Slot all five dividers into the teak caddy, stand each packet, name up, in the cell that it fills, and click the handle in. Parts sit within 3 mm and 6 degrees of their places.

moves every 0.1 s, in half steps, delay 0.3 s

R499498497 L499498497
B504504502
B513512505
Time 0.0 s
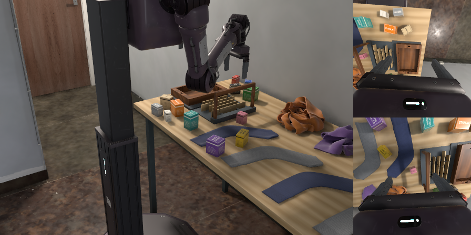C527 R564635626500600500449500586110e522613552 L498623696500600500449500586110e432522698

B523521509
B526525511
B521520509
R497500501 B510510504
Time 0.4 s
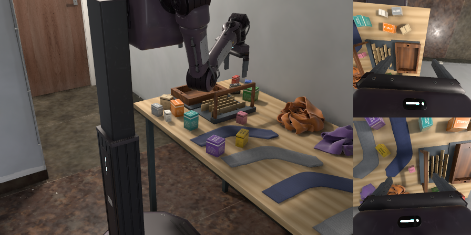C527 R565635632500600501448500585110e525612560 L498622702500600500448500585110e433521704

hold
hold
hold
hold
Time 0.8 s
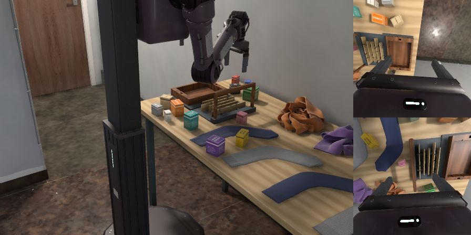C527 R567636646500600499446501584110e527613568 L499624714500600499446501584110e431522712

hold
hold
hold
hold
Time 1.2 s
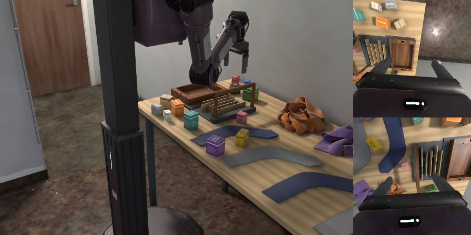C527 R566635641500600500446500584110e527613567 L498622709500600500447500585110e432521711

hold
R499498493 L497496492
L497500501
R501500503 L498502508500498500500
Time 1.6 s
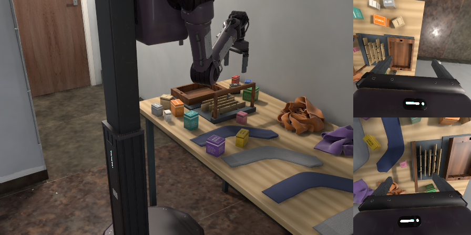C527 R566635643500600500446500584110e527613567 L498623711500600500447500584110e432522711

L495500511500494500500
L490500511501492498500e490504497
L487500511502490496500e484508496
L486502515500488496500e482512495
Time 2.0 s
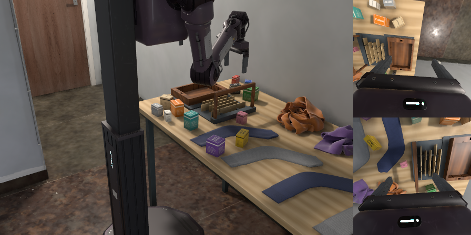C527 R567636643500600500446500584110e527612568 L498623713500600500445500583110e431522711

L485506517499486497500
L485510517497484496500
L485514517497482496500e479528496
L486516513497484496500
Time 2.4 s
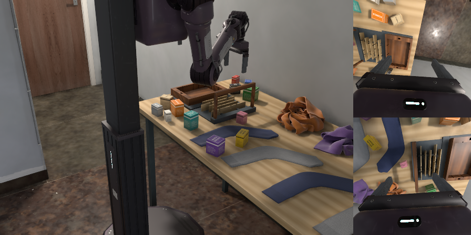C527 R566635643500600500446500584110e527613568 L495624716502600500438502578110e426525710

L487520507496484495500e482534495
L493524501494484495500e484548496
Re501498503 L497528496494486495500e487552498
L504534488491488495500
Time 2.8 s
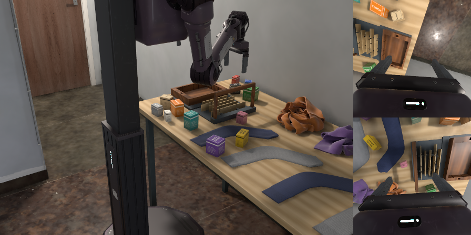C527 R566635643500600500446500584110e527612568 L493628720505600498429505571110e423530709

L514536482491492495500
L521536477490494497500e510562503
L532536474490496497500e518558505
L543534468491500495500e530560507
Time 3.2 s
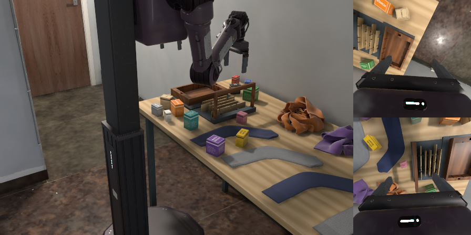C527 R566635643500600500446500584110e527613568 L494636719510599491423513562110e420543708

L545532465492504498500e538554509
L547528466496508500500e546546510
L551522466497510501500e553540511
L553518467497512501500e557532511
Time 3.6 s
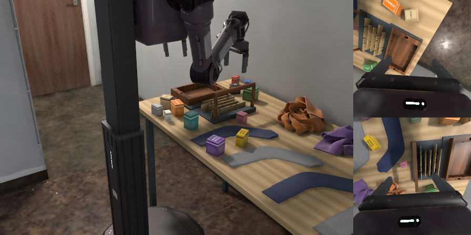C527 R566635643500600500446500584110e527612568 L503644713512598484423519560110e426555710

L553512471500514500500e557520511
L550508476504514502500e562514511
L546504481507514504500e563508510
L544500484510516503500e561502509
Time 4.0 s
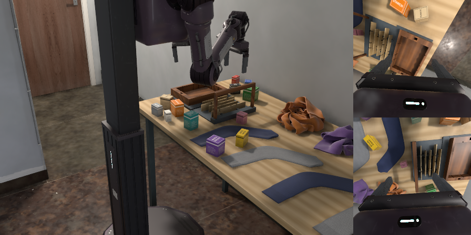C527 R566635643500600500446500584110e527613568 L515649706510598481429520567110e437561712

L540498492510516503500e559496508
L536494496510514503500e557490507
L531492500512512504500e552488504
L527490505512512504500e548488502
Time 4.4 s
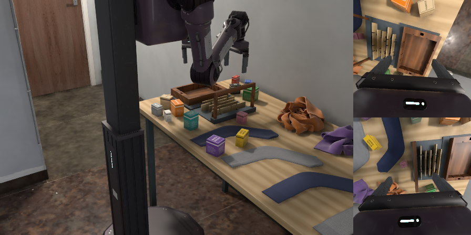C527 R566636643500600500446500584110e527613568 L525650704505599486436514576110e450562715

L524490506512510504500e539486502
L520490506510508503500e538486501
L515490506510506503500e527490500
L511490505508506502500e522490500
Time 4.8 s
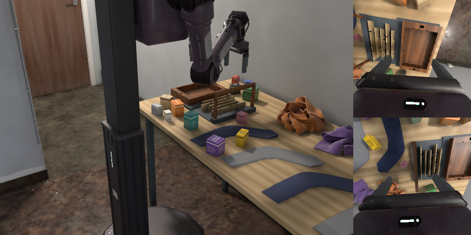C527 R566635643500600500446500584110e527612568 L531648705502600494443506582110e460559715

L505492503e513492500
L503496499503502499500e512496499
L501498498
hold
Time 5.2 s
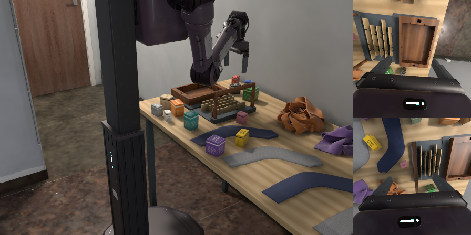C527 R566635643500600500446500584110e527613568 L534646707500600499447501584110e464556716

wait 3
L497498496
L498496495
L498496495
hold
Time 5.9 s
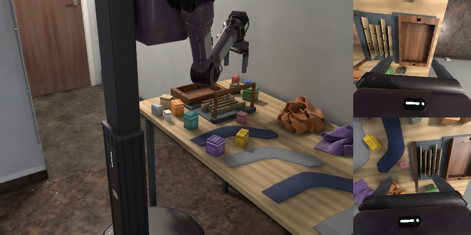C527 R566635643500600500446500584110e527613568 L534646707500600500447500585110e464556716

hold
R499498497
R503494504502496496500
R508486515505486489500
R515478532508474480500
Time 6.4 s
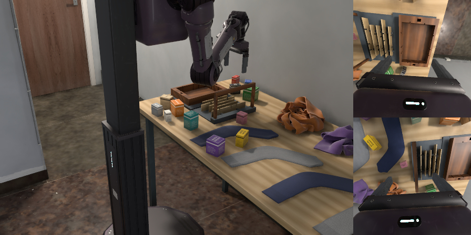C527 R566635643500600500446500584110e527613568 L534646707500600500447500585110e464556716

R518466552511462470500
R516454569514448460500
R507446582516436452500
R493440593516424447500
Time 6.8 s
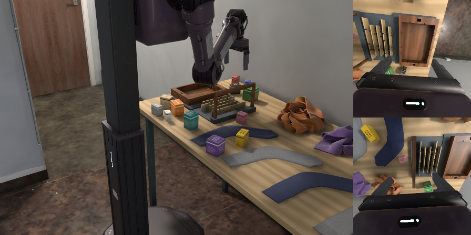C527 R569632649511599505435503576110e532611569 L534646707500600500447500585110e464556716

R471438600513412444500
R445446598510402442500
R420464585502392440500e566462512
R399492561492384442500e571454510
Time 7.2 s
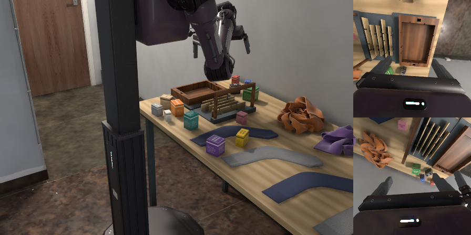C527 R569620669538588529410527536110e544607570 L534646707500600500447500585110e464556716

R390530526479380444500e572448504
R395570482467380447500e572442499
R419598443458388456500e570436500
R453594442457406469500e560430515
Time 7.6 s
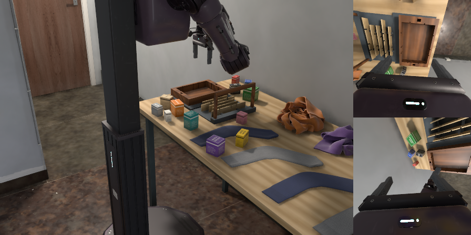C527 R550615685535572560433564463110e560597572 L534646707500600500447500585110e464556716

R483572462462426483500e550424530
R508558468463438490500e540420536
R530548459463446492500e535416532
R548538450463456492500e531414527
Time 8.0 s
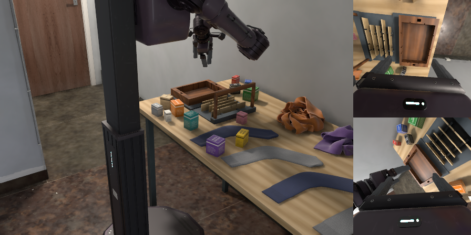C527 R536633677514580558495559420110e571586573 L534646707500600500447500585110e464556716

R561526443465466493500e524418524
R569512441466472496500e517424520
R572502443468478497500e511430517
R571492449472484497500e507438513
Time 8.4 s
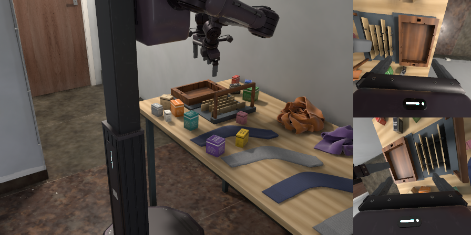C527 R544645668501594534537531413110e580564580 L534646707500600500447500585110e464556716

R564486454476490499500e503446511
R557482460480494499500e502450510
R547482466485496499500e500458509
R533484474489498499500e498470508
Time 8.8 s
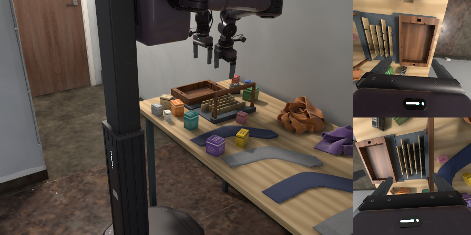C527 R560645656500599512551510415110e582550582 L534646707500600500447500585110e464556716

R520488483491500500500
R510494489
hold
hold
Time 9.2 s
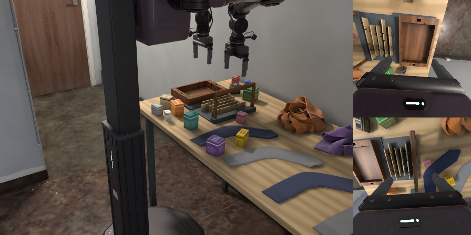C527 R569642650500600501553501415110e582543583 L534646707500600500447500585110e464556716

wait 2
R497498496
R496498495
hold
R500498496
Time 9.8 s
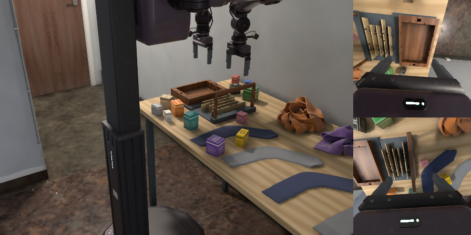C527 R570641650500600500553500415110e582543583 L534646707500600500447500585110e464556716

R500498496
hold
hold
hold
hold
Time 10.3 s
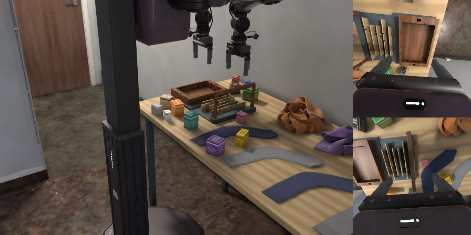C527 R570641650500600500553500415110e583543583 L534646707500600500447500585110e464556716

hold
R499510497501498498460 L506498483500500500460
R499522497501498498460 L516498470500500500460e533492497
R500532496500500500460 L525502456500500500460e543492495
R500540496502500501460 L531506448500500500460e549496492
R497548496502500501460 L527508451500500500460e548500489
R499552497500500500460 L523506460500500500460e541498490
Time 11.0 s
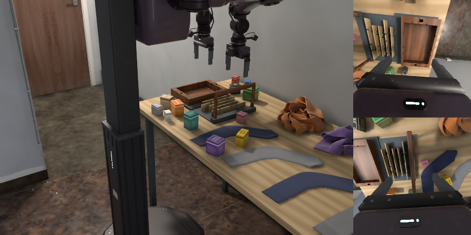C527 R570644650501600500554500416106e582544583 L536646704500600500447500585106e466555716

R496554498500500500466 L513506471500500500460e530506491
R497552496 L507502481500500500460e520508492
R497542496 L501500489500500500473e513502496
R499534497501500498464
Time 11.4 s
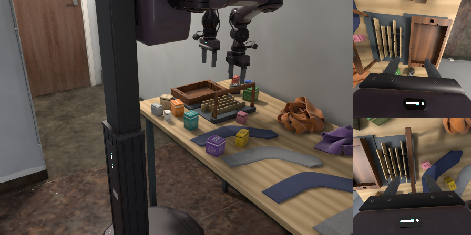C527 R570656650500600500554500416054e580552586 L542648693500600500447500585054e476555714

R500522496 L500498496
R499512497
hold
hold
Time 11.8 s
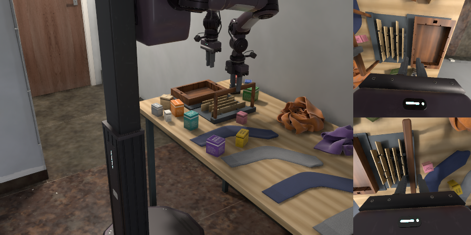C527 R570665650500600500554500416016e578556587 L543649692500600500447500585020e477555713

hold
hold
hold
R500492496
R500476496
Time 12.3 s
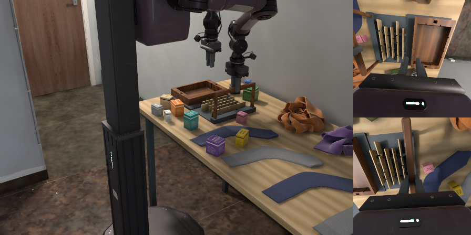C527 R570665650500600500554500416015e578556587 L543649692500600500447500585020e477555713

R499452497
R501438494
R507430477
R517426457 L499500493
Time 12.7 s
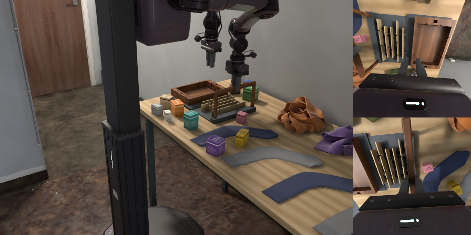C527 R570660650500600500554500416015e580553586 L543649692500600500447500585020e477555713

R529436439 L512514477
R539452424e529462430 L526530455
R546468411e528468420 L538546434
R548480403e521480412 L548558419
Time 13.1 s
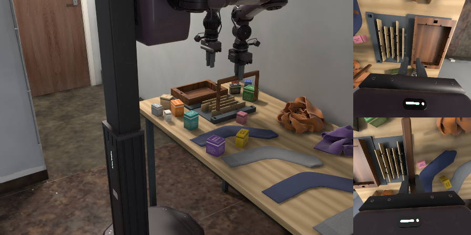C527 R574645642501600500554500416015e586544575 L544650690500600500447500585020e479556713

R549490400e514484411 L555568407
R549496400 L558574401
R549498400 L549578413
R547500400 L536576435
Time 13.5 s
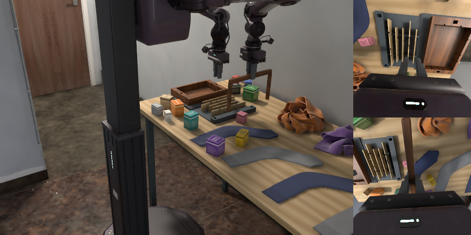C527 R585641622500600500554500416015e591539555 L555663674499600500447500585020e494564703

R548498403 L524560458
R547498405 L513546475
R548498403 L505530491
R548498403 L498518499
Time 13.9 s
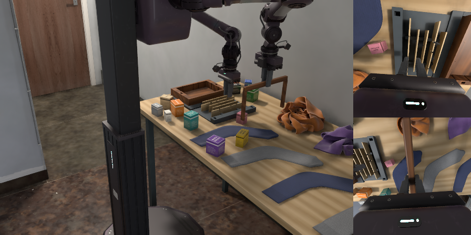C527 R595641603500600501554500416015e591537539 L564677660499600500447500585020e504572691

R548498403 L497508501
R546498407e475498449
R538498423e481494463
R528496442e484500474
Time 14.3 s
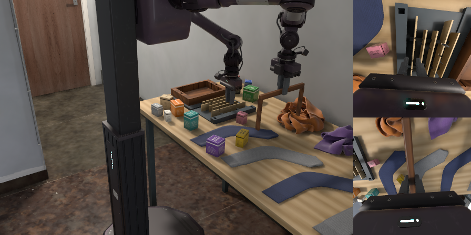C527 R608641578500600500554500416015e584537516 L565684657500600500447500585020e507576684

R517496462 Le506496496
R509498478
R505496491
hold
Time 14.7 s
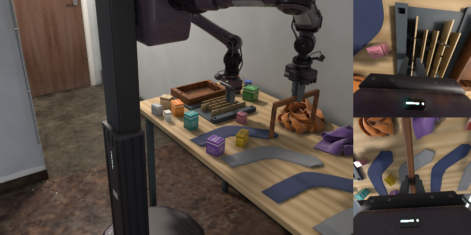C527 R615641565500600500554500416015e580537508 L565684657500600500447500585020e507577685

hold
hold
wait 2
R495496504 L495498504
hold
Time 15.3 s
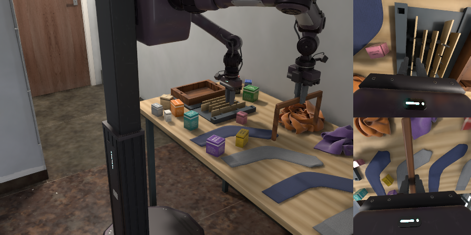C527 R616641563500600500554500416015e580536508 L565684657500600500447500585020e507576685

hold
hold
hold
hold
hold
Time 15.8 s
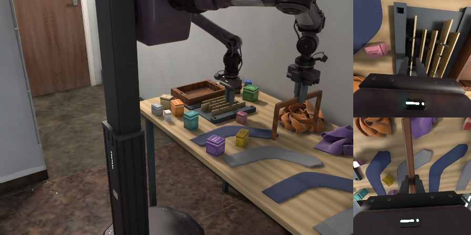C527 R615641564500600500554500416015e580536508 L565684658500600500447500585020e507576685

L496512500
L496526500
L496530500500498500500
L497524501500498500480
L497518501
L496514500
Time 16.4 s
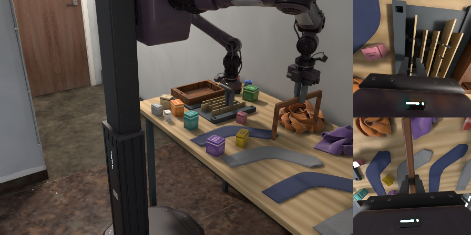C527 R615641564500600500554500416015e580536508 L565689658500600500446500584020e507578683

hold
L497500501
hold
hold
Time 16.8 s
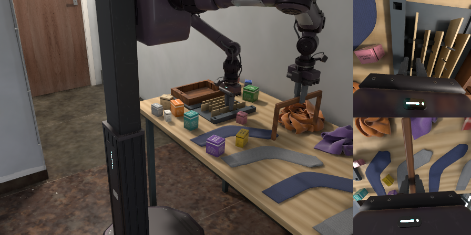C527 R616641564500600500554500416015e580536508 L565692658500600500446500584012e507580681

hold
hold
L496484500
L496466500
L497452501
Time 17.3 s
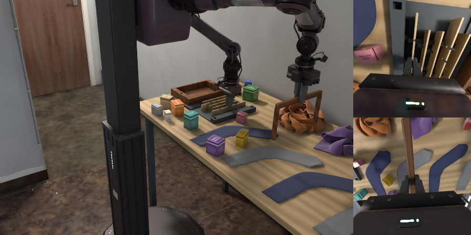C527 R616641564500600500554500416015e580536508 L565692658500600500446500584003e507580681

L495446504
L485448521
L471456539e479470545
L457468561500500500500
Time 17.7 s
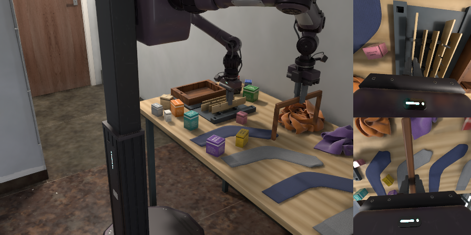C527 R615641564500600500554500416015e580536508 L565683658500600500446500584003e506576686

R496496503 L448480579
L442490591
L436496598
L434498601e437478544
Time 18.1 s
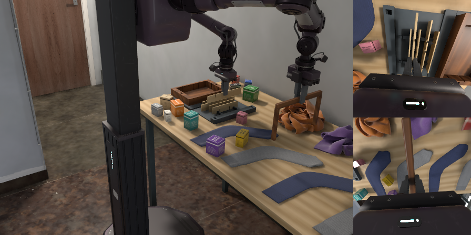C527 R616641564500600500554500416015e580536508 L558676668500600500446500584003e500571695

L435500599e442476538
L446508583
L457516561
L472516542
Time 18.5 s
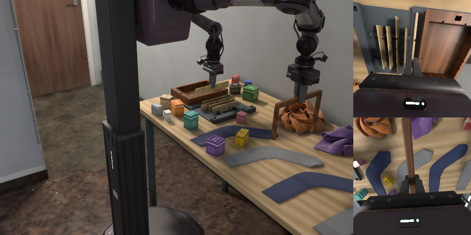C527 R615640564500600500554500416015e580536508 L543675693500600500446500584003e482566709

L482514527
L492512512
L495508502
L496504498
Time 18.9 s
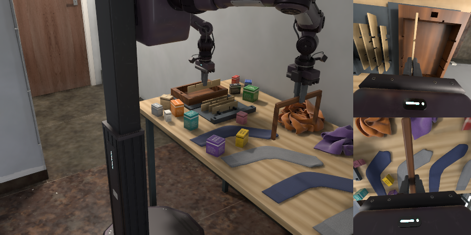C527 R615640564500600500554500416015e580536508 L536679703500600500446500584003e476566711

hold
hold
hold
hold
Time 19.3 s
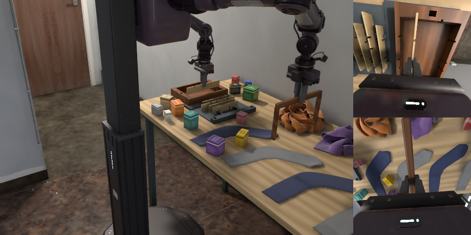C527 R615640564500600500554500416015e580536508 L536680703500600500446500584003e476566710

hold
L497504501
L497508501
L496506498
L499502497500502500500
L500502496
hold
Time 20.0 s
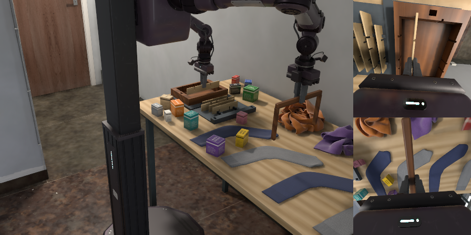C527 R615640564500600500554500416015e580536508 L536681703500600500446500584003e476567710

L499504497
L497502501
L496500500
hold
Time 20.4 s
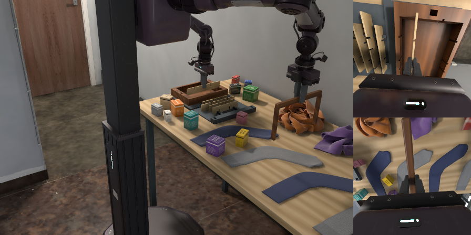C527 R615641564500600500554500416015e580536508 L536682703500600500447500585003e477567710

hold
hold
L497506501
L497514501
L498522499
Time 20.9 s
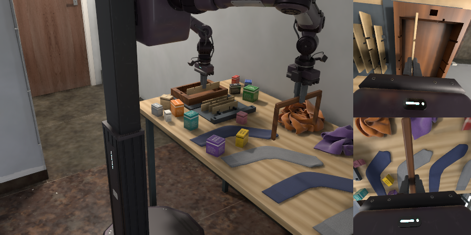C527 R615640564500600500554500416015e580536508 L536682703500600500447500585003e477567710

L498526499
L497524501
L497520501
L497512501
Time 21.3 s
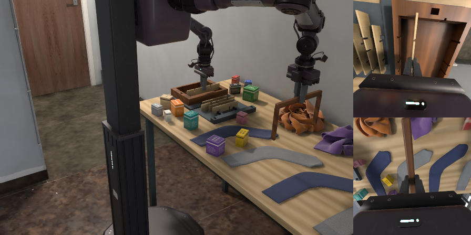C527 R615640564500600500554500416015e580536508 L536686703500600500447500585003e478570708

L498508499500500500513
L498504499
L498502499
hold
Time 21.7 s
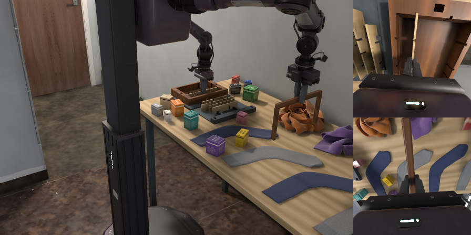C527 R615640564500600500554500416015e580536508 L536690703500600500447500585003e479572707

hold
hold
hold
hold
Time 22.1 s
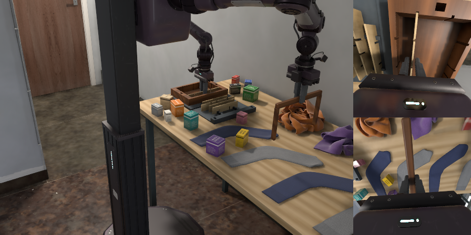C527 R615641564500600500554500416015e580536508 L536691703499600500447500585016e480572707

L496482500e504488505
L496468500
L497464501
L499470497500500500504
L508476484
L519482467
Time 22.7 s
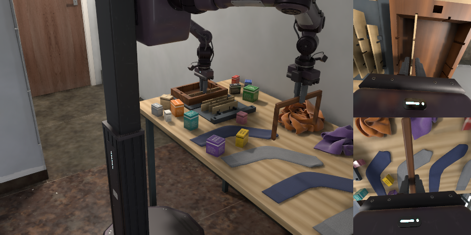C527 R615640564500600500554500416015e580536508 L536686703500600500447500585016e478569709

L530490450
L537496436
L543502425e555514468
L547506423e560516461
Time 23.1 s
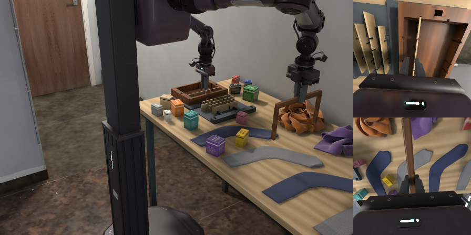C527 R615640564500600500554500416015e580536508 L539682698500600500447500585017e481569708

L540506435e551516463
L527506451
L517504466
R495496502 L508504480
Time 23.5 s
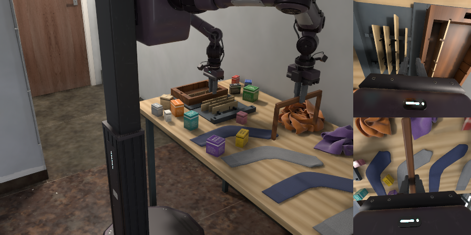C527 R616641564500600500554500416015e580536508 L549683682499600500447500585020e492572701

L503502490
hold
hold
L497498501
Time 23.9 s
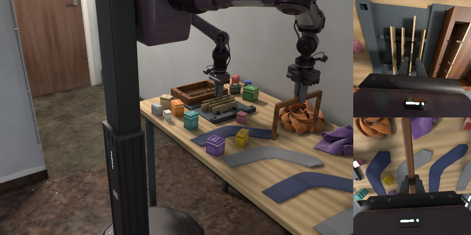C527 R615641564500600500554500416015e580536508 L553684676499600500447500585020e495574698

hold
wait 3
L497514501
L497526501
L496528500
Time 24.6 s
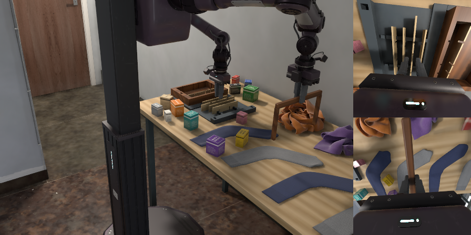C527 R615640564500600500554500416015e580536508 L554684676499600500447500585020e495574698

L497524501501500498480
L497520501
L497514501
L497506501
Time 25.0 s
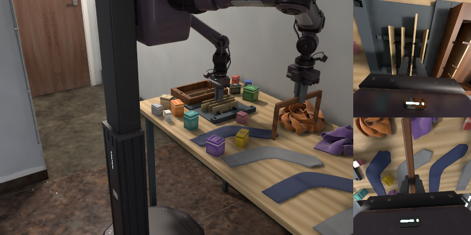C527 R615641564500600500554500416015e580536508 L554690676500600500447500585020e496577695

hold
hold
hold
hold
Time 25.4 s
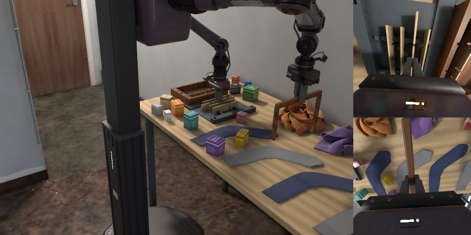C527 R615640564500600500554500416015e580536508 L554692676500600500447500585003e496578694

hold
L497480501
L496458503498502499500
L494438508498514499500e495462527
L488428514500528500500
L485432521500544500500
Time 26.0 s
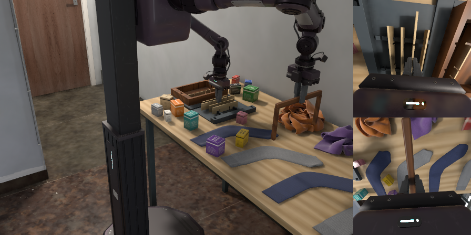C527 R615641564500600500554500416015e580536508 L554689676500600500447500585003e496577695

L481446524499556502500
L478460529500564500500
L477474531500570500500
L475488535502574501500e495468513
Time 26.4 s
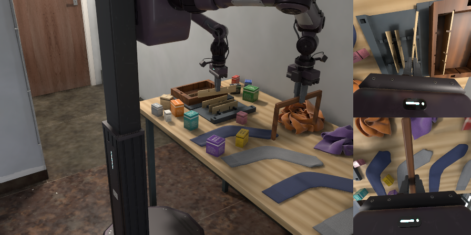C527 R615640564500600500554500416015e580536508 L551674680500600500476500597003e491566704

L477496536500574500500e496468512
L478498534500574500500
L475498535500574500500
L475498535500574500500
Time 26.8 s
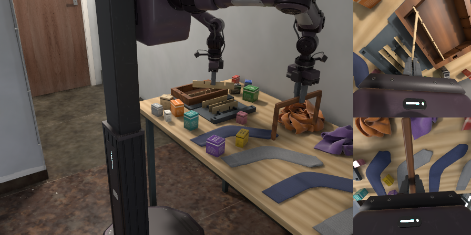C527 R615641564500600500554500416015e580536508 L547670686500600500524500597003e489560707

L475500535500574500500
L476498533500576500500
L478498534501576498500
L476498533501574498500e482496509
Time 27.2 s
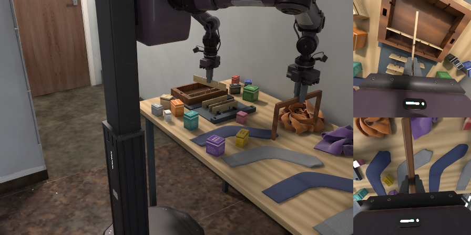C527 R615640564500600500554500416015e580536508 L542670695500600500577501564003e486554710

L476498533500574500500e480504508
L474500534500574500500e483502507
L477500536500574500500e484500505
L477498536500574500500e484500505
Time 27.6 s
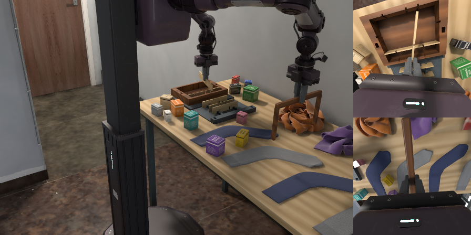C527 R615641564500600500554500416015e580536508 L537670702500600500599500512003e481552713

L476500533500576500500e479502505
L476508533501576498500e482510504
L476516533500572500500e493510501
L480526526500560500500
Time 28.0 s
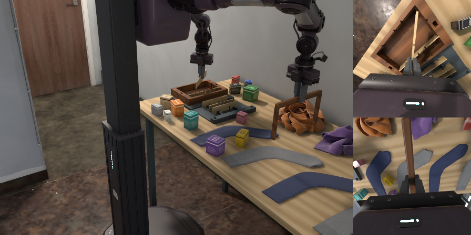C527 R615640564500600500554500416015e580536508 L532670709500600500590500456003e476551714

L485530520501546498500
L489528512501532498500
L494522508500518500500e510520494
L495516502500508500500e507522495
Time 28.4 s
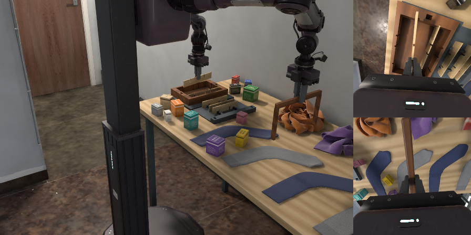C527 R615640564500600500554500416015e580536508 L528676716500600500561500421003e475553714

L496510500e502518496
L497504501
L497500501500500500500
hold
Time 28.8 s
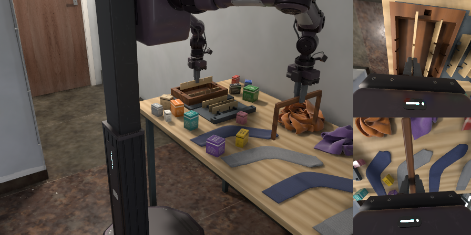C527 R615640564500600500554500416015e580536508 L528680716500600500554500416003e475556714

hold
hold
hold
L499498497
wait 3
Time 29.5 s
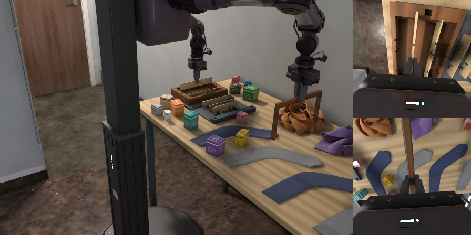C527 R615640564500600500554500416015e580536508 L528680717500600500554500416003e475557714

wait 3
L496504500500502500500
L495508502
L497508501
L499502497
L500504496
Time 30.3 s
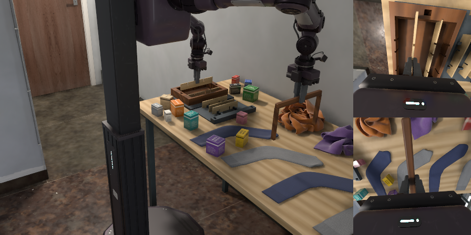C527 R615640564500600500554500416015e580536508 L528681717500600500553500415003e475557713

L500504496
L499504497
L498502499
hold
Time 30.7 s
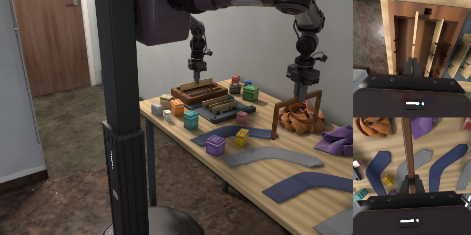C527 R615640564500600500554500416015e580536508 L528682716499600500553500415003e476558713

hold
L498502499
hold
hold
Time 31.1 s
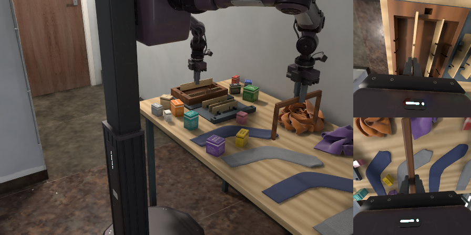C527 R615640564500600500554500416015e580536508 L528682717499600500553500415003e476558713

L498498499
L498496499
L498494499
L496492498
hold
L497496501
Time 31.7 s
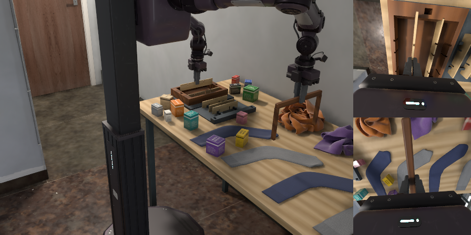C527 R615640564500600500554500416015e580536508 L528682716500600500553500415003e476557713

hold
hold
hold
hold
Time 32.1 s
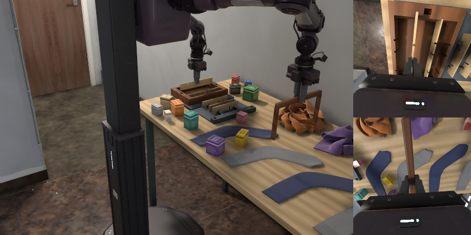C527 R615640564500600500554500416015e580536508 L528681717500600500553500415003e475557713

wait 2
L499502497
L499506497
L496504498
L496500500
L496500503
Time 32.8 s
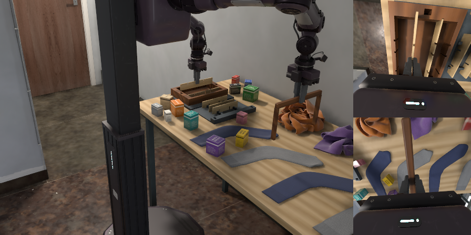C527 R615640564500600500554500416015e580536508 L528681716500600500553500415003e476558713

L496500503
L497500501
L498502499
hold
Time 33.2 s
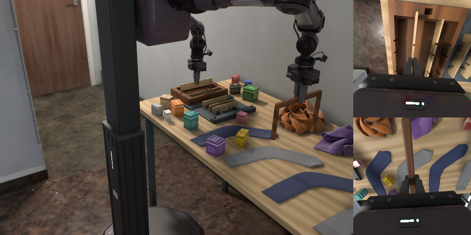C527 R615640564500600500554500416015e580536508 L528682717500600500553500415003e476558713

hold
hold
L498504499
L498514499
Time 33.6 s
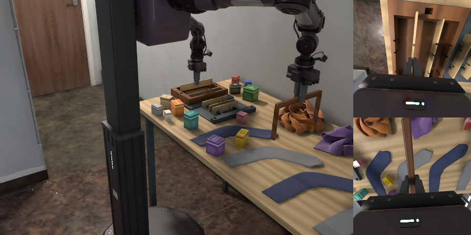C527 R615640564500600500554500416015e580536508 L528682717500600500553500415003e476558713

L498522499
L498526499
L496524498
L498520499
L498514499
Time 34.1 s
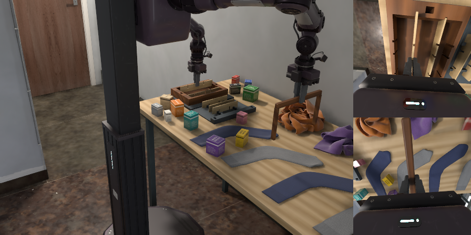C527 R615640564500600500554500416015e580536508 L528686717500600500553500415003e478561712

L497508501500500500513
hold
L496502498
hold
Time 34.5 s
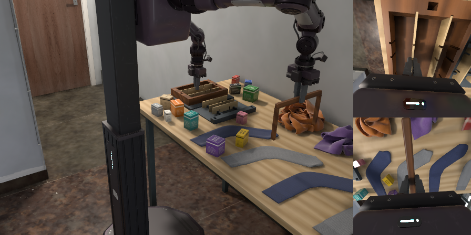C527 R615640564500600500554500416015e580536508 L528690716500600500553500415003e479563711

hold
hold
hold
L498498499
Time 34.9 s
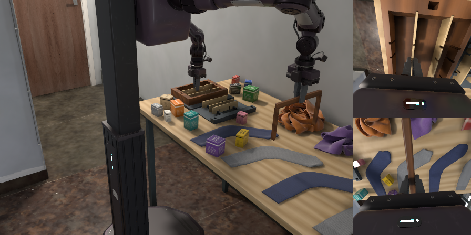C527 R615640564500600500554500416015e580536508 L528690716500600500553500415013e479564711

hold
hold
hold
L497482501
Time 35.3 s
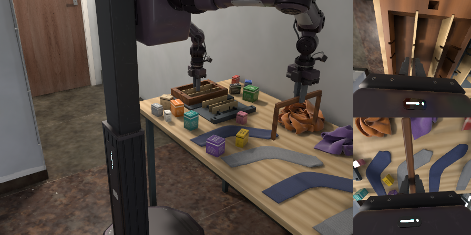C527 R615640564500600500554500416015e580536508 L528691716500600500553500415016e479564710

L497464501
L498460499
L498466495500500500504
L511472479
L524478458
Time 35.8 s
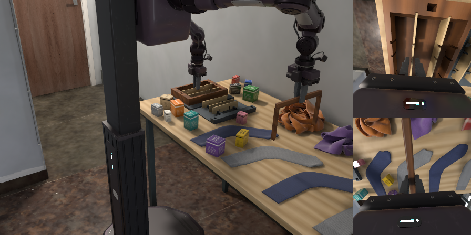C527 R615640564500600500554500416015e580536508 L528686717500600500553500415016e477560712

L537488436
L548496419
L556506405e564518468
L558510400e570522460
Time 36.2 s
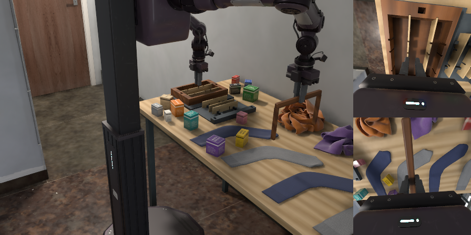C527 R615640564500600500554500416015e580536508 L532681710500600500553500415020e479559712

L551512414
L537510436
L522506457
L513504475
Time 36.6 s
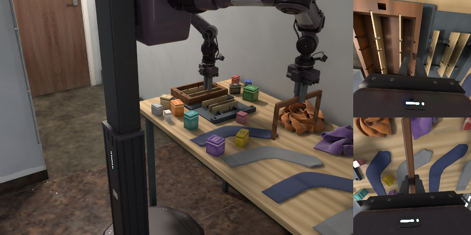C527 R615641564500600500554500416015e580536508 L544682690499600500553500415020e492563705

L505502489
hold
hold
hold
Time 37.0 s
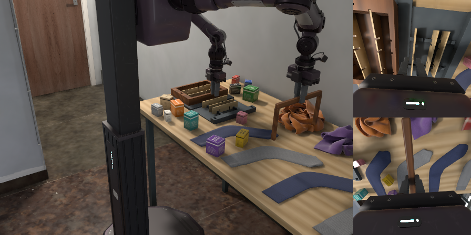C527 R615640564500600500554500416015e580536508 L550684682499600500553500415020e497565701

hold
hold
L496500503
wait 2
L496498500
hold
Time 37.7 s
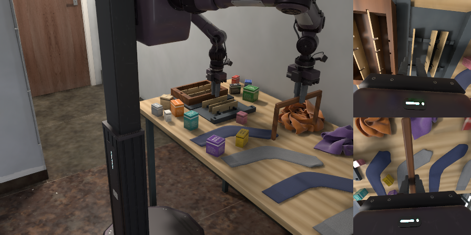C527 R615640564500600500554500416015e580536508 L550684682499600500553500415020e497565701

L497498501
hold
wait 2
L497512501
L497526501501500498500
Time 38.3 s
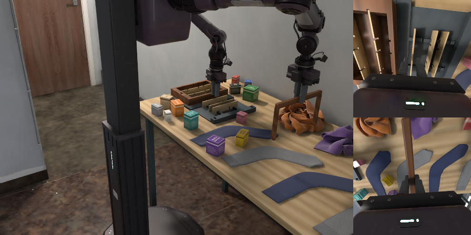C527 R615640564500600500554500416015e580536508 L550684682499600500553500415020e496565701

L496530500
L497524501500500500480
L498518499
L497514501
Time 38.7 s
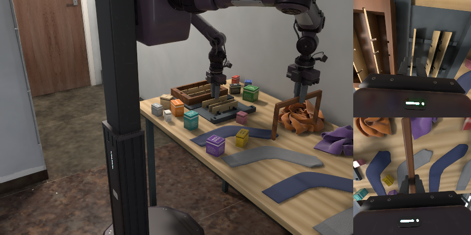C527 R615640564500600500554500416015e580536508 L550689682500600500553500415020e497568699

hold
L497502501
hold
hold
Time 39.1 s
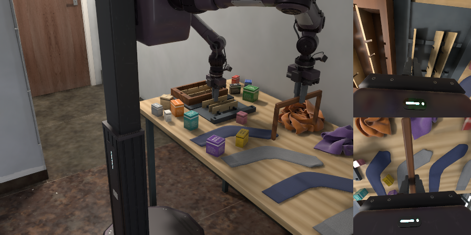C527 R615640564500600500554500416015e580536508 L550691682499600500553500415003e498570698

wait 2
L497488501
L497470501
L499452502
L496444503500496500500
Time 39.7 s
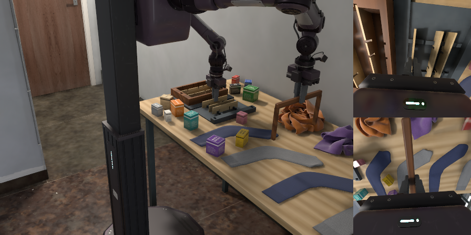C527 R615641564500600500554500416015e580536508 L550691682500600500553500415003e498570698

L491444509500486500500
L486454518498474499500
L483468529498460499500
L479480536500448500500e476492517
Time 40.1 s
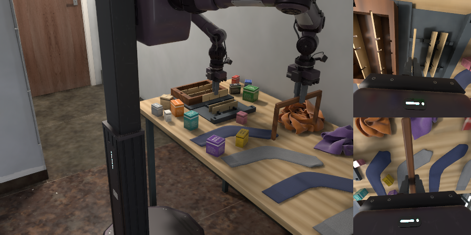C527 R615640564500600500554500416015e580536508 L550681682500600500555500417003e496565702

L476490542500440500500
L475496544500436500500
L472500546500434500500
L472500546500432500500
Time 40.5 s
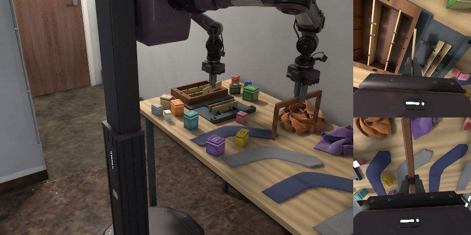C527 R615640564500600500554500416015e580536508 L546675690501600500583500445003e487561708

L474500547500432500500
L474500547498432499500
L474498547498432499500
L474500545500434500500
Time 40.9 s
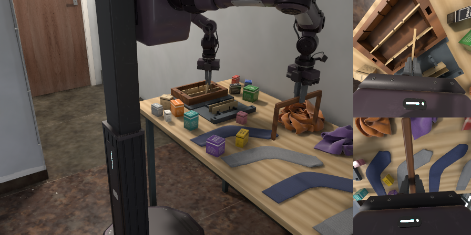C527 R615640564500600500554500416015e580536508 L540675700500600500600500493003e479563711

L479508536500446500500
L482516527500460500500e499508497
L488516519500472500500
L492514512500482500500
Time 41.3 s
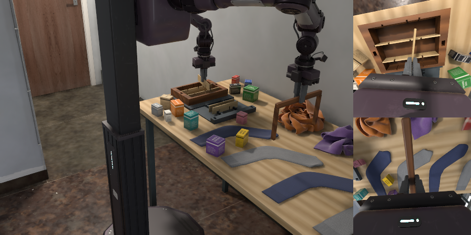C527 R615640564500600500554500416015e580536508 L536675709501600500593500536003e473565712

L495510504
L498506499
L498504499500500500500
hold
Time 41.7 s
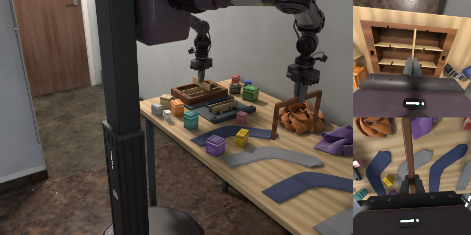C527 R615640564500600500554500416015e580536508 L534679713501600499585500553003e472566711

hold
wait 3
L497498496
hold
hold
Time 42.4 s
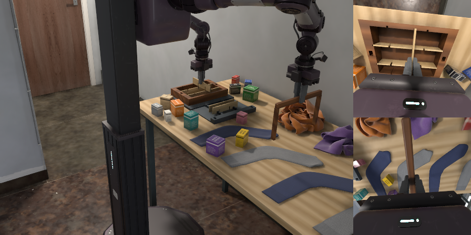C527 R615640564500600500554500416015e580536508 L534680713500600499585500553003e472567711

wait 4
L496504500
L496508500
L497506501
L501502503
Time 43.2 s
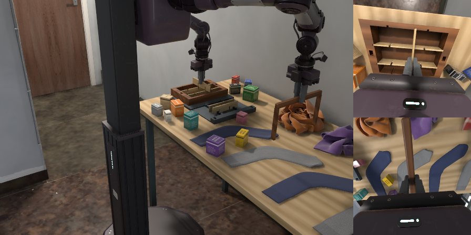C527 R615640564500600500554500416015e580536508 L534680713500600499585500553003e472567711

hold
L503504504
L499504502
L498506499
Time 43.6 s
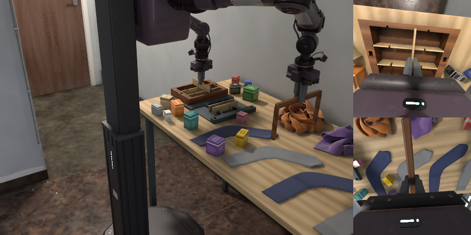C527 R615640564500600500554500416015e580536508 L534681713500600499585500553003e473567711

hold
hold
R496498498500500500500
hold
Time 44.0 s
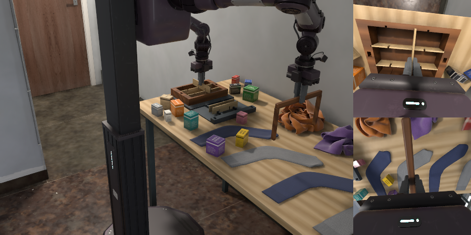C527 R615641564500600500554500416015e580536508 L534682713500600499585500553003e473568711

hold
L497502501
L497508501
L496510500
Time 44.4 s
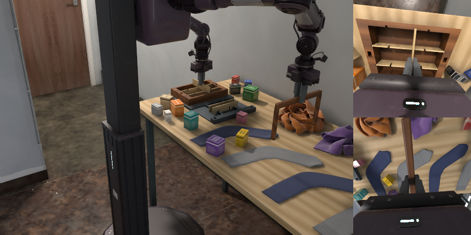C527 R615641564500600500554500416015e580536508 L534682713500600500585500553003e473568711

L496510498
L497510501
L497510501
L496508498
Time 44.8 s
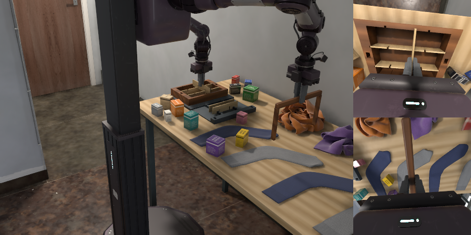C527 R615641564500600500554500416015e580536508 L534684713500600499585500553003e474569710

hold
L499502497
hold
L499502497
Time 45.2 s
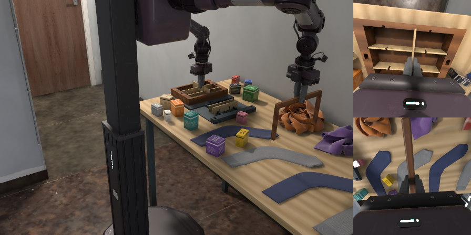C527 R615641564500600500554500416015e580536508 L534685713500600499585500553003e474570709

L498504499
L497506501
L497508501
L498508499
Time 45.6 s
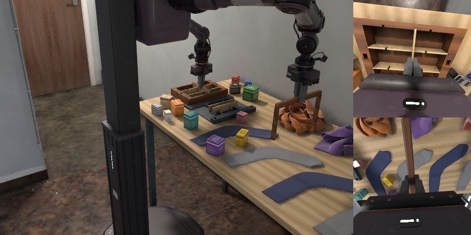C527 R615641564500600500554500416015e580536508 L534686712500600500585500553003e475570709

L497508501
L496510500
L496510500
L498508499
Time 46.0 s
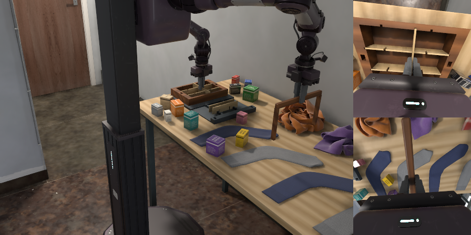C527 R615641564500600500554500416015e580536508 L534688713500600499585500553003e475571709

L498504499
hold
hold
L498500499
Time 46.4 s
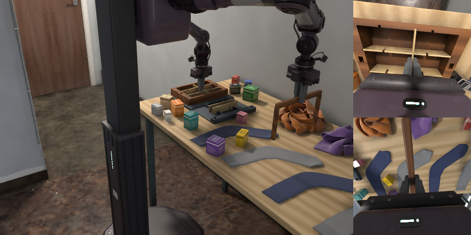C527 R615640564500600500554500416015e580536508 L534690713500600499585500553003e476572708

hold
hold
hold
L498498499
hold
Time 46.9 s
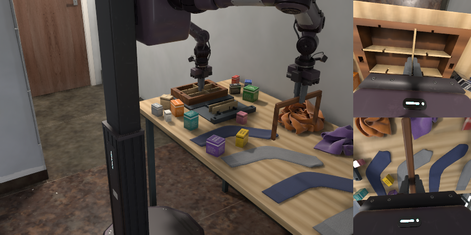C527 R615641564500600500554500416015e580536508 L534690713500600499585500553003e476572708

hold
hold
hold
L497498501500500500513
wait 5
L496492498
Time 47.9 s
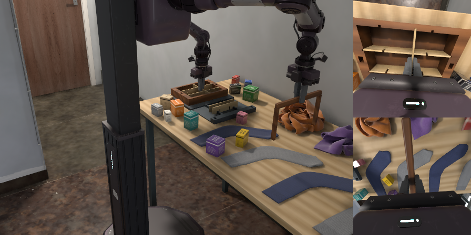C527 R615641564500600500554500416015e580536508 L534690713500600499585500553010e476572708

L496478498
L497466501
L497466501
L501470494500494500504
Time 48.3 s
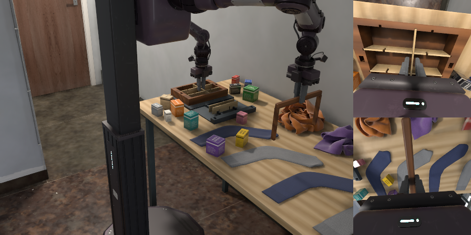C527 R615641564500600500554500416015e580536508 L534688713500600499585500553016e475571709

L507476481500480500500
L515482467500468500500
L521492455500456500500
L526498446500446500500
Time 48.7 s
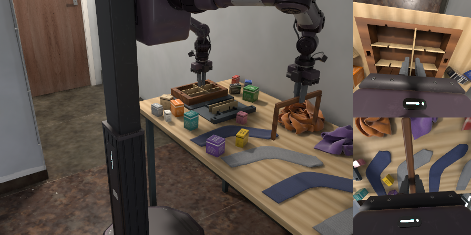C527 R615641564500600500554500416015e580536508 L534682712500600500582500557016e473569710

L528500440500438500500
L531500435500434500500
L534498434500432500500e536524474
L533498436500430500500
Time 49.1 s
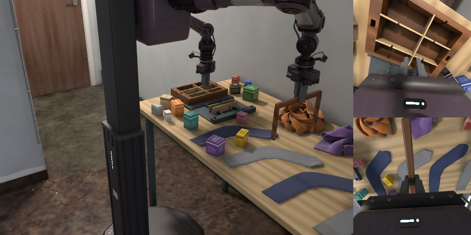C527 R615641564500600500554500416015e580536508 L540680702501600500557500582020e475572708

L533498436500430500500
L531502435497432501500
L532508433498432499500
L528512440500438500500
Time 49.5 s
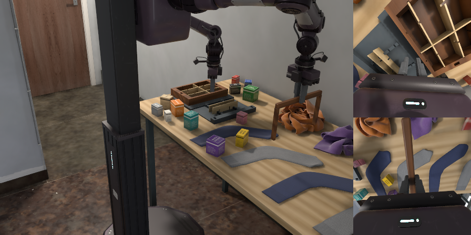C527 R615641564500600500554500416015e580536508 L549680686500600501502499600020e483579701

L522510453500450500500
L515508467500464500500
L508508480500476500500
L504504488501486498500
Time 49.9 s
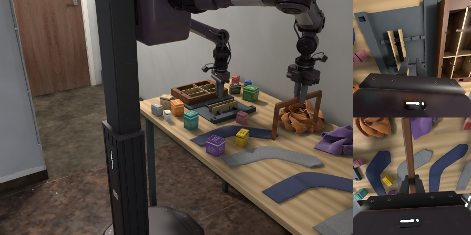C527 R616641564500600500554500416015e580536508 L556683673500600500457500590020e489585693

hold
hold
hold
hold
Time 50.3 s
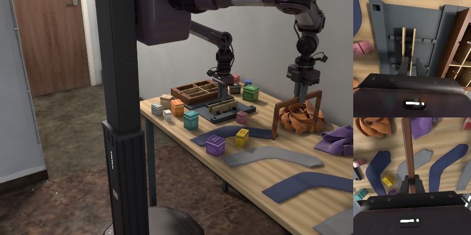C527 R615641564500600500554500416015e580536508 L557684670500600500446500584020e490587691

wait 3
L497514501
L497526501
L496528498
L498522499498500499480
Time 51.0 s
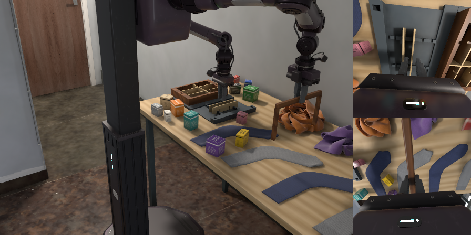C527 R615641564500600500554500416015e580536508 L557684670500600500447500585020e490587691

L497518501
L496514500
L496508498
hold
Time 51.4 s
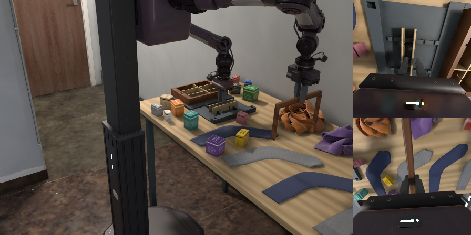C527 R615641564500600500554500416015e580536508 L557690670500600500447500585020e491589688

hold
hold
hold
L496482500e505490507
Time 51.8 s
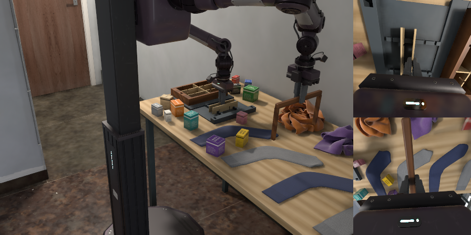C527 R615641564500600500554500416015e580536508 L557692670500600500447500585003e491589688

L496460503500502500500
L494438515500514500500
R496496500 L488428528500526500500
L480432544500540500500
L479442554500550500500
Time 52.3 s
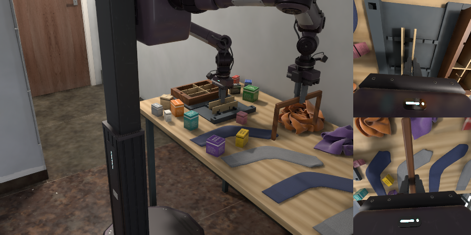C527 R616641564500600500554500416015e580536508 L557684671500600500451500587003e490586692

L478458565500560500500
L475474570500566500500
L472488571499568502500
L474494572500568500500
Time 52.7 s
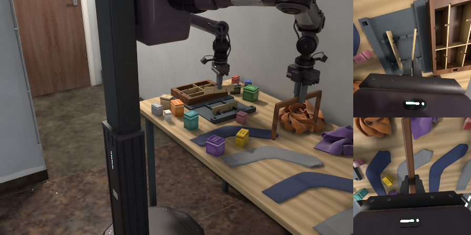C527 R615640564500600500554500416015e580536508 L553671682501600500485500599003e485578701

L474498572501568498500e486470522
L474500572502568501500
L474508572502568501500
L473516569501566498500
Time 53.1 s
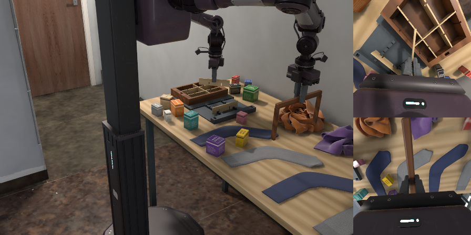C527 R615641564500600500554500416015e580536508 L548670698500600499537501593003e479572707

L477526558501554498500
L484530544500542500500
L488528528500528500500
L492522516501518498500
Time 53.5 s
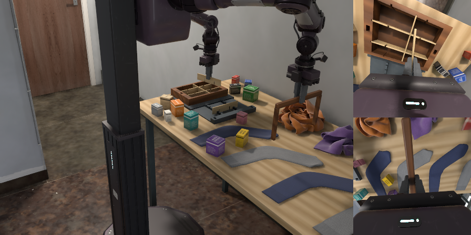C527 R615640564500600500554500416015e580536508 L542674713500600500575500566003e477568709

L495516506
L497510501500502500500
hold
hold
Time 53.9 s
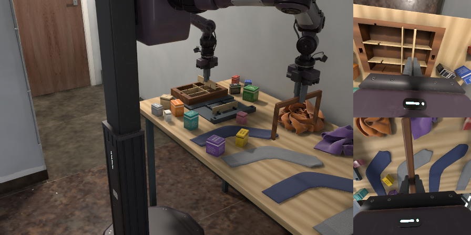C527 R615641564500600500554500416015e580536508 L541679717500600500584500554003e478570708

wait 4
L496504498
L496508498
L496506498
L499502502
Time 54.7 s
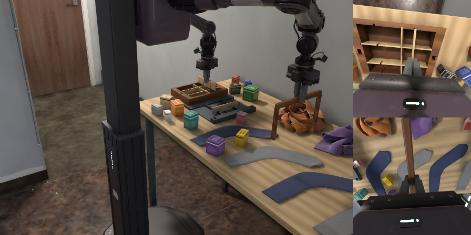C527 R615640564500600500554500416015e580536508 L541680717500600500584500554003e479570708

hold
L502504501
L500504500
L498504499
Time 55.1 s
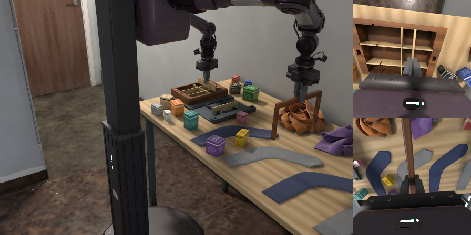C527 R615640564500600500554500416015e580536508 L541681717500600500584500554003e480571707

hold
hold
L496502498
L496500498
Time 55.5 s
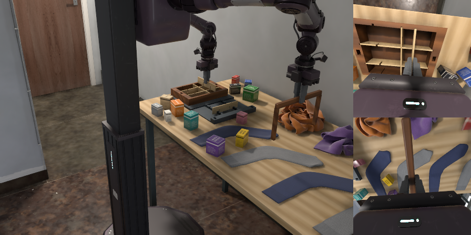C527 R615641564500600500554500416015e580536508 L541681717499600500584500554003e480571707

L496498498
L498496499
L498494499
hold
L496496498
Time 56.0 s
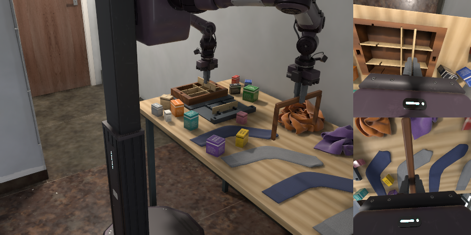C527 R615641564500600500554500416015e580536508 L541681717500600500584500554003e479571708

hold
hold
L497498501
hold
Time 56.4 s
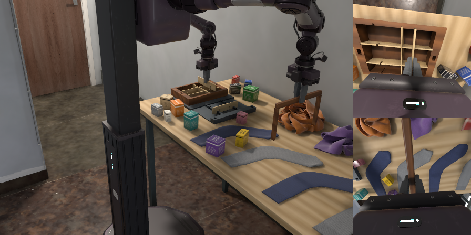C527 R615640564500600500554500416015e580536508 L541680717500600500584500554003e479570708

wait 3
L498502499500502500500
L498506499
hold
L496502498
L495502497
hold
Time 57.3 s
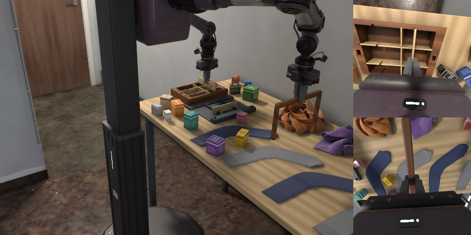C527 R615640564500600500554500416015e580536508 L541681717500600500585500553003e479571707

hold
L498504499
hold
hold
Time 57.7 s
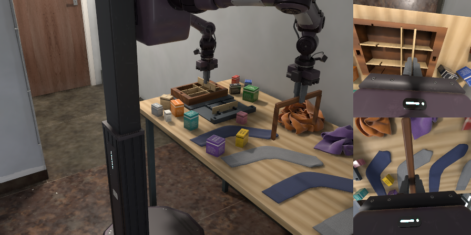C527 R615640564500600500554500416015e580536508 L541681717500600499585500553003e479571708

hold
hold
hold
hold
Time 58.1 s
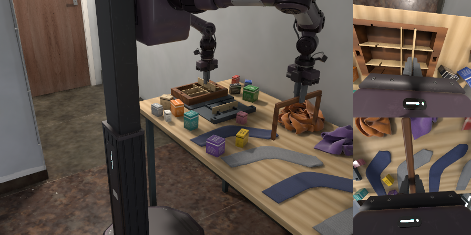C527 R615641564500600500554500416015e580536508 L541682717500600500585500553003e480571707

L499496497
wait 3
L499500497
L497504496
L497510496
L499512497
L499512497
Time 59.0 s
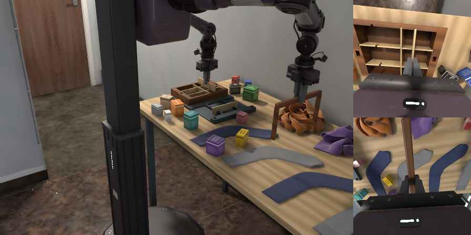C527 R615640564500600500554500416015e580536508 L541682717500600500585500553003e480571707

L498510499
L496510498
L497506496
L498502495
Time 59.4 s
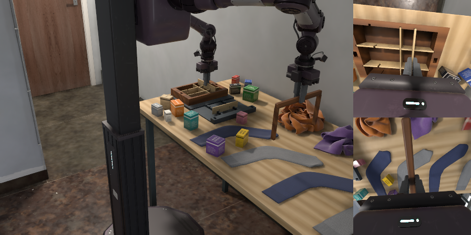C527 R615640564500600500554500416015e580536508 L541684717500600500585500553003e481573706

L501502494
hold
L500504496
L500506496
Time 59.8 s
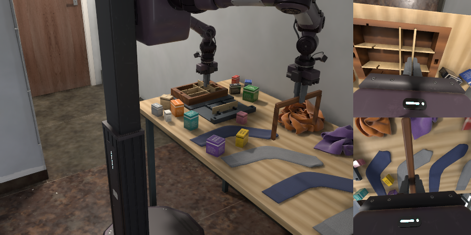C527 R615640564500600500554500416015e580536508 L541686717500600500585500553003e481573706

L497510496
L497516496
L498500499500500500500
L499500497
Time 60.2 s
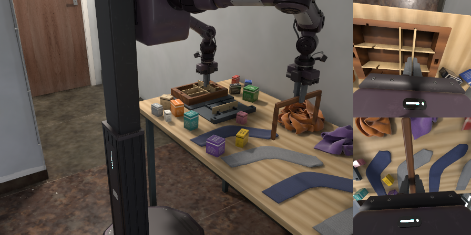C527 R615640564500600500554500416015e580536508 L541686717500600500585500553003e482573705

L499500497
hold
hold
hold
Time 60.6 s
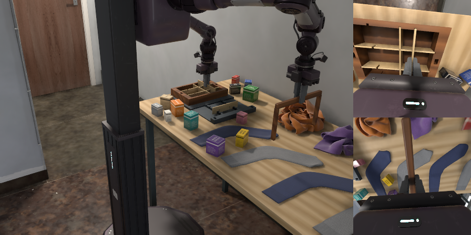C527 R615641564500600500554500416015e580536508 L541686717499600500585501553003e482573705

hold
L498498495499500497500
hold
L499498493
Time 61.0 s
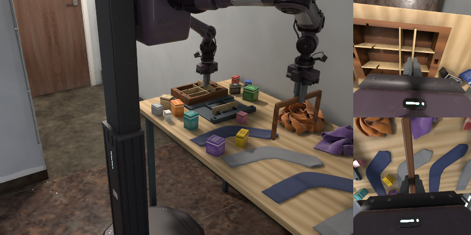C527 R615640564500600500554500416015e580536508 L541686717499600500585500553003e481573705

hold
L501500494
L501500494
L501502494
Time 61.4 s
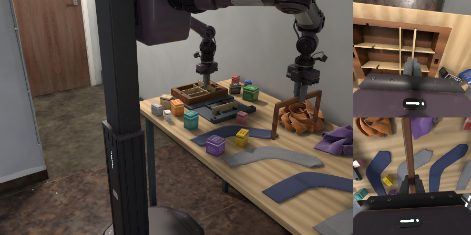C527 R615640564500600500554500416015e580536508 L541686717500600500585500553003e480573706

L500504496
L498508495
L498514495
L497518496
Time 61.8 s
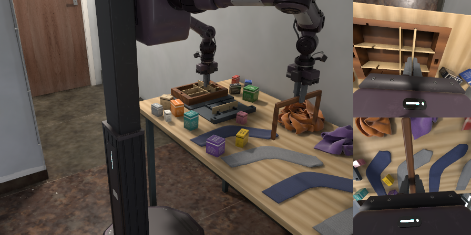C527 R615640564500600500554500416015e580536508 L541686717500600500585500553003e481573706

L498500499
L499500497
hold
hold
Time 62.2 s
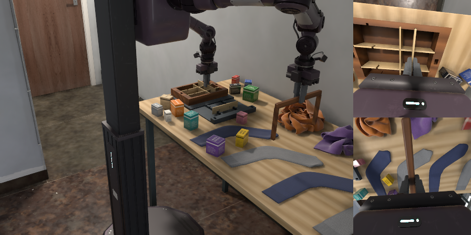C527 R615641564500600500554500416015e580536509 L541686717500600501585499553003e481573706

hold
hold
L498500495
L497500496
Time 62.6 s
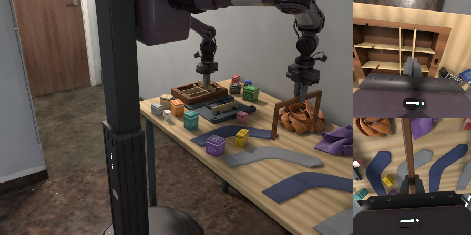C527 R615640564500600500554500416015e580536508 L541686717500600500585500553003e481573706

hold
L496498498498498499500
hold
L496500500498500499500
hold
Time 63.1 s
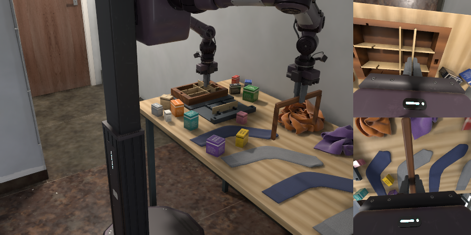C527 R615640564500600500554500416015e580536508 L541686717500600500585500553003e480573706

L496502498
L496506498
L497510496
L497514496
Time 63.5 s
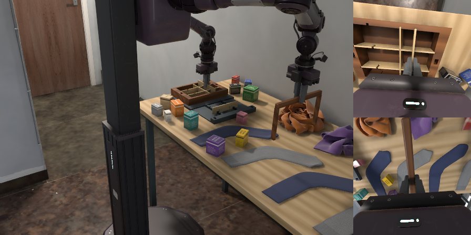C527 R615640564500600500554500416015e580536508 L541686717501600500585500553003e480573706

L497520496
L496500500
hold
hold
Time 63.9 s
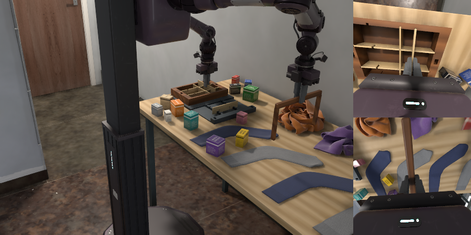C527 R615640564500600500554500416015e580536508 L541686717500600500585499553003e481573705

L496500498
hold
hold
L496500498
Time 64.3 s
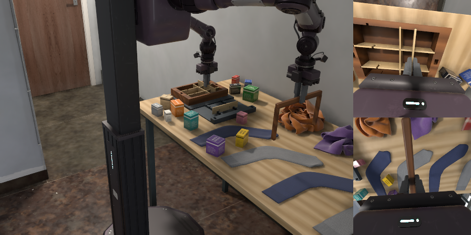C527 R616641564500600500554500416015e580536508 L541686717500600500585500553003e480573706

hold
L497498496
hold
L498500495
hold
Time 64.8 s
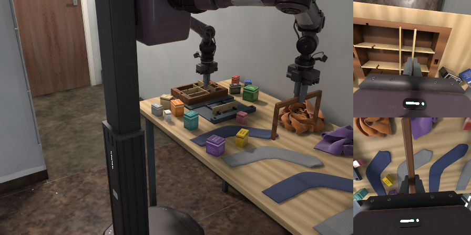C527 R615640564500600500554500416015e580536508 L541686717501600500585500553003e480573706

hold
L497502496
L497506496
L496510498
L496516498
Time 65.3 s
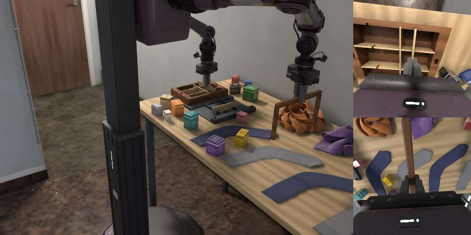C527 R615640564500600500554500416015e580536508 L541686717501600500585499553003e480573706

L496520498
L498500499
hold
hold
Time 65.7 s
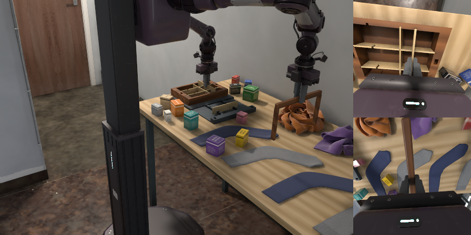C527 R615640564500600500554500416015e580536508 L541686717501600500585499553003e481574705

hold
hold
hold
L497500496
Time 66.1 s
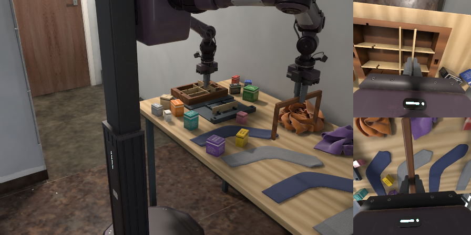C527 R615641564500600500554500416015e580536508 L541686717500600500585500553003e481573706

L495500497500500500500
hold
hold
L494500499
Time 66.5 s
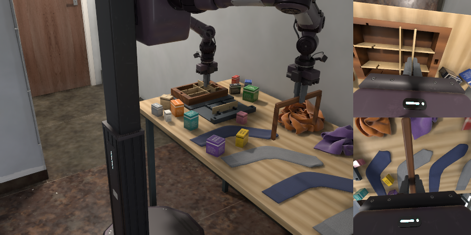C527 R615640564500600500554500416015e580536508 L541686717501600500585499553003e480573706

L493500501
hold
L496502500
L496506498
L496510498
L496516498
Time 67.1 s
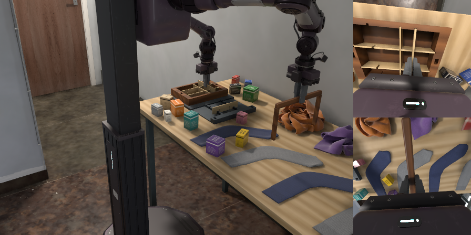C527 R615641564500600500554500416015e580536508 L541686717501600500585499553003e480573706

L496520498
L496500500
hold
hold
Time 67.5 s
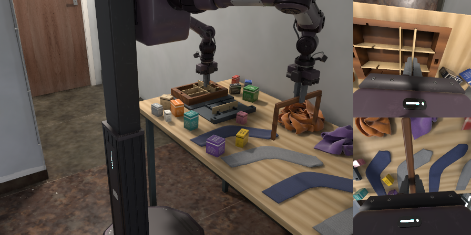C527 R615640564500600500554500416015e580536509 L541686717501600500585499553003e481574705

hold
hold
hold
L496498500
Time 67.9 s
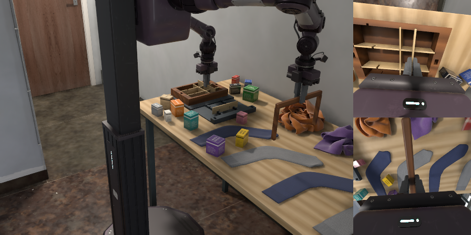C527 R616641564500600500554500416015e580536508 L541686717500600500585500553003e480574706

L496496500
hold
L497498501
hold
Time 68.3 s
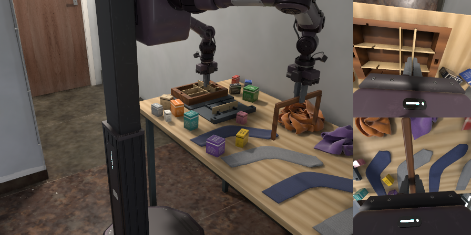C527 R615641564500600500554500416015e580536508 L541686717500600500585500553003e480573706

L498500499
L498502499
L496504498
L496506498
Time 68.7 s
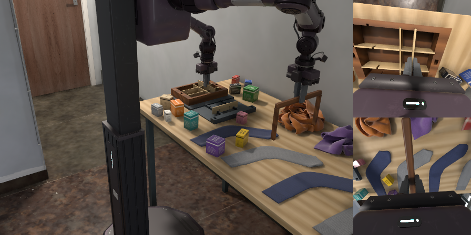C527 R615640564500600500554500416015e580536508 L541686717500600500585500553003e480573706

L496508498
L496508498
L496510500
L496510500
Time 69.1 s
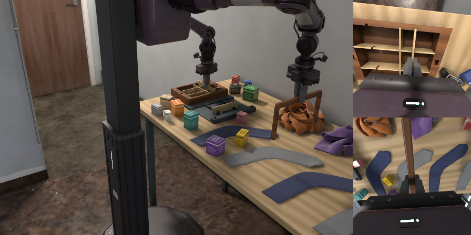C527 R615641564500600500554500416015e580536508 L541687717500600500585500553003e481574705

L496510498
L496508498
L496504500
hold
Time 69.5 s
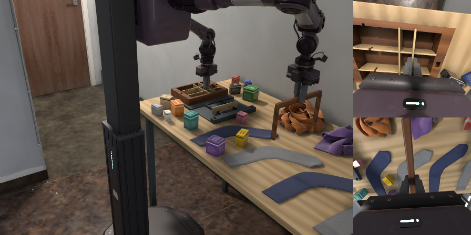C527 R615641564500600500554500416015e580536508 L541689717500600500585500553003e482576704

hold
L496500498499500502513
hold
L496500498500500500500
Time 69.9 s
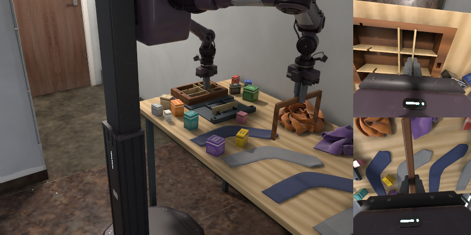C527 R615641564500600500554500416015e580536508 L541690717500600500585500553003e482576704

hold
hold
hold
L497494501
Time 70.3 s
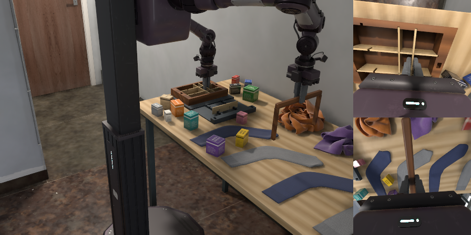C527 R615641564500600500554500416015e580536508 L541690717500600500585500553016e482576704

L497484501
L497472501
L498462499
L499460493500504500504
L507464479500516500500
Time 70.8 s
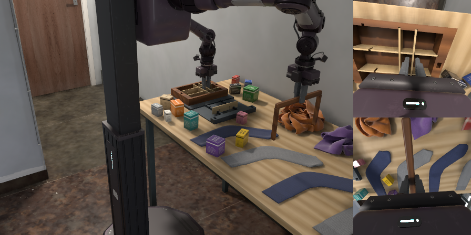C527 R615641564500600500554500416015e580536508 L541689717500600500585500553016e481575704

L512470463500532500500
L518478448500544500500
L522486435500554500500
L525494425500562500500
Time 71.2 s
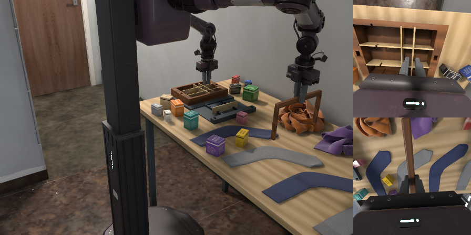C527 R615640564500600500554500416015e580536508 L542680714500600500589500546020e479571708

L527498422500566500500
L526500419500566500500
L527498417500568500500e551494475
L528498420500568500500e556492470
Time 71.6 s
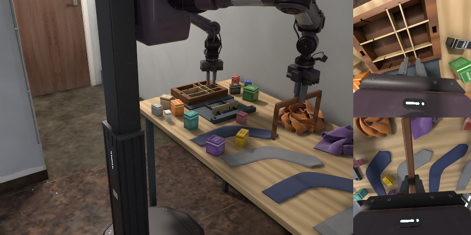C527 R615641564500600500554500416015e580536508 L548678699500600500600500504020e485570705

L528502420500568500500
L527512422498568499500
L524520427498562499500
L519518440500550500500
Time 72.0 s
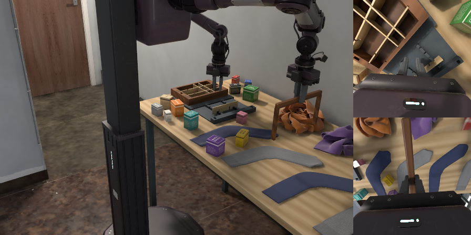C527 R615641564500600500554500416015e580536508 L554678682500600500589500454020e496569700

L513514457500536500500
L507512472500524500500
L501508485501514498500
L499502493499506497500
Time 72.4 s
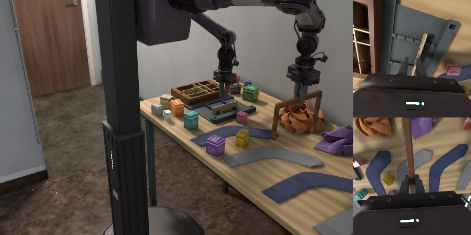C527 R615641564500600500554500416015e580536508 L560682668499600500564500423020e503570693

hold
hold
hold
hold
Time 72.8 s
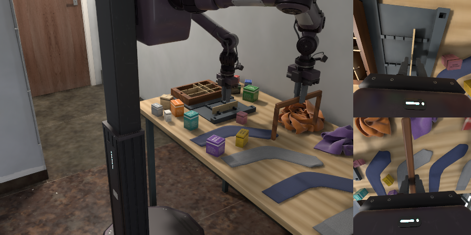C527 R615641564500600500554500416015e580536508 L561684664500600500553500415020e506571690

hold
L496500503
L495500504
hold
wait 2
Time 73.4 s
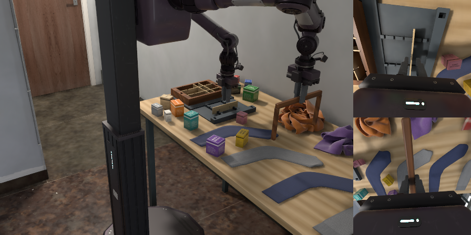C527 R615641564500600500554500416015e580536508 L561684664500600500553500415020e506571690

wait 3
L496512500
L496526498
L496528498
L498522499500500500480
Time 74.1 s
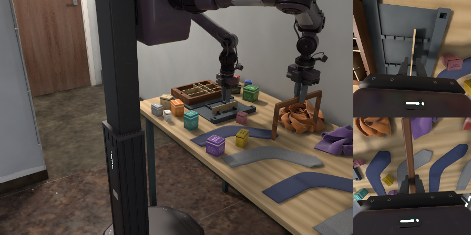C527 R615641564500600500554500416015e580536508 L561684664500600500553500415020e506572690

L497518501
L497514501
hold
L496502500
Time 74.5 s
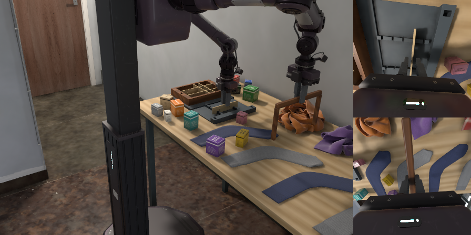C527 R615641564500600500554500416015e580536508 L561690664500600500553500415020e507575686

hold
hold
hold
hold
L497486501
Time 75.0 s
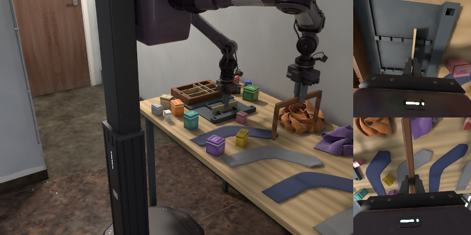C527 R615641564500600500554500416015e580536508 L561692664500600500553500415003e507575686

L497468501
L497450501
L494444504500498500500
L485446512500486500500
L472456524500472500500
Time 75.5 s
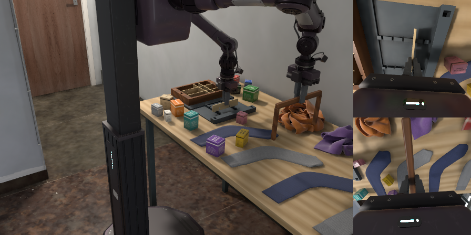C527 R615641564500600500554500416015e580536508 L561686664500600500553500415003e506572689

L459468535500460500500e466484539
L449480543499450502500
L441490553499442502500
L436496559500436500500
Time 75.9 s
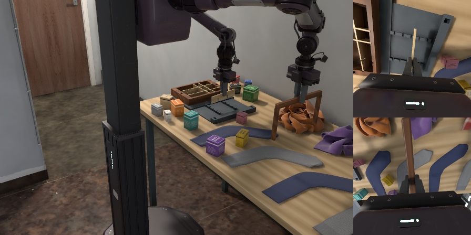C527 R615641564500600500554500416015e580536508 L556676669500600500569500427003e499567698

L433500560500432500500
L436500559500432500500
L434500558500432500500
L434498558500432500500
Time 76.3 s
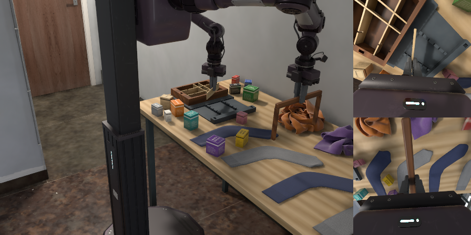C527 R615640564500600500554500416015e580536508 L543675681500600500595500467003e484567707

L434500558500432500500
L437502557500436500500
L448508549500446500500
L461514536500460500500
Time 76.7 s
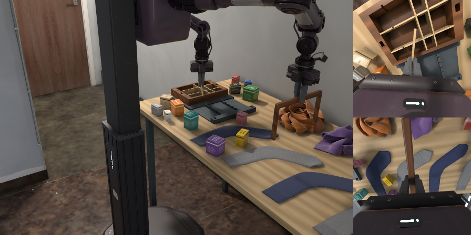C527 R615641564500600500554500416015e580536508 L529675694500600500598500519003e467567712

L473516522500474500500e488498501
L482514513500482500500
L492510507
L495508502
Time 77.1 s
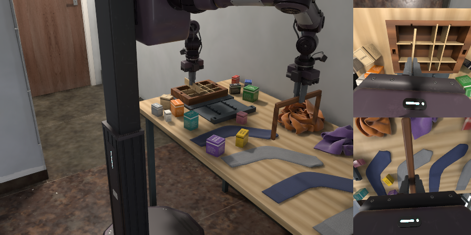C527 R615640564500600500554500416015e580536508 L520677702500600500588500548003e460566713

L498504499
L498502499
hold
hold
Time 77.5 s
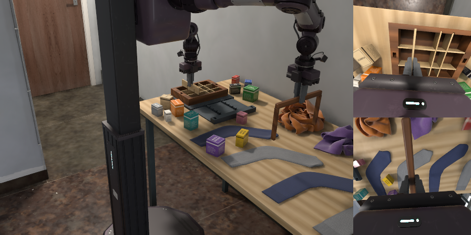C527 R615641564500600500554500416015e580536508 L519680703500600500585500553003e459566713

hold
hold
hold
L499498497
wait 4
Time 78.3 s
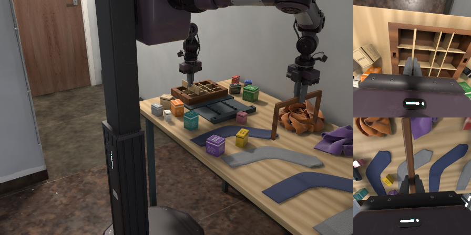C527 R615640564500600500554500416015e580536508 L519680703500600500585500553003e459566713

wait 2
L497504501
L496510503
L497508501
L499502502
L501504503
hold
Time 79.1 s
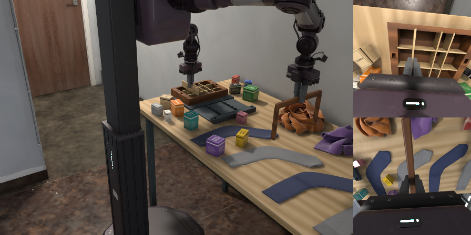C527 R615640564500600500554500416015e580536508 L519681703500600500585500553003e459567713

hold
L499506502501498498500
hold
hold
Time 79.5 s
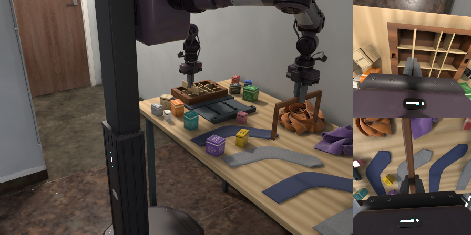C527 R615640564500600500554500416015e580536509 L519681703499600499585501553003e460567713

hold
hold
hold
hold
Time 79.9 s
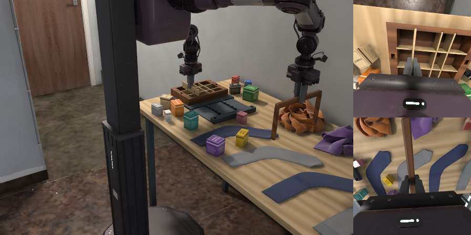C527 R615641564500600500554500416015e580536509 L519682703500600500585500553003e460568713

L497504501
L497508501
L498510499
L497512501
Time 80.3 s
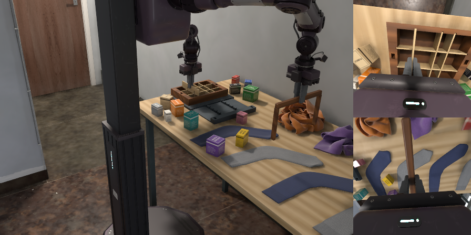C527 R615640564500600500554500416015e580536508 L519682703500600500585500553003e460568713

L497512501
L496510500
L497508501
L498506499
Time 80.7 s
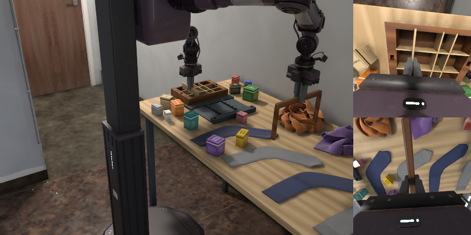C527 R615640564500600500554500416015e580536508 L519685703500600500585500553003e460569712

L499502497
L500502496
hold
L498506499
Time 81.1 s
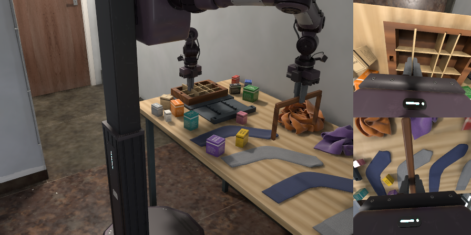C527 R615640564500600500554500416015e580536508 L519686703500600500585500553003e461569712

L497506501
L497508501
L498508499
L498510499
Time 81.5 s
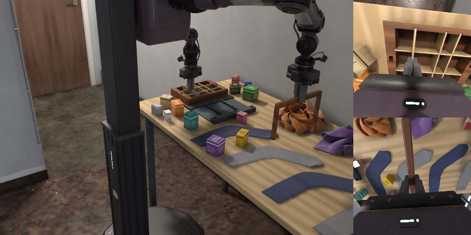C527 R615641564500600500554500416015e580536509 L519687703500600500585500553003e461570712

L497510501
L497510501
L498508499
hold
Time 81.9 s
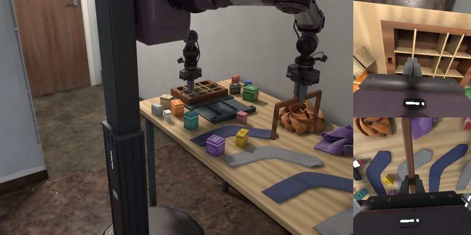C527 R615640564500600500554500416015e580536508 L519689703500600500585500553003e462571711

hold
hold
L498500499
hold
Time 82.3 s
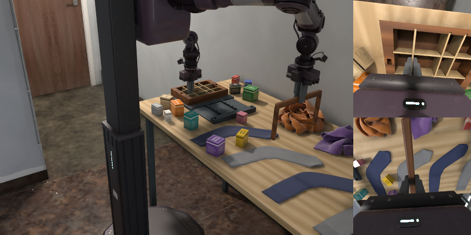C527 R615640564500600500554500416015e580536508 L519690703500600500585500553003e462572711

hold
hold
L498498499
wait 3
L497498501500500500513
hold
hold
L498500499
hold
hold
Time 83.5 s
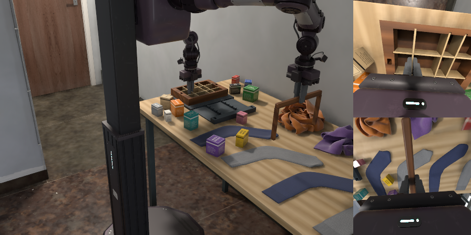C527 R615640564500600500554500416015e580536508 L519690703500600500585500553007e462572711

L498498499
L498490499
L498478499
L497466501
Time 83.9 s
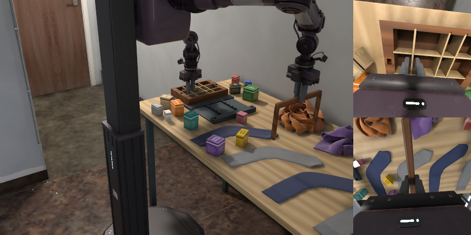C527 R615640564500600500554500416015e580536508 L519690703500600500585500553016e462572711

L495458497500500500540
L489458481500502500540
L484464460500504500540
L475474440500506500540
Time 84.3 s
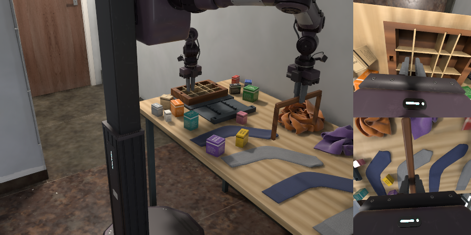C527 R615641564500600500554500416015e580536508 L519685703500600500585500553016e461570712

L468482423500508500540
L463492409500510500535
L460498403500510500500
L458500398500510500500e507516495
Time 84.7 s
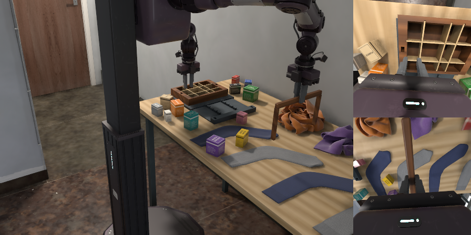C527 R615640564500600500554500416015e580536508 L514677691500600500587500550039e455567713

L458502398500510500500e513520493
L465502415500510500500e514522489
L472502436499508502500e514520491
L480502456e510516494
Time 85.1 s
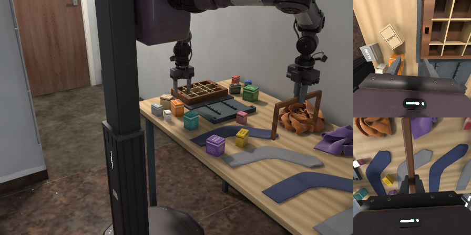C527 R615640564500600500554500416015e580536508 L506677669500600500590499543059e456570712

L487502473498502499500e506508496
L493500487e505502498
L496498495e503502499
hold
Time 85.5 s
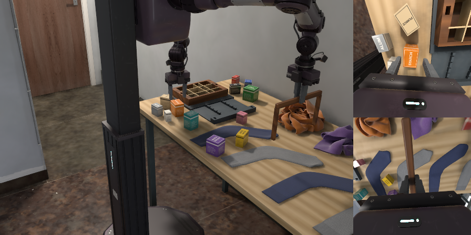C527 R615641564500600500554500416015e580536509 L502678659500600500592500539059e457574710

L497500501
hold
L497506501
L497514501
L496522500
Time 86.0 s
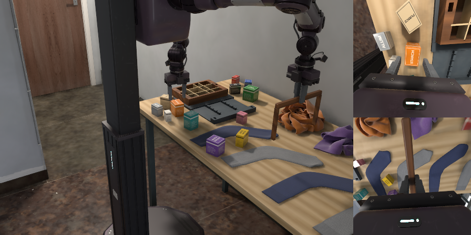C527 R615640564500600500554500416015e580536509 L502678658500600500592500539059e457574710

L496528498500502500500
L497526501
L497522501500500500481
L496516500
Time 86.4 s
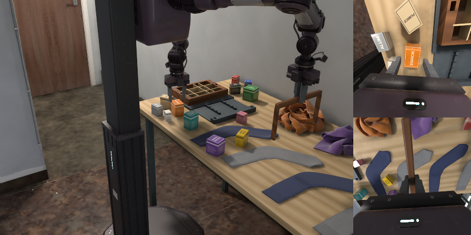C527 R615641564500600500554500416015e580536508 L501682658500600500592500539059e458576709

L498510499
hold
hold
L497500501501500498492
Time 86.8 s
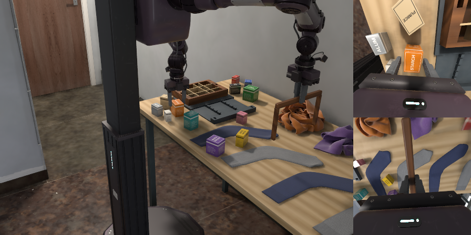C527 R615641564500600500554500416015e580536508 L501686658500600500592501539059e458577708

hold
hold
L497500501
hold
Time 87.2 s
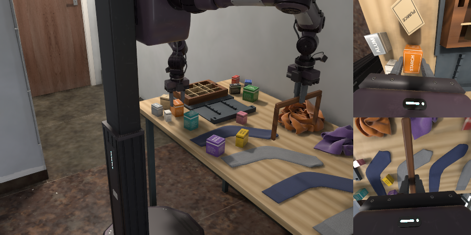C527 R615641564500600500554500416015e580536509 L501686658500600500592500538045e458577708

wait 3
L497482501
L497460501
L499440502
L498430504500504500500
L504432522500516500500
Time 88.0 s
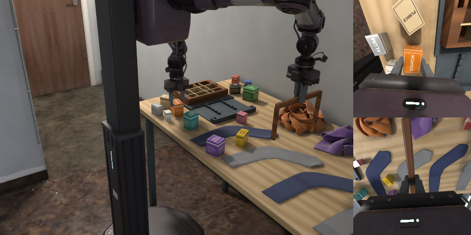C527 R615641564500600500554500416015e580536509 L501685658500600500592500539045e458577708

L511444544501528503500
L518460566499542502500
L523476582500554500500e486456515
L527488597500564500500e489458512
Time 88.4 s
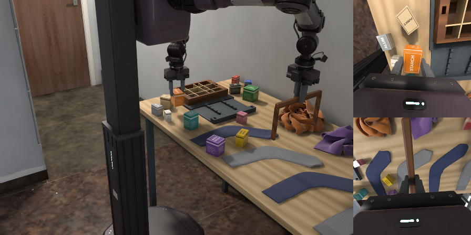C527 R615640564500600500554500416015e580536509 L502670661500600500595500531045e455569712

L530496608500570500500
L530498612501572498500
L531498610501574498500
L533498611501574498500
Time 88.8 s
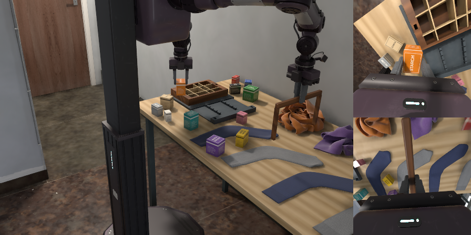C527 R615640564500600500554500416015e580536509 L507665677499600500600501495045e452562715

L531500606500572500500
L525512587502560501500
L518526566503546499500
L511528544501532498500
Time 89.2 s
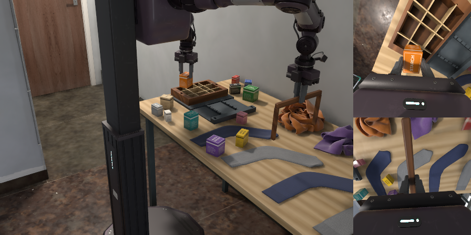C527 R615640564500600500554500416015e580536509 L515665705500600500578500438045e453557716

L505524525501520498500
L501520512
L499514502500502500500
L496506498
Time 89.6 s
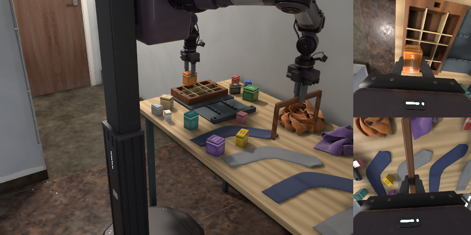C527 R615641564500600500554500416015e580536508 L519671718500600500555500416045e458558716

hold
hold
L498498499
hold
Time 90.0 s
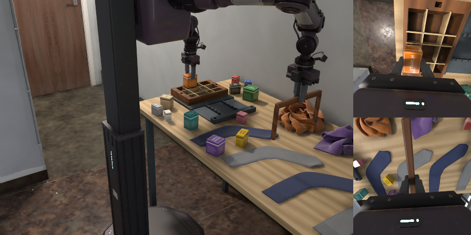C527 R615640564500600500554500416015e580536508 L519674719500600500553500415045e459559715

hold
L499498497
hold
L499496497
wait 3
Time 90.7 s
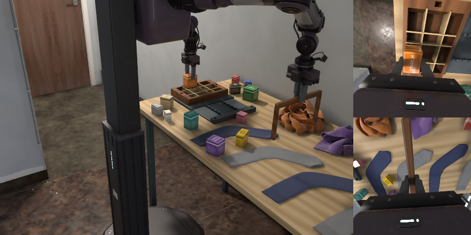C527 R615640564500600500554500416015e580536508 L519674719500600500553500415045e459559715

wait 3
L498500499
L499502497
L499508497
L498510499
L498506499
hold
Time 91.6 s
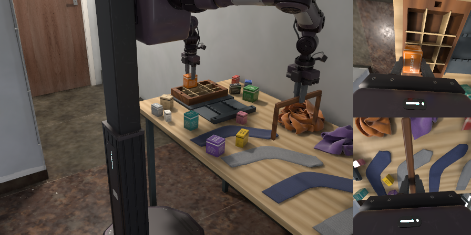C527 R615640564500600500554500416015e580536508 L519674719500600500553500415045e459560715

hold
hold
L498512499
L498526499
L498528499
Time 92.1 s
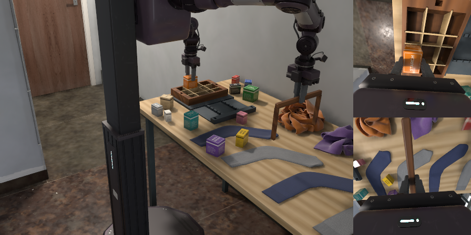C527 R615640564500600500554500416015e580536508 L519676719500600500553500415045e460560715

L498522499
L498518499e520506497
L496514498500500500510
L498506499500500500508
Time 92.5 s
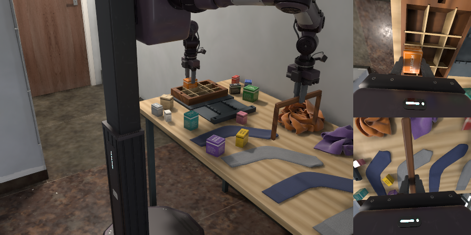C527 R615640564500600500554500416015e580536508 L519681719500600500553500415045e462563714

L498502499
hold
hold
hold
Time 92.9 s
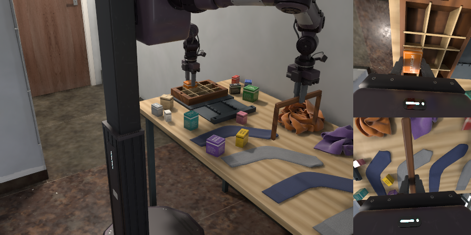C527 R615640564500600500554500416015e580536508 L519683719500600500553500415045e464564714

hold
hold
hold
hold
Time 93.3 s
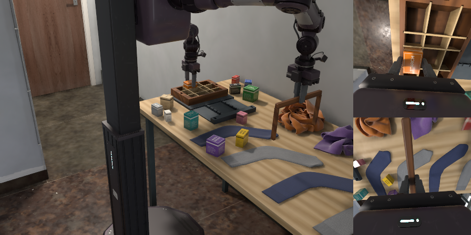C527 R615641564500600500554500416015e580536508 L519684719500600500553500415053e464564714

L498482499
L498466499
L497464501
L493470496500500500513
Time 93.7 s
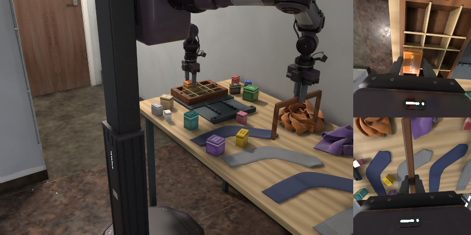C527 R615640564500600500554500416015e580536508 L519682719500600500553500415053e463563714

L485474481
L475480462500498500500
L460488443
L448496431500496500500
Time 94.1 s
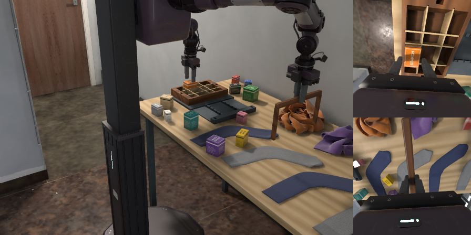C527 R615640564500600500554500416015e580536508 L519676718500600500553500415053e461560715

L441500418500496500500
L437500409500496500500
L433500407500496500500
L433500407498494499500
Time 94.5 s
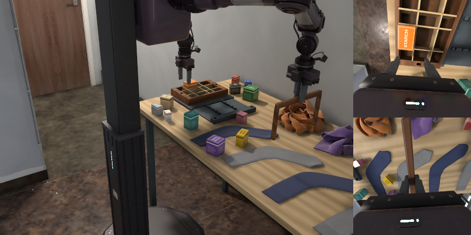C527 R615640564500600500554500416015e580536508 L508674702500600500555500417066e450559715

L432500404
L434502405500496500500e487508495
L434512405500494500500e496514495
L437522409
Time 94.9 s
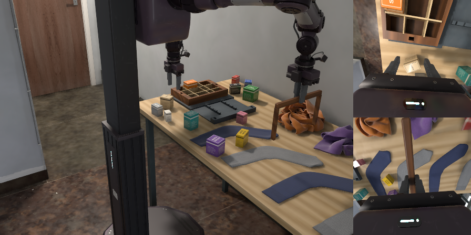C527 R615640564500600500554500416015e580536509 L494674682500600500558500419066e442559714

L445524424500496500500
L458522442
L472518463
L481514477
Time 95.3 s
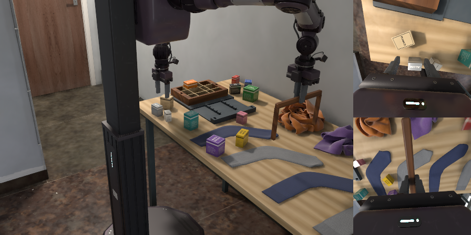C527 R615640564500600500554500416015e580536509 L481678662500600500561500421066e442564713

hold
L495502497
hold
hold
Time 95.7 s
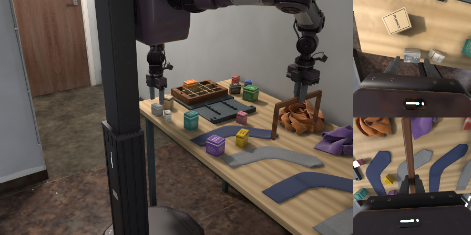C527 R615640564500600500554500416015e580536509 L477681656500600500561500421066e442567711

hold
hold
hold
L499500502
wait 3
L498514499500498500500
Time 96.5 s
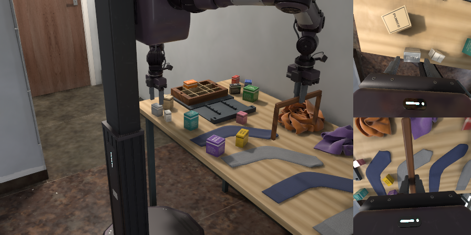C527 R615640564500600500554500416015e580536509 L477681657500600500561500421066e442567711

L498526499500496500500
L497526501
L497522501498498499480
L497518501
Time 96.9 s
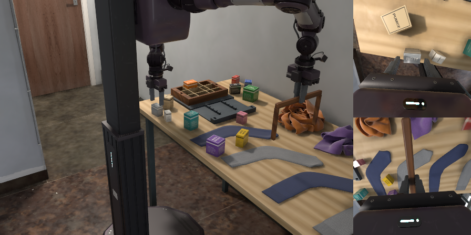C527 R615640564500600500554500416015e580536509 L477684657500600500562500422066e443569711

L498514499500498500500
L498508499
hold
hold
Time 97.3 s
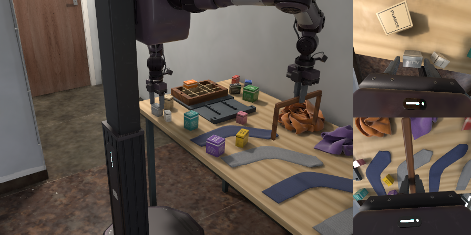C527 R615640564500600500554500416015e580536509 L477689657500600500564500423057e444571710

hold
L497500501500500500493
L497500501500500500504
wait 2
L497480501
L498458499
L498440499
L501430503500502500500
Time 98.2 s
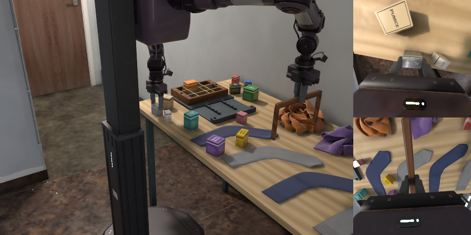C527 R615641564500600500554500416015e580536509 L477689657500600500564500423050e444571710

L519432512500512500500e496466512
L538444526500526500500e514474512
L559460539500538500500e529484510
L574476549500546500500e542490510
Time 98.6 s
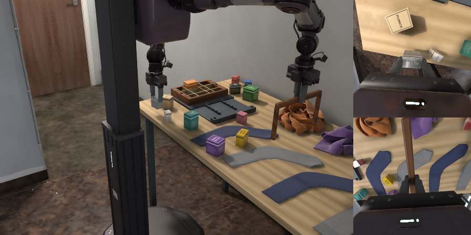C527 R615640564500600500554500416015e580536509 L478675658500600500562500422050e440563712

L587488558500554500500
L596496563500560500500
L599498565500564500500
L599498565503564499500
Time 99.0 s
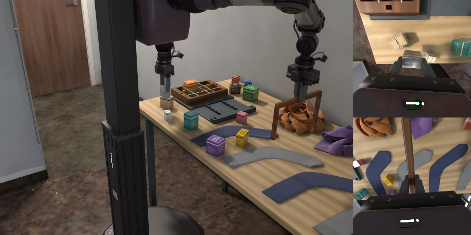C527 R615641564500600500554500416015e580536509 L492667667500600499536499407050e447560715

L599498565501562498500
L599498565500562500500e574490496
L599498566500564500500e582488490
L599498565501564498500e582492484
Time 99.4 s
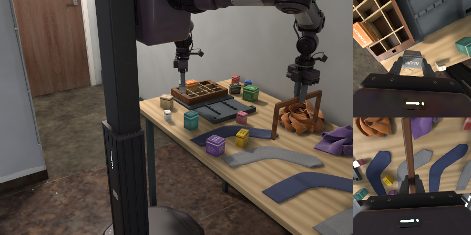C527 R615640564500600500554500416015e580536508 L514667682500600500488500401050e461559715

L598500564501562498500e581494479
L595500565501562498500e584494471
L578512554501552498500
L559524539501538498500
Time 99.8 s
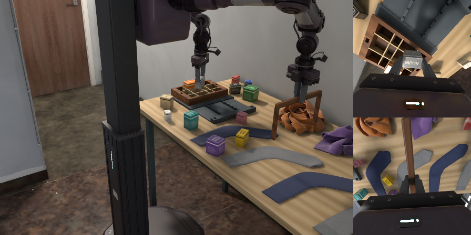C527 R615640564500600500554500416015e580536508 L533667694499600500448499414050e474557714

L536528525501526498500
L521524515501516498500
L507522508502508501500
L498516504
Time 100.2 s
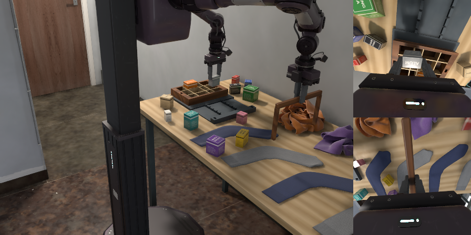C527 R616641564500600500554500416015e580536508 L553671707500600500418499442050e492559706

hold
hold
hold
hold
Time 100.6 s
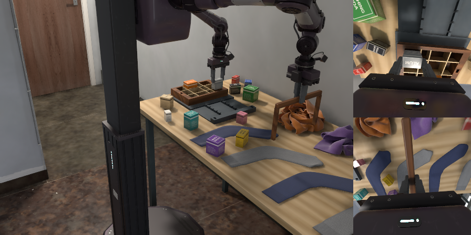C527 R615641564500600500554500416015e580536508 L555675709499600500415499447050e495561703

hold
hold
L496498500
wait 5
L498500499499500497500
L499504497
L496508498
L496510498
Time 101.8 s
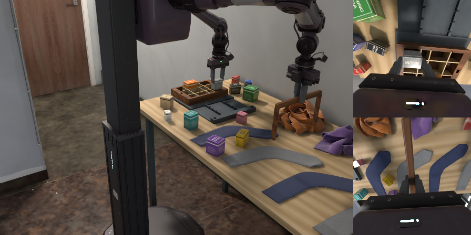C527 R615641564500600500554500416015e580536508 L555675709499600500415500447050e495561704

L497506501
hold
hold
hold
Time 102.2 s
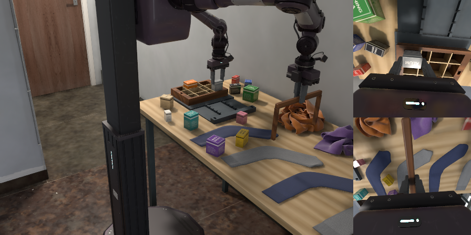C527 R615641564500600500554500416015e580536508 L555678708500600500415500447050e495562703

L496512500
L496526498
L496528498
L497522501
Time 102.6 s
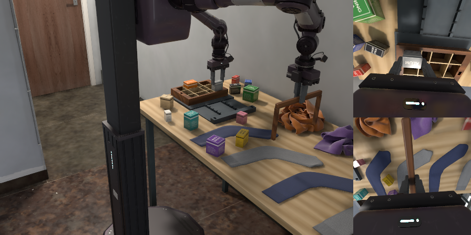C527 R615641564500600500554500416015e580536508 L555679708500600500415500447050e496563702

L497518501
L496514500500500500510
L496508500500500500508
hold
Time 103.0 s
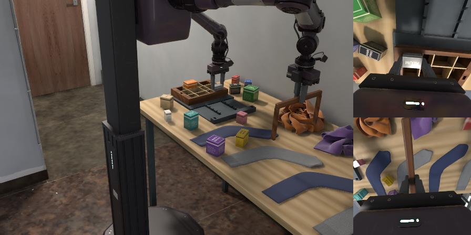C527 R615641564500600500554500416015e580536508 L555684708500600500415500447050e497566700

hold
hold
hold
hold
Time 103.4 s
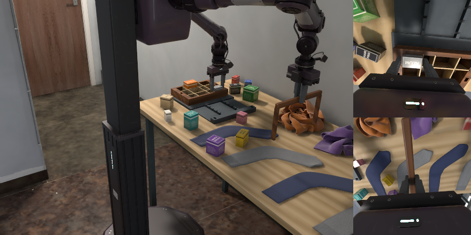C527 R615641564500600500554500416015e580536508 L555686708500600500415500447058e498568699

hold
L498480499
L498462499
L497458501
L493466496500500500507
L487470477
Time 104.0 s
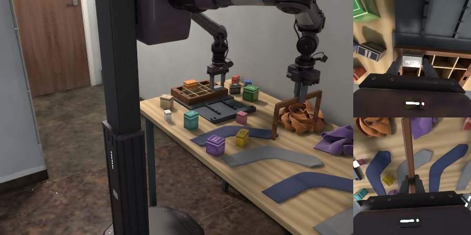C527 R615641564500600500554500416015e580536508 L555683708500600500415500447058e498567699

L477478457500498500500
L469486434500496500500
L460496416500494500500
L452500401500494500500
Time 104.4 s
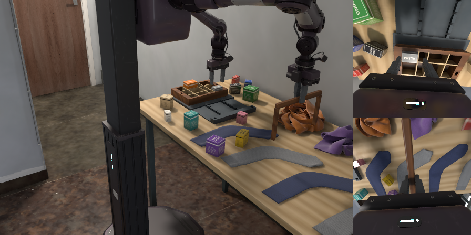C527 R615641564500600500554500416015e580536508 L553676704500600500416500446058e493561705

L449500393498494499500
L449498388498494499500
L448500388500494500500
L449500390500494500500
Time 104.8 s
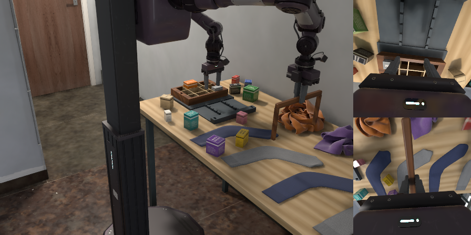C527 R615641564500600500554500416015e580536508 L545675686500600501418500443065e489561707

L447500389499494502500
L447498389499494502500
L449500388498494499500
L448500388498494499500
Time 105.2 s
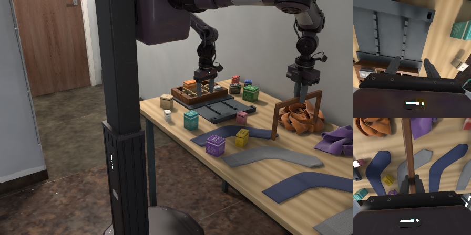C527 R615641564500600500554500416015e580536508 L533675658500600500421500439065e489567704

L449502393500494500500
L457502413500494500500
L467500433500496500500
L477500457500498500500
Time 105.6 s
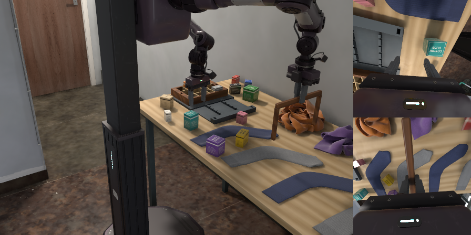C527 R615641564500600500554500416015e580536509 L524675636500600500424500435065e493573699

L484502474
L492500489
hold
L498498499
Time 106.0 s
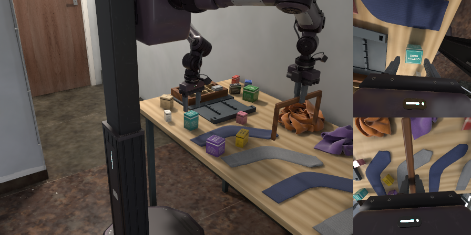C527 R615641564500600500554500416015e580536509 L518676622500600500426500433065e498581690

hold
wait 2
L497508501
L496516503500498500500
L496524503
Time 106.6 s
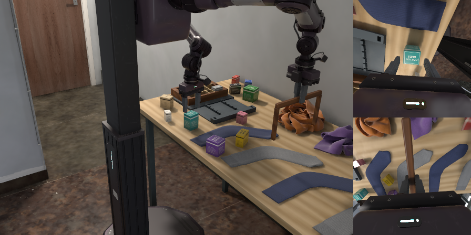C527 R615641564500600500554500416015e580536509 L517676622500600500426500433065e498581690

L499528502
L499526502
L497520501500500500481
L497514501
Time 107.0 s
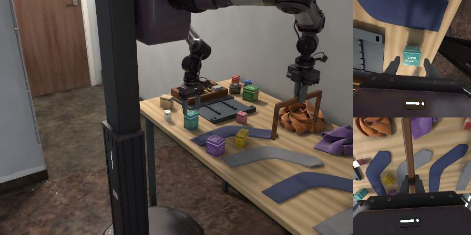C527 R615641564500600500554500416015e580536509 L517680622500600500426500433065e498582689

L497508501
L497504501
hold
L497500501500500500493
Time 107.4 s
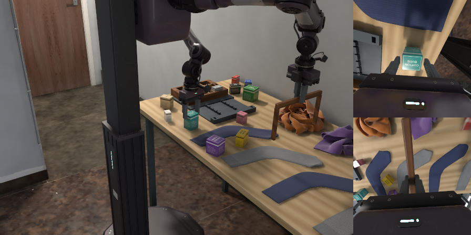C527 R615641564500600500554500416015e580536509 L517684622500600500426500433065e497584688

hold
hold
hold
L497482501
L497462505
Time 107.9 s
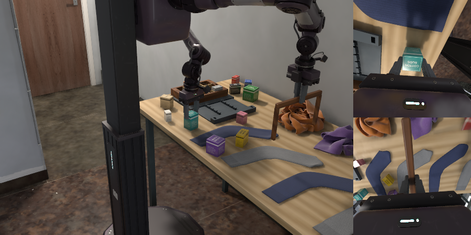C527 R615641564500600500554500416015e580536509 L517684622500600500426500433049e497584688

L504446522
L507434544500502500500
L511422566
L515418584500504500500
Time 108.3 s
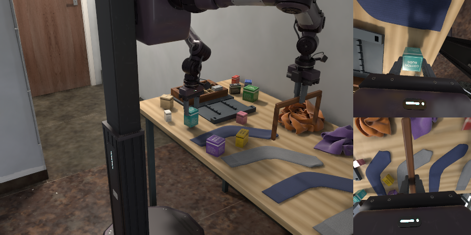C527 R615641564500600500554500416015e580536509 L518677624500600500426500433049e497580691

L518430597500506500500
L519446607
L520464609500504500500
L522476610500506500500
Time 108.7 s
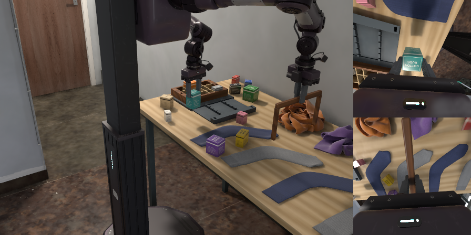C527 R615641564500600500554500416015e580536509 L521662639500600500424500435049e493571701

L521488612502506501500
L522496610502506501500
L522500610500504500500e468474515
L522500610500504500500e473474513
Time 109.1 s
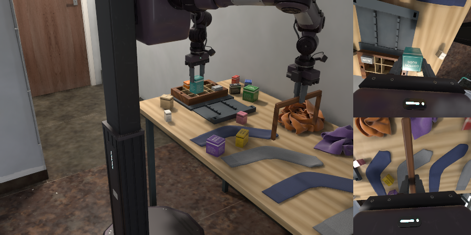C527 R615640564500600500554500416015e580536509 L526655666500600500422500438049e477557713

L522498610501506498500
L520498609
L520500609500504500500
L522502610500506500500
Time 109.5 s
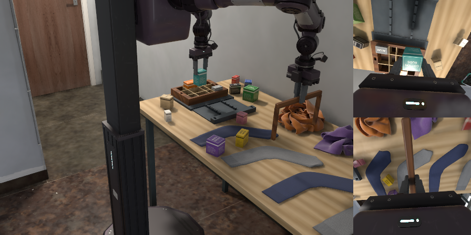C527 R615641564500600500554500416015e580536508 L532655690500600500419500441049e470552715

L520512609501506498500
L519526607503504499500
L516542587502504501500
L512550565
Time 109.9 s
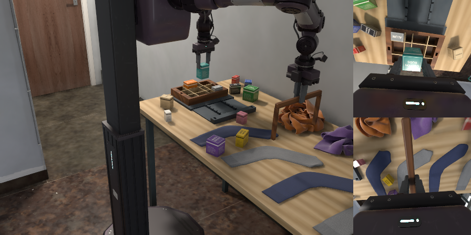C527 R615640564500600500554500416015e580536508 L536656712500600499417500444049e470551716

L508548542501502498500
L503538524
L499526511
L496516503
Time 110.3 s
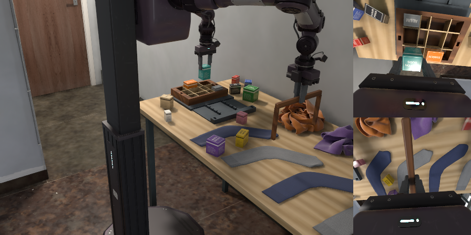C527 R615641564500600500554500416015e580536508 L540667730500600500416499446049e480557712

L496508498
hold
L498498499
hold
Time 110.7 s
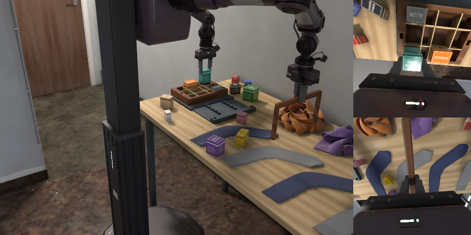C527 R615640564500600500554500416015e580536508 L540671732500600500416500446049e482559711

hold
hold
hold
L498498499
hold
hold
L496498498
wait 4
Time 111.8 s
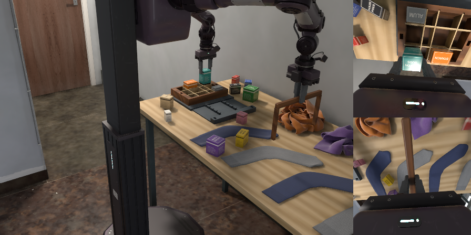C527 R615640564500600500554500416015e580536508 L540671732500600500416500446049e482559711

hold
L499500497500502500500
L501502498
L499508497
L496512498
hold
L498500499
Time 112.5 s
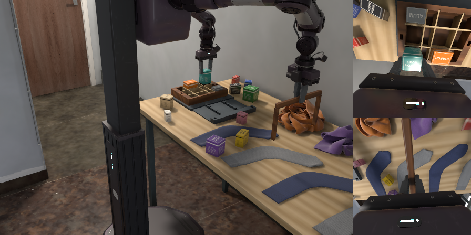C527 R615640564500600500554500416015e580536508 L541672732500600500415500447049e483560710

hold
hold
L496512498
L496526498
L496528498
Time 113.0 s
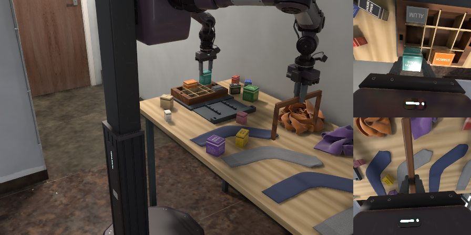C527 R615640564500600500554500416015e580536508 L541673732500600500415500447049e483560710

L498522499
L496518498
L496514498500500500510
L498508499500500500509
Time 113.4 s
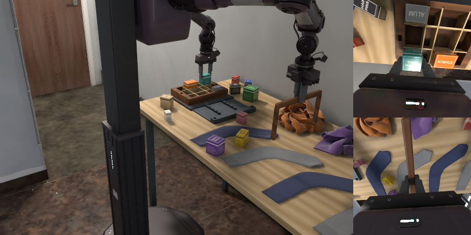C527 R615641564500600500554500416015e580536508 L541679732500600500415500447049e486564708

hold
L496500500
hold
hold
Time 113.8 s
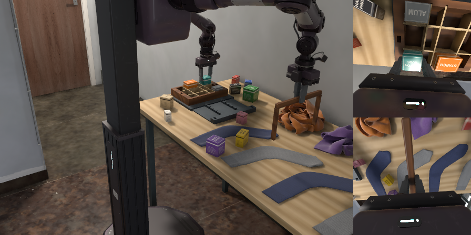C527 R615640564500600500554500416015e580536508 L541681732500600500415500447049e487566706

hold
hold
L496482498
L496466498
L497462501
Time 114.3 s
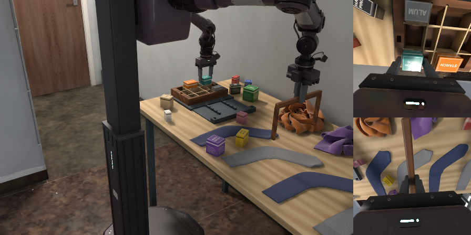C527 R615641564500600500554500416015e580536508 L541682732500600500415500447058e487566706

L496468495500500500489
L486474479500492500500
L476480459500482500500
L462488438500474500500
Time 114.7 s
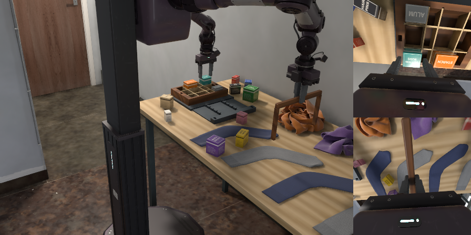C527 R615640564500600500554500416015e580536508 L540676732500600500415500447058e483561709

L453496422500468500500
L446500409500460500500
L443500401500456500500
L440500397498456499500
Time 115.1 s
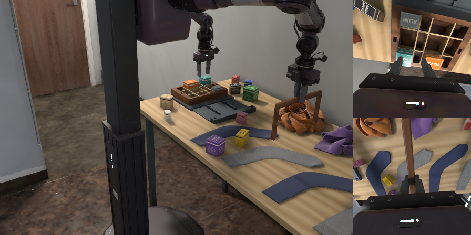C527 R615641564500600500554500416015e580536508 L536672723500600500422500437047e476559713

L440500397498456499500
L442498398500456500500
L441498396500456500500e483512498
L440500397500456500500e488514496
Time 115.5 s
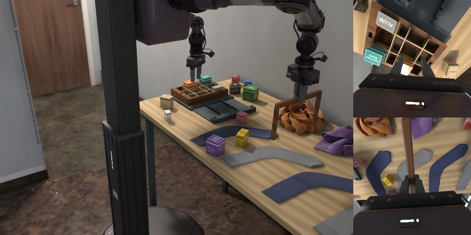C527 R615640564500600500554500416015e580536508 L523672699500600500449500414047e461561715

L440502397500454500500e492522494
L440508397498454499500
L440518397498456499500
L440528397500456500500
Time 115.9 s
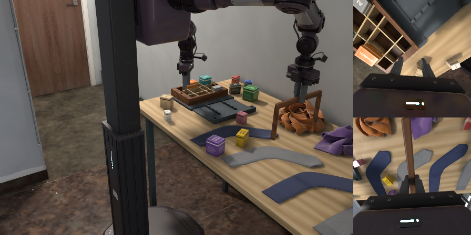C527 R615640564500600500554500416015e580536508 L510672677500600501481501402047e457565714

L441532400499458502500
L451530416500464500500
L464524439500472500500
L475518460498482499500
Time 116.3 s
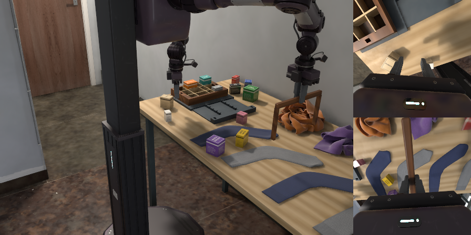C527 R615640564500600500554500416015e580536509 L498677654500600500515500401047e458576709

L483512476498490499500
L490506488500496500500
hold
L497498501
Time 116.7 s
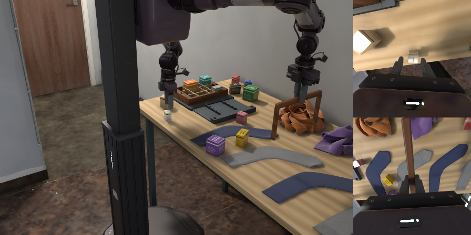C527 R615641564500600500554500416015e580536509 L491682641500600500533500406047e458582705

hold
L497502501
L497512501
L496522503
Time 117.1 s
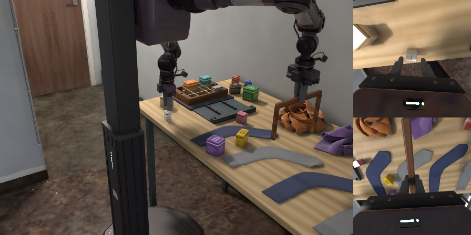C527 R615641564500600500554500416015e580536509 L490682640500600500534500406047e458582705

L496522503
L497520501498500499481
L497516501
L497512501
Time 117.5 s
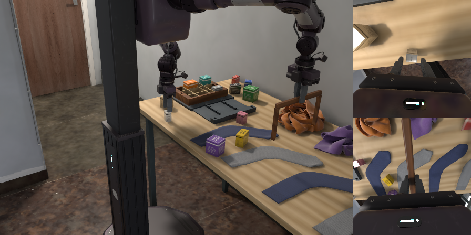C527 R615641564500600500554500416015e580536509 L490685641500600500534500406047e459583704

L497506501
hold
hold
L497500501501500498493
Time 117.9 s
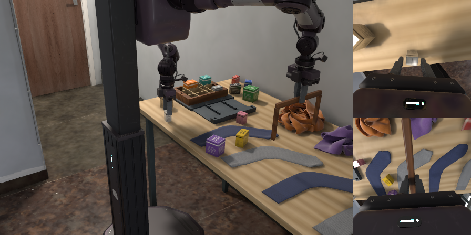C527 R615641564500600500554500416015e580536509 L490689641500600499534500406039e459584704

hold
hold
hold
hold
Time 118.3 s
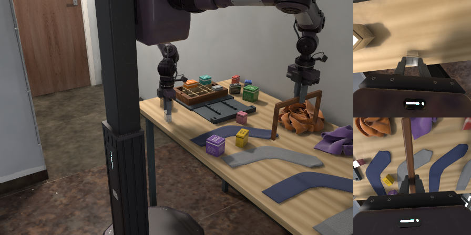C527 R615641564500600500554500416015e580536509 L490689641500600500534500406032e458584704

L499502502
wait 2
L498484504
L500464504500498500500
L512446515e503476515
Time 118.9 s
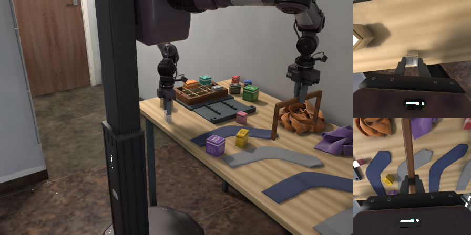C527 R615641564500600500554500416015e580536509 L490689641500600500534500406032e458584704

L525436531500498500500
L541438548500496500500
L550448560500494500500
L560464571502492501500
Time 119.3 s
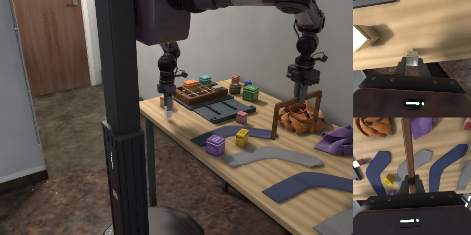C527 R615640564500600500554500416015e580536509 L492680643501600500535499406032e458579707

L566478577502492501500
L570488579500492500500
L569494580500492500500
L569498580500492500500
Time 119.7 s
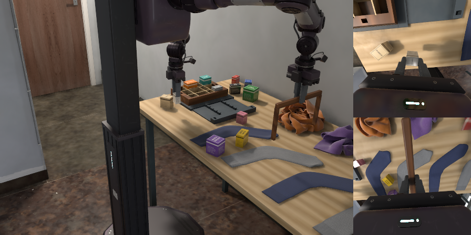C527 R615641564500600500554500416015e580536509 L504670657500600500539500408032e459572711

L568500578500492500500
L568500578501492498500
L570500579501492498500e539492498
L570510579501492498500e548496493
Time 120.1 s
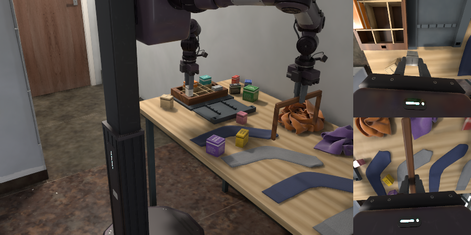C527 R615641564500600500554500416015e580536509 L520669675500600500545500411032e463569712

L567520575501494498500
L553522563500494500500
L541516548
L525514531501498498500
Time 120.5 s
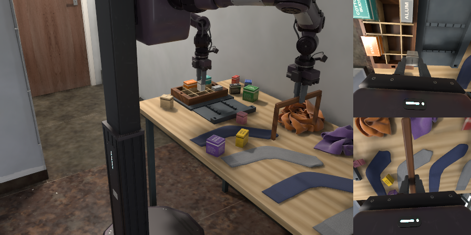C527 R615641564500600500554500416015e580536508 L536671693500600500550500414032e473569710

L513510518501498498500
L504506509
hold
hold
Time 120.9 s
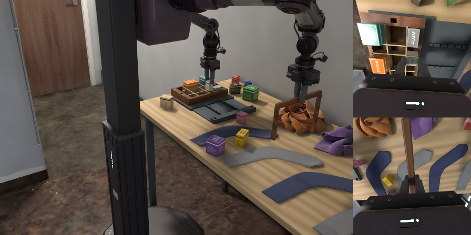C527 R615641564500600500554500416015e580536508 L544675702500600500553499415032e479570708

hold
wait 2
L496498498
hold
hold
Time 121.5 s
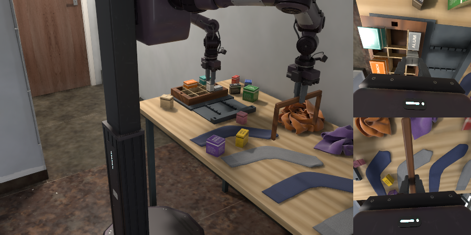C527 R615641564500600500554500416015e580536508 L545676703500600500553500415032e479570708

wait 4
L498500499
L499502497
L497506496502500501500
L496510498
L497508501
L497502501
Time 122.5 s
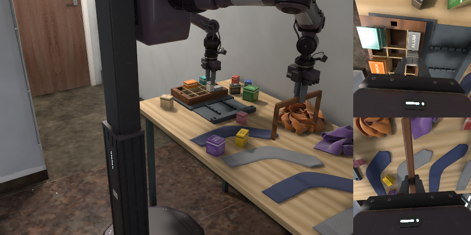C527 R615641564500600500554500416015e580536508 L545676702500600500553500415032e480571707

hold
hold
hold
hold
L497512501
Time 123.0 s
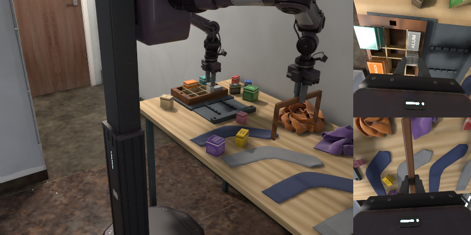C527 R615641564500600500554500416015e580536508 L545678702500600500553501415032e480571707

L497526501
L498528499
L498524499
L496518498
L496514498498500499510
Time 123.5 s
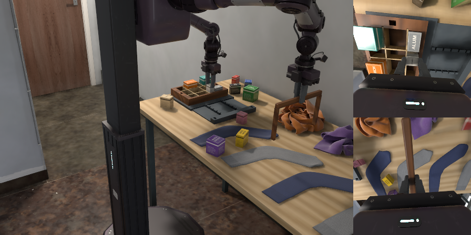C527 R615641564500600500554500416015e580536508 L545681702500600500553501415032e482573705

L498508499500500500508
hold
hold
hold
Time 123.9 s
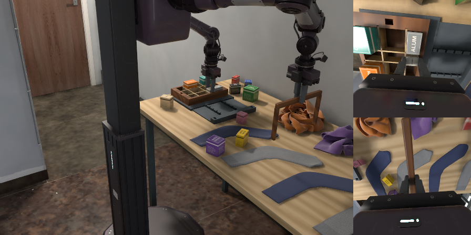C527 R615641564500600500554500416015e580536508 L545686702500600500553500415032e483575704

hold
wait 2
L497484501
L497466501
L497450501
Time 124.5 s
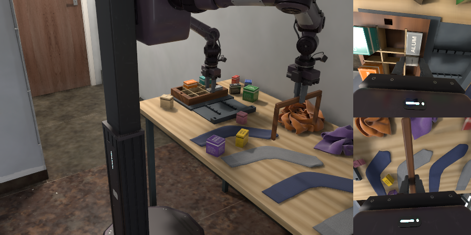C527 R615641564500600500554500416015e580536508 L545686702500600500553501415040e483575704

L495442497498498499500
L484446487498486499500
L473456477500476500500
L473468475500474500500
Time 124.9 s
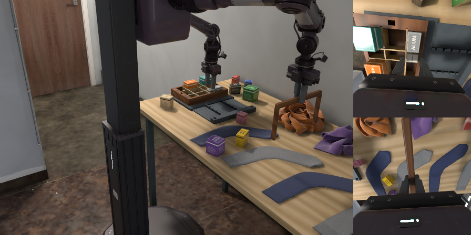C527 R615641564500600500554500416015e580536508 L545678702500600500553500415040e479571707

L476480476500476500500
L481490481500480500500
L485496486500486500500
L490498493499492502500
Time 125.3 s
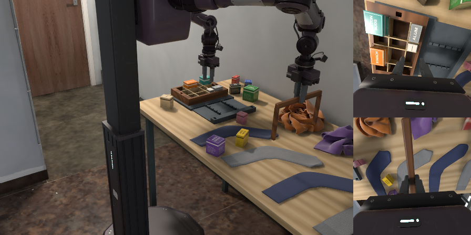C527 R615640564500600500554500416015e580536508 L541669698500600500567500425040e473569710

L495500497
hold
hold
hold
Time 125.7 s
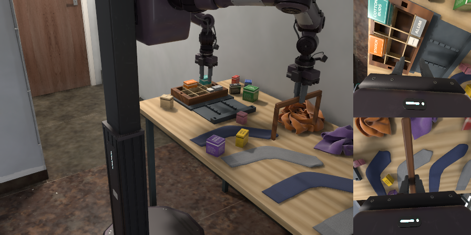C527 R615641564500600500554500416015e580536508 L538668695500600500573500432040e472569710

B501501494
B502503484
B503504472
B505506462
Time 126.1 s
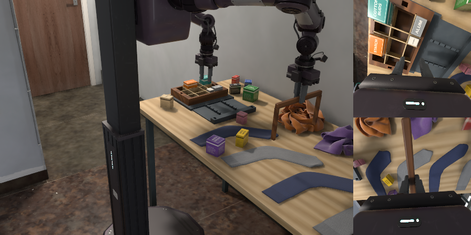C527 R615641564500600500554500416015e580536508 L538668695500600500573500432040e472569710

B507507452
B508509443
B508510436
B509510430
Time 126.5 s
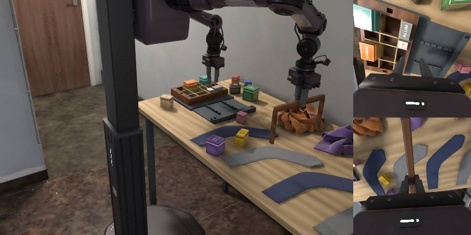C527 R612640551500600500543500410015e571536500 L551668690500600500565500424040e487569713

B510510426
B510511424
B510512423
B511512424
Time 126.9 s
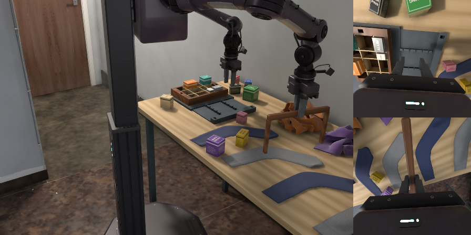C527 R603640528500600500524500403015e552536486 L572668677500600500547500412040e514569712

B510511426
B509510431
B508509437
B508508444
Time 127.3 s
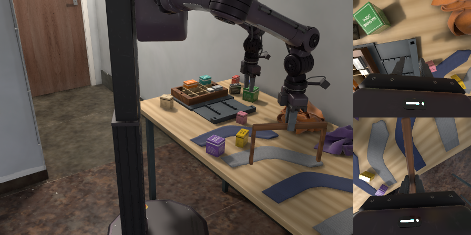C527 R588641506500600500500500400015e528536477 L592668657500600500525500403040e544569705

B506507453
B505506463
B503504474
B502503485
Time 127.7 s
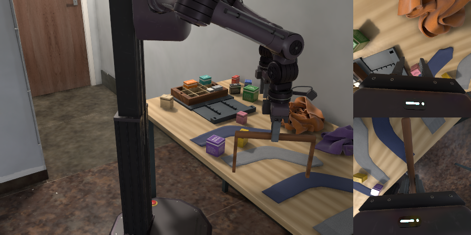C527 R573641491500600500483500401015e509536474 L604668640500600500508501400040e565569696

hold
hold
hold
hold
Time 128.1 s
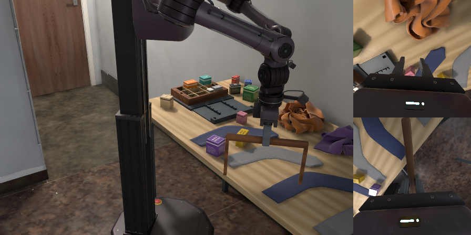C527 R568641488500600500478500403015e503536474 L607668635500600501503501400040e571569692

L479498501500486500513
L460500500500472500500
L444512500500460500500
L430524500500450500500
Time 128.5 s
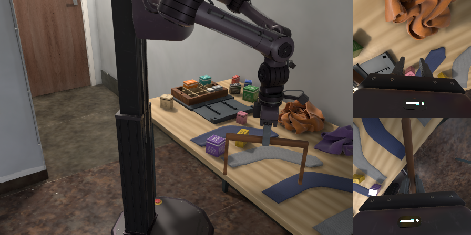C527 R568641488500600500478500402015e504536474 L605668635500600500507500400040e570570693

L421534500501440498500
L415542499501436498500
L427542498498446499500
L445534498498458499500
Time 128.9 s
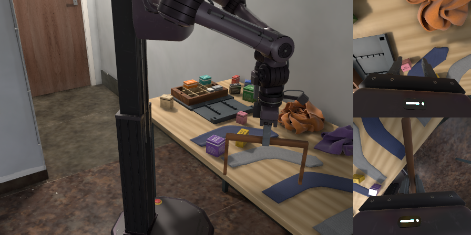C527 R568640488500600500478500402015e504536474 L591673634500600501543501410053e565574697

L463522501500472500500
L475514501500482500500
L488508501
L495502502
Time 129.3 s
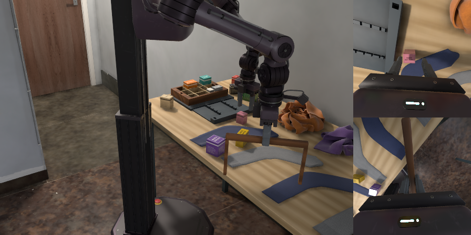C527 R568640488500600500478500402015e504536474 L578681634500600501570500429053e560579699

hold
hold
L499512502
L499524502
L498526504
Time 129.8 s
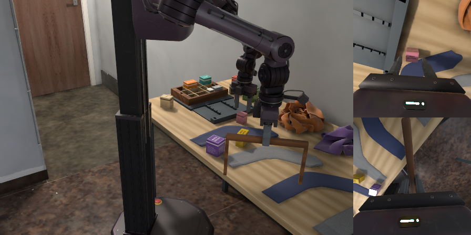C527 R568641488500600500478500402015e504536474 L577682634500600501573500431053e559580699

L496522503499500502481
L496516503
L499512502
hold
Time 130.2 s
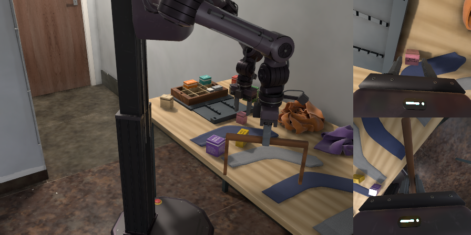C527 R568641488500600500478500402015e504536474 L577687634500600501573501431053e558582698

hold
hold
hold
hold
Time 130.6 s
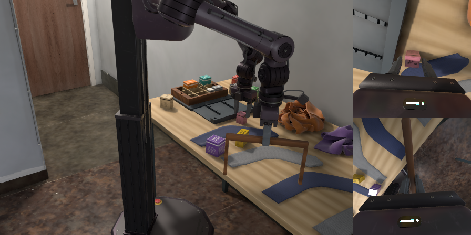C527 R568641488500600500478500402015e504536474 L577689634499600500573501431053e558582697

L499500502500502500493
hold
hold
L497482501
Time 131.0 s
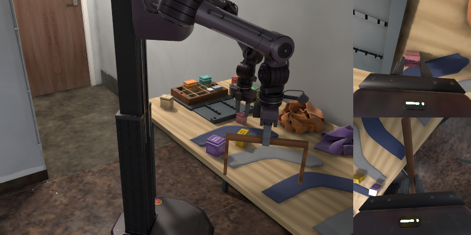C527 R568641488500600500478500402015e504536474 L577689634499600500572501431038e558582697

L497460501
L499442502
L495434504500498500500
L482436518500488500500
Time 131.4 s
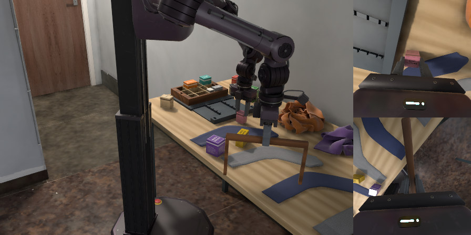C527 R568641488500600500478500402015e504536474 L577685634500600500572501431038e559581699

L465446534500476500500
L449462550500466500500e472464551
L438476565500458500500
L426490574500450500500
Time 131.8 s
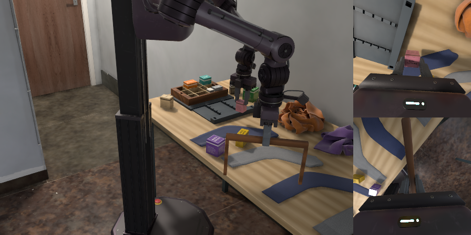C527 R568641488500600500478500402015e504536474 L573671637500600500578500438038e556575705

L419498580500446500500
L417500583500444500500
L417498583500442500500
L415498582498442499500
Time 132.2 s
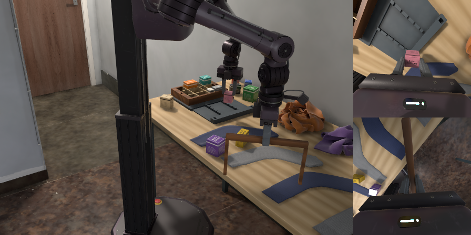C527 R568640488500600500478500402015e504536474 L560668650500600500594500465038e548568716

L416502580498444499500
L417512583499444502500
L420520580500446500500
L434522567498454499500
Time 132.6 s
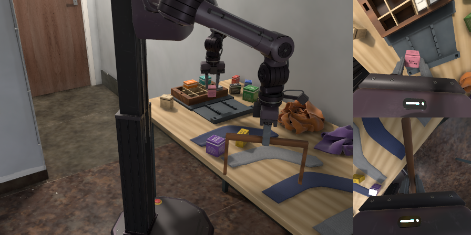C527 R568640488500600500478500402015e504536474 L539668671500600500599500514038e531548728

L449520550498466499500
L465516534500476500500
L478512520501486498500
L488506510500494500500
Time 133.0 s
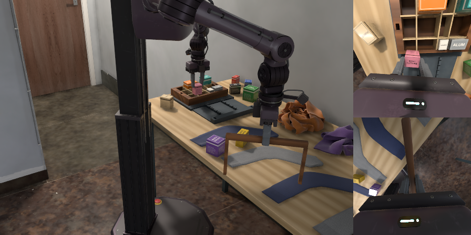C527 R568640488500600500478500402015e504536474 L526672684500600500589500545038e528540730

hold
hold
hold
hold
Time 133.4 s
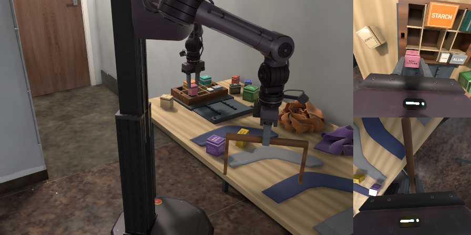C527 R568640488500600500478500402015e504536474 L522675688500600500585500553038e527540730

hold
L499500497
hold
hold
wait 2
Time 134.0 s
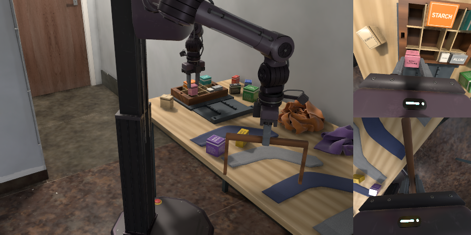C527 R568640488500600500478500402015e504536474 L522675688500600500585500553038e527540730

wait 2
L497504501
L497508501501498498500
L497512501
L499512502
L499508502
hold
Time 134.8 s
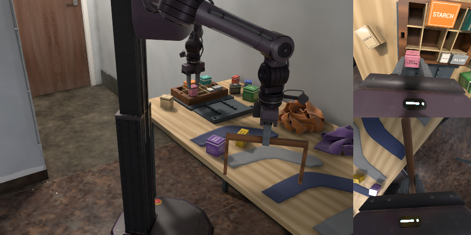C527 R568640488500600500478500402015e504536474 L522676688500600500584500554038e528542730

hold
hold
L497514501
L497526501
L497528501
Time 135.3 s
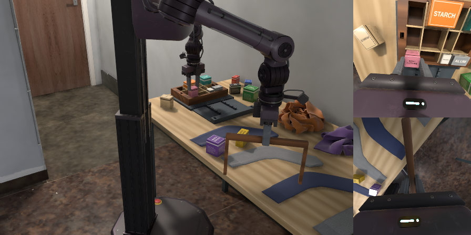C527 R568640488500600500478500402015e504536474 L522678688500600500584500554038e528543730

L498524499
L500520500
L500514500500500500510
L498508499500500500508
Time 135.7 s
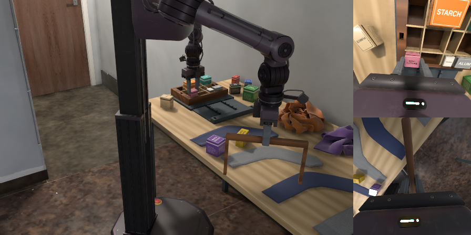C527 R568640488500600500478500402015e504536474 L522683688500600500584500553038e529549729

L497504501
hold
hold
hold
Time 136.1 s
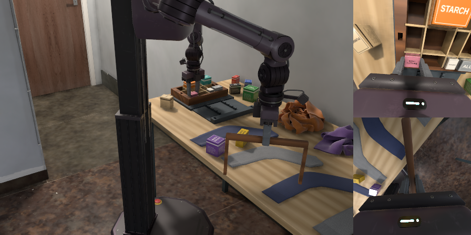C527 R568640488500600500478500402015e504536474 L522686687500600500584500554047e529551729

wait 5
L499498502
hold
hold
hold
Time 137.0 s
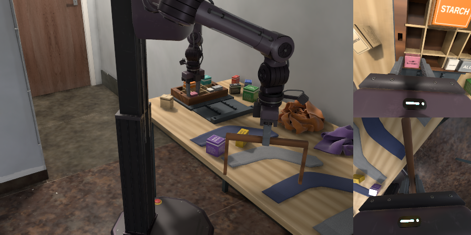C527 R568640488500600500478500402015e504536474 L522686688500600500584500554046e529551729

L497486501
L497470501
L498468499
L502474501500500500513
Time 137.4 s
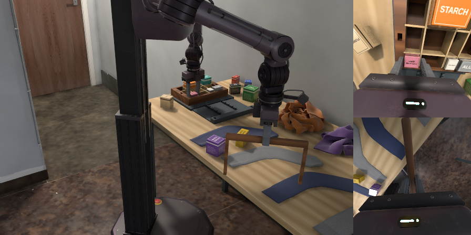C527 R568640488500600500478500402015e504536474 L522684688500600500584500554046e529549729

L519478512499494497500
L537482524497488496500
L559490535498482495500
L576496544498478495500
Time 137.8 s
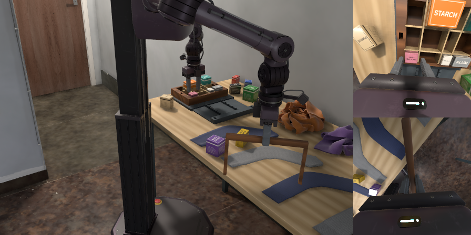C527 R568640488500600500478500402015e504536474 L524678689501600500583499555050e528543730

L589500550496474494500
L596500558497472492500
L600498558496470491500
L603498558496470491500
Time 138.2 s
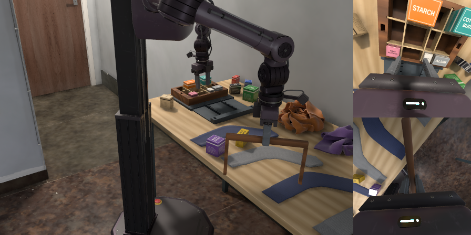C527 R568640488500600500478500402015e504536474 L540677698505600499573497568059e527538730

L600498558496472491500
L601498557496472491500
L601498557493470492500
L600498558493470492500
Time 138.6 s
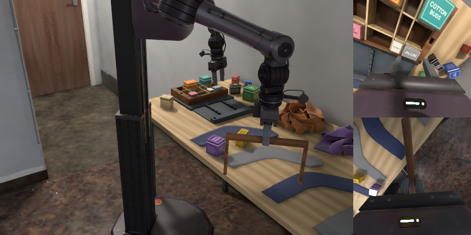C527 R568640488500600500478500402015e504536474 L563677711512599497556495583059e528539730

L600502558493470492500
L598506555493472492500
L580506546495478493500
L559504535496482494500
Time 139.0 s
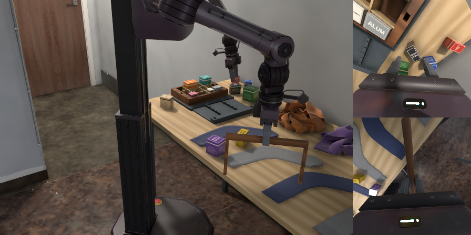C527 R568640488500600500478500402015e504536474 L585677724519598496535497594059e531545729

L538502522497488496500
L522502514499494497500
L511500505
L502498501500498500500
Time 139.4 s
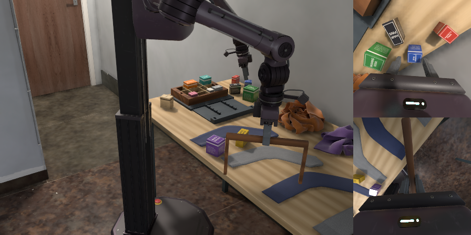C527 R568640488500600500478500402015e504536474 L600679732523597495522500598059e535553726

hold
hold
hold
hold
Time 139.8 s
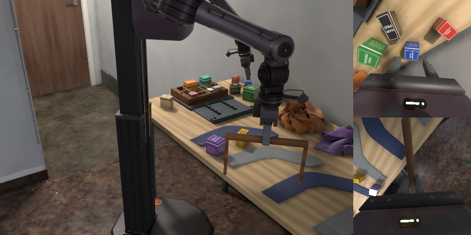C527 R568640488500600500478500402015e504536474 L601679733524597495520500598059e536554726

hold
L496496498
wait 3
L498506499e509504496
L498516499
L499522497
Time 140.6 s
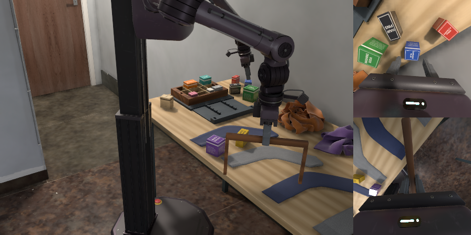C527 R568640488500600500478500402015e504536474 L601679733524597495520500598059e536554726

L496526498
L496524498
L496520498501502498481
L496514498
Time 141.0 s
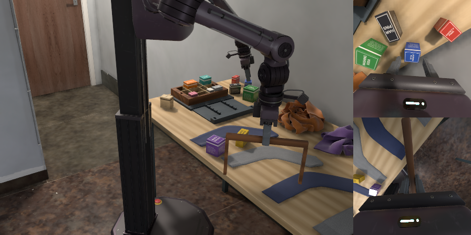C527 R568640488500600500478500402015e504536474 L601683733524597495520500598059e538557725

L498508499
hold
L498500499500500500492
hold
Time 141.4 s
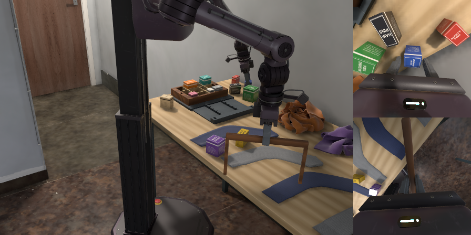C527 R568640488500600500478500402015e504536474 L601687733524597495521500598046e539560723

hold
L498500499500498500504
hold
hold
L498486499
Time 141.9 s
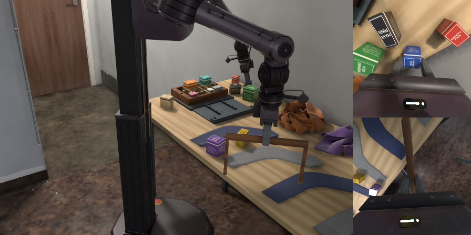C527 R568640488500600500478500402015e504536474 L601687733524597495521500598044e539560723

L498468499
L497450501
L495438497500504500500
L479428493504514502500
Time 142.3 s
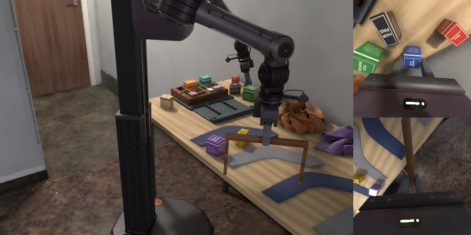C527 R568640488500600500478500402015e504536474 L601685733524597495520500598044e538558725

L460424491505526503500
L439436487506540505500
L428452483507552508500
L413468480509560509500
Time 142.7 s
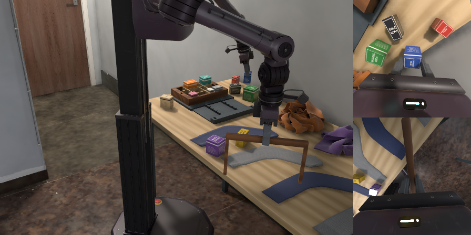C527 R568640488500600500478500402015e504536474 L597670732522597495530498595044e532545729

L407480479507564508500
L404490477507568508500
L401498478505570507500e480470499
L401500478503570508500
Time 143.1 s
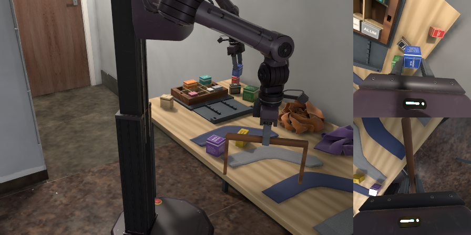C527 R568640488500600500478500402015e504536474 L579662728514599493568495573044e525532730

L404498477501568507500
L403500479501568507500
L403500479499568506500
L403498479496570507500
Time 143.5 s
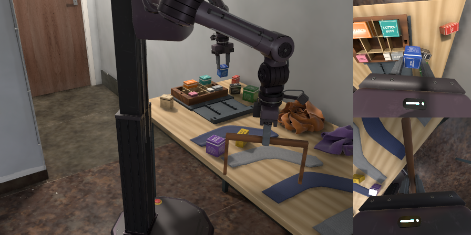C527 R568640488500600500478500402015e504536474 L561662723505600492594498534044e521527729

L403498479495570506500
L403500479493568505500
L403500479490568506500
L403498479490568506500
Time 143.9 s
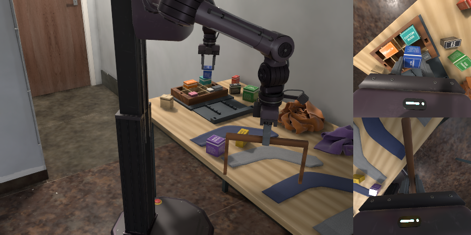C527 R568640488500600500478500402015e504536474 L537662718494599490597503476044e521520728

L405498478488566505500
L421498482489556503500
L441500488492542503500
L459510492495528502500
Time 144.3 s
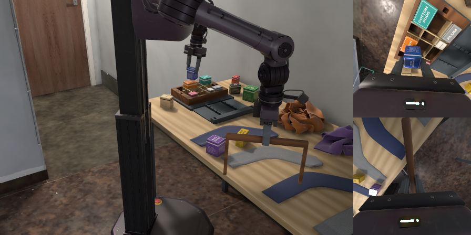C527 R568640488500600500478500402015e504536474 L519662714485598488576504435044e523519727

L474522493495518502500
L486534497
L496540500500502500500
L499536502
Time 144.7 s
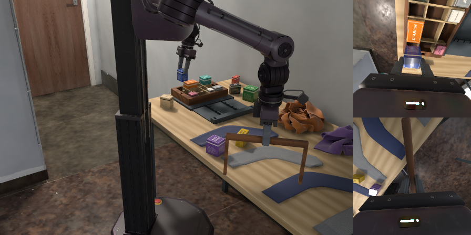C527 R568640488500600500478500402015e504536474 L507664711480597487555501416044e525520727

L499530502
L497520501
L496512498
L498506499
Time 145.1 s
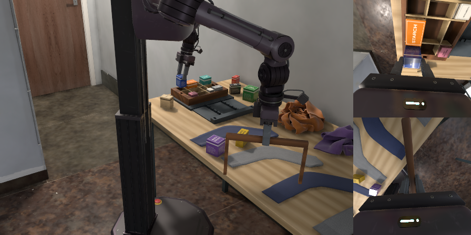C527 R568640488500600500478500402015e504536474 L507672711479597487553500415044e526529729

hold
hold
L498498499
hold
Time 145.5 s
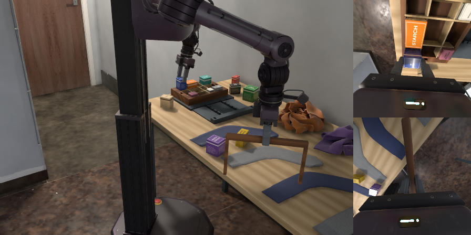C527 R568640488500600500478500402015e504536474 L507675711479597487553500415044e527532729

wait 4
L498502499
L498508499
L497512501
L497508501
hold
hold
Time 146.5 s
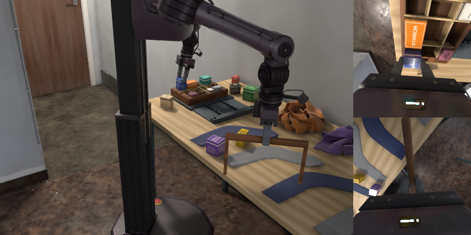C527 R568640488500600500478500402015e504536474 L507676711479597487553500415044e527534730

L498512499
L498526499
L498528499
L497524501
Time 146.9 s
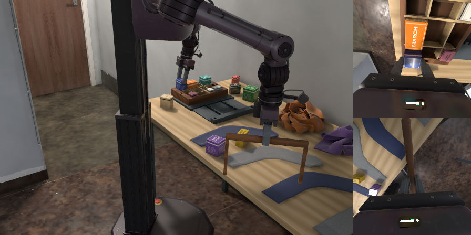C527 R568640488500600500478500402015e504536474 L507677711479597487553500415044e527536730

L497520501
L498514499498500499510
L498508499498500499508
hold
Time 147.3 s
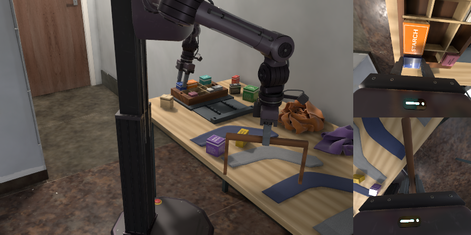C527 R568640488500600500478500402015e504536474 L507682711479597487553500415044e527540730

L497502501
hold
hold
hold
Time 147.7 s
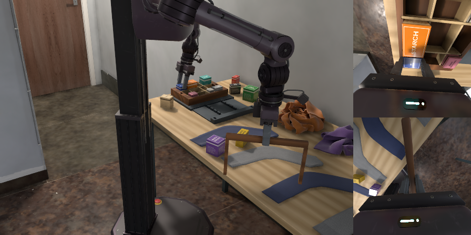C527 R568640488500600500478500402015e504536474 L507684711479597486553499415053e528543730

hold
L498484499
L498468499
L498466499
L497472496501502498500
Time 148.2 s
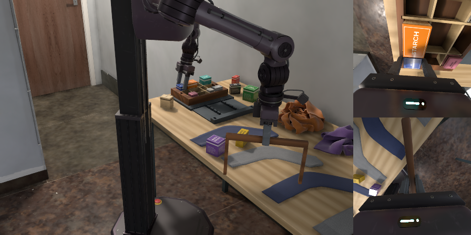C527 R568640488500600500478500402015e504536474 L507685711479597486553499415052e528543730

L489476486500514496500
L481482472497526492500
L472492459497538487500
L467498447498550483500
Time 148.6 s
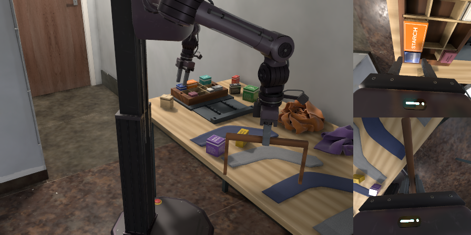C527 R568640488500600500478500402015e504536474 L506678710480597487551499414052e527535730

L461500435498560481500
L455502430500564482500
L453506429503566481500
L457510431505566482500
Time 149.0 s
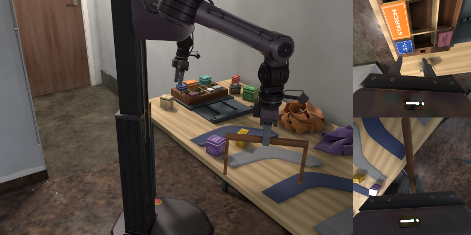C527 R568640488500600500478500402015e504536474 L500676700486599491520494402052e527539730

L464512443505556487500
L473512457503542490500
L481510472501528494500e497546489
L487506482502518496500
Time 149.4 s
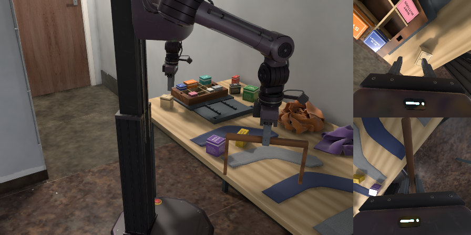C527 R568640488500600500478500402015e504536474 L491678685496600498471497404052e525554729

L496504491
L496502498500502500500
hold
hold
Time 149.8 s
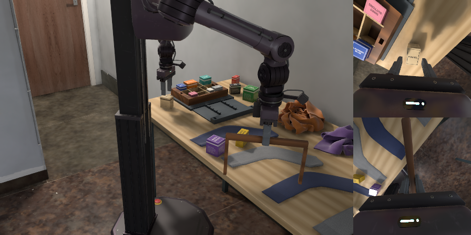C527 R568640488500600500478500402015e505536474 L488679679500600500453500412052e524562727

hold
hold
L499500502
hold
L499502502
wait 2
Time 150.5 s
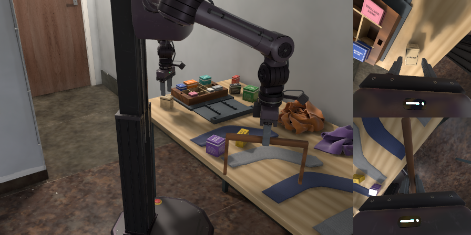C527 R568640488500600500478500402015e504536474 L488680679500600500453500412052e524561727

L499506502
L499514502
L500522500
L500528500
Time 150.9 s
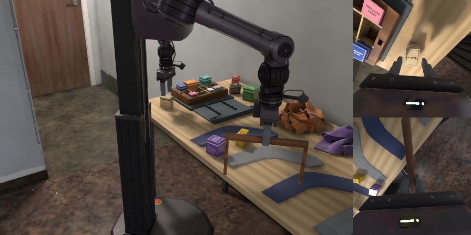C527 R568640488500600500478500402015e504536474 L488680679500600500453500412052e524562727

L497526501
L499520502500500500482
L498514499
L497510501
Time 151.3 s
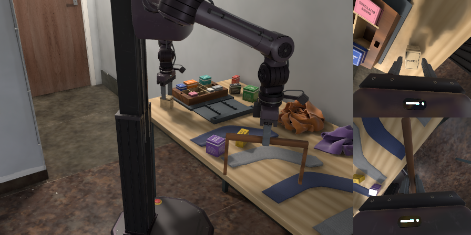C527 R568640488500600500478500402015e504536474 L488685679500600500453500412052e524565726

hold
hold
L499502502500500500493
L499502502500500500492
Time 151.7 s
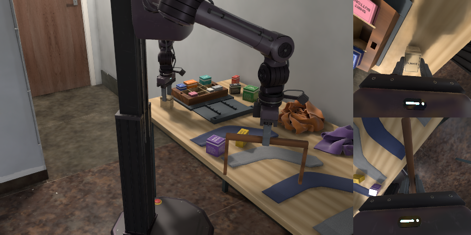C527 R568641488500600500478500402015e504536474 L488688679500600500453500412039e523567725

hold
L499502502501500498504
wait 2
L499482502
L501458503500502500500
L511436513500510500500
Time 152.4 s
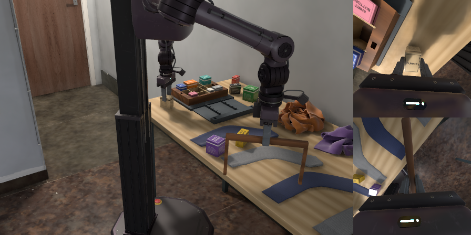C527 R568641488500600500478500402015e504536474 L488688679500600500453500412038e523567725

L530426525500518500500
L547430535500526500500
L559442542500534500500
L568458551500540500500
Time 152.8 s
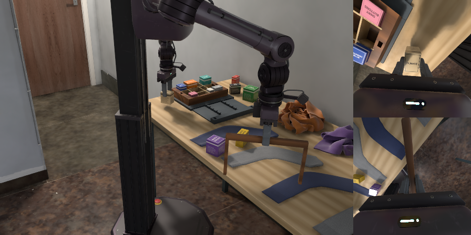C527 R568640488500600500478500402015e504536474 L491678681500600500448500414038e525554729

L573474555498542499500
L563486548498536499500
L546498537500528500500
L530514525500518500500
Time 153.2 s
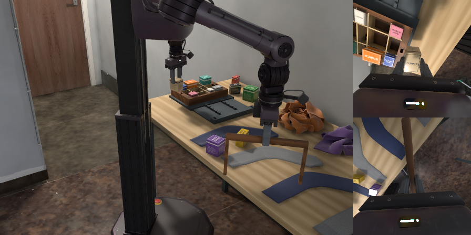C527 R568640488500600500478500402015e505536474 L502667689500600500430500428039e527537730

L520528515500510500500
L508530506
L502526501501502498500
L497520501
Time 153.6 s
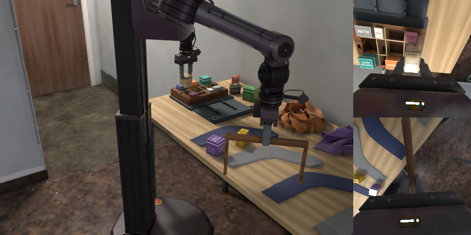C527 R568640488500600500478500402015e504536474 L514668698500600499416500446039e526530729

L497516501
hold
hold
hold
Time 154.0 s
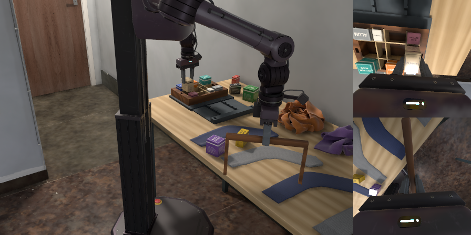C527 R568640488500600500478500402015e504536474 L515673699501600500415500447039e527534730

L497500501
hold
hold
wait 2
L498502499
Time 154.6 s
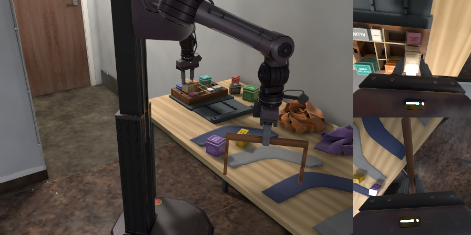C527 R568640488500600500478500402015e504536474 L515674699501600500415501447039e527535730

L498506499499500502500
L497510501
L497512501
L497508501
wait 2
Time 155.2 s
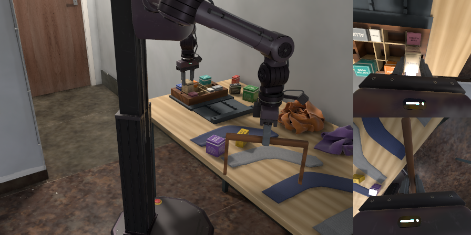C527 R568640488500600500478500402015e504536474 L515676699500600500415500447039e527537730

hold
hold
hold
L498498499
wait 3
L497512501
L497526501
L496528498
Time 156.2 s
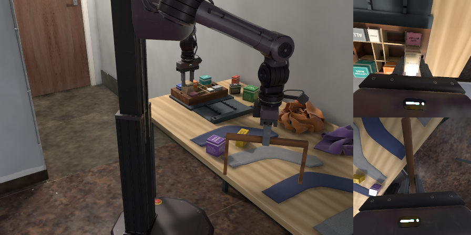C527 R568640488500600500478500402015e504536474 L515677699500600500415500447039e527538730

L498524499
L497518501
L497514501500500500510
L498508499500500500508
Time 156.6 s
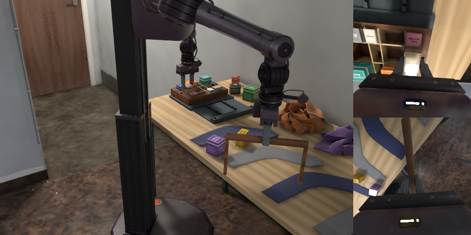C527 R568640488500600500478500402015e504536474 L515681699500600499415500447039e527542730

L498504499
hold
hold
hold
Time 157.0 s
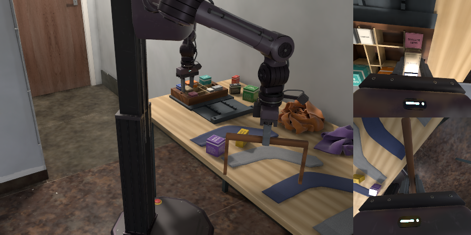C527 R568640488500600500478500402015e504536474 L515685699500600499415499447039e528546729

hold
hold
L500488500
L500474500
L497464501
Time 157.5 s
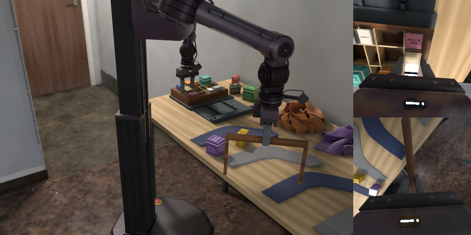C527 R568640488500600500478500402015e504536474 L515685699500600500415499447047e528546729

L499458502501500498513
L515460514499498497500
L536466530496494495500
L556476544494492495500
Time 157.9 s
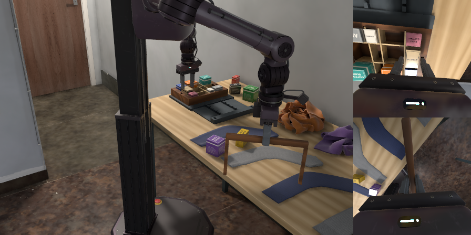C527 R568640488500600500478500402015e504536474 L515677699500600500415500447047e527539730

L569486554495492493500
L580494564493490492500
L590498571491488491500
L593498573489488490500
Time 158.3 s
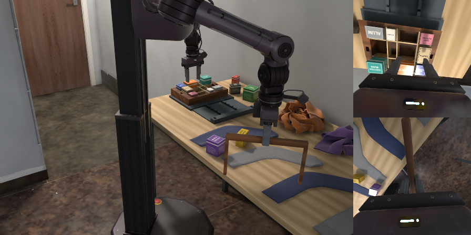C527 R568640488500600500478500402015e504536474 L526672708504600497418502443060e526529729

L593498573489488490500
L591498572491488491500
L591498572491490491500
L591498572491490491500
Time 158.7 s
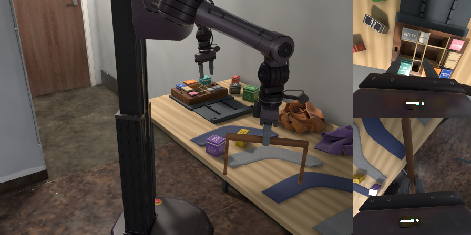C527 R568640488500600500478500402015e504536474 L547672724512599490424502435060e526528729

L593500573490488493500
L591514572488488492500
L589526568489490490500
L574530558493490492500
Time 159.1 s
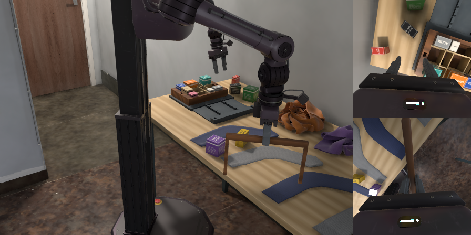C527 R568640488500600500478500402015e504536474 L568672740519597484430502429060e528535730

L556526544496492495500
L535520529497496496500
L520514517499498497500
L507506508501498498500
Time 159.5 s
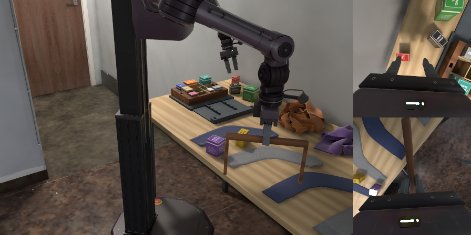C527 R568640488500600500478500402015e504536474 L584678753525594478435500424060e532553728

L501500503
hold
hold
L498512499
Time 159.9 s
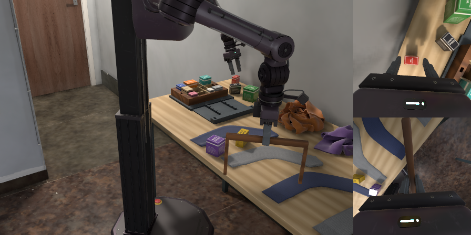C527 R568640488500600500478500402015e504536474 L587680755526594478436500423060e533558726

L500526500
L498528499500498500500
L497522501500498500481
L497516501
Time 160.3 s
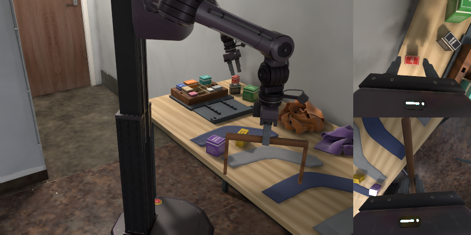C527 R568640488500600500478500402015e504536474 L587682755526594478436500423060e534560725

L498512499
L498506499
hold
L496498498500500500493
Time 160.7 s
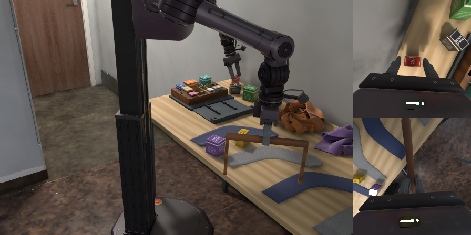C527 R568640488500600500478500402015e504536474 L588688756526594478437500423050e536568722

hold
hold
L497498501
hold
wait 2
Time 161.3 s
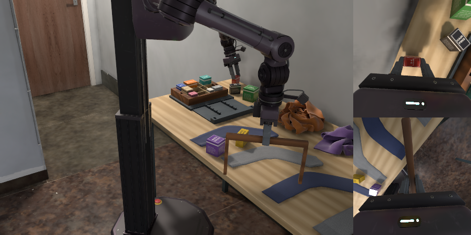C527 R568640488500600500478500402015e504536474 L588688756526594478437500423044e536568722

hold
L496482498
L495462497500498500500
L478444491502486501500
L457434478503474504500
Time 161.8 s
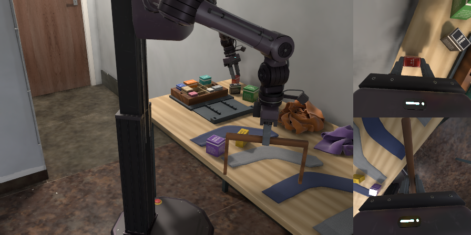C527 R568640488500600500478500402015e504536474 L588687756526594478437499423044e535566723

L439422466502464505500
L425418457500456504500e472370510
L411430450500446504500e469384500
L400446444500438504500e468406492
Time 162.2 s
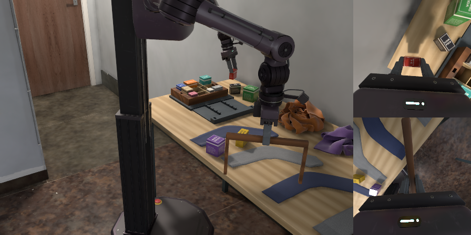C527 R568640488500600500478500402015e504536474 L579673752527595485452500412044e529543729

L394464443501436503500
L394478443501436498500
L393490445500436496500
L399496448501438494500
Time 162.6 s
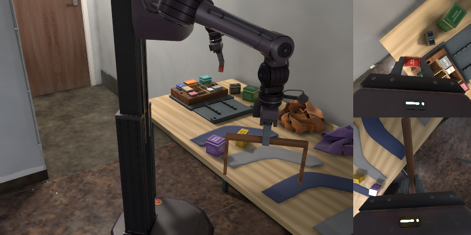C527 R568640488500600500478500402015e504536474 L559661741528596499495501400044e523521728

L415498456501448494500
L434502466501460494500
L454514476500472496500
L470526484499484497500
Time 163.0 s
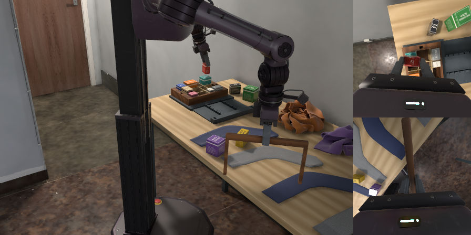C527 R568640488500600500478500402015e504536474 L538659730529595514540501408044e521518727

L486540493501492498500
L495550497
L497546501
L499538502
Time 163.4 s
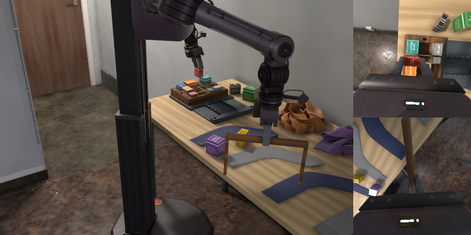C527 R568640488500600500478500402015e504536474 L531663726529594518553500415044e522523729

L498528499
L496518498
hold
hold
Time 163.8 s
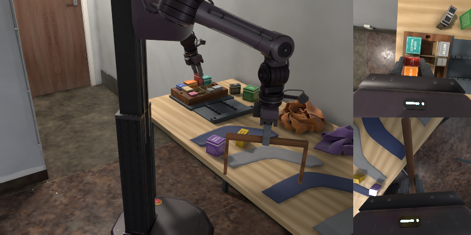C527 R568640488500600500478500402015e504536474 L531674726529594518553500415044e525535730

hold
hold
L500500500
hold
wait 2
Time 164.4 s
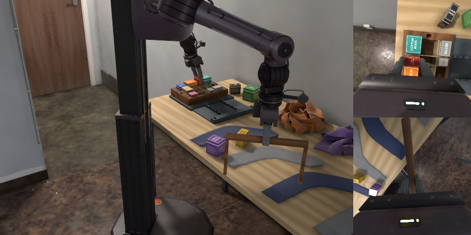C527 R568640488500600500478500402015e504536474 L531674726529594519553500415044e525536730

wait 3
L498496499499500502500
L498496499496500503500
L498502499496500503500
L497508501
L498508499
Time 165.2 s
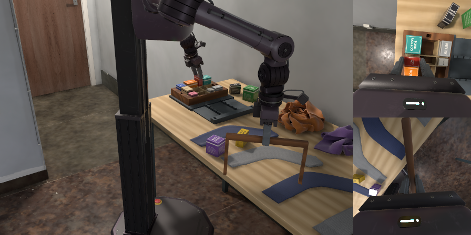C527 R568640488500600500478500402015e504536474 L531674726529594518553500415044e525536730

hold
hold
L497498501
L497500501
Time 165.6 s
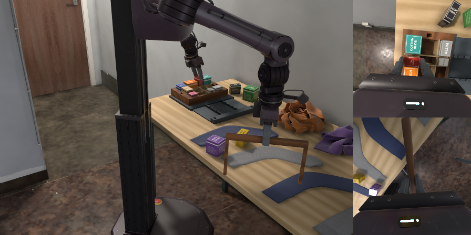C527 R568640488500600500478500402015e504536474 L531676726528595517553499415044e525537730

L497512501
L498526499
L498528499
L498524499
L497518501
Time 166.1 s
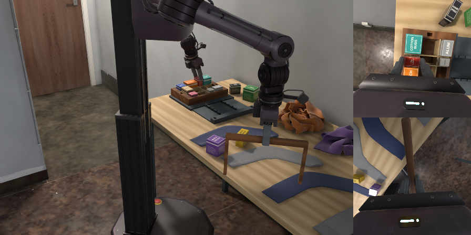C527 R568640488500600500478500402015e504536474 L531679726528595517553499415044e526540730

L497514501500500500510
L498508499500500500508
hold
L500502500
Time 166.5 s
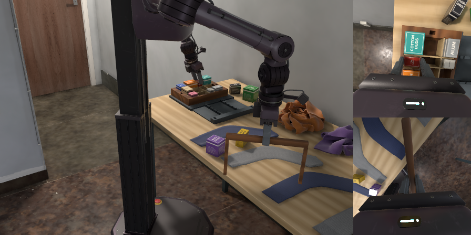C527 R568640488500600500478500402015e504536474 L531683726528595517553499415044e527544730

hold
hold
hold
hold
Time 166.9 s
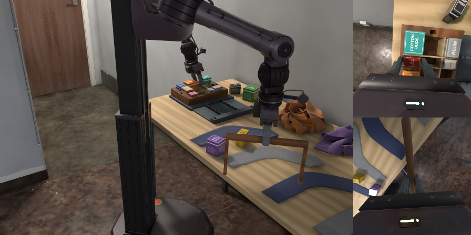C527 R568640488500600500478500402015e504536474 L531684726528595517553500415052e527545730

hold
L497486501
L497472501
L497460501
L501454498500500500489
L520456497500504504500
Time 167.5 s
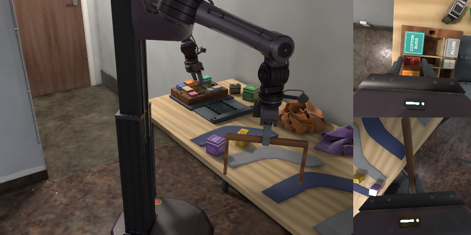C527 R568640488500600500478500402015e504536474 L531681726528595517553500415052e526542730

L543462495498510508500
L566474494495516513500
L582486493495518518500
L598502494494520520500
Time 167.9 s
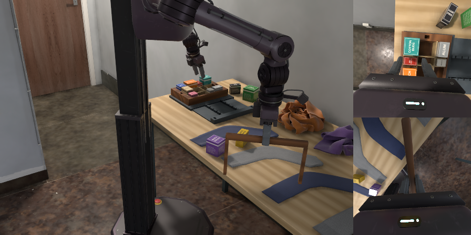C527 R568640488500600500478500402015e504536474 L536672726525595516550501413041e524531730

L607516494494524520500
L610528491492526520500
L608534491492524520500
L588532491494520517500
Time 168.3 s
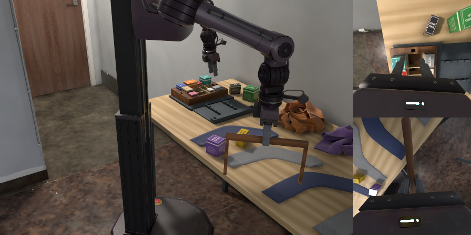C527 R568640488500600500478500402015e504536474 L557672724514599508535503406041e525532730

L564528493495514511500
L540518496496510507500
L524510497497506505500
L510504498
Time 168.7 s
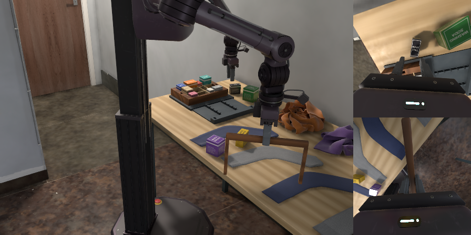C527 R568640488500600500478500402015e504536474 L576679723503600502521501402041e531545729

hold
L497498501
hold
L498502499
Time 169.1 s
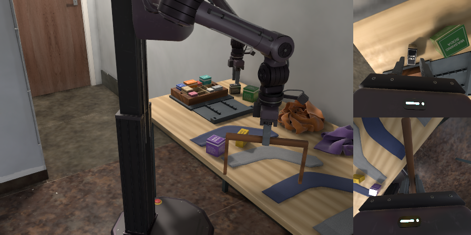C527 R568640488500600500478500402015e504536474 L581681722500600500517500402041e535552727

L498514499
L497524501
L499526502500502500500e516518490
L499522502501502498481
L501518498501500498500
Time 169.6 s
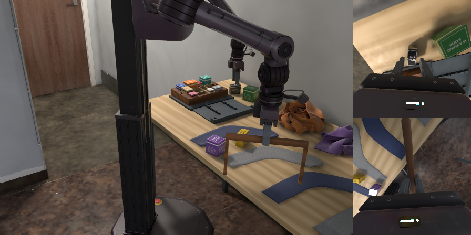C527 R568640488500600500478500402015e504536474 L581684722500600500518500402041e536554726

L495514502
L498506499
hold
L498500499500500500492
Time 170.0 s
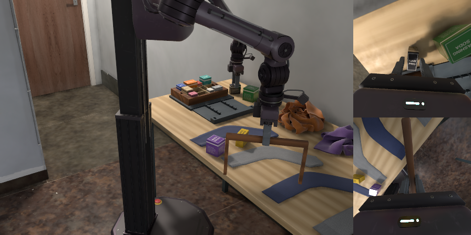C527 R568640488500600500478500402015e504536474 L581688723500600500517500401030e538557725

hold
hold
L498500499500500500504
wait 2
L498484499
L496466500500498500500
L487448498500486500500
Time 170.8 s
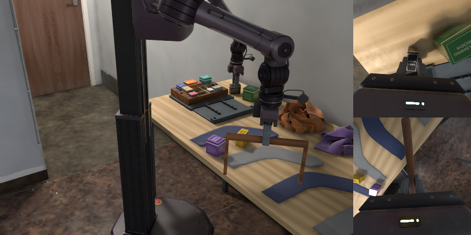C527 R568640488500600500478500402015e504536474 L581689723500600500517500401026e538557725

L476436494500472500500
L465424493500458500500
L454420492500446500500
L447432489498436499500
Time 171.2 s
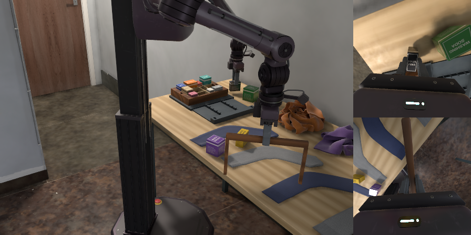C527 R568640488500600500478500402015e504536474 L580680722500600500524500403026e534549728

L446450488498430499500
L443466489500428500500
L443478489500428500500
L443490489500426500500
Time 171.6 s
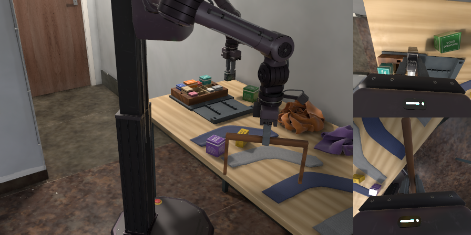C527 R568640488500600500478500402015e504536474 L570665720500600500563500422026e524534730

L443496489500426500500
L441498488498428499500
L440502489498428499500
L440512489500426500500
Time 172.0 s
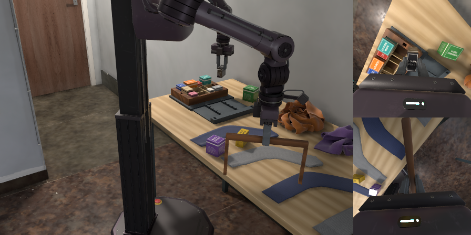C527 R568640488500600500478500402015e504536474 L559661718500600501592500461026e520528730

L445524490500430500500
L455536491500442500500
L465544493500456500500
L477542497500470500500
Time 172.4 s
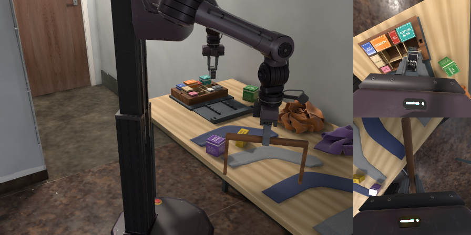C527 R568640488500600500478500402015e504536474 L547662715500600500599500516026e518524729

L484534496500482500500
L489524499500492500500
L496514500
hold
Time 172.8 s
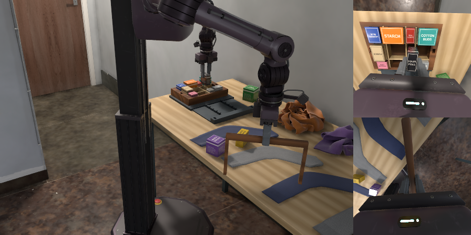C527 R568640488500600500478500402015e504536474 L539672714500600500586500551026e522531730

L496500498
hold
hold
hold
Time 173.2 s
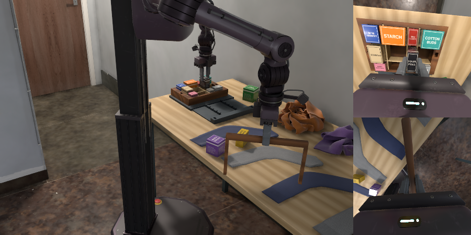C527 R568640488500600500478500402015e504536474 L538675714500600500585500552026e523533730

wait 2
L499502497500498500500
L499506497
L498510499
L497510501
L499506502498500499500
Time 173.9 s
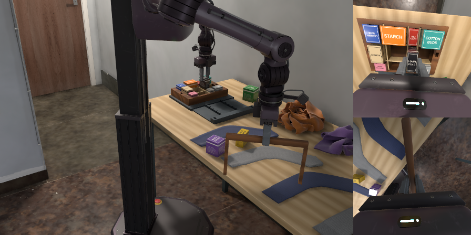C527 R568640488500600500478500402015e504536474 L538675713500600500585500553026e523534730

L498502499
hold
hold
L498512499
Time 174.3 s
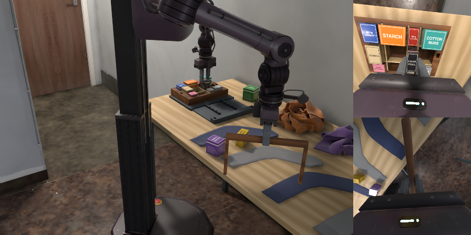C527 R568640488500600500478500402015e504536474 L538678714500600500585500553026e524535730

L500526500
L499528502
L497524501
L498518499
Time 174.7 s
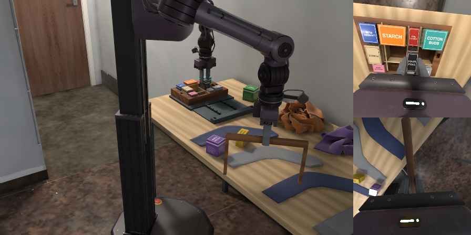C527 R568640488500600500478500402015e504536474 L538680713500600500585500553026e525538730

L497514501500500500510
L497508501500500500508
hold
L498502499
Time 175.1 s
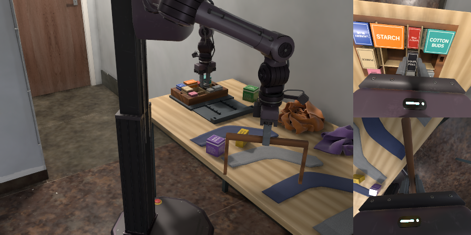C527 R568640488500600500478500402015e504536474 L539685713500600500585500553026e527542730

hold
hold
hold
hold
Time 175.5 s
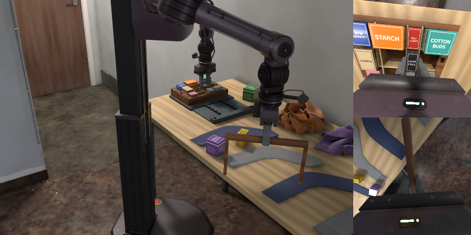C527 R568640488500600500478500402015e504536474 L538686713500600500585500553034e528543730

L498484499
L498470499
L497468501
L499472497500500500513
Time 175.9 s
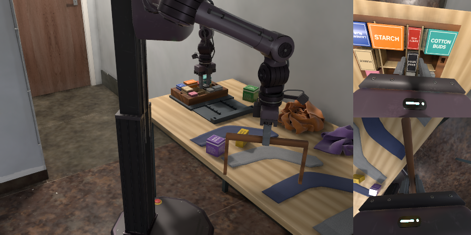C527 R568640488500600500478500402015e504536474 L538686713500600499585500553034e528543730

L506478476500506500500
L509484453500512500500
L513492430500516500500
L518496413500520500500
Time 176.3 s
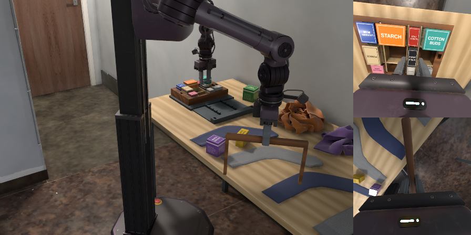C527 R568640488500600500478500402015e504536474 L539679711500600500586500552034e525537730

L522498396500524500500
L524500388500528500500
L526500385501528498500
L526500383501528498500e557568473
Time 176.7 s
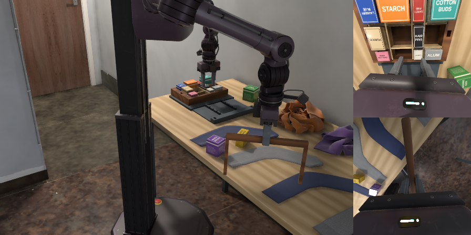C527 R568640488500600500478500402015e504536474 L543677693500600500592500538047e528542730

L525500382500528500500e565572461
L527500386500528500500e565574452
L521500385500528500500e568576438
L525498382500528500500
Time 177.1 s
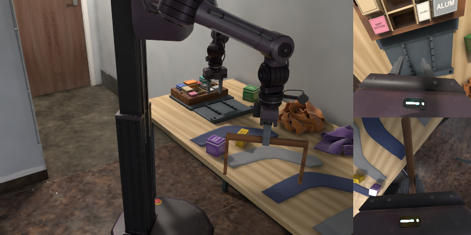C527 R568640488500600500478500402015e504536474 L549678670501600500598499520047e536553726

L526498385500528500500
L526500385500528500500
L526500385500528500500
L524500384500528500500e558544388
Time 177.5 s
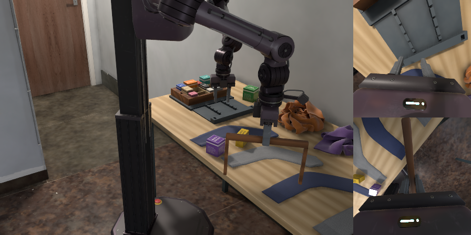C527 R568641488500600500478500402015e504536474 L556678641500600500600500495047e554573709

L524500384500528500500e551532383
L526500385500528500500
L526502385500528500500
L523508390500526500500
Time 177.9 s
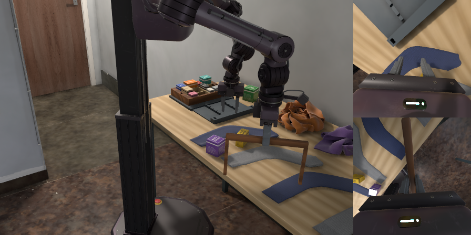C527 R568641488500600500478500402015e504536474 L562678616500600500597500474047e566582686

L520508409500522500500
L512508432498518499500
L509506457498512499500
L507504474498506499500
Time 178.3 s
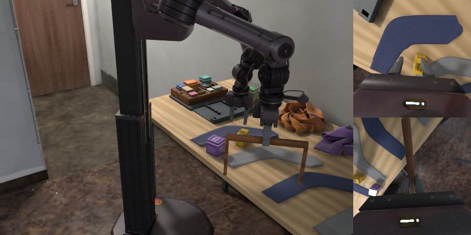C527 R568641488500600500478500402015e504536474 L567679594500600500590500457047e570586667

L504500488
hold
hold
hold
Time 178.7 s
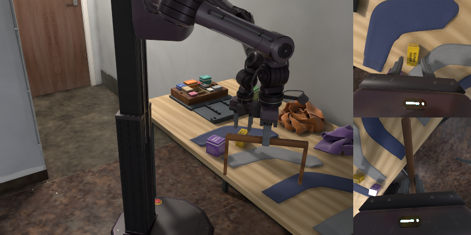C527 R568641488500600500478500402015e504536474 L569681584500600500587500450047e571586655

hold
hold
L497500505
hold
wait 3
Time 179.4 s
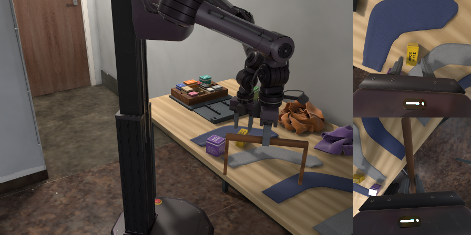C527 R568641488500600500478500402015e504536474 L569681585500600500587500451047e571586655

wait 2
L500512504500502500500
L500524504
L500526504
L500522504501500498481
L498518504
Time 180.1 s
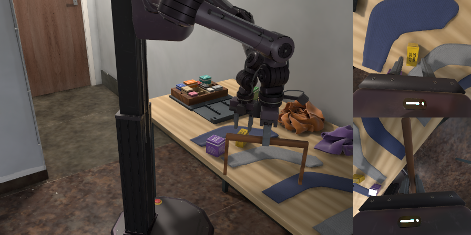C527 R568641488500600500478500402015e504536474 L569683585500600500587500450047e570587655

L498514504
L499508502
hold
hold
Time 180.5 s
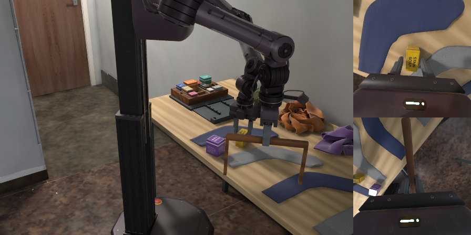C527 R568641488500600500478500402015e504536474 L570687585500600501586500450047e569588654

L498498504500500500492
hold
hold
L499480502500500500504
L499460506
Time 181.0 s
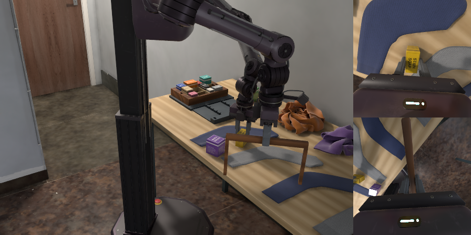C527 R568641488500600500478500402015e504536474 L569689585500600501586500450032e569589654

L493444523500504500500
L483436545499506502500e520474549
L479438568500508500500
L473448587500510500500e515462575
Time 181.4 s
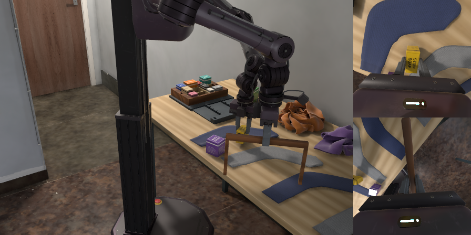C527 R568641488500600500478500402015e504536474 L569683586500600501586500449032e570587655

L468462601500512500500e510454586
L466476611502514501500e494462594
L462490613502514501500e477470601
L462496613500514500500e465468603
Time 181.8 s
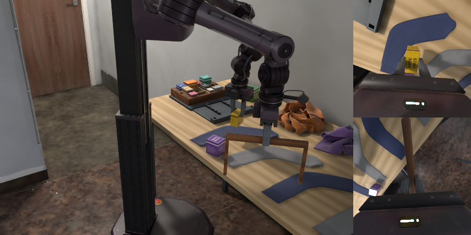C527 R568640488500600500478500402015e504536474 L564670605501600500582499443032e574578675

L465498612500514500500e449470609
L465500612500514500500
L464500614500514500500
L464500614500514500500
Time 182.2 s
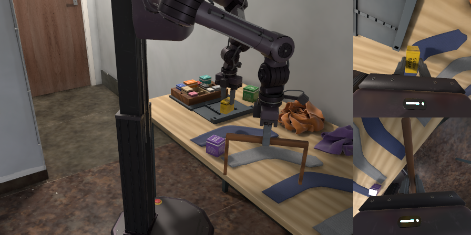C527 R568641488500600500478500402015e504536474 L557668626501600500576500435032e569573692

L465500612500514500500
L465500612500516500500
L463498611500516500500
L462498613500514500500
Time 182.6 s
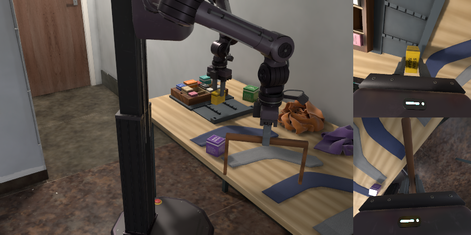C527 R568640488500600500478500402015e504536474 L548669654501600501568500427032e548559719

L465498612500514500500
L467500609500514500500
L469500590500512500500
L476500569501510498500e460466504
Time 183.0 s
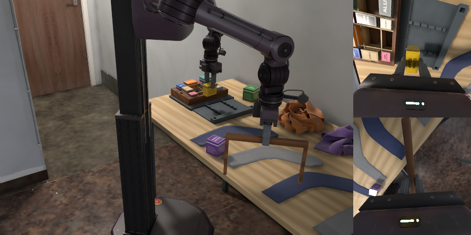C527 R568640488500600500478500402015e504536474 L540668678500600500559500420032e528542730

L483510545501506498500
L491520527500504500500
L495522513
L497520505
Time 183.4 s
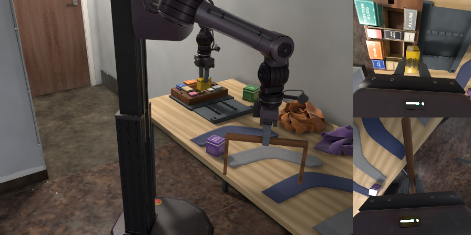C527 R568640488500600500478500402015e504536474 L535669694501600500553500415032e519534731

L497516501
L497512501
hold
L498500499
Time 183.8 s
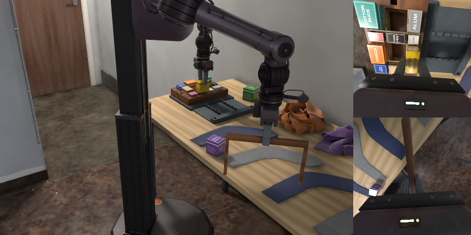C527 R568640488500600500478500402015e504536474 L535674696500600500553500415032e522537731

hold
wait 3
L499498497
hold
hold
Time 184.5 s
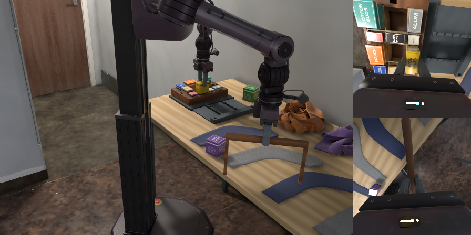C527 R568640488500600500478500402015e504536474 L535675696501600501553500415032e523538731

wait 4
L496500500
L496502500
L496502500
hold
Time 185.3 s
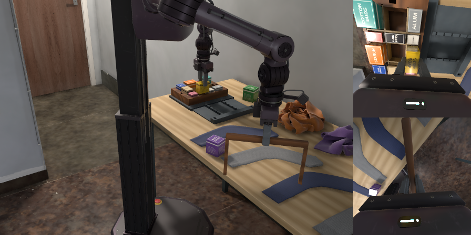C527 R568640488500600500478500402015e504536474 L535675695501600500553500415032e523538731

L496500500
hold
L497502501
L497504501
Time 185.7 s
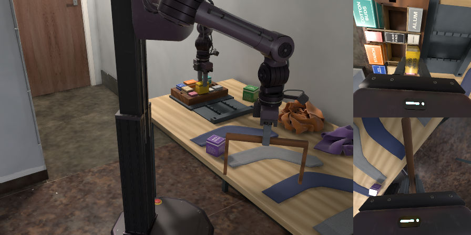C527 R568640488500600500478500402015e504536474 L534675695501600500553500415032e523539731

L497508501
L497512501
hold
hold
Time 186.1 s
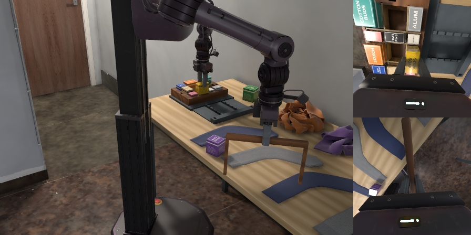C527 R568640488500600500478500402015e504536474 L534677695501600501553500415032e524540730

hold
hold
L498514499
L498528499
L499528502
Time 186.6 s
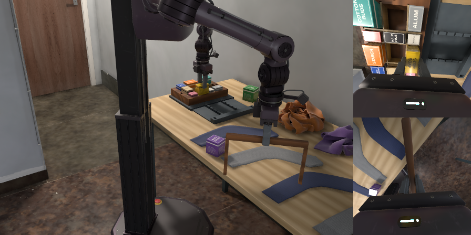C527 R568640488500600500478500402015e504536474 L534678695501600501553500415032e525540730

L499522502
L498518499
L497516501500500500510
L497508501500500500508
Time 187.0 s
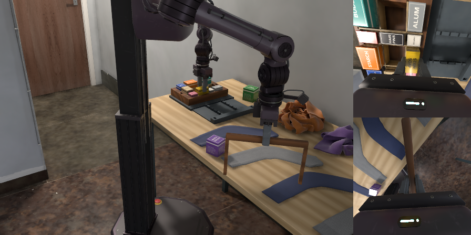C527 R568640488500600500478500402015e504536474 L534684695500600500553500415032e529545729

L497502501
hold
hold
hold
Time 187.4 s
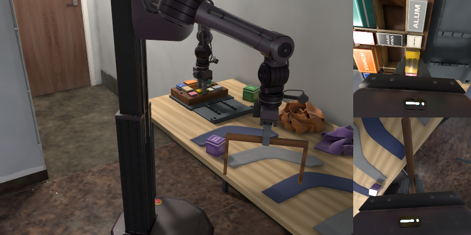C527 R568640488500600500478500402015e504536474 L534686695500600501553500415039e530547729

L498500499
hold
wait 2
L497482501
L497466501
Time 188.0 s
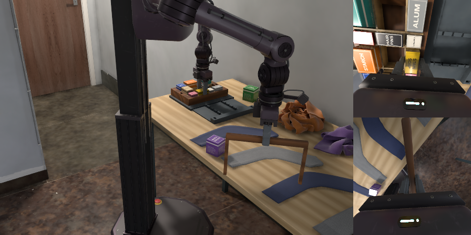C527 R568640488500600500478500402015e504536474 L534686695500600501553500415040e530548729

L500464500
L503470499500498500537
L521476502500496500500
L545482505500494500500
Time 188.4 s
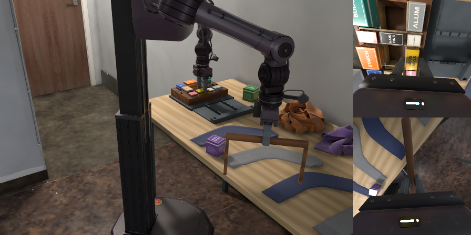C527 R568640488500600500478500402015e504536474 L534681695500600501553500415040e527543730

L569490506500490500500
L587496506498488499500
L602498507500486500500
L611500508500484500500
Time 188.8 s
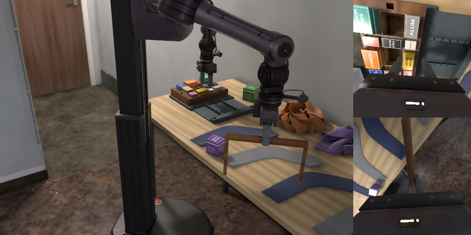C527 R568640488500600500478500402015e504536474 L543677696501600501557500418066e526541730

L615498508500482500500
L615498508500482500500
L615500508500484500500e560530475
L611500508500484500500
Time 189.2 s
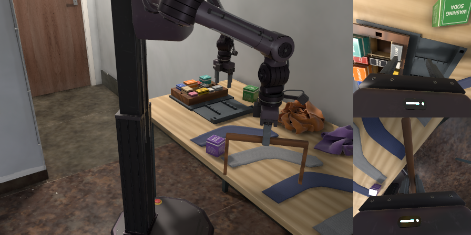C527 R568640488500600500478500402015e504536474 L567677698500600500566500425077e533547728

L596498506500486500500
L567500505500490500500
L543500504501494498500
L526498502
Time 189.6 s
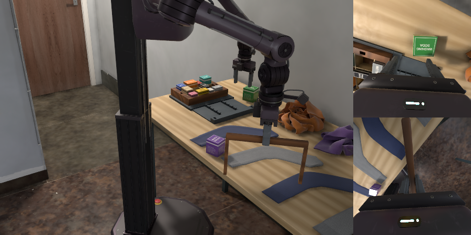C527 R568640488500600500478500402015e504536474 L590677700500600500574500433077e542551724

L511498501500498500500
hold
hold
hold
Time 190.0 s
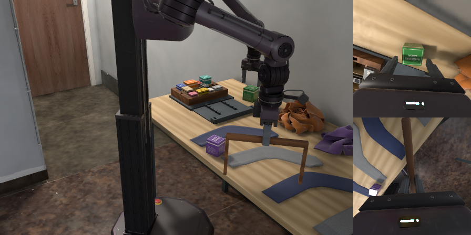C527 R568640488500600500478500402015e504536474 L599677700500600500577500436077e548554720

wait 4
L497510501
L497520501
L497522501501500498500
L500516500501500498481
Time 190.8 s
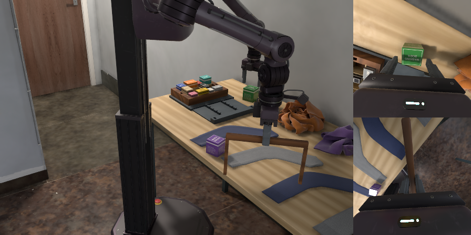C527 R568640488500600500478500402015e504536474 L599677701500600500577500436077e549555720

L497512501
L497510501
hold
L498500499
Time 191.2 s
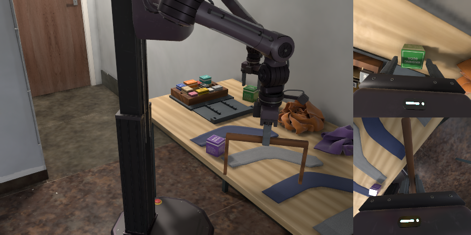C527 R568640488500600500478500402015e504536474 L599681701500600500577500436077e550557719

hold
L497500501500500500492
hold
hold
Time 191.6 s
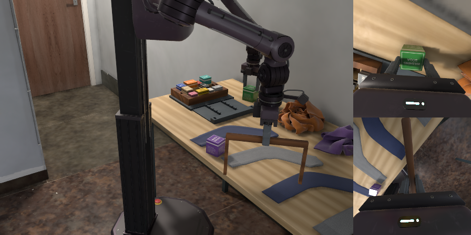C527 R568640488500600500478500402015e504536474 L599683701500600500577500436063e551558718

L498480499
L496458500500498500500
L479438502500490500500
L453426505500480500500
L432428505500468500500
L416442506500460500500
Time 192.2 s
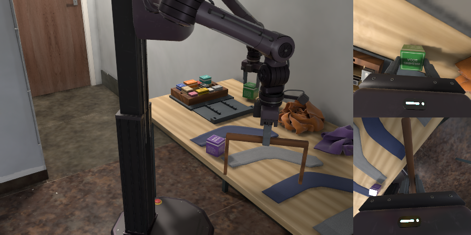C527 R568641488500600500478500402015e504536474 L597675701500600500579500439063e547553722

L404460507500452500500
L394476509499448502500
L392488509497446501500
L390496509498446499500e432464510
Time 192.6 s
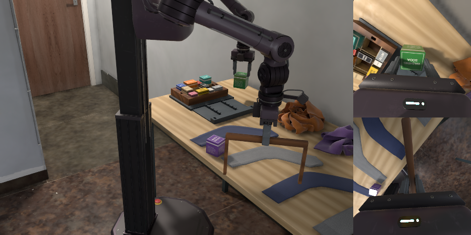C527 R568640488500600500478500402015e504536474 L579663702501600501594500465063e530543729

L389498510500446500500
L392498509500446500500
L387500509499446502500
L394500509500450500500e447468493
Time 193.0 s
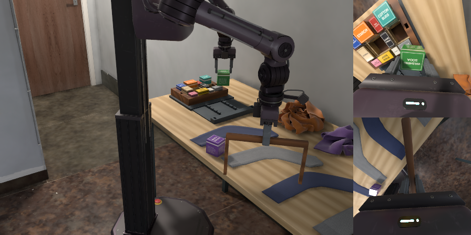C527 R568640488500600500478500402015e504536474 L556661704501600500600499506063e515534731

L413498507500458500500
L435498505500468500500
L453498505499478502500
L471500503500486500500
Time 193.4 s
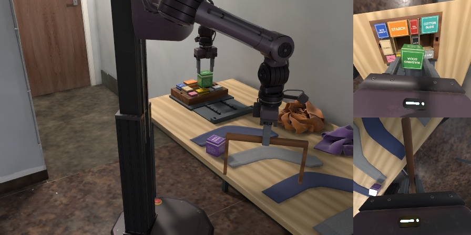C527 R568640488500600500478500402015e504536474 L534661706501600500591499542063e504526730

L486512502500494500500
L493526501
L497528501
L500522500
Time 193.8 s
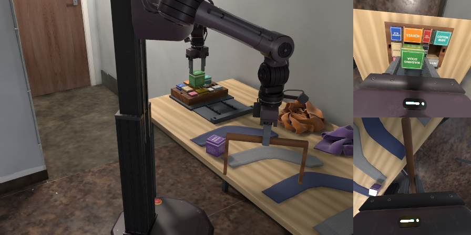C527 R568640488500600500478500402015e504536474 L527663707500600500585500553063e502525729

L498518499e529514504
L498514499e530510502
hold
L498500499
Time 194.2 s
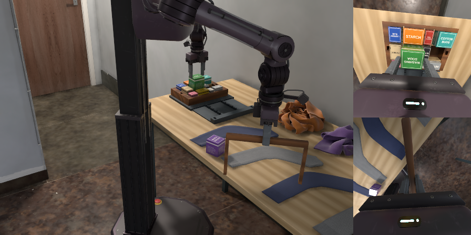C527 R568640488500600500478500402015e504536474 L527668707500600500585500553063e506528730

hold
hold
hold
hold
hold
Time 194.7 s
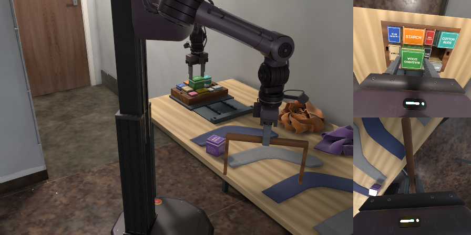C527 R568640488500600500478500402015e504536474 L527669707500600500585500553063e510530731

hold
L498496499498500499500
L499494497
L498500499498498499500
L498508499
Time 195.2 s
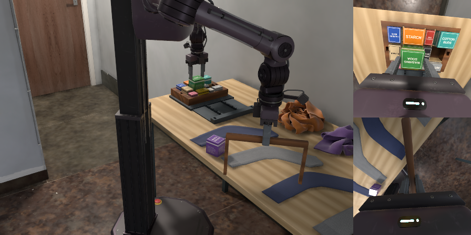C527 R568640488500600500478500402015e504536474 L527669707500600500585500553063e510529731

L498508499
hold
hold
hold
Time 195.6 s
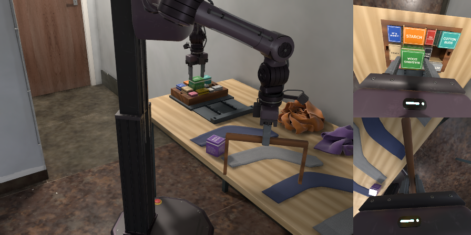C527 R568640488500600500478500402015e504536474 L527670706500600499584500553063e511530731

L497512501e527510500
L497526501e545520501
L498528499
L500522500
L497518501
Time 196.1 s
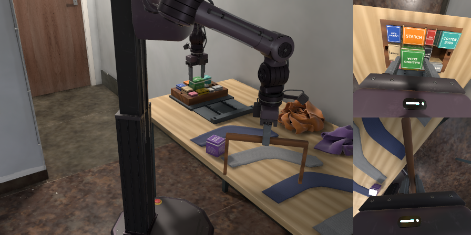C527 R568640488500600500478500402015e504536474 L527672706501600499585500553063e513531731

L497514501501500498510
L496508498500500500508
hold
L497502501
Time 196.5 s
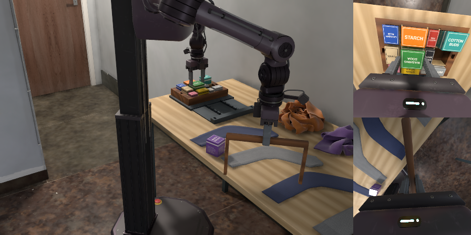C527 R568640488500600500478500402015e504536474 L528678706501600499585500553063e520536731

hold
hold
hold
L498498499
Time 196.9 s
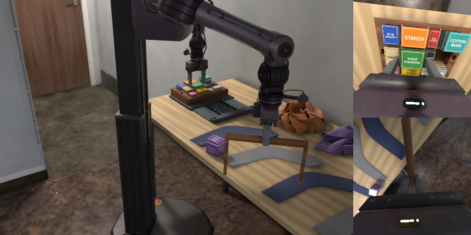C527 R568640488500600500478500402015e504536474 L527679706501600499584500553071e521537731

hold
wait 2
L498490499
L499482497500500500495
L499482479
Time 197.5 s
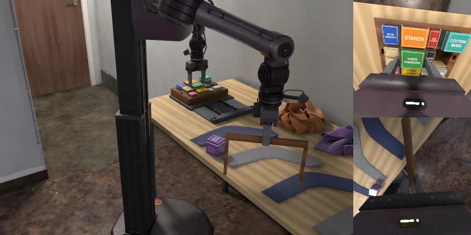C527 R568640488500600500478500402015e504536474 L527679706500600499585500553071e521537731

L501484454500498500500
L504486430500496500500
L505490415500494500500
L507494400500494500500
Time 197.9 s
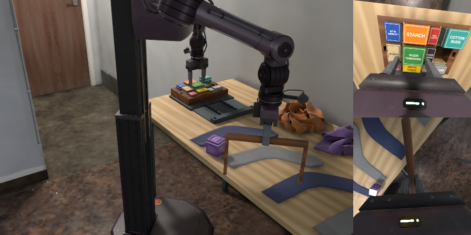C527 R568640488500600500478500402015e504536474 L528675701500600499584500554066e519535731

L506498388500494500500
L507500386500492500500
L508500385500492500500
L507498386500492500500
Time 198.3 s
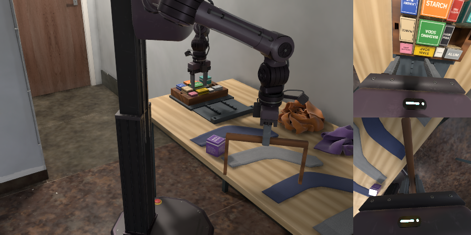C527 R568640488500600500478500402015e504536474 L530674680500600499582500558066e527544730

L508498385500492500500
L509500386500494500500e590588421
L508500387500494500500e583588403
L508500387500492500500e568586393
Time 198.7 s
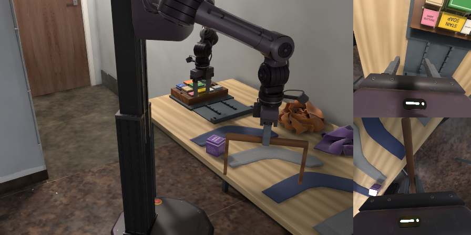C527 R568640488500600500478500402015e504536474 L532674655500600499578500563066e544561721

L506500388500492500500e555582384
L506498388500492500500e543572378
L506498388502492501500e531562374
L507500386502492501500e523548372
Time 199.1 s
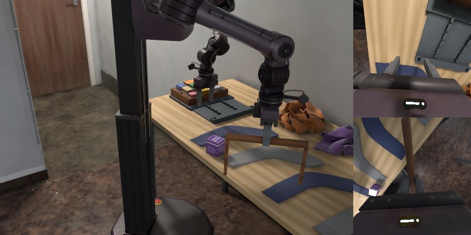C527 R568641488500600500478500402015e504536474 L534674633501600499575500566066e557576705

L505500386500492500500e532520368
L506498388500492500500e539492363
L509500390500494500500e522490374
L508506387500494500500e496504390
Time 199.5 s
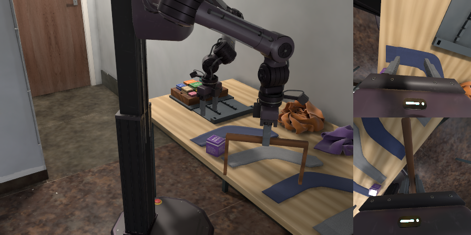C527 R568641488500600500478500402015e504536474 L536674604500600500571500571066e566590671

L506514393500492500500e481508400
L505514412e481504418
L504512435498496499500e483500442
L502510456
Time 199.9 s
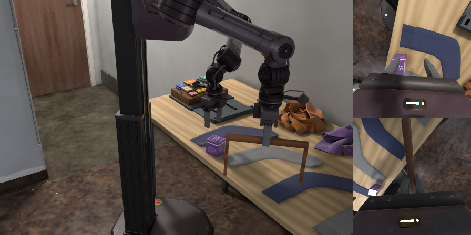C527 R568641488500600500478500402015e504536474 L539676579500600501567499575066e567590645

L500508473
L500504491
L500500500
hold
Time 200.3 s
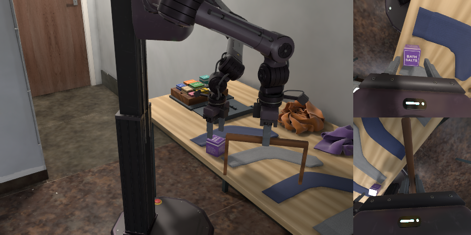C527 R568641488500600500478500402015e504536474 L540678568500600501565499576066e564590635

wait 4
L500498504
hold
hold
hold
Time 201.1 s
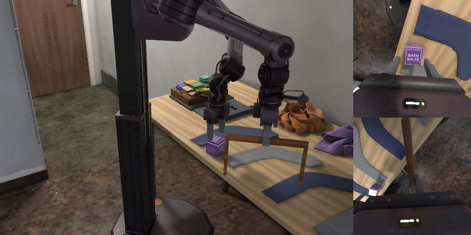C527 R568641488500600500478500402015e504536474 L540678567500600500565500576066e564590635

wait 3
L498510504500498500500
L498522504
L498522504
L500518504500500500480
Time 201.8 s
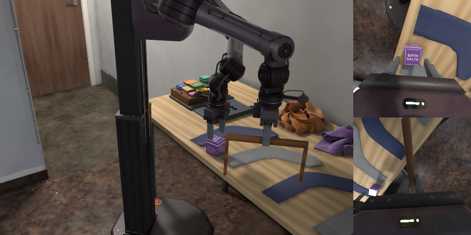C527 R568641488500600500478500402015e504536474 L540679568500600500565500576066e564590635

L500514504
L498510504497498501500
hold
L498500504500500500500
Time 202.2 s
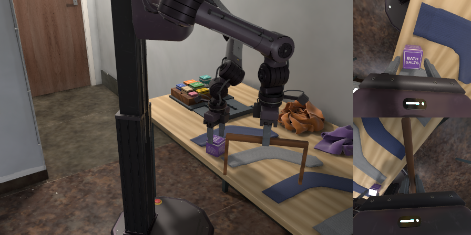C527 R568641488500600500478500402015e504536474 L540684568500600501565499576066e563591635

hold
hold
hold
L499500502500500500492
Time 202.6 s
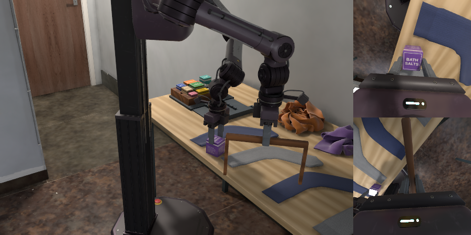C527 R568641488500600500478500402015e504536474 L540684568500600500564500577051e562592636

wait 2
L499484502
L499466506
L501448525500502500500
L502436548e539468529
L503426569500504500500e557446538
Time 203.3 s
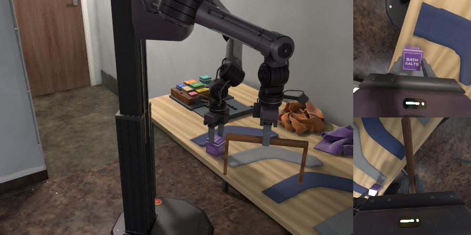C527 R568641488500600500478500402015e504536474 L540682568500600500564500577051e563591636

L503424589500506500500e552448556
L504434606500506500500e538460580
L504450615502506501500
L505466617502506501500
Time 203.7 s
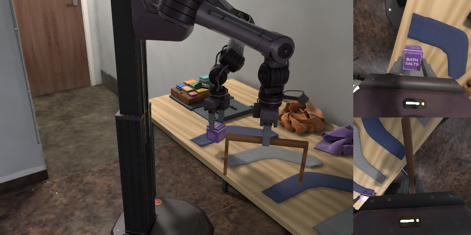C527 R568641488500600500478500402015e504536474 L541668579500600499566500575051e573582647

L505478617500506500500
L505490617500508500500
L505498617502508501500
L505500617502506501500e461456628
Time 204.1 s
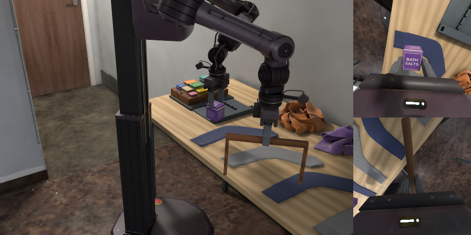C527 R568641488500600500478500402015e504536474 L542658604500600499569501572051e576576671

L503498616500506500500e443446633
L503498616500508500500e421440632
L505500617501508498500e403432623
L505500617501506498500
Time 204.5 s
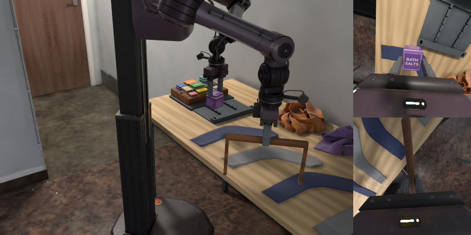C527 R568641488500600500478500402015e504536474 L543658626499600500573500569051e570570692

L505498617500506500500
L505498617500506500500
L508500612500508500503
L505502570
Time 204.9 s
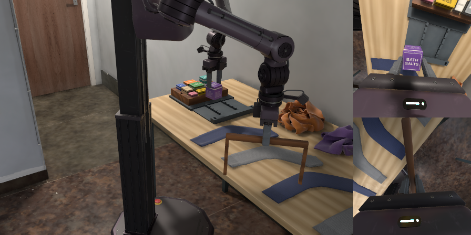C527 R568640488500600500478500402015e504536474 L544657654500600500577500564043e542551724

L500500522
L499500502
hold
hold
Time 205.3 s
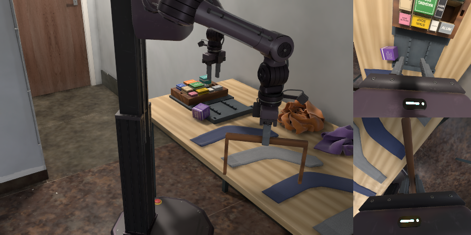C527 R568640488500600500478500402015e504536474 L545657673499600500579501561043e527542730

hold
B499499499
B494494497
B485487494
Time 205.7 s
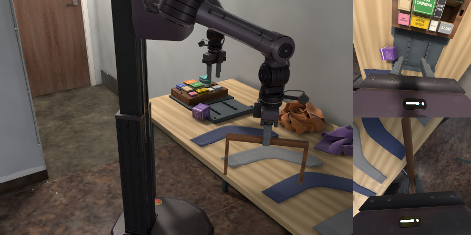C527 R568641488500600500478500402015e504536474 L546658673499600500579501561046e526541730

B475478489
B467471485
B461465482
B457462481
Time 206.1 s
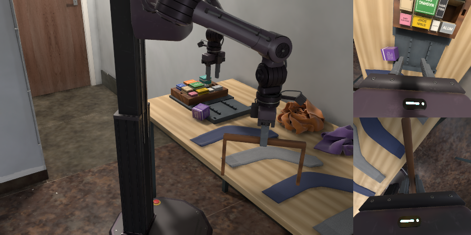C527 R563640485500600499477499403015e494536469 L543658670499600500580501560046e521541725

B454459480
B452459479
B454460479
B458463481
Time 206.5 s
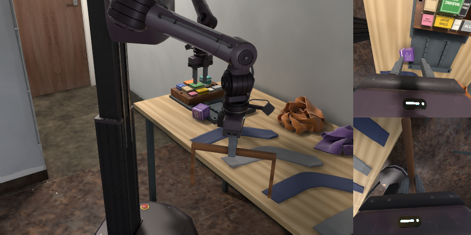C527 R533640468500600500471500404015e464536457 L523657654500600500583500556046e506541711

B463467483
B469473486
L504502505 B477480490
B487488494
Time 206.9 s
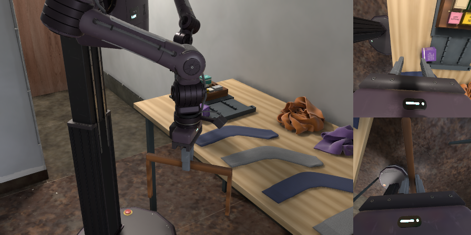C527 R502640453500600500465500406015e434536447 L503657639500600500586500550046e491541698

hold
hold
hold
hold
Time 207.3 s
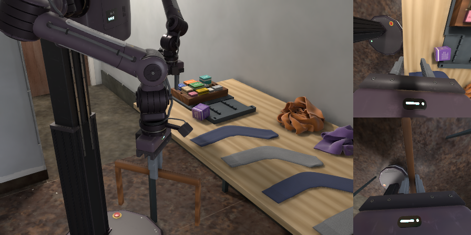C527 R487640447501600500463500407015e423536444 L494657633500600500588500548046e485542693

hold
hold
hold
hold
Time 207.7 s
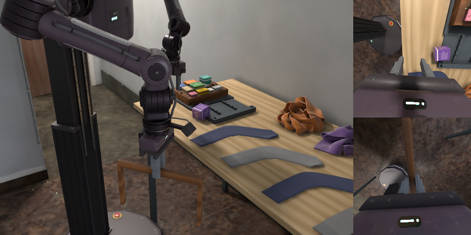C527 R489641448500600500463500407015e423536444 L496658634499600500588501548046e485541693

hold
hold
L508500506505512496528
L518498509509524491500
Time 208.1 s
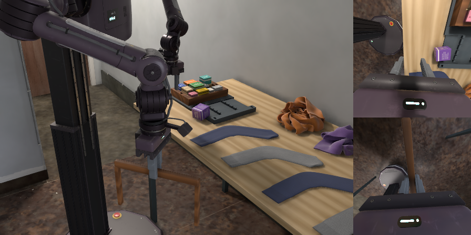C527 R488640448500600500463500407015e423536444 L495658634499600500588500548046e485541693

L528498512515534488500
L537498515519540485500
L545500518524548483500
L551500519531552484500
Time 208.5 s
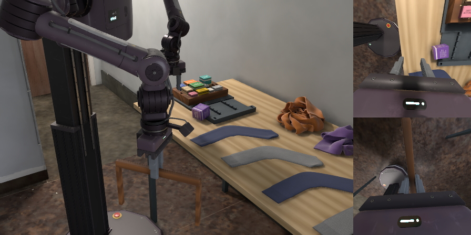C527 R488640448500600500463500407015e423536444 L498658635504600505593495537046e487543692

L551510519534554486500
L551524519535554489500
L550536521538552492500
L550544521539550493500e557548446
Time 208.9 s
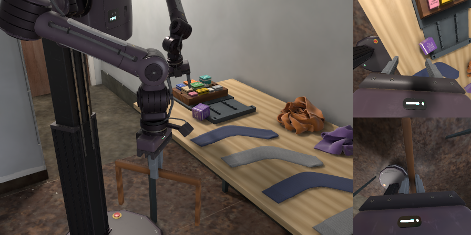C527 R488640448500600500463500407015e423536444 L509658639520596520598480498074e495548688

L548554520541548494500
L548556520542546497500
L539548516537536499500
L528536512530526499500
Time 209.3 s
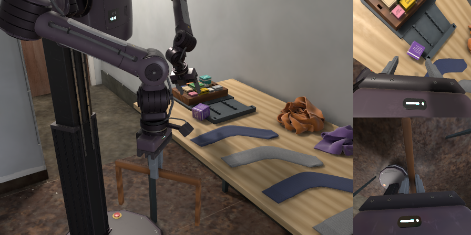C527 R488640448500600500463500407015e423536444 L520667643536586536587482454074e507559678

L516524508521518499500
L510514507512512499500
L504506505
hold
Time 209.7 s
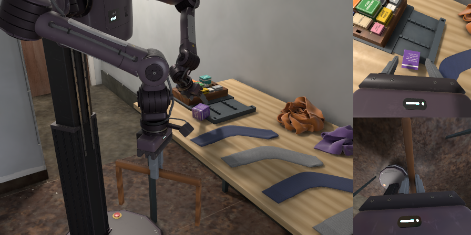C527 R489641448500600500463500407015e423536444 L528676646546576546574496432074e512567669

hold
hold
hold
L497500501
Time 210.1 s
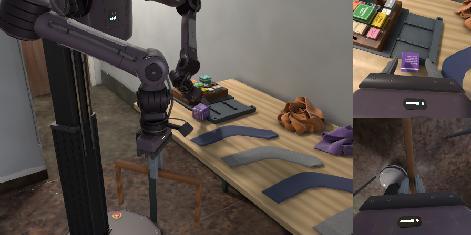C527 R488640448500600500463500407015e423536444 L530678646549573547570499429074e514568666

hold
L497500501502500501500
hold
hold
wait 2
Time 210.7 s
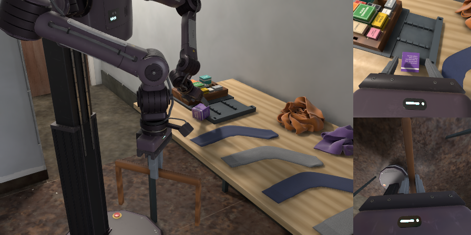C527 R488640448500600500463500407015e423536444 L529678646548573548570500429074e513569666

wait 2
L496506503
L496516503
L496524503
L496530503
L496534503
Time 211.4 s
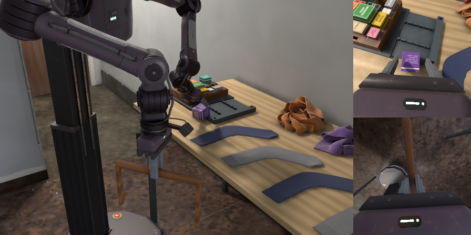C527 R488640448500600500463500407015e423536444 L529679647548573548570500429074e513569666

L497536501498500499500
L496532503
L496524503
L497514501
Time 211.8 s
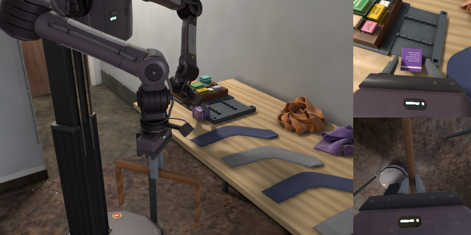C527 R488640448500600500463500407015e423536444 L529687647549573548570500429074e515573661

L497508501
L499504502
hold
hold
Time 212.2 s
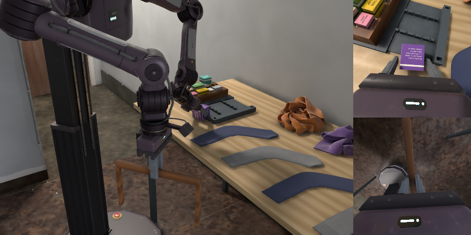C527 R488640448500600500463500407015e423536444 L529691647549573547570500429074e515575659

L498500499500500500478
hold
L499498502
hold
hold
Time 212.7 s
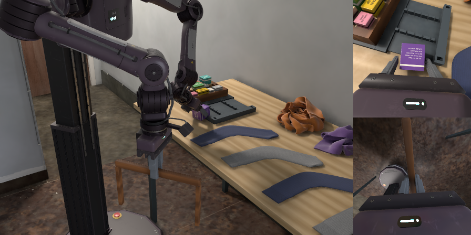C527 R488640448500600500463500407015e423536444 L529691647549573547570500429074e515575658

hold
L499500502500500500492
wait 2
L499484502
L499466502498498499500e503480515
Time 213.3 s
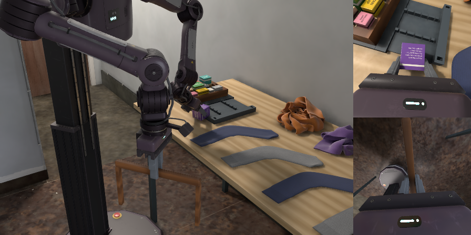C527 R488640448500600500463500407015e423536444 L529691647549573547570500429057e515575658

L497450501487494495500
L493442501474490493500e497428555
L491440500463488492500e481408571
L487442498459486492500e462410577
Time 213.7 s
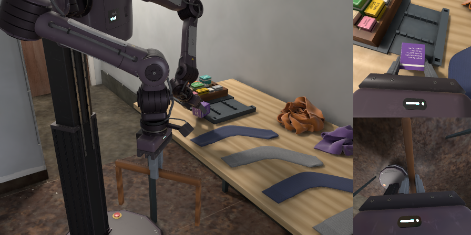C527 R489641448500600500463500407015e423536444 L529685647549575545571496430057e516570662

L484448496454482494500e426428590
L486456493446480495500e392450595
L488460492440478494500e380460584
L488468494435474496500e391464563
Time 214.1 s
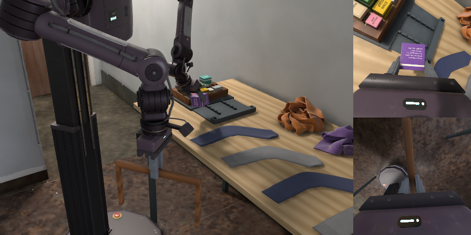C527 R488641448500600500463500407015e423536444 L526673646548584527578473444057e506551680

L488478494430470500500
L488486494427470505500
L488494494428472508500
L483506494430472513500
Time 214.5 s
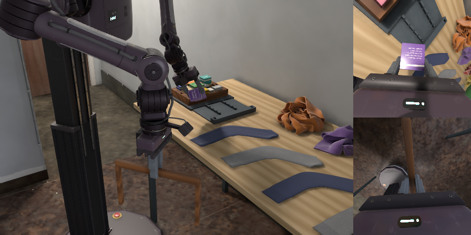C527 R488640448500600500463500407015e423535444 L524666644548588495586452479057e482543694

L482516495430472518500
L482526495430474522500
L482534495431478525500
L484540496442482524500e574584457
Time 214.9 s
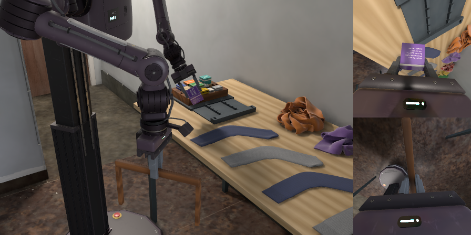C527 R488640448500600500463500407015e423536444 L521667642545579459589461524057e478541695

L487544495457486518500e517588475
L486552497468490515500e498590479
L485556499476492512500e499592472
L488544501488496505500
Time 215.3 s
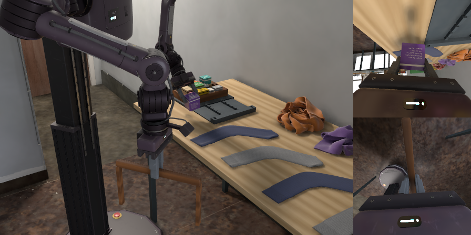C527 R489641448500600500463500407015e423536444 L519675641541564435589490545057e493555688

L497532501
L497524501
L500514500
hold
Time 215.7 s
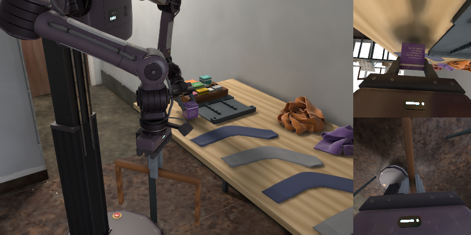C527 R488640448500600500463500407015e423536444 L517684641539558429587501549057e492568684

hold
hold
L497502501
L497506501
L498508499
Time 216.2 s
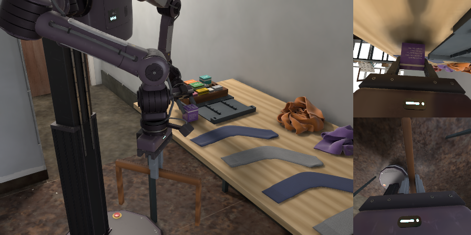C527 R488640448500600500463500407015e423536444 L517687641540558429587500549057e492572682

L498508499
L497508501
L497498501500500500500
hold
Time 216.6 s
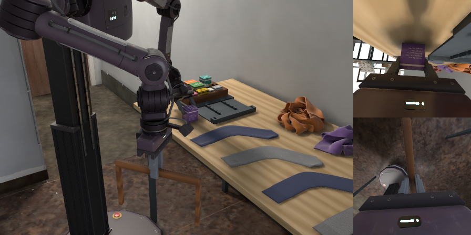C527 R489640448500600500463500407015e423536444 L517689641539558429587500549057e492574682

hold
hold
hold
hold
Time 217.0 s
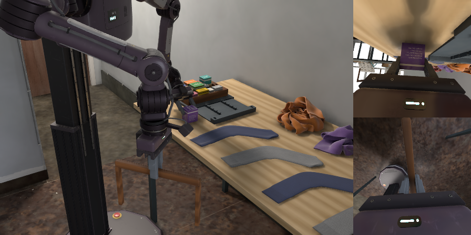C527 R488640448500600500463500407015e423536444 L517689641540558429587500549057e492574681

L498498504502498501516
hold
L497488501
L498474499
L498460499
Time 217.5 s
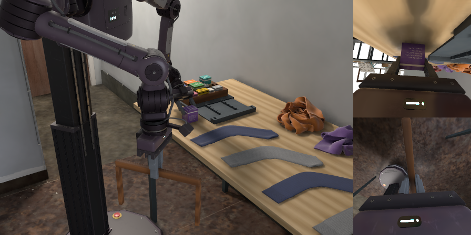C527 R488640448500600500463500407015e423536444 L517689641540559430587500549057e492573682

L497452501503502499500
L497456501509508496500
L498466499518514491500
L499478497529520488500
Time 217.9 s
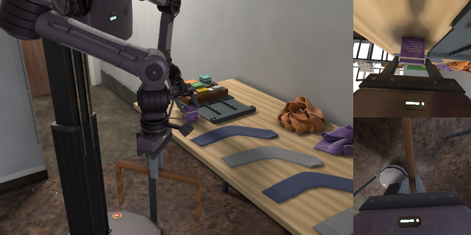C527 R489640448500600500463500407015e423536444 L517682641540559430587500549073e492565686

L498486499537528485500
L498496499544536484500
L498502499548542484500
L497504501548546486500
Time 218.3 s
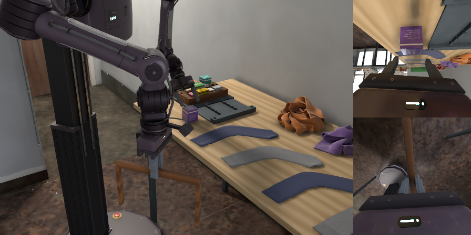C527 R488640448500600500463500407015e423536444 L517676641536568436592486537073e490552690

L499504502546550490500
L499506502545552492500
L497506501543552495500
L497504501543554500500
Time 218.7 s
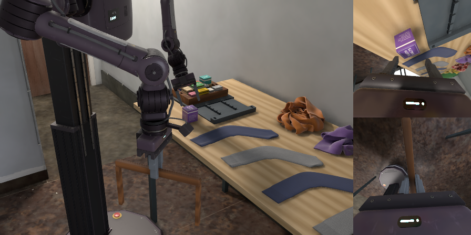C527 R488640448500600500463500407015e423536444 L517676641528582451595470504073e488546692

L497502501540556500492
L497502501538556504500
L497502501537554508500
L499502502529546508500
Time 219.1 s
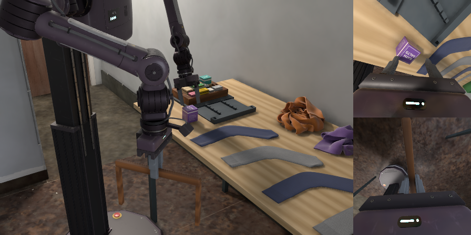C527 R488640448500600500463500407015e423536444 L517678641514596474583475451073e489546691

L497502501520534508500
L497500501512524506500
L497500501509514505500
L497500501504506502500
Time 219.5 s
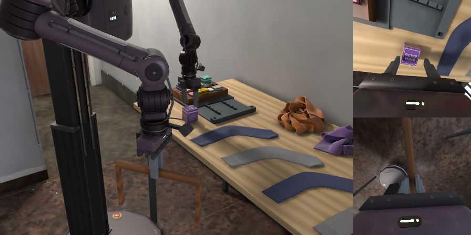C527 R489640448500600500463500407015e423536444 L517678641504600493562492422065e494549689

hold
L497500501500500500500
hold
hold
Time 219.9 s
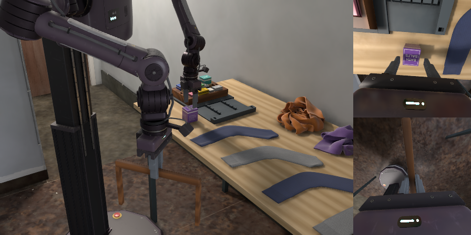C527 R488640448500600500463500407015e423536444 L517678641500600500551500414065e497551687

L499498502
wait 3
L497510501
L496522503
L496522503500502500500
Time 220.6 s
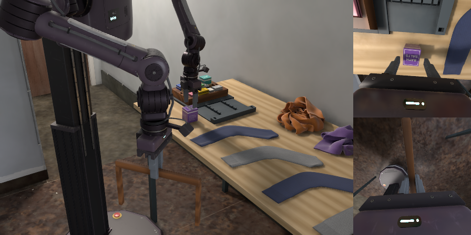C527 R488640448500600500463500407015e423536444 L517678641500600500551500414065e497551687

L498518504500502500481
L497514501
L497512501
L496506503
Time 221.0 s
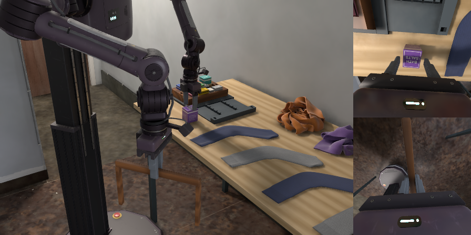C527 R488640448500600500463500407015e423536444 L517682642500600500551500414065e498554685

hold
hold
hold
hold
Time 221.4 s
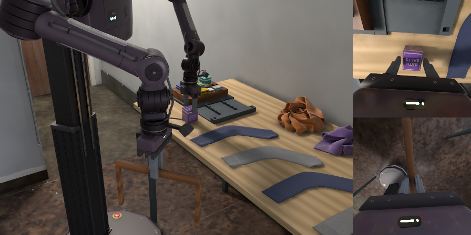C527 R488640448500600500463500407015e423536444 L517685642500600500551500414051e499555685

L498498499500500500492
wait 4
L499482502
L500464504
L507450522500488500500
L514438539500476500500
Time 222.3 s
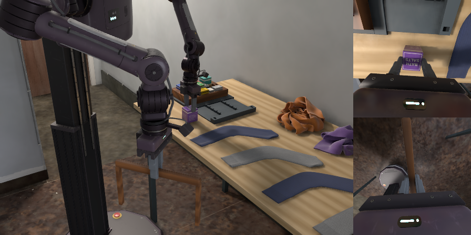C527 R489640448500600500463500407015e423536444 L517684642500600500551500414051e498554685

L521428560500466500500
L529424575500456500500
L535434590500448500500
L538450596500442500500
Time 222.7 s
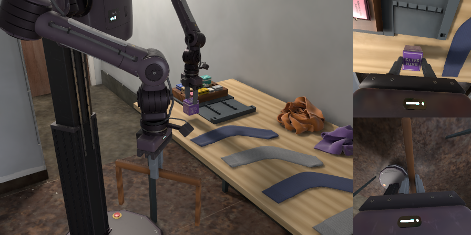C527 R489640448500600500463500407015e423536444 L518674646500600500558500419051e493548689

L540466602500440500500
L541478600500442500500
L540488602501440498500
L538496601503440499500
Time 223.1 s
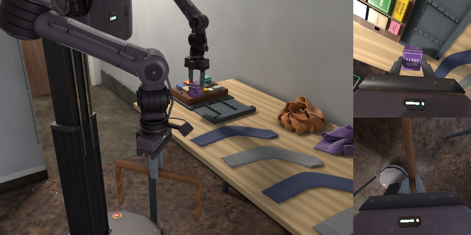C527 R488640448500600500463500407015e423536444 L526660665500600500585500447051e482537694

L536498600502442501500
L538498601500442500500
L538496601501440498500
L536498595501442498500
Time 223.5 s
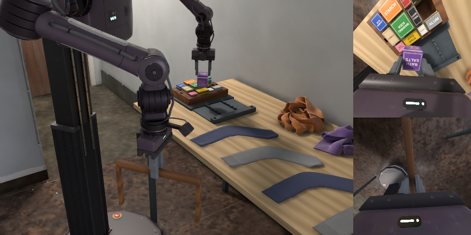C527 R489640448500600500463500407015e423536444 L535658687500600500599500490051e481536695

L530510581501452498500
L523522561503466499500
L513534540502478501500
L508540524500484500500
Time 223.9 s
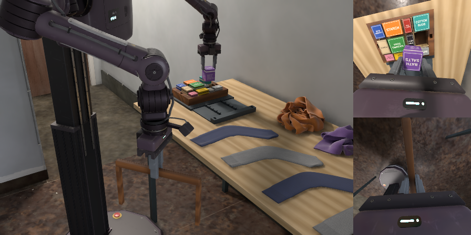C527 R489640448500600500463500407015e423536444 L545658712500600499592500538051e489543692

L502538510
L496530503e519518485
L496520500
L499510497
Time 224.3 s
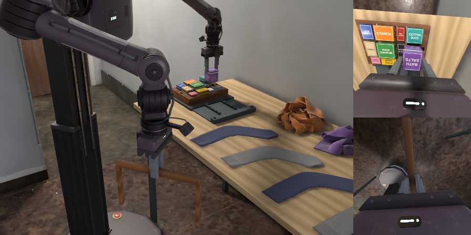C527 R489640448500600500463500407015e423536444 L548666720500600499585501553051e496551687

L496506498
hold
hold
hold
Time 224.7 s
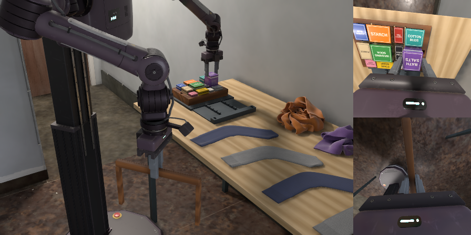C527 R489640448500600500463500407015e423536444 L548671720500600500585500553051e498553686

hold
hold
L497494496
hold
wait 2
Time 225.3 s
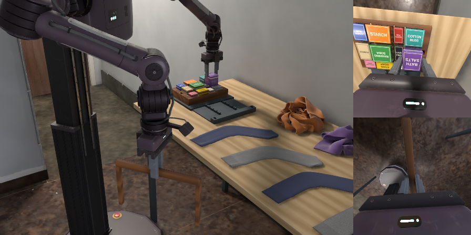C527 R489640448500600500463500407015e423536444 L548671720500600500585500553051e498553686

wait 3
L496500498500498500500
L498504499
L498508499
L496510498
hold
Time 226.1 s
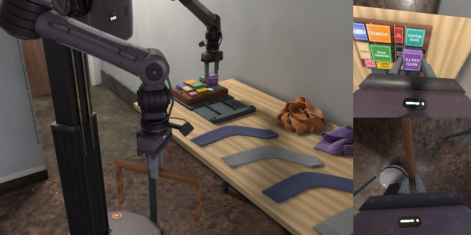C527 R489640448500600500463500407015e423536444 L548671719500600500584500554051e498553686

L497498501
hold
hold
L496512498
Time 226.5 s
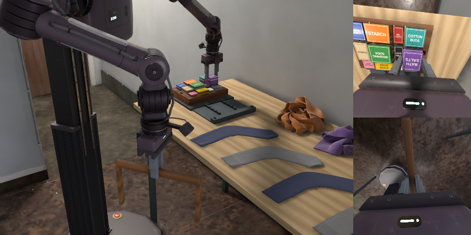C527 R489640448500600500463500407015e423536444 L548673720500600500584500554051e499555685

L496526498
L499528497
L498522499
L496516498
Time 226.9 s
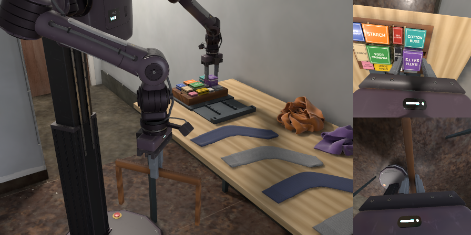C527 R488640448500600500463500407015e423536444 L548676720500600500584501554051e499556684

L496512498501500498510
L496506500501500498508
hold
hold
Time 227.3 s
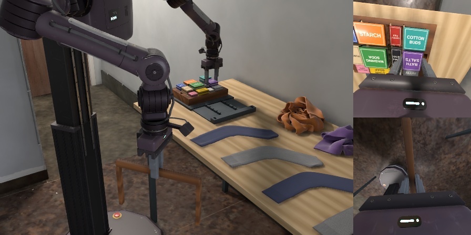C527 R489640448500600500463500407015e423536444 L548681719500600500584500554051e501561681

L498500499
hold
hold
hold
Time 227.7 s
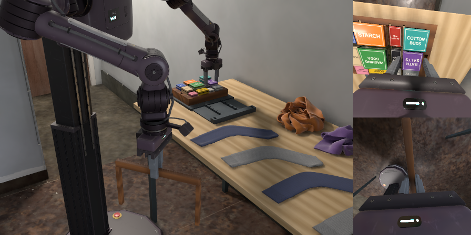C527 R489640448500600500463500407015e423536444 L548682720500600500584500554059e501562681

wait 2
L496482498
L496466498500500500532
L498452499
L496446495
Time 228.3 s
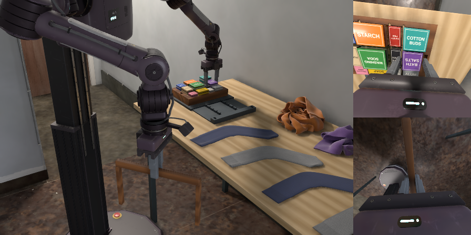C527 R489640448500600500463500407015e423536444 L548681720500600500584500554059e501561682

L489448478
L480458456
L469470437
L462480422
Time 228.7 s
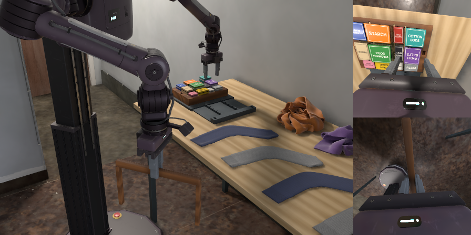C527 R489640448500600500463500407015e423536444 L547670718500600500584500554080e496551687

L457488408
L454496397
L451500394
L451500394
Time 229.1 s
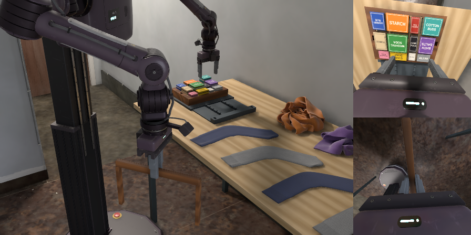C527 R488640448500600500463500407015e423536444 L540665701500600500584499554091e487542692

L450498396
L453498399
L460500416
L469500437
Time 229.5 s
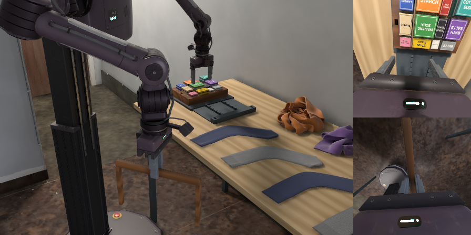C527 R489640448500600500463500407015e423536444 L531666681500600500584499554091e484539694

L479500458
L487500473
L493500487
hold
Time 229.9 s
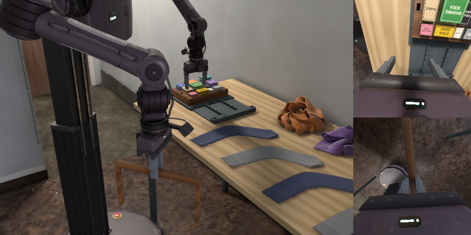C527 R488640448500600500463500407015e423536444 L523666663500600500584499554091e484539694

L497498501
hold
L497498501502500501500
hold
L498500499500500500500 B500500501
B501500506
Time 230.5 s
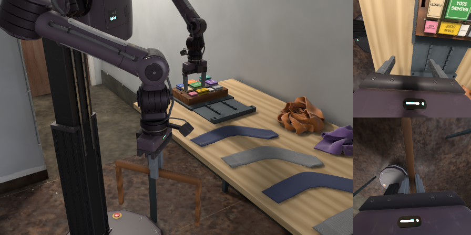C527 R488640448500600500463500407015e423536444 L523666662500600500584500554091e485539693

B503499512
B504498518
B506498524
B507498531
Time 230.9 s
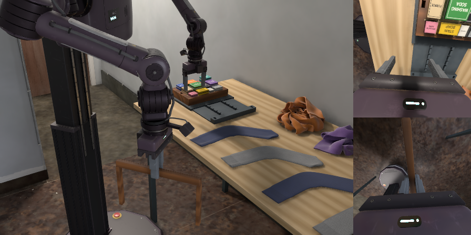C527 R490640448500600500464500407015e426536443 L522666663500600501584500555091e483539694

B508498537
B509497542
B511497547
B512497552
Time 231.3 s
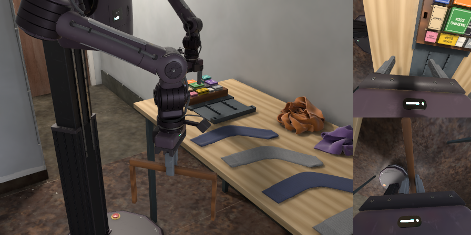C527 R503641453500600500472500404015e441536442 L517666669500600501579500561091e475539697

B513496557
B514496562
B515496566
B516496569
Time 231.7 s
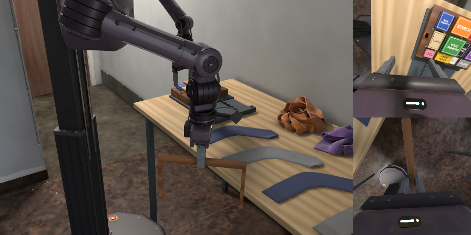C527 R521640462500600500484500401015e459536443 L508666678500600501571500571091e464539700

B517495573
B517495576
B518496578
B519496580
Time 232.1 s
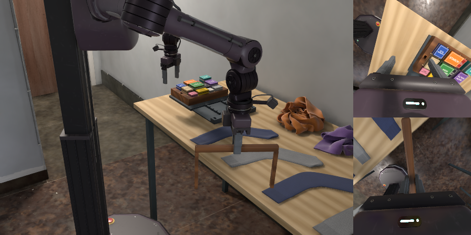C527 R551640483500600500507500400015e499536452 L489666690500600500553500585091e439539702

B519495582
B519495583
B519495584
B519495584
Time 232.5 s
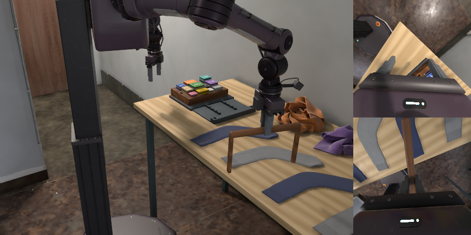C527 R577640512500600500531500405015e534536470 L467666698499600500531500595091e415539698

B519495583
B519495583
B519495582
B518496580
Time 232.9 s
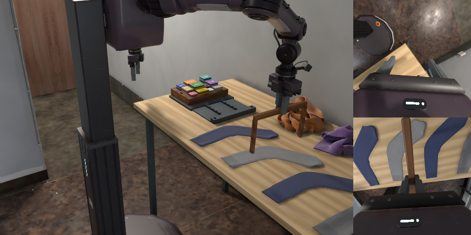C527 R594640544500600500551500414015e558536490 L445666701499600500509500600091e397539690

B518496578
B517495575
B516495572
B516496569
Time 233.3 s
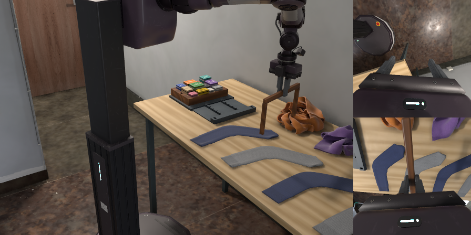C527 R604641584500600500571500430015e583536522 L420666698499600500483500599091e376539676

B515496565
B514496560
B513497556
B512497552
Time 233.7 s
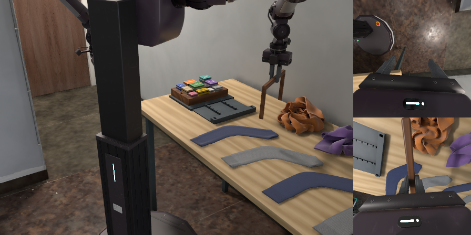C527 R604640620500600500585500447015e597536555 L399666691499600500462500592091e362539659

B510497547
B509497541
B508497535
B507498530
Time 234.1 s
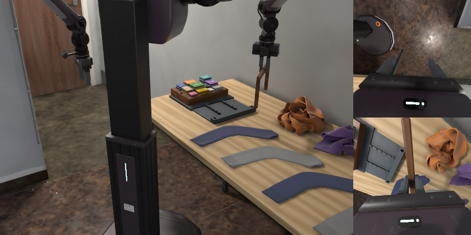C527 R598640651500600500594500465015e604536588 L383666681500600500445500583091e352539641

B505499524
B504499517
B503499511
hold
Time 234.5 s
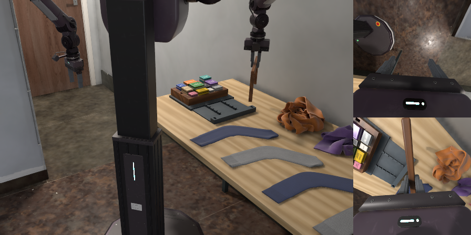C527 R592640667500600500597500475015e604536604 L376666674499600500436500577091e348539632

hold
hold
hold
hold
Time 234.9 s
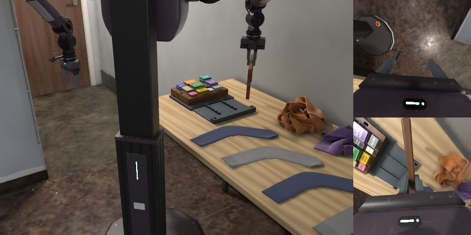C527 R590640671500600500597500477015e604536607 L374666672500600500434500575091e348539630

hold
R481498511500506500500
R463498524500514500500e492514534
R446498535500520500500e487514547
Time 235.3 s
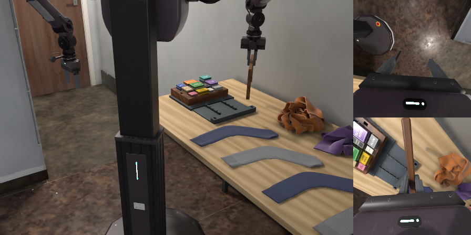C527 R590640671500600500597500477015e604536607 L374666672499600500434500575091e348539630

R434500545500526500500e479506563
R421498554500530500500
R414498557502532501500
R411498560502532501500
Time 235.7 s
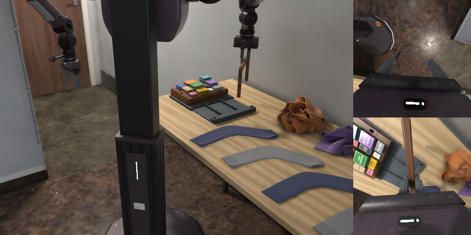C527 R579640678500600500593500463015e601537616 L374666672499600500434500575091e348539630

R411498560500534500500e447500585
R411498560500534500500e441498584
R413498561503534499500
R413498559503534499500
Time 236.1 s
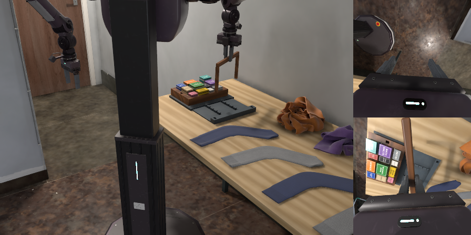C527 R560641692500600500581500441015e592539634 L374666672500600500434500575091e348539630

R414498557500532500500
R429510547500526500500
R449522534502520501500
R468532522502514501500
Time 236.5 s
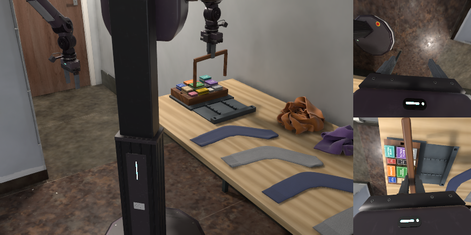C527 R540641705501600500563500422015e577541649 L374666672500600500434500575091e348539630

R481540511502508501500
R491538504
R500532500
R502522496500500500500
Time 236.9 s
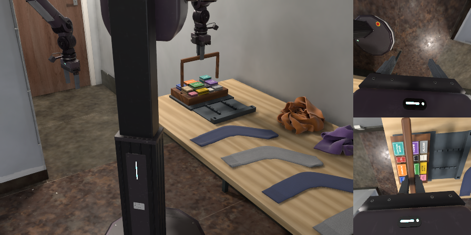C527 R531648711500600500554500416015e568547655 L374666672500600500434500575091e348539630

R502512496
R502504496
R502500496
hold
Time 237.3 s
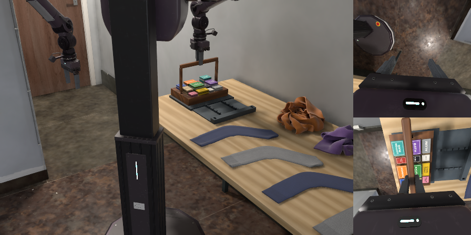C527 R531653712500600500553500415015e566550655 L374666672500600500434500575091e348539630

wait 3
R505500496
hold
R505498496
hold
R502498496
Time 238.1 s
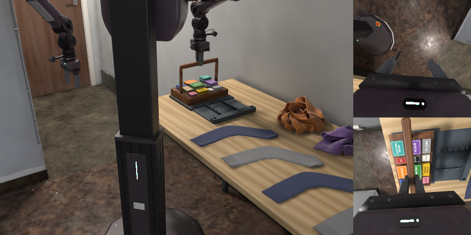C527 R531654712500600500554500416015e566551655 L374666672500600500434500575091e348539630

hold
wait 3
R501500494500502500500
R499500493
R499502493
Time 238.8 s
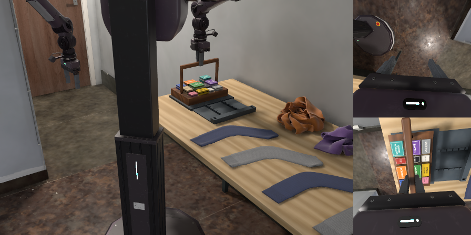C527 R531654712500600500554500416015e567551655 L374666672500600500434500575091e348539630

R500504496
R503502495
R504502493500500500500
R504502493
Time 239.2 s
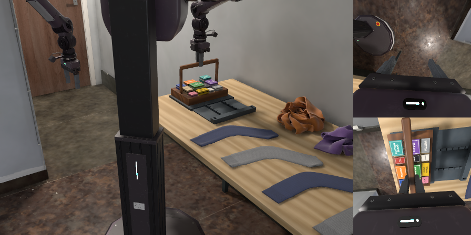C527 R531654711500600500553500415015e567551655 L374666672500600500434500575091e348539630

R506504492
R504504493
R501506498
hold
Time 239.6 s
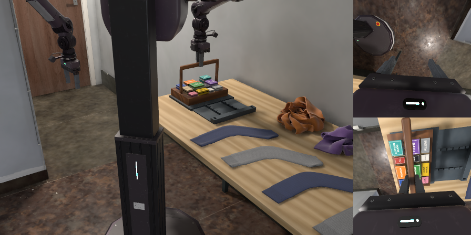C527 R531654710500600501553501415015e568551654 L373666672500600500434500575091e348539630

hold
hold
hold
R502504496
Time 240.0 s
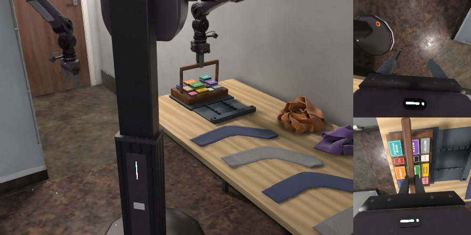C527 R531656711500600500553500415015e567552655 L374666672500600500434500575091e348539630

R502512496
R501522498
R501526498
R500524496
R502518496
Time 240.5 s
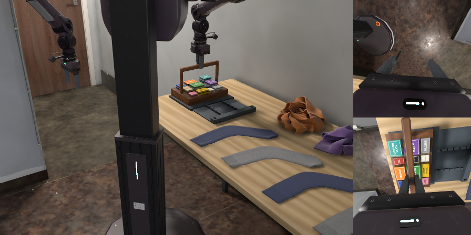C527 R531657710500600500553500415015e566552655 L374666672500600500434500575091e348539630

R502518496
R502518496
R502516496
R502520496
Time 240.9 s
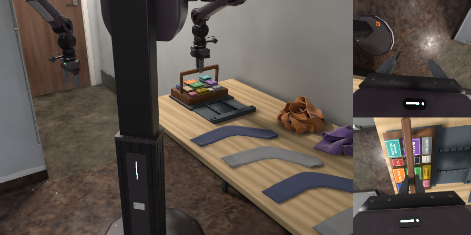C527 R531663711500600500553500415015e564556655 L374666672500600500434500575091e348539630

R502522496
R502524496
hold
hold
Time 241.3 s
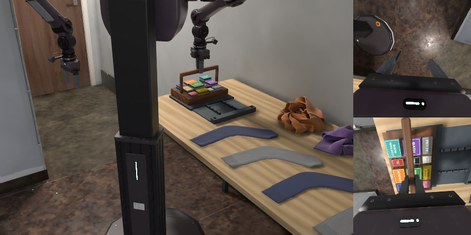C527 R531664711500600500553500415015e563557655 L373666672500600500434500575091e348539631

R500514496
R500506496
R500502496
R500496496
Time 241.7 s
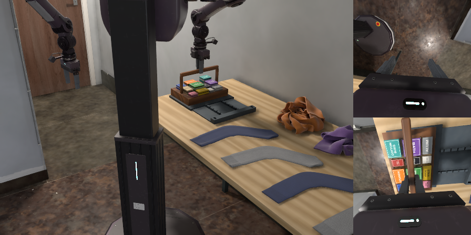C527 R531664711500600500553500415015e563557655 L373666672500600500434500575091e348540631

R500494496
R500492496
hold
hold
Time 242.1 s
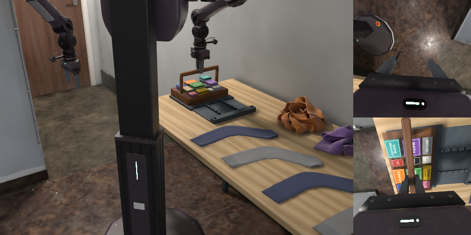C527 R531664711501600500553500415015e564556655 L374666672500600500434500575091e348539630

R500494496
R500498496500500500515
hold
hold
hold
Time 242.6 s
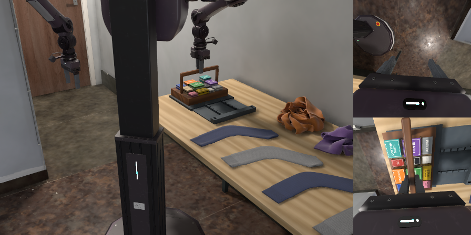C527 R531664711501600500553500415015e564556655 L374666672500600500434500575091e348539630

hold
hold
R504498497500500500540
R504484497500500500540e497486505
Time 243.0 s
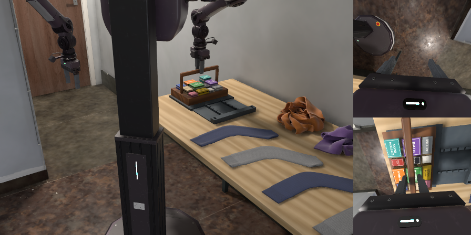C527 R531663710500600500553500415030e564556655 L374666672500600500434500575091e348539630

R503466499500500500540
R501448498500500500531
R500436496
R500426496
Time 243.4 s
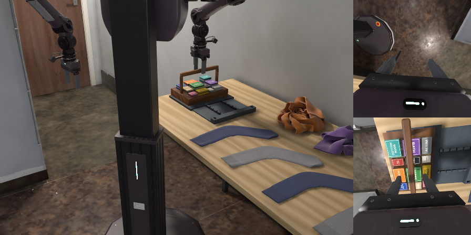C527 R531660711501600500553500415073e565553655 L374666672500600500434500575091e348539630

R502422496
R502434496499500502500
R502450496
R501466498e496474503
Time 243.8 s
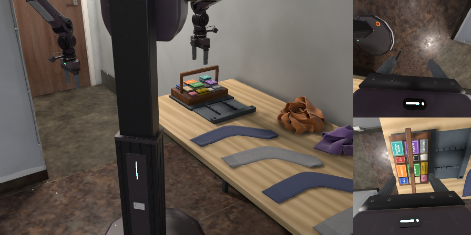C527 R531644711501600500553500415090e569545654 L374666672500600500434500575091e348539630

R502478496e495478504
hold
R502496496
hold
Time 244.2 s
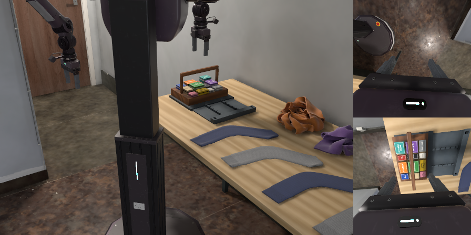C527 R531637711500600500553500415090e571541654 L374666672500600500434500575091e348539630

hold
hold
hold
hold
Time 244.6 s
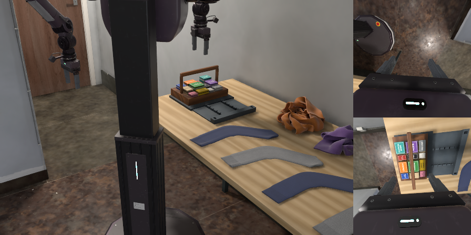C527 R531636711500600500553500415090e571540654 L374666672500600500434500575091e348539630

hold
hold
hold
hold
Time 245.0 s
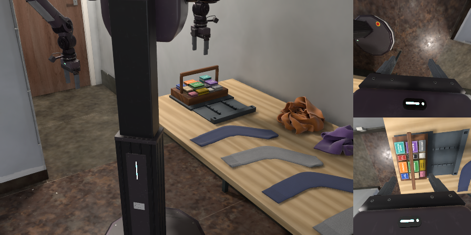C527 R531636711500600500553500415090e570540654 L374666672500600500434500575091e348539630

done
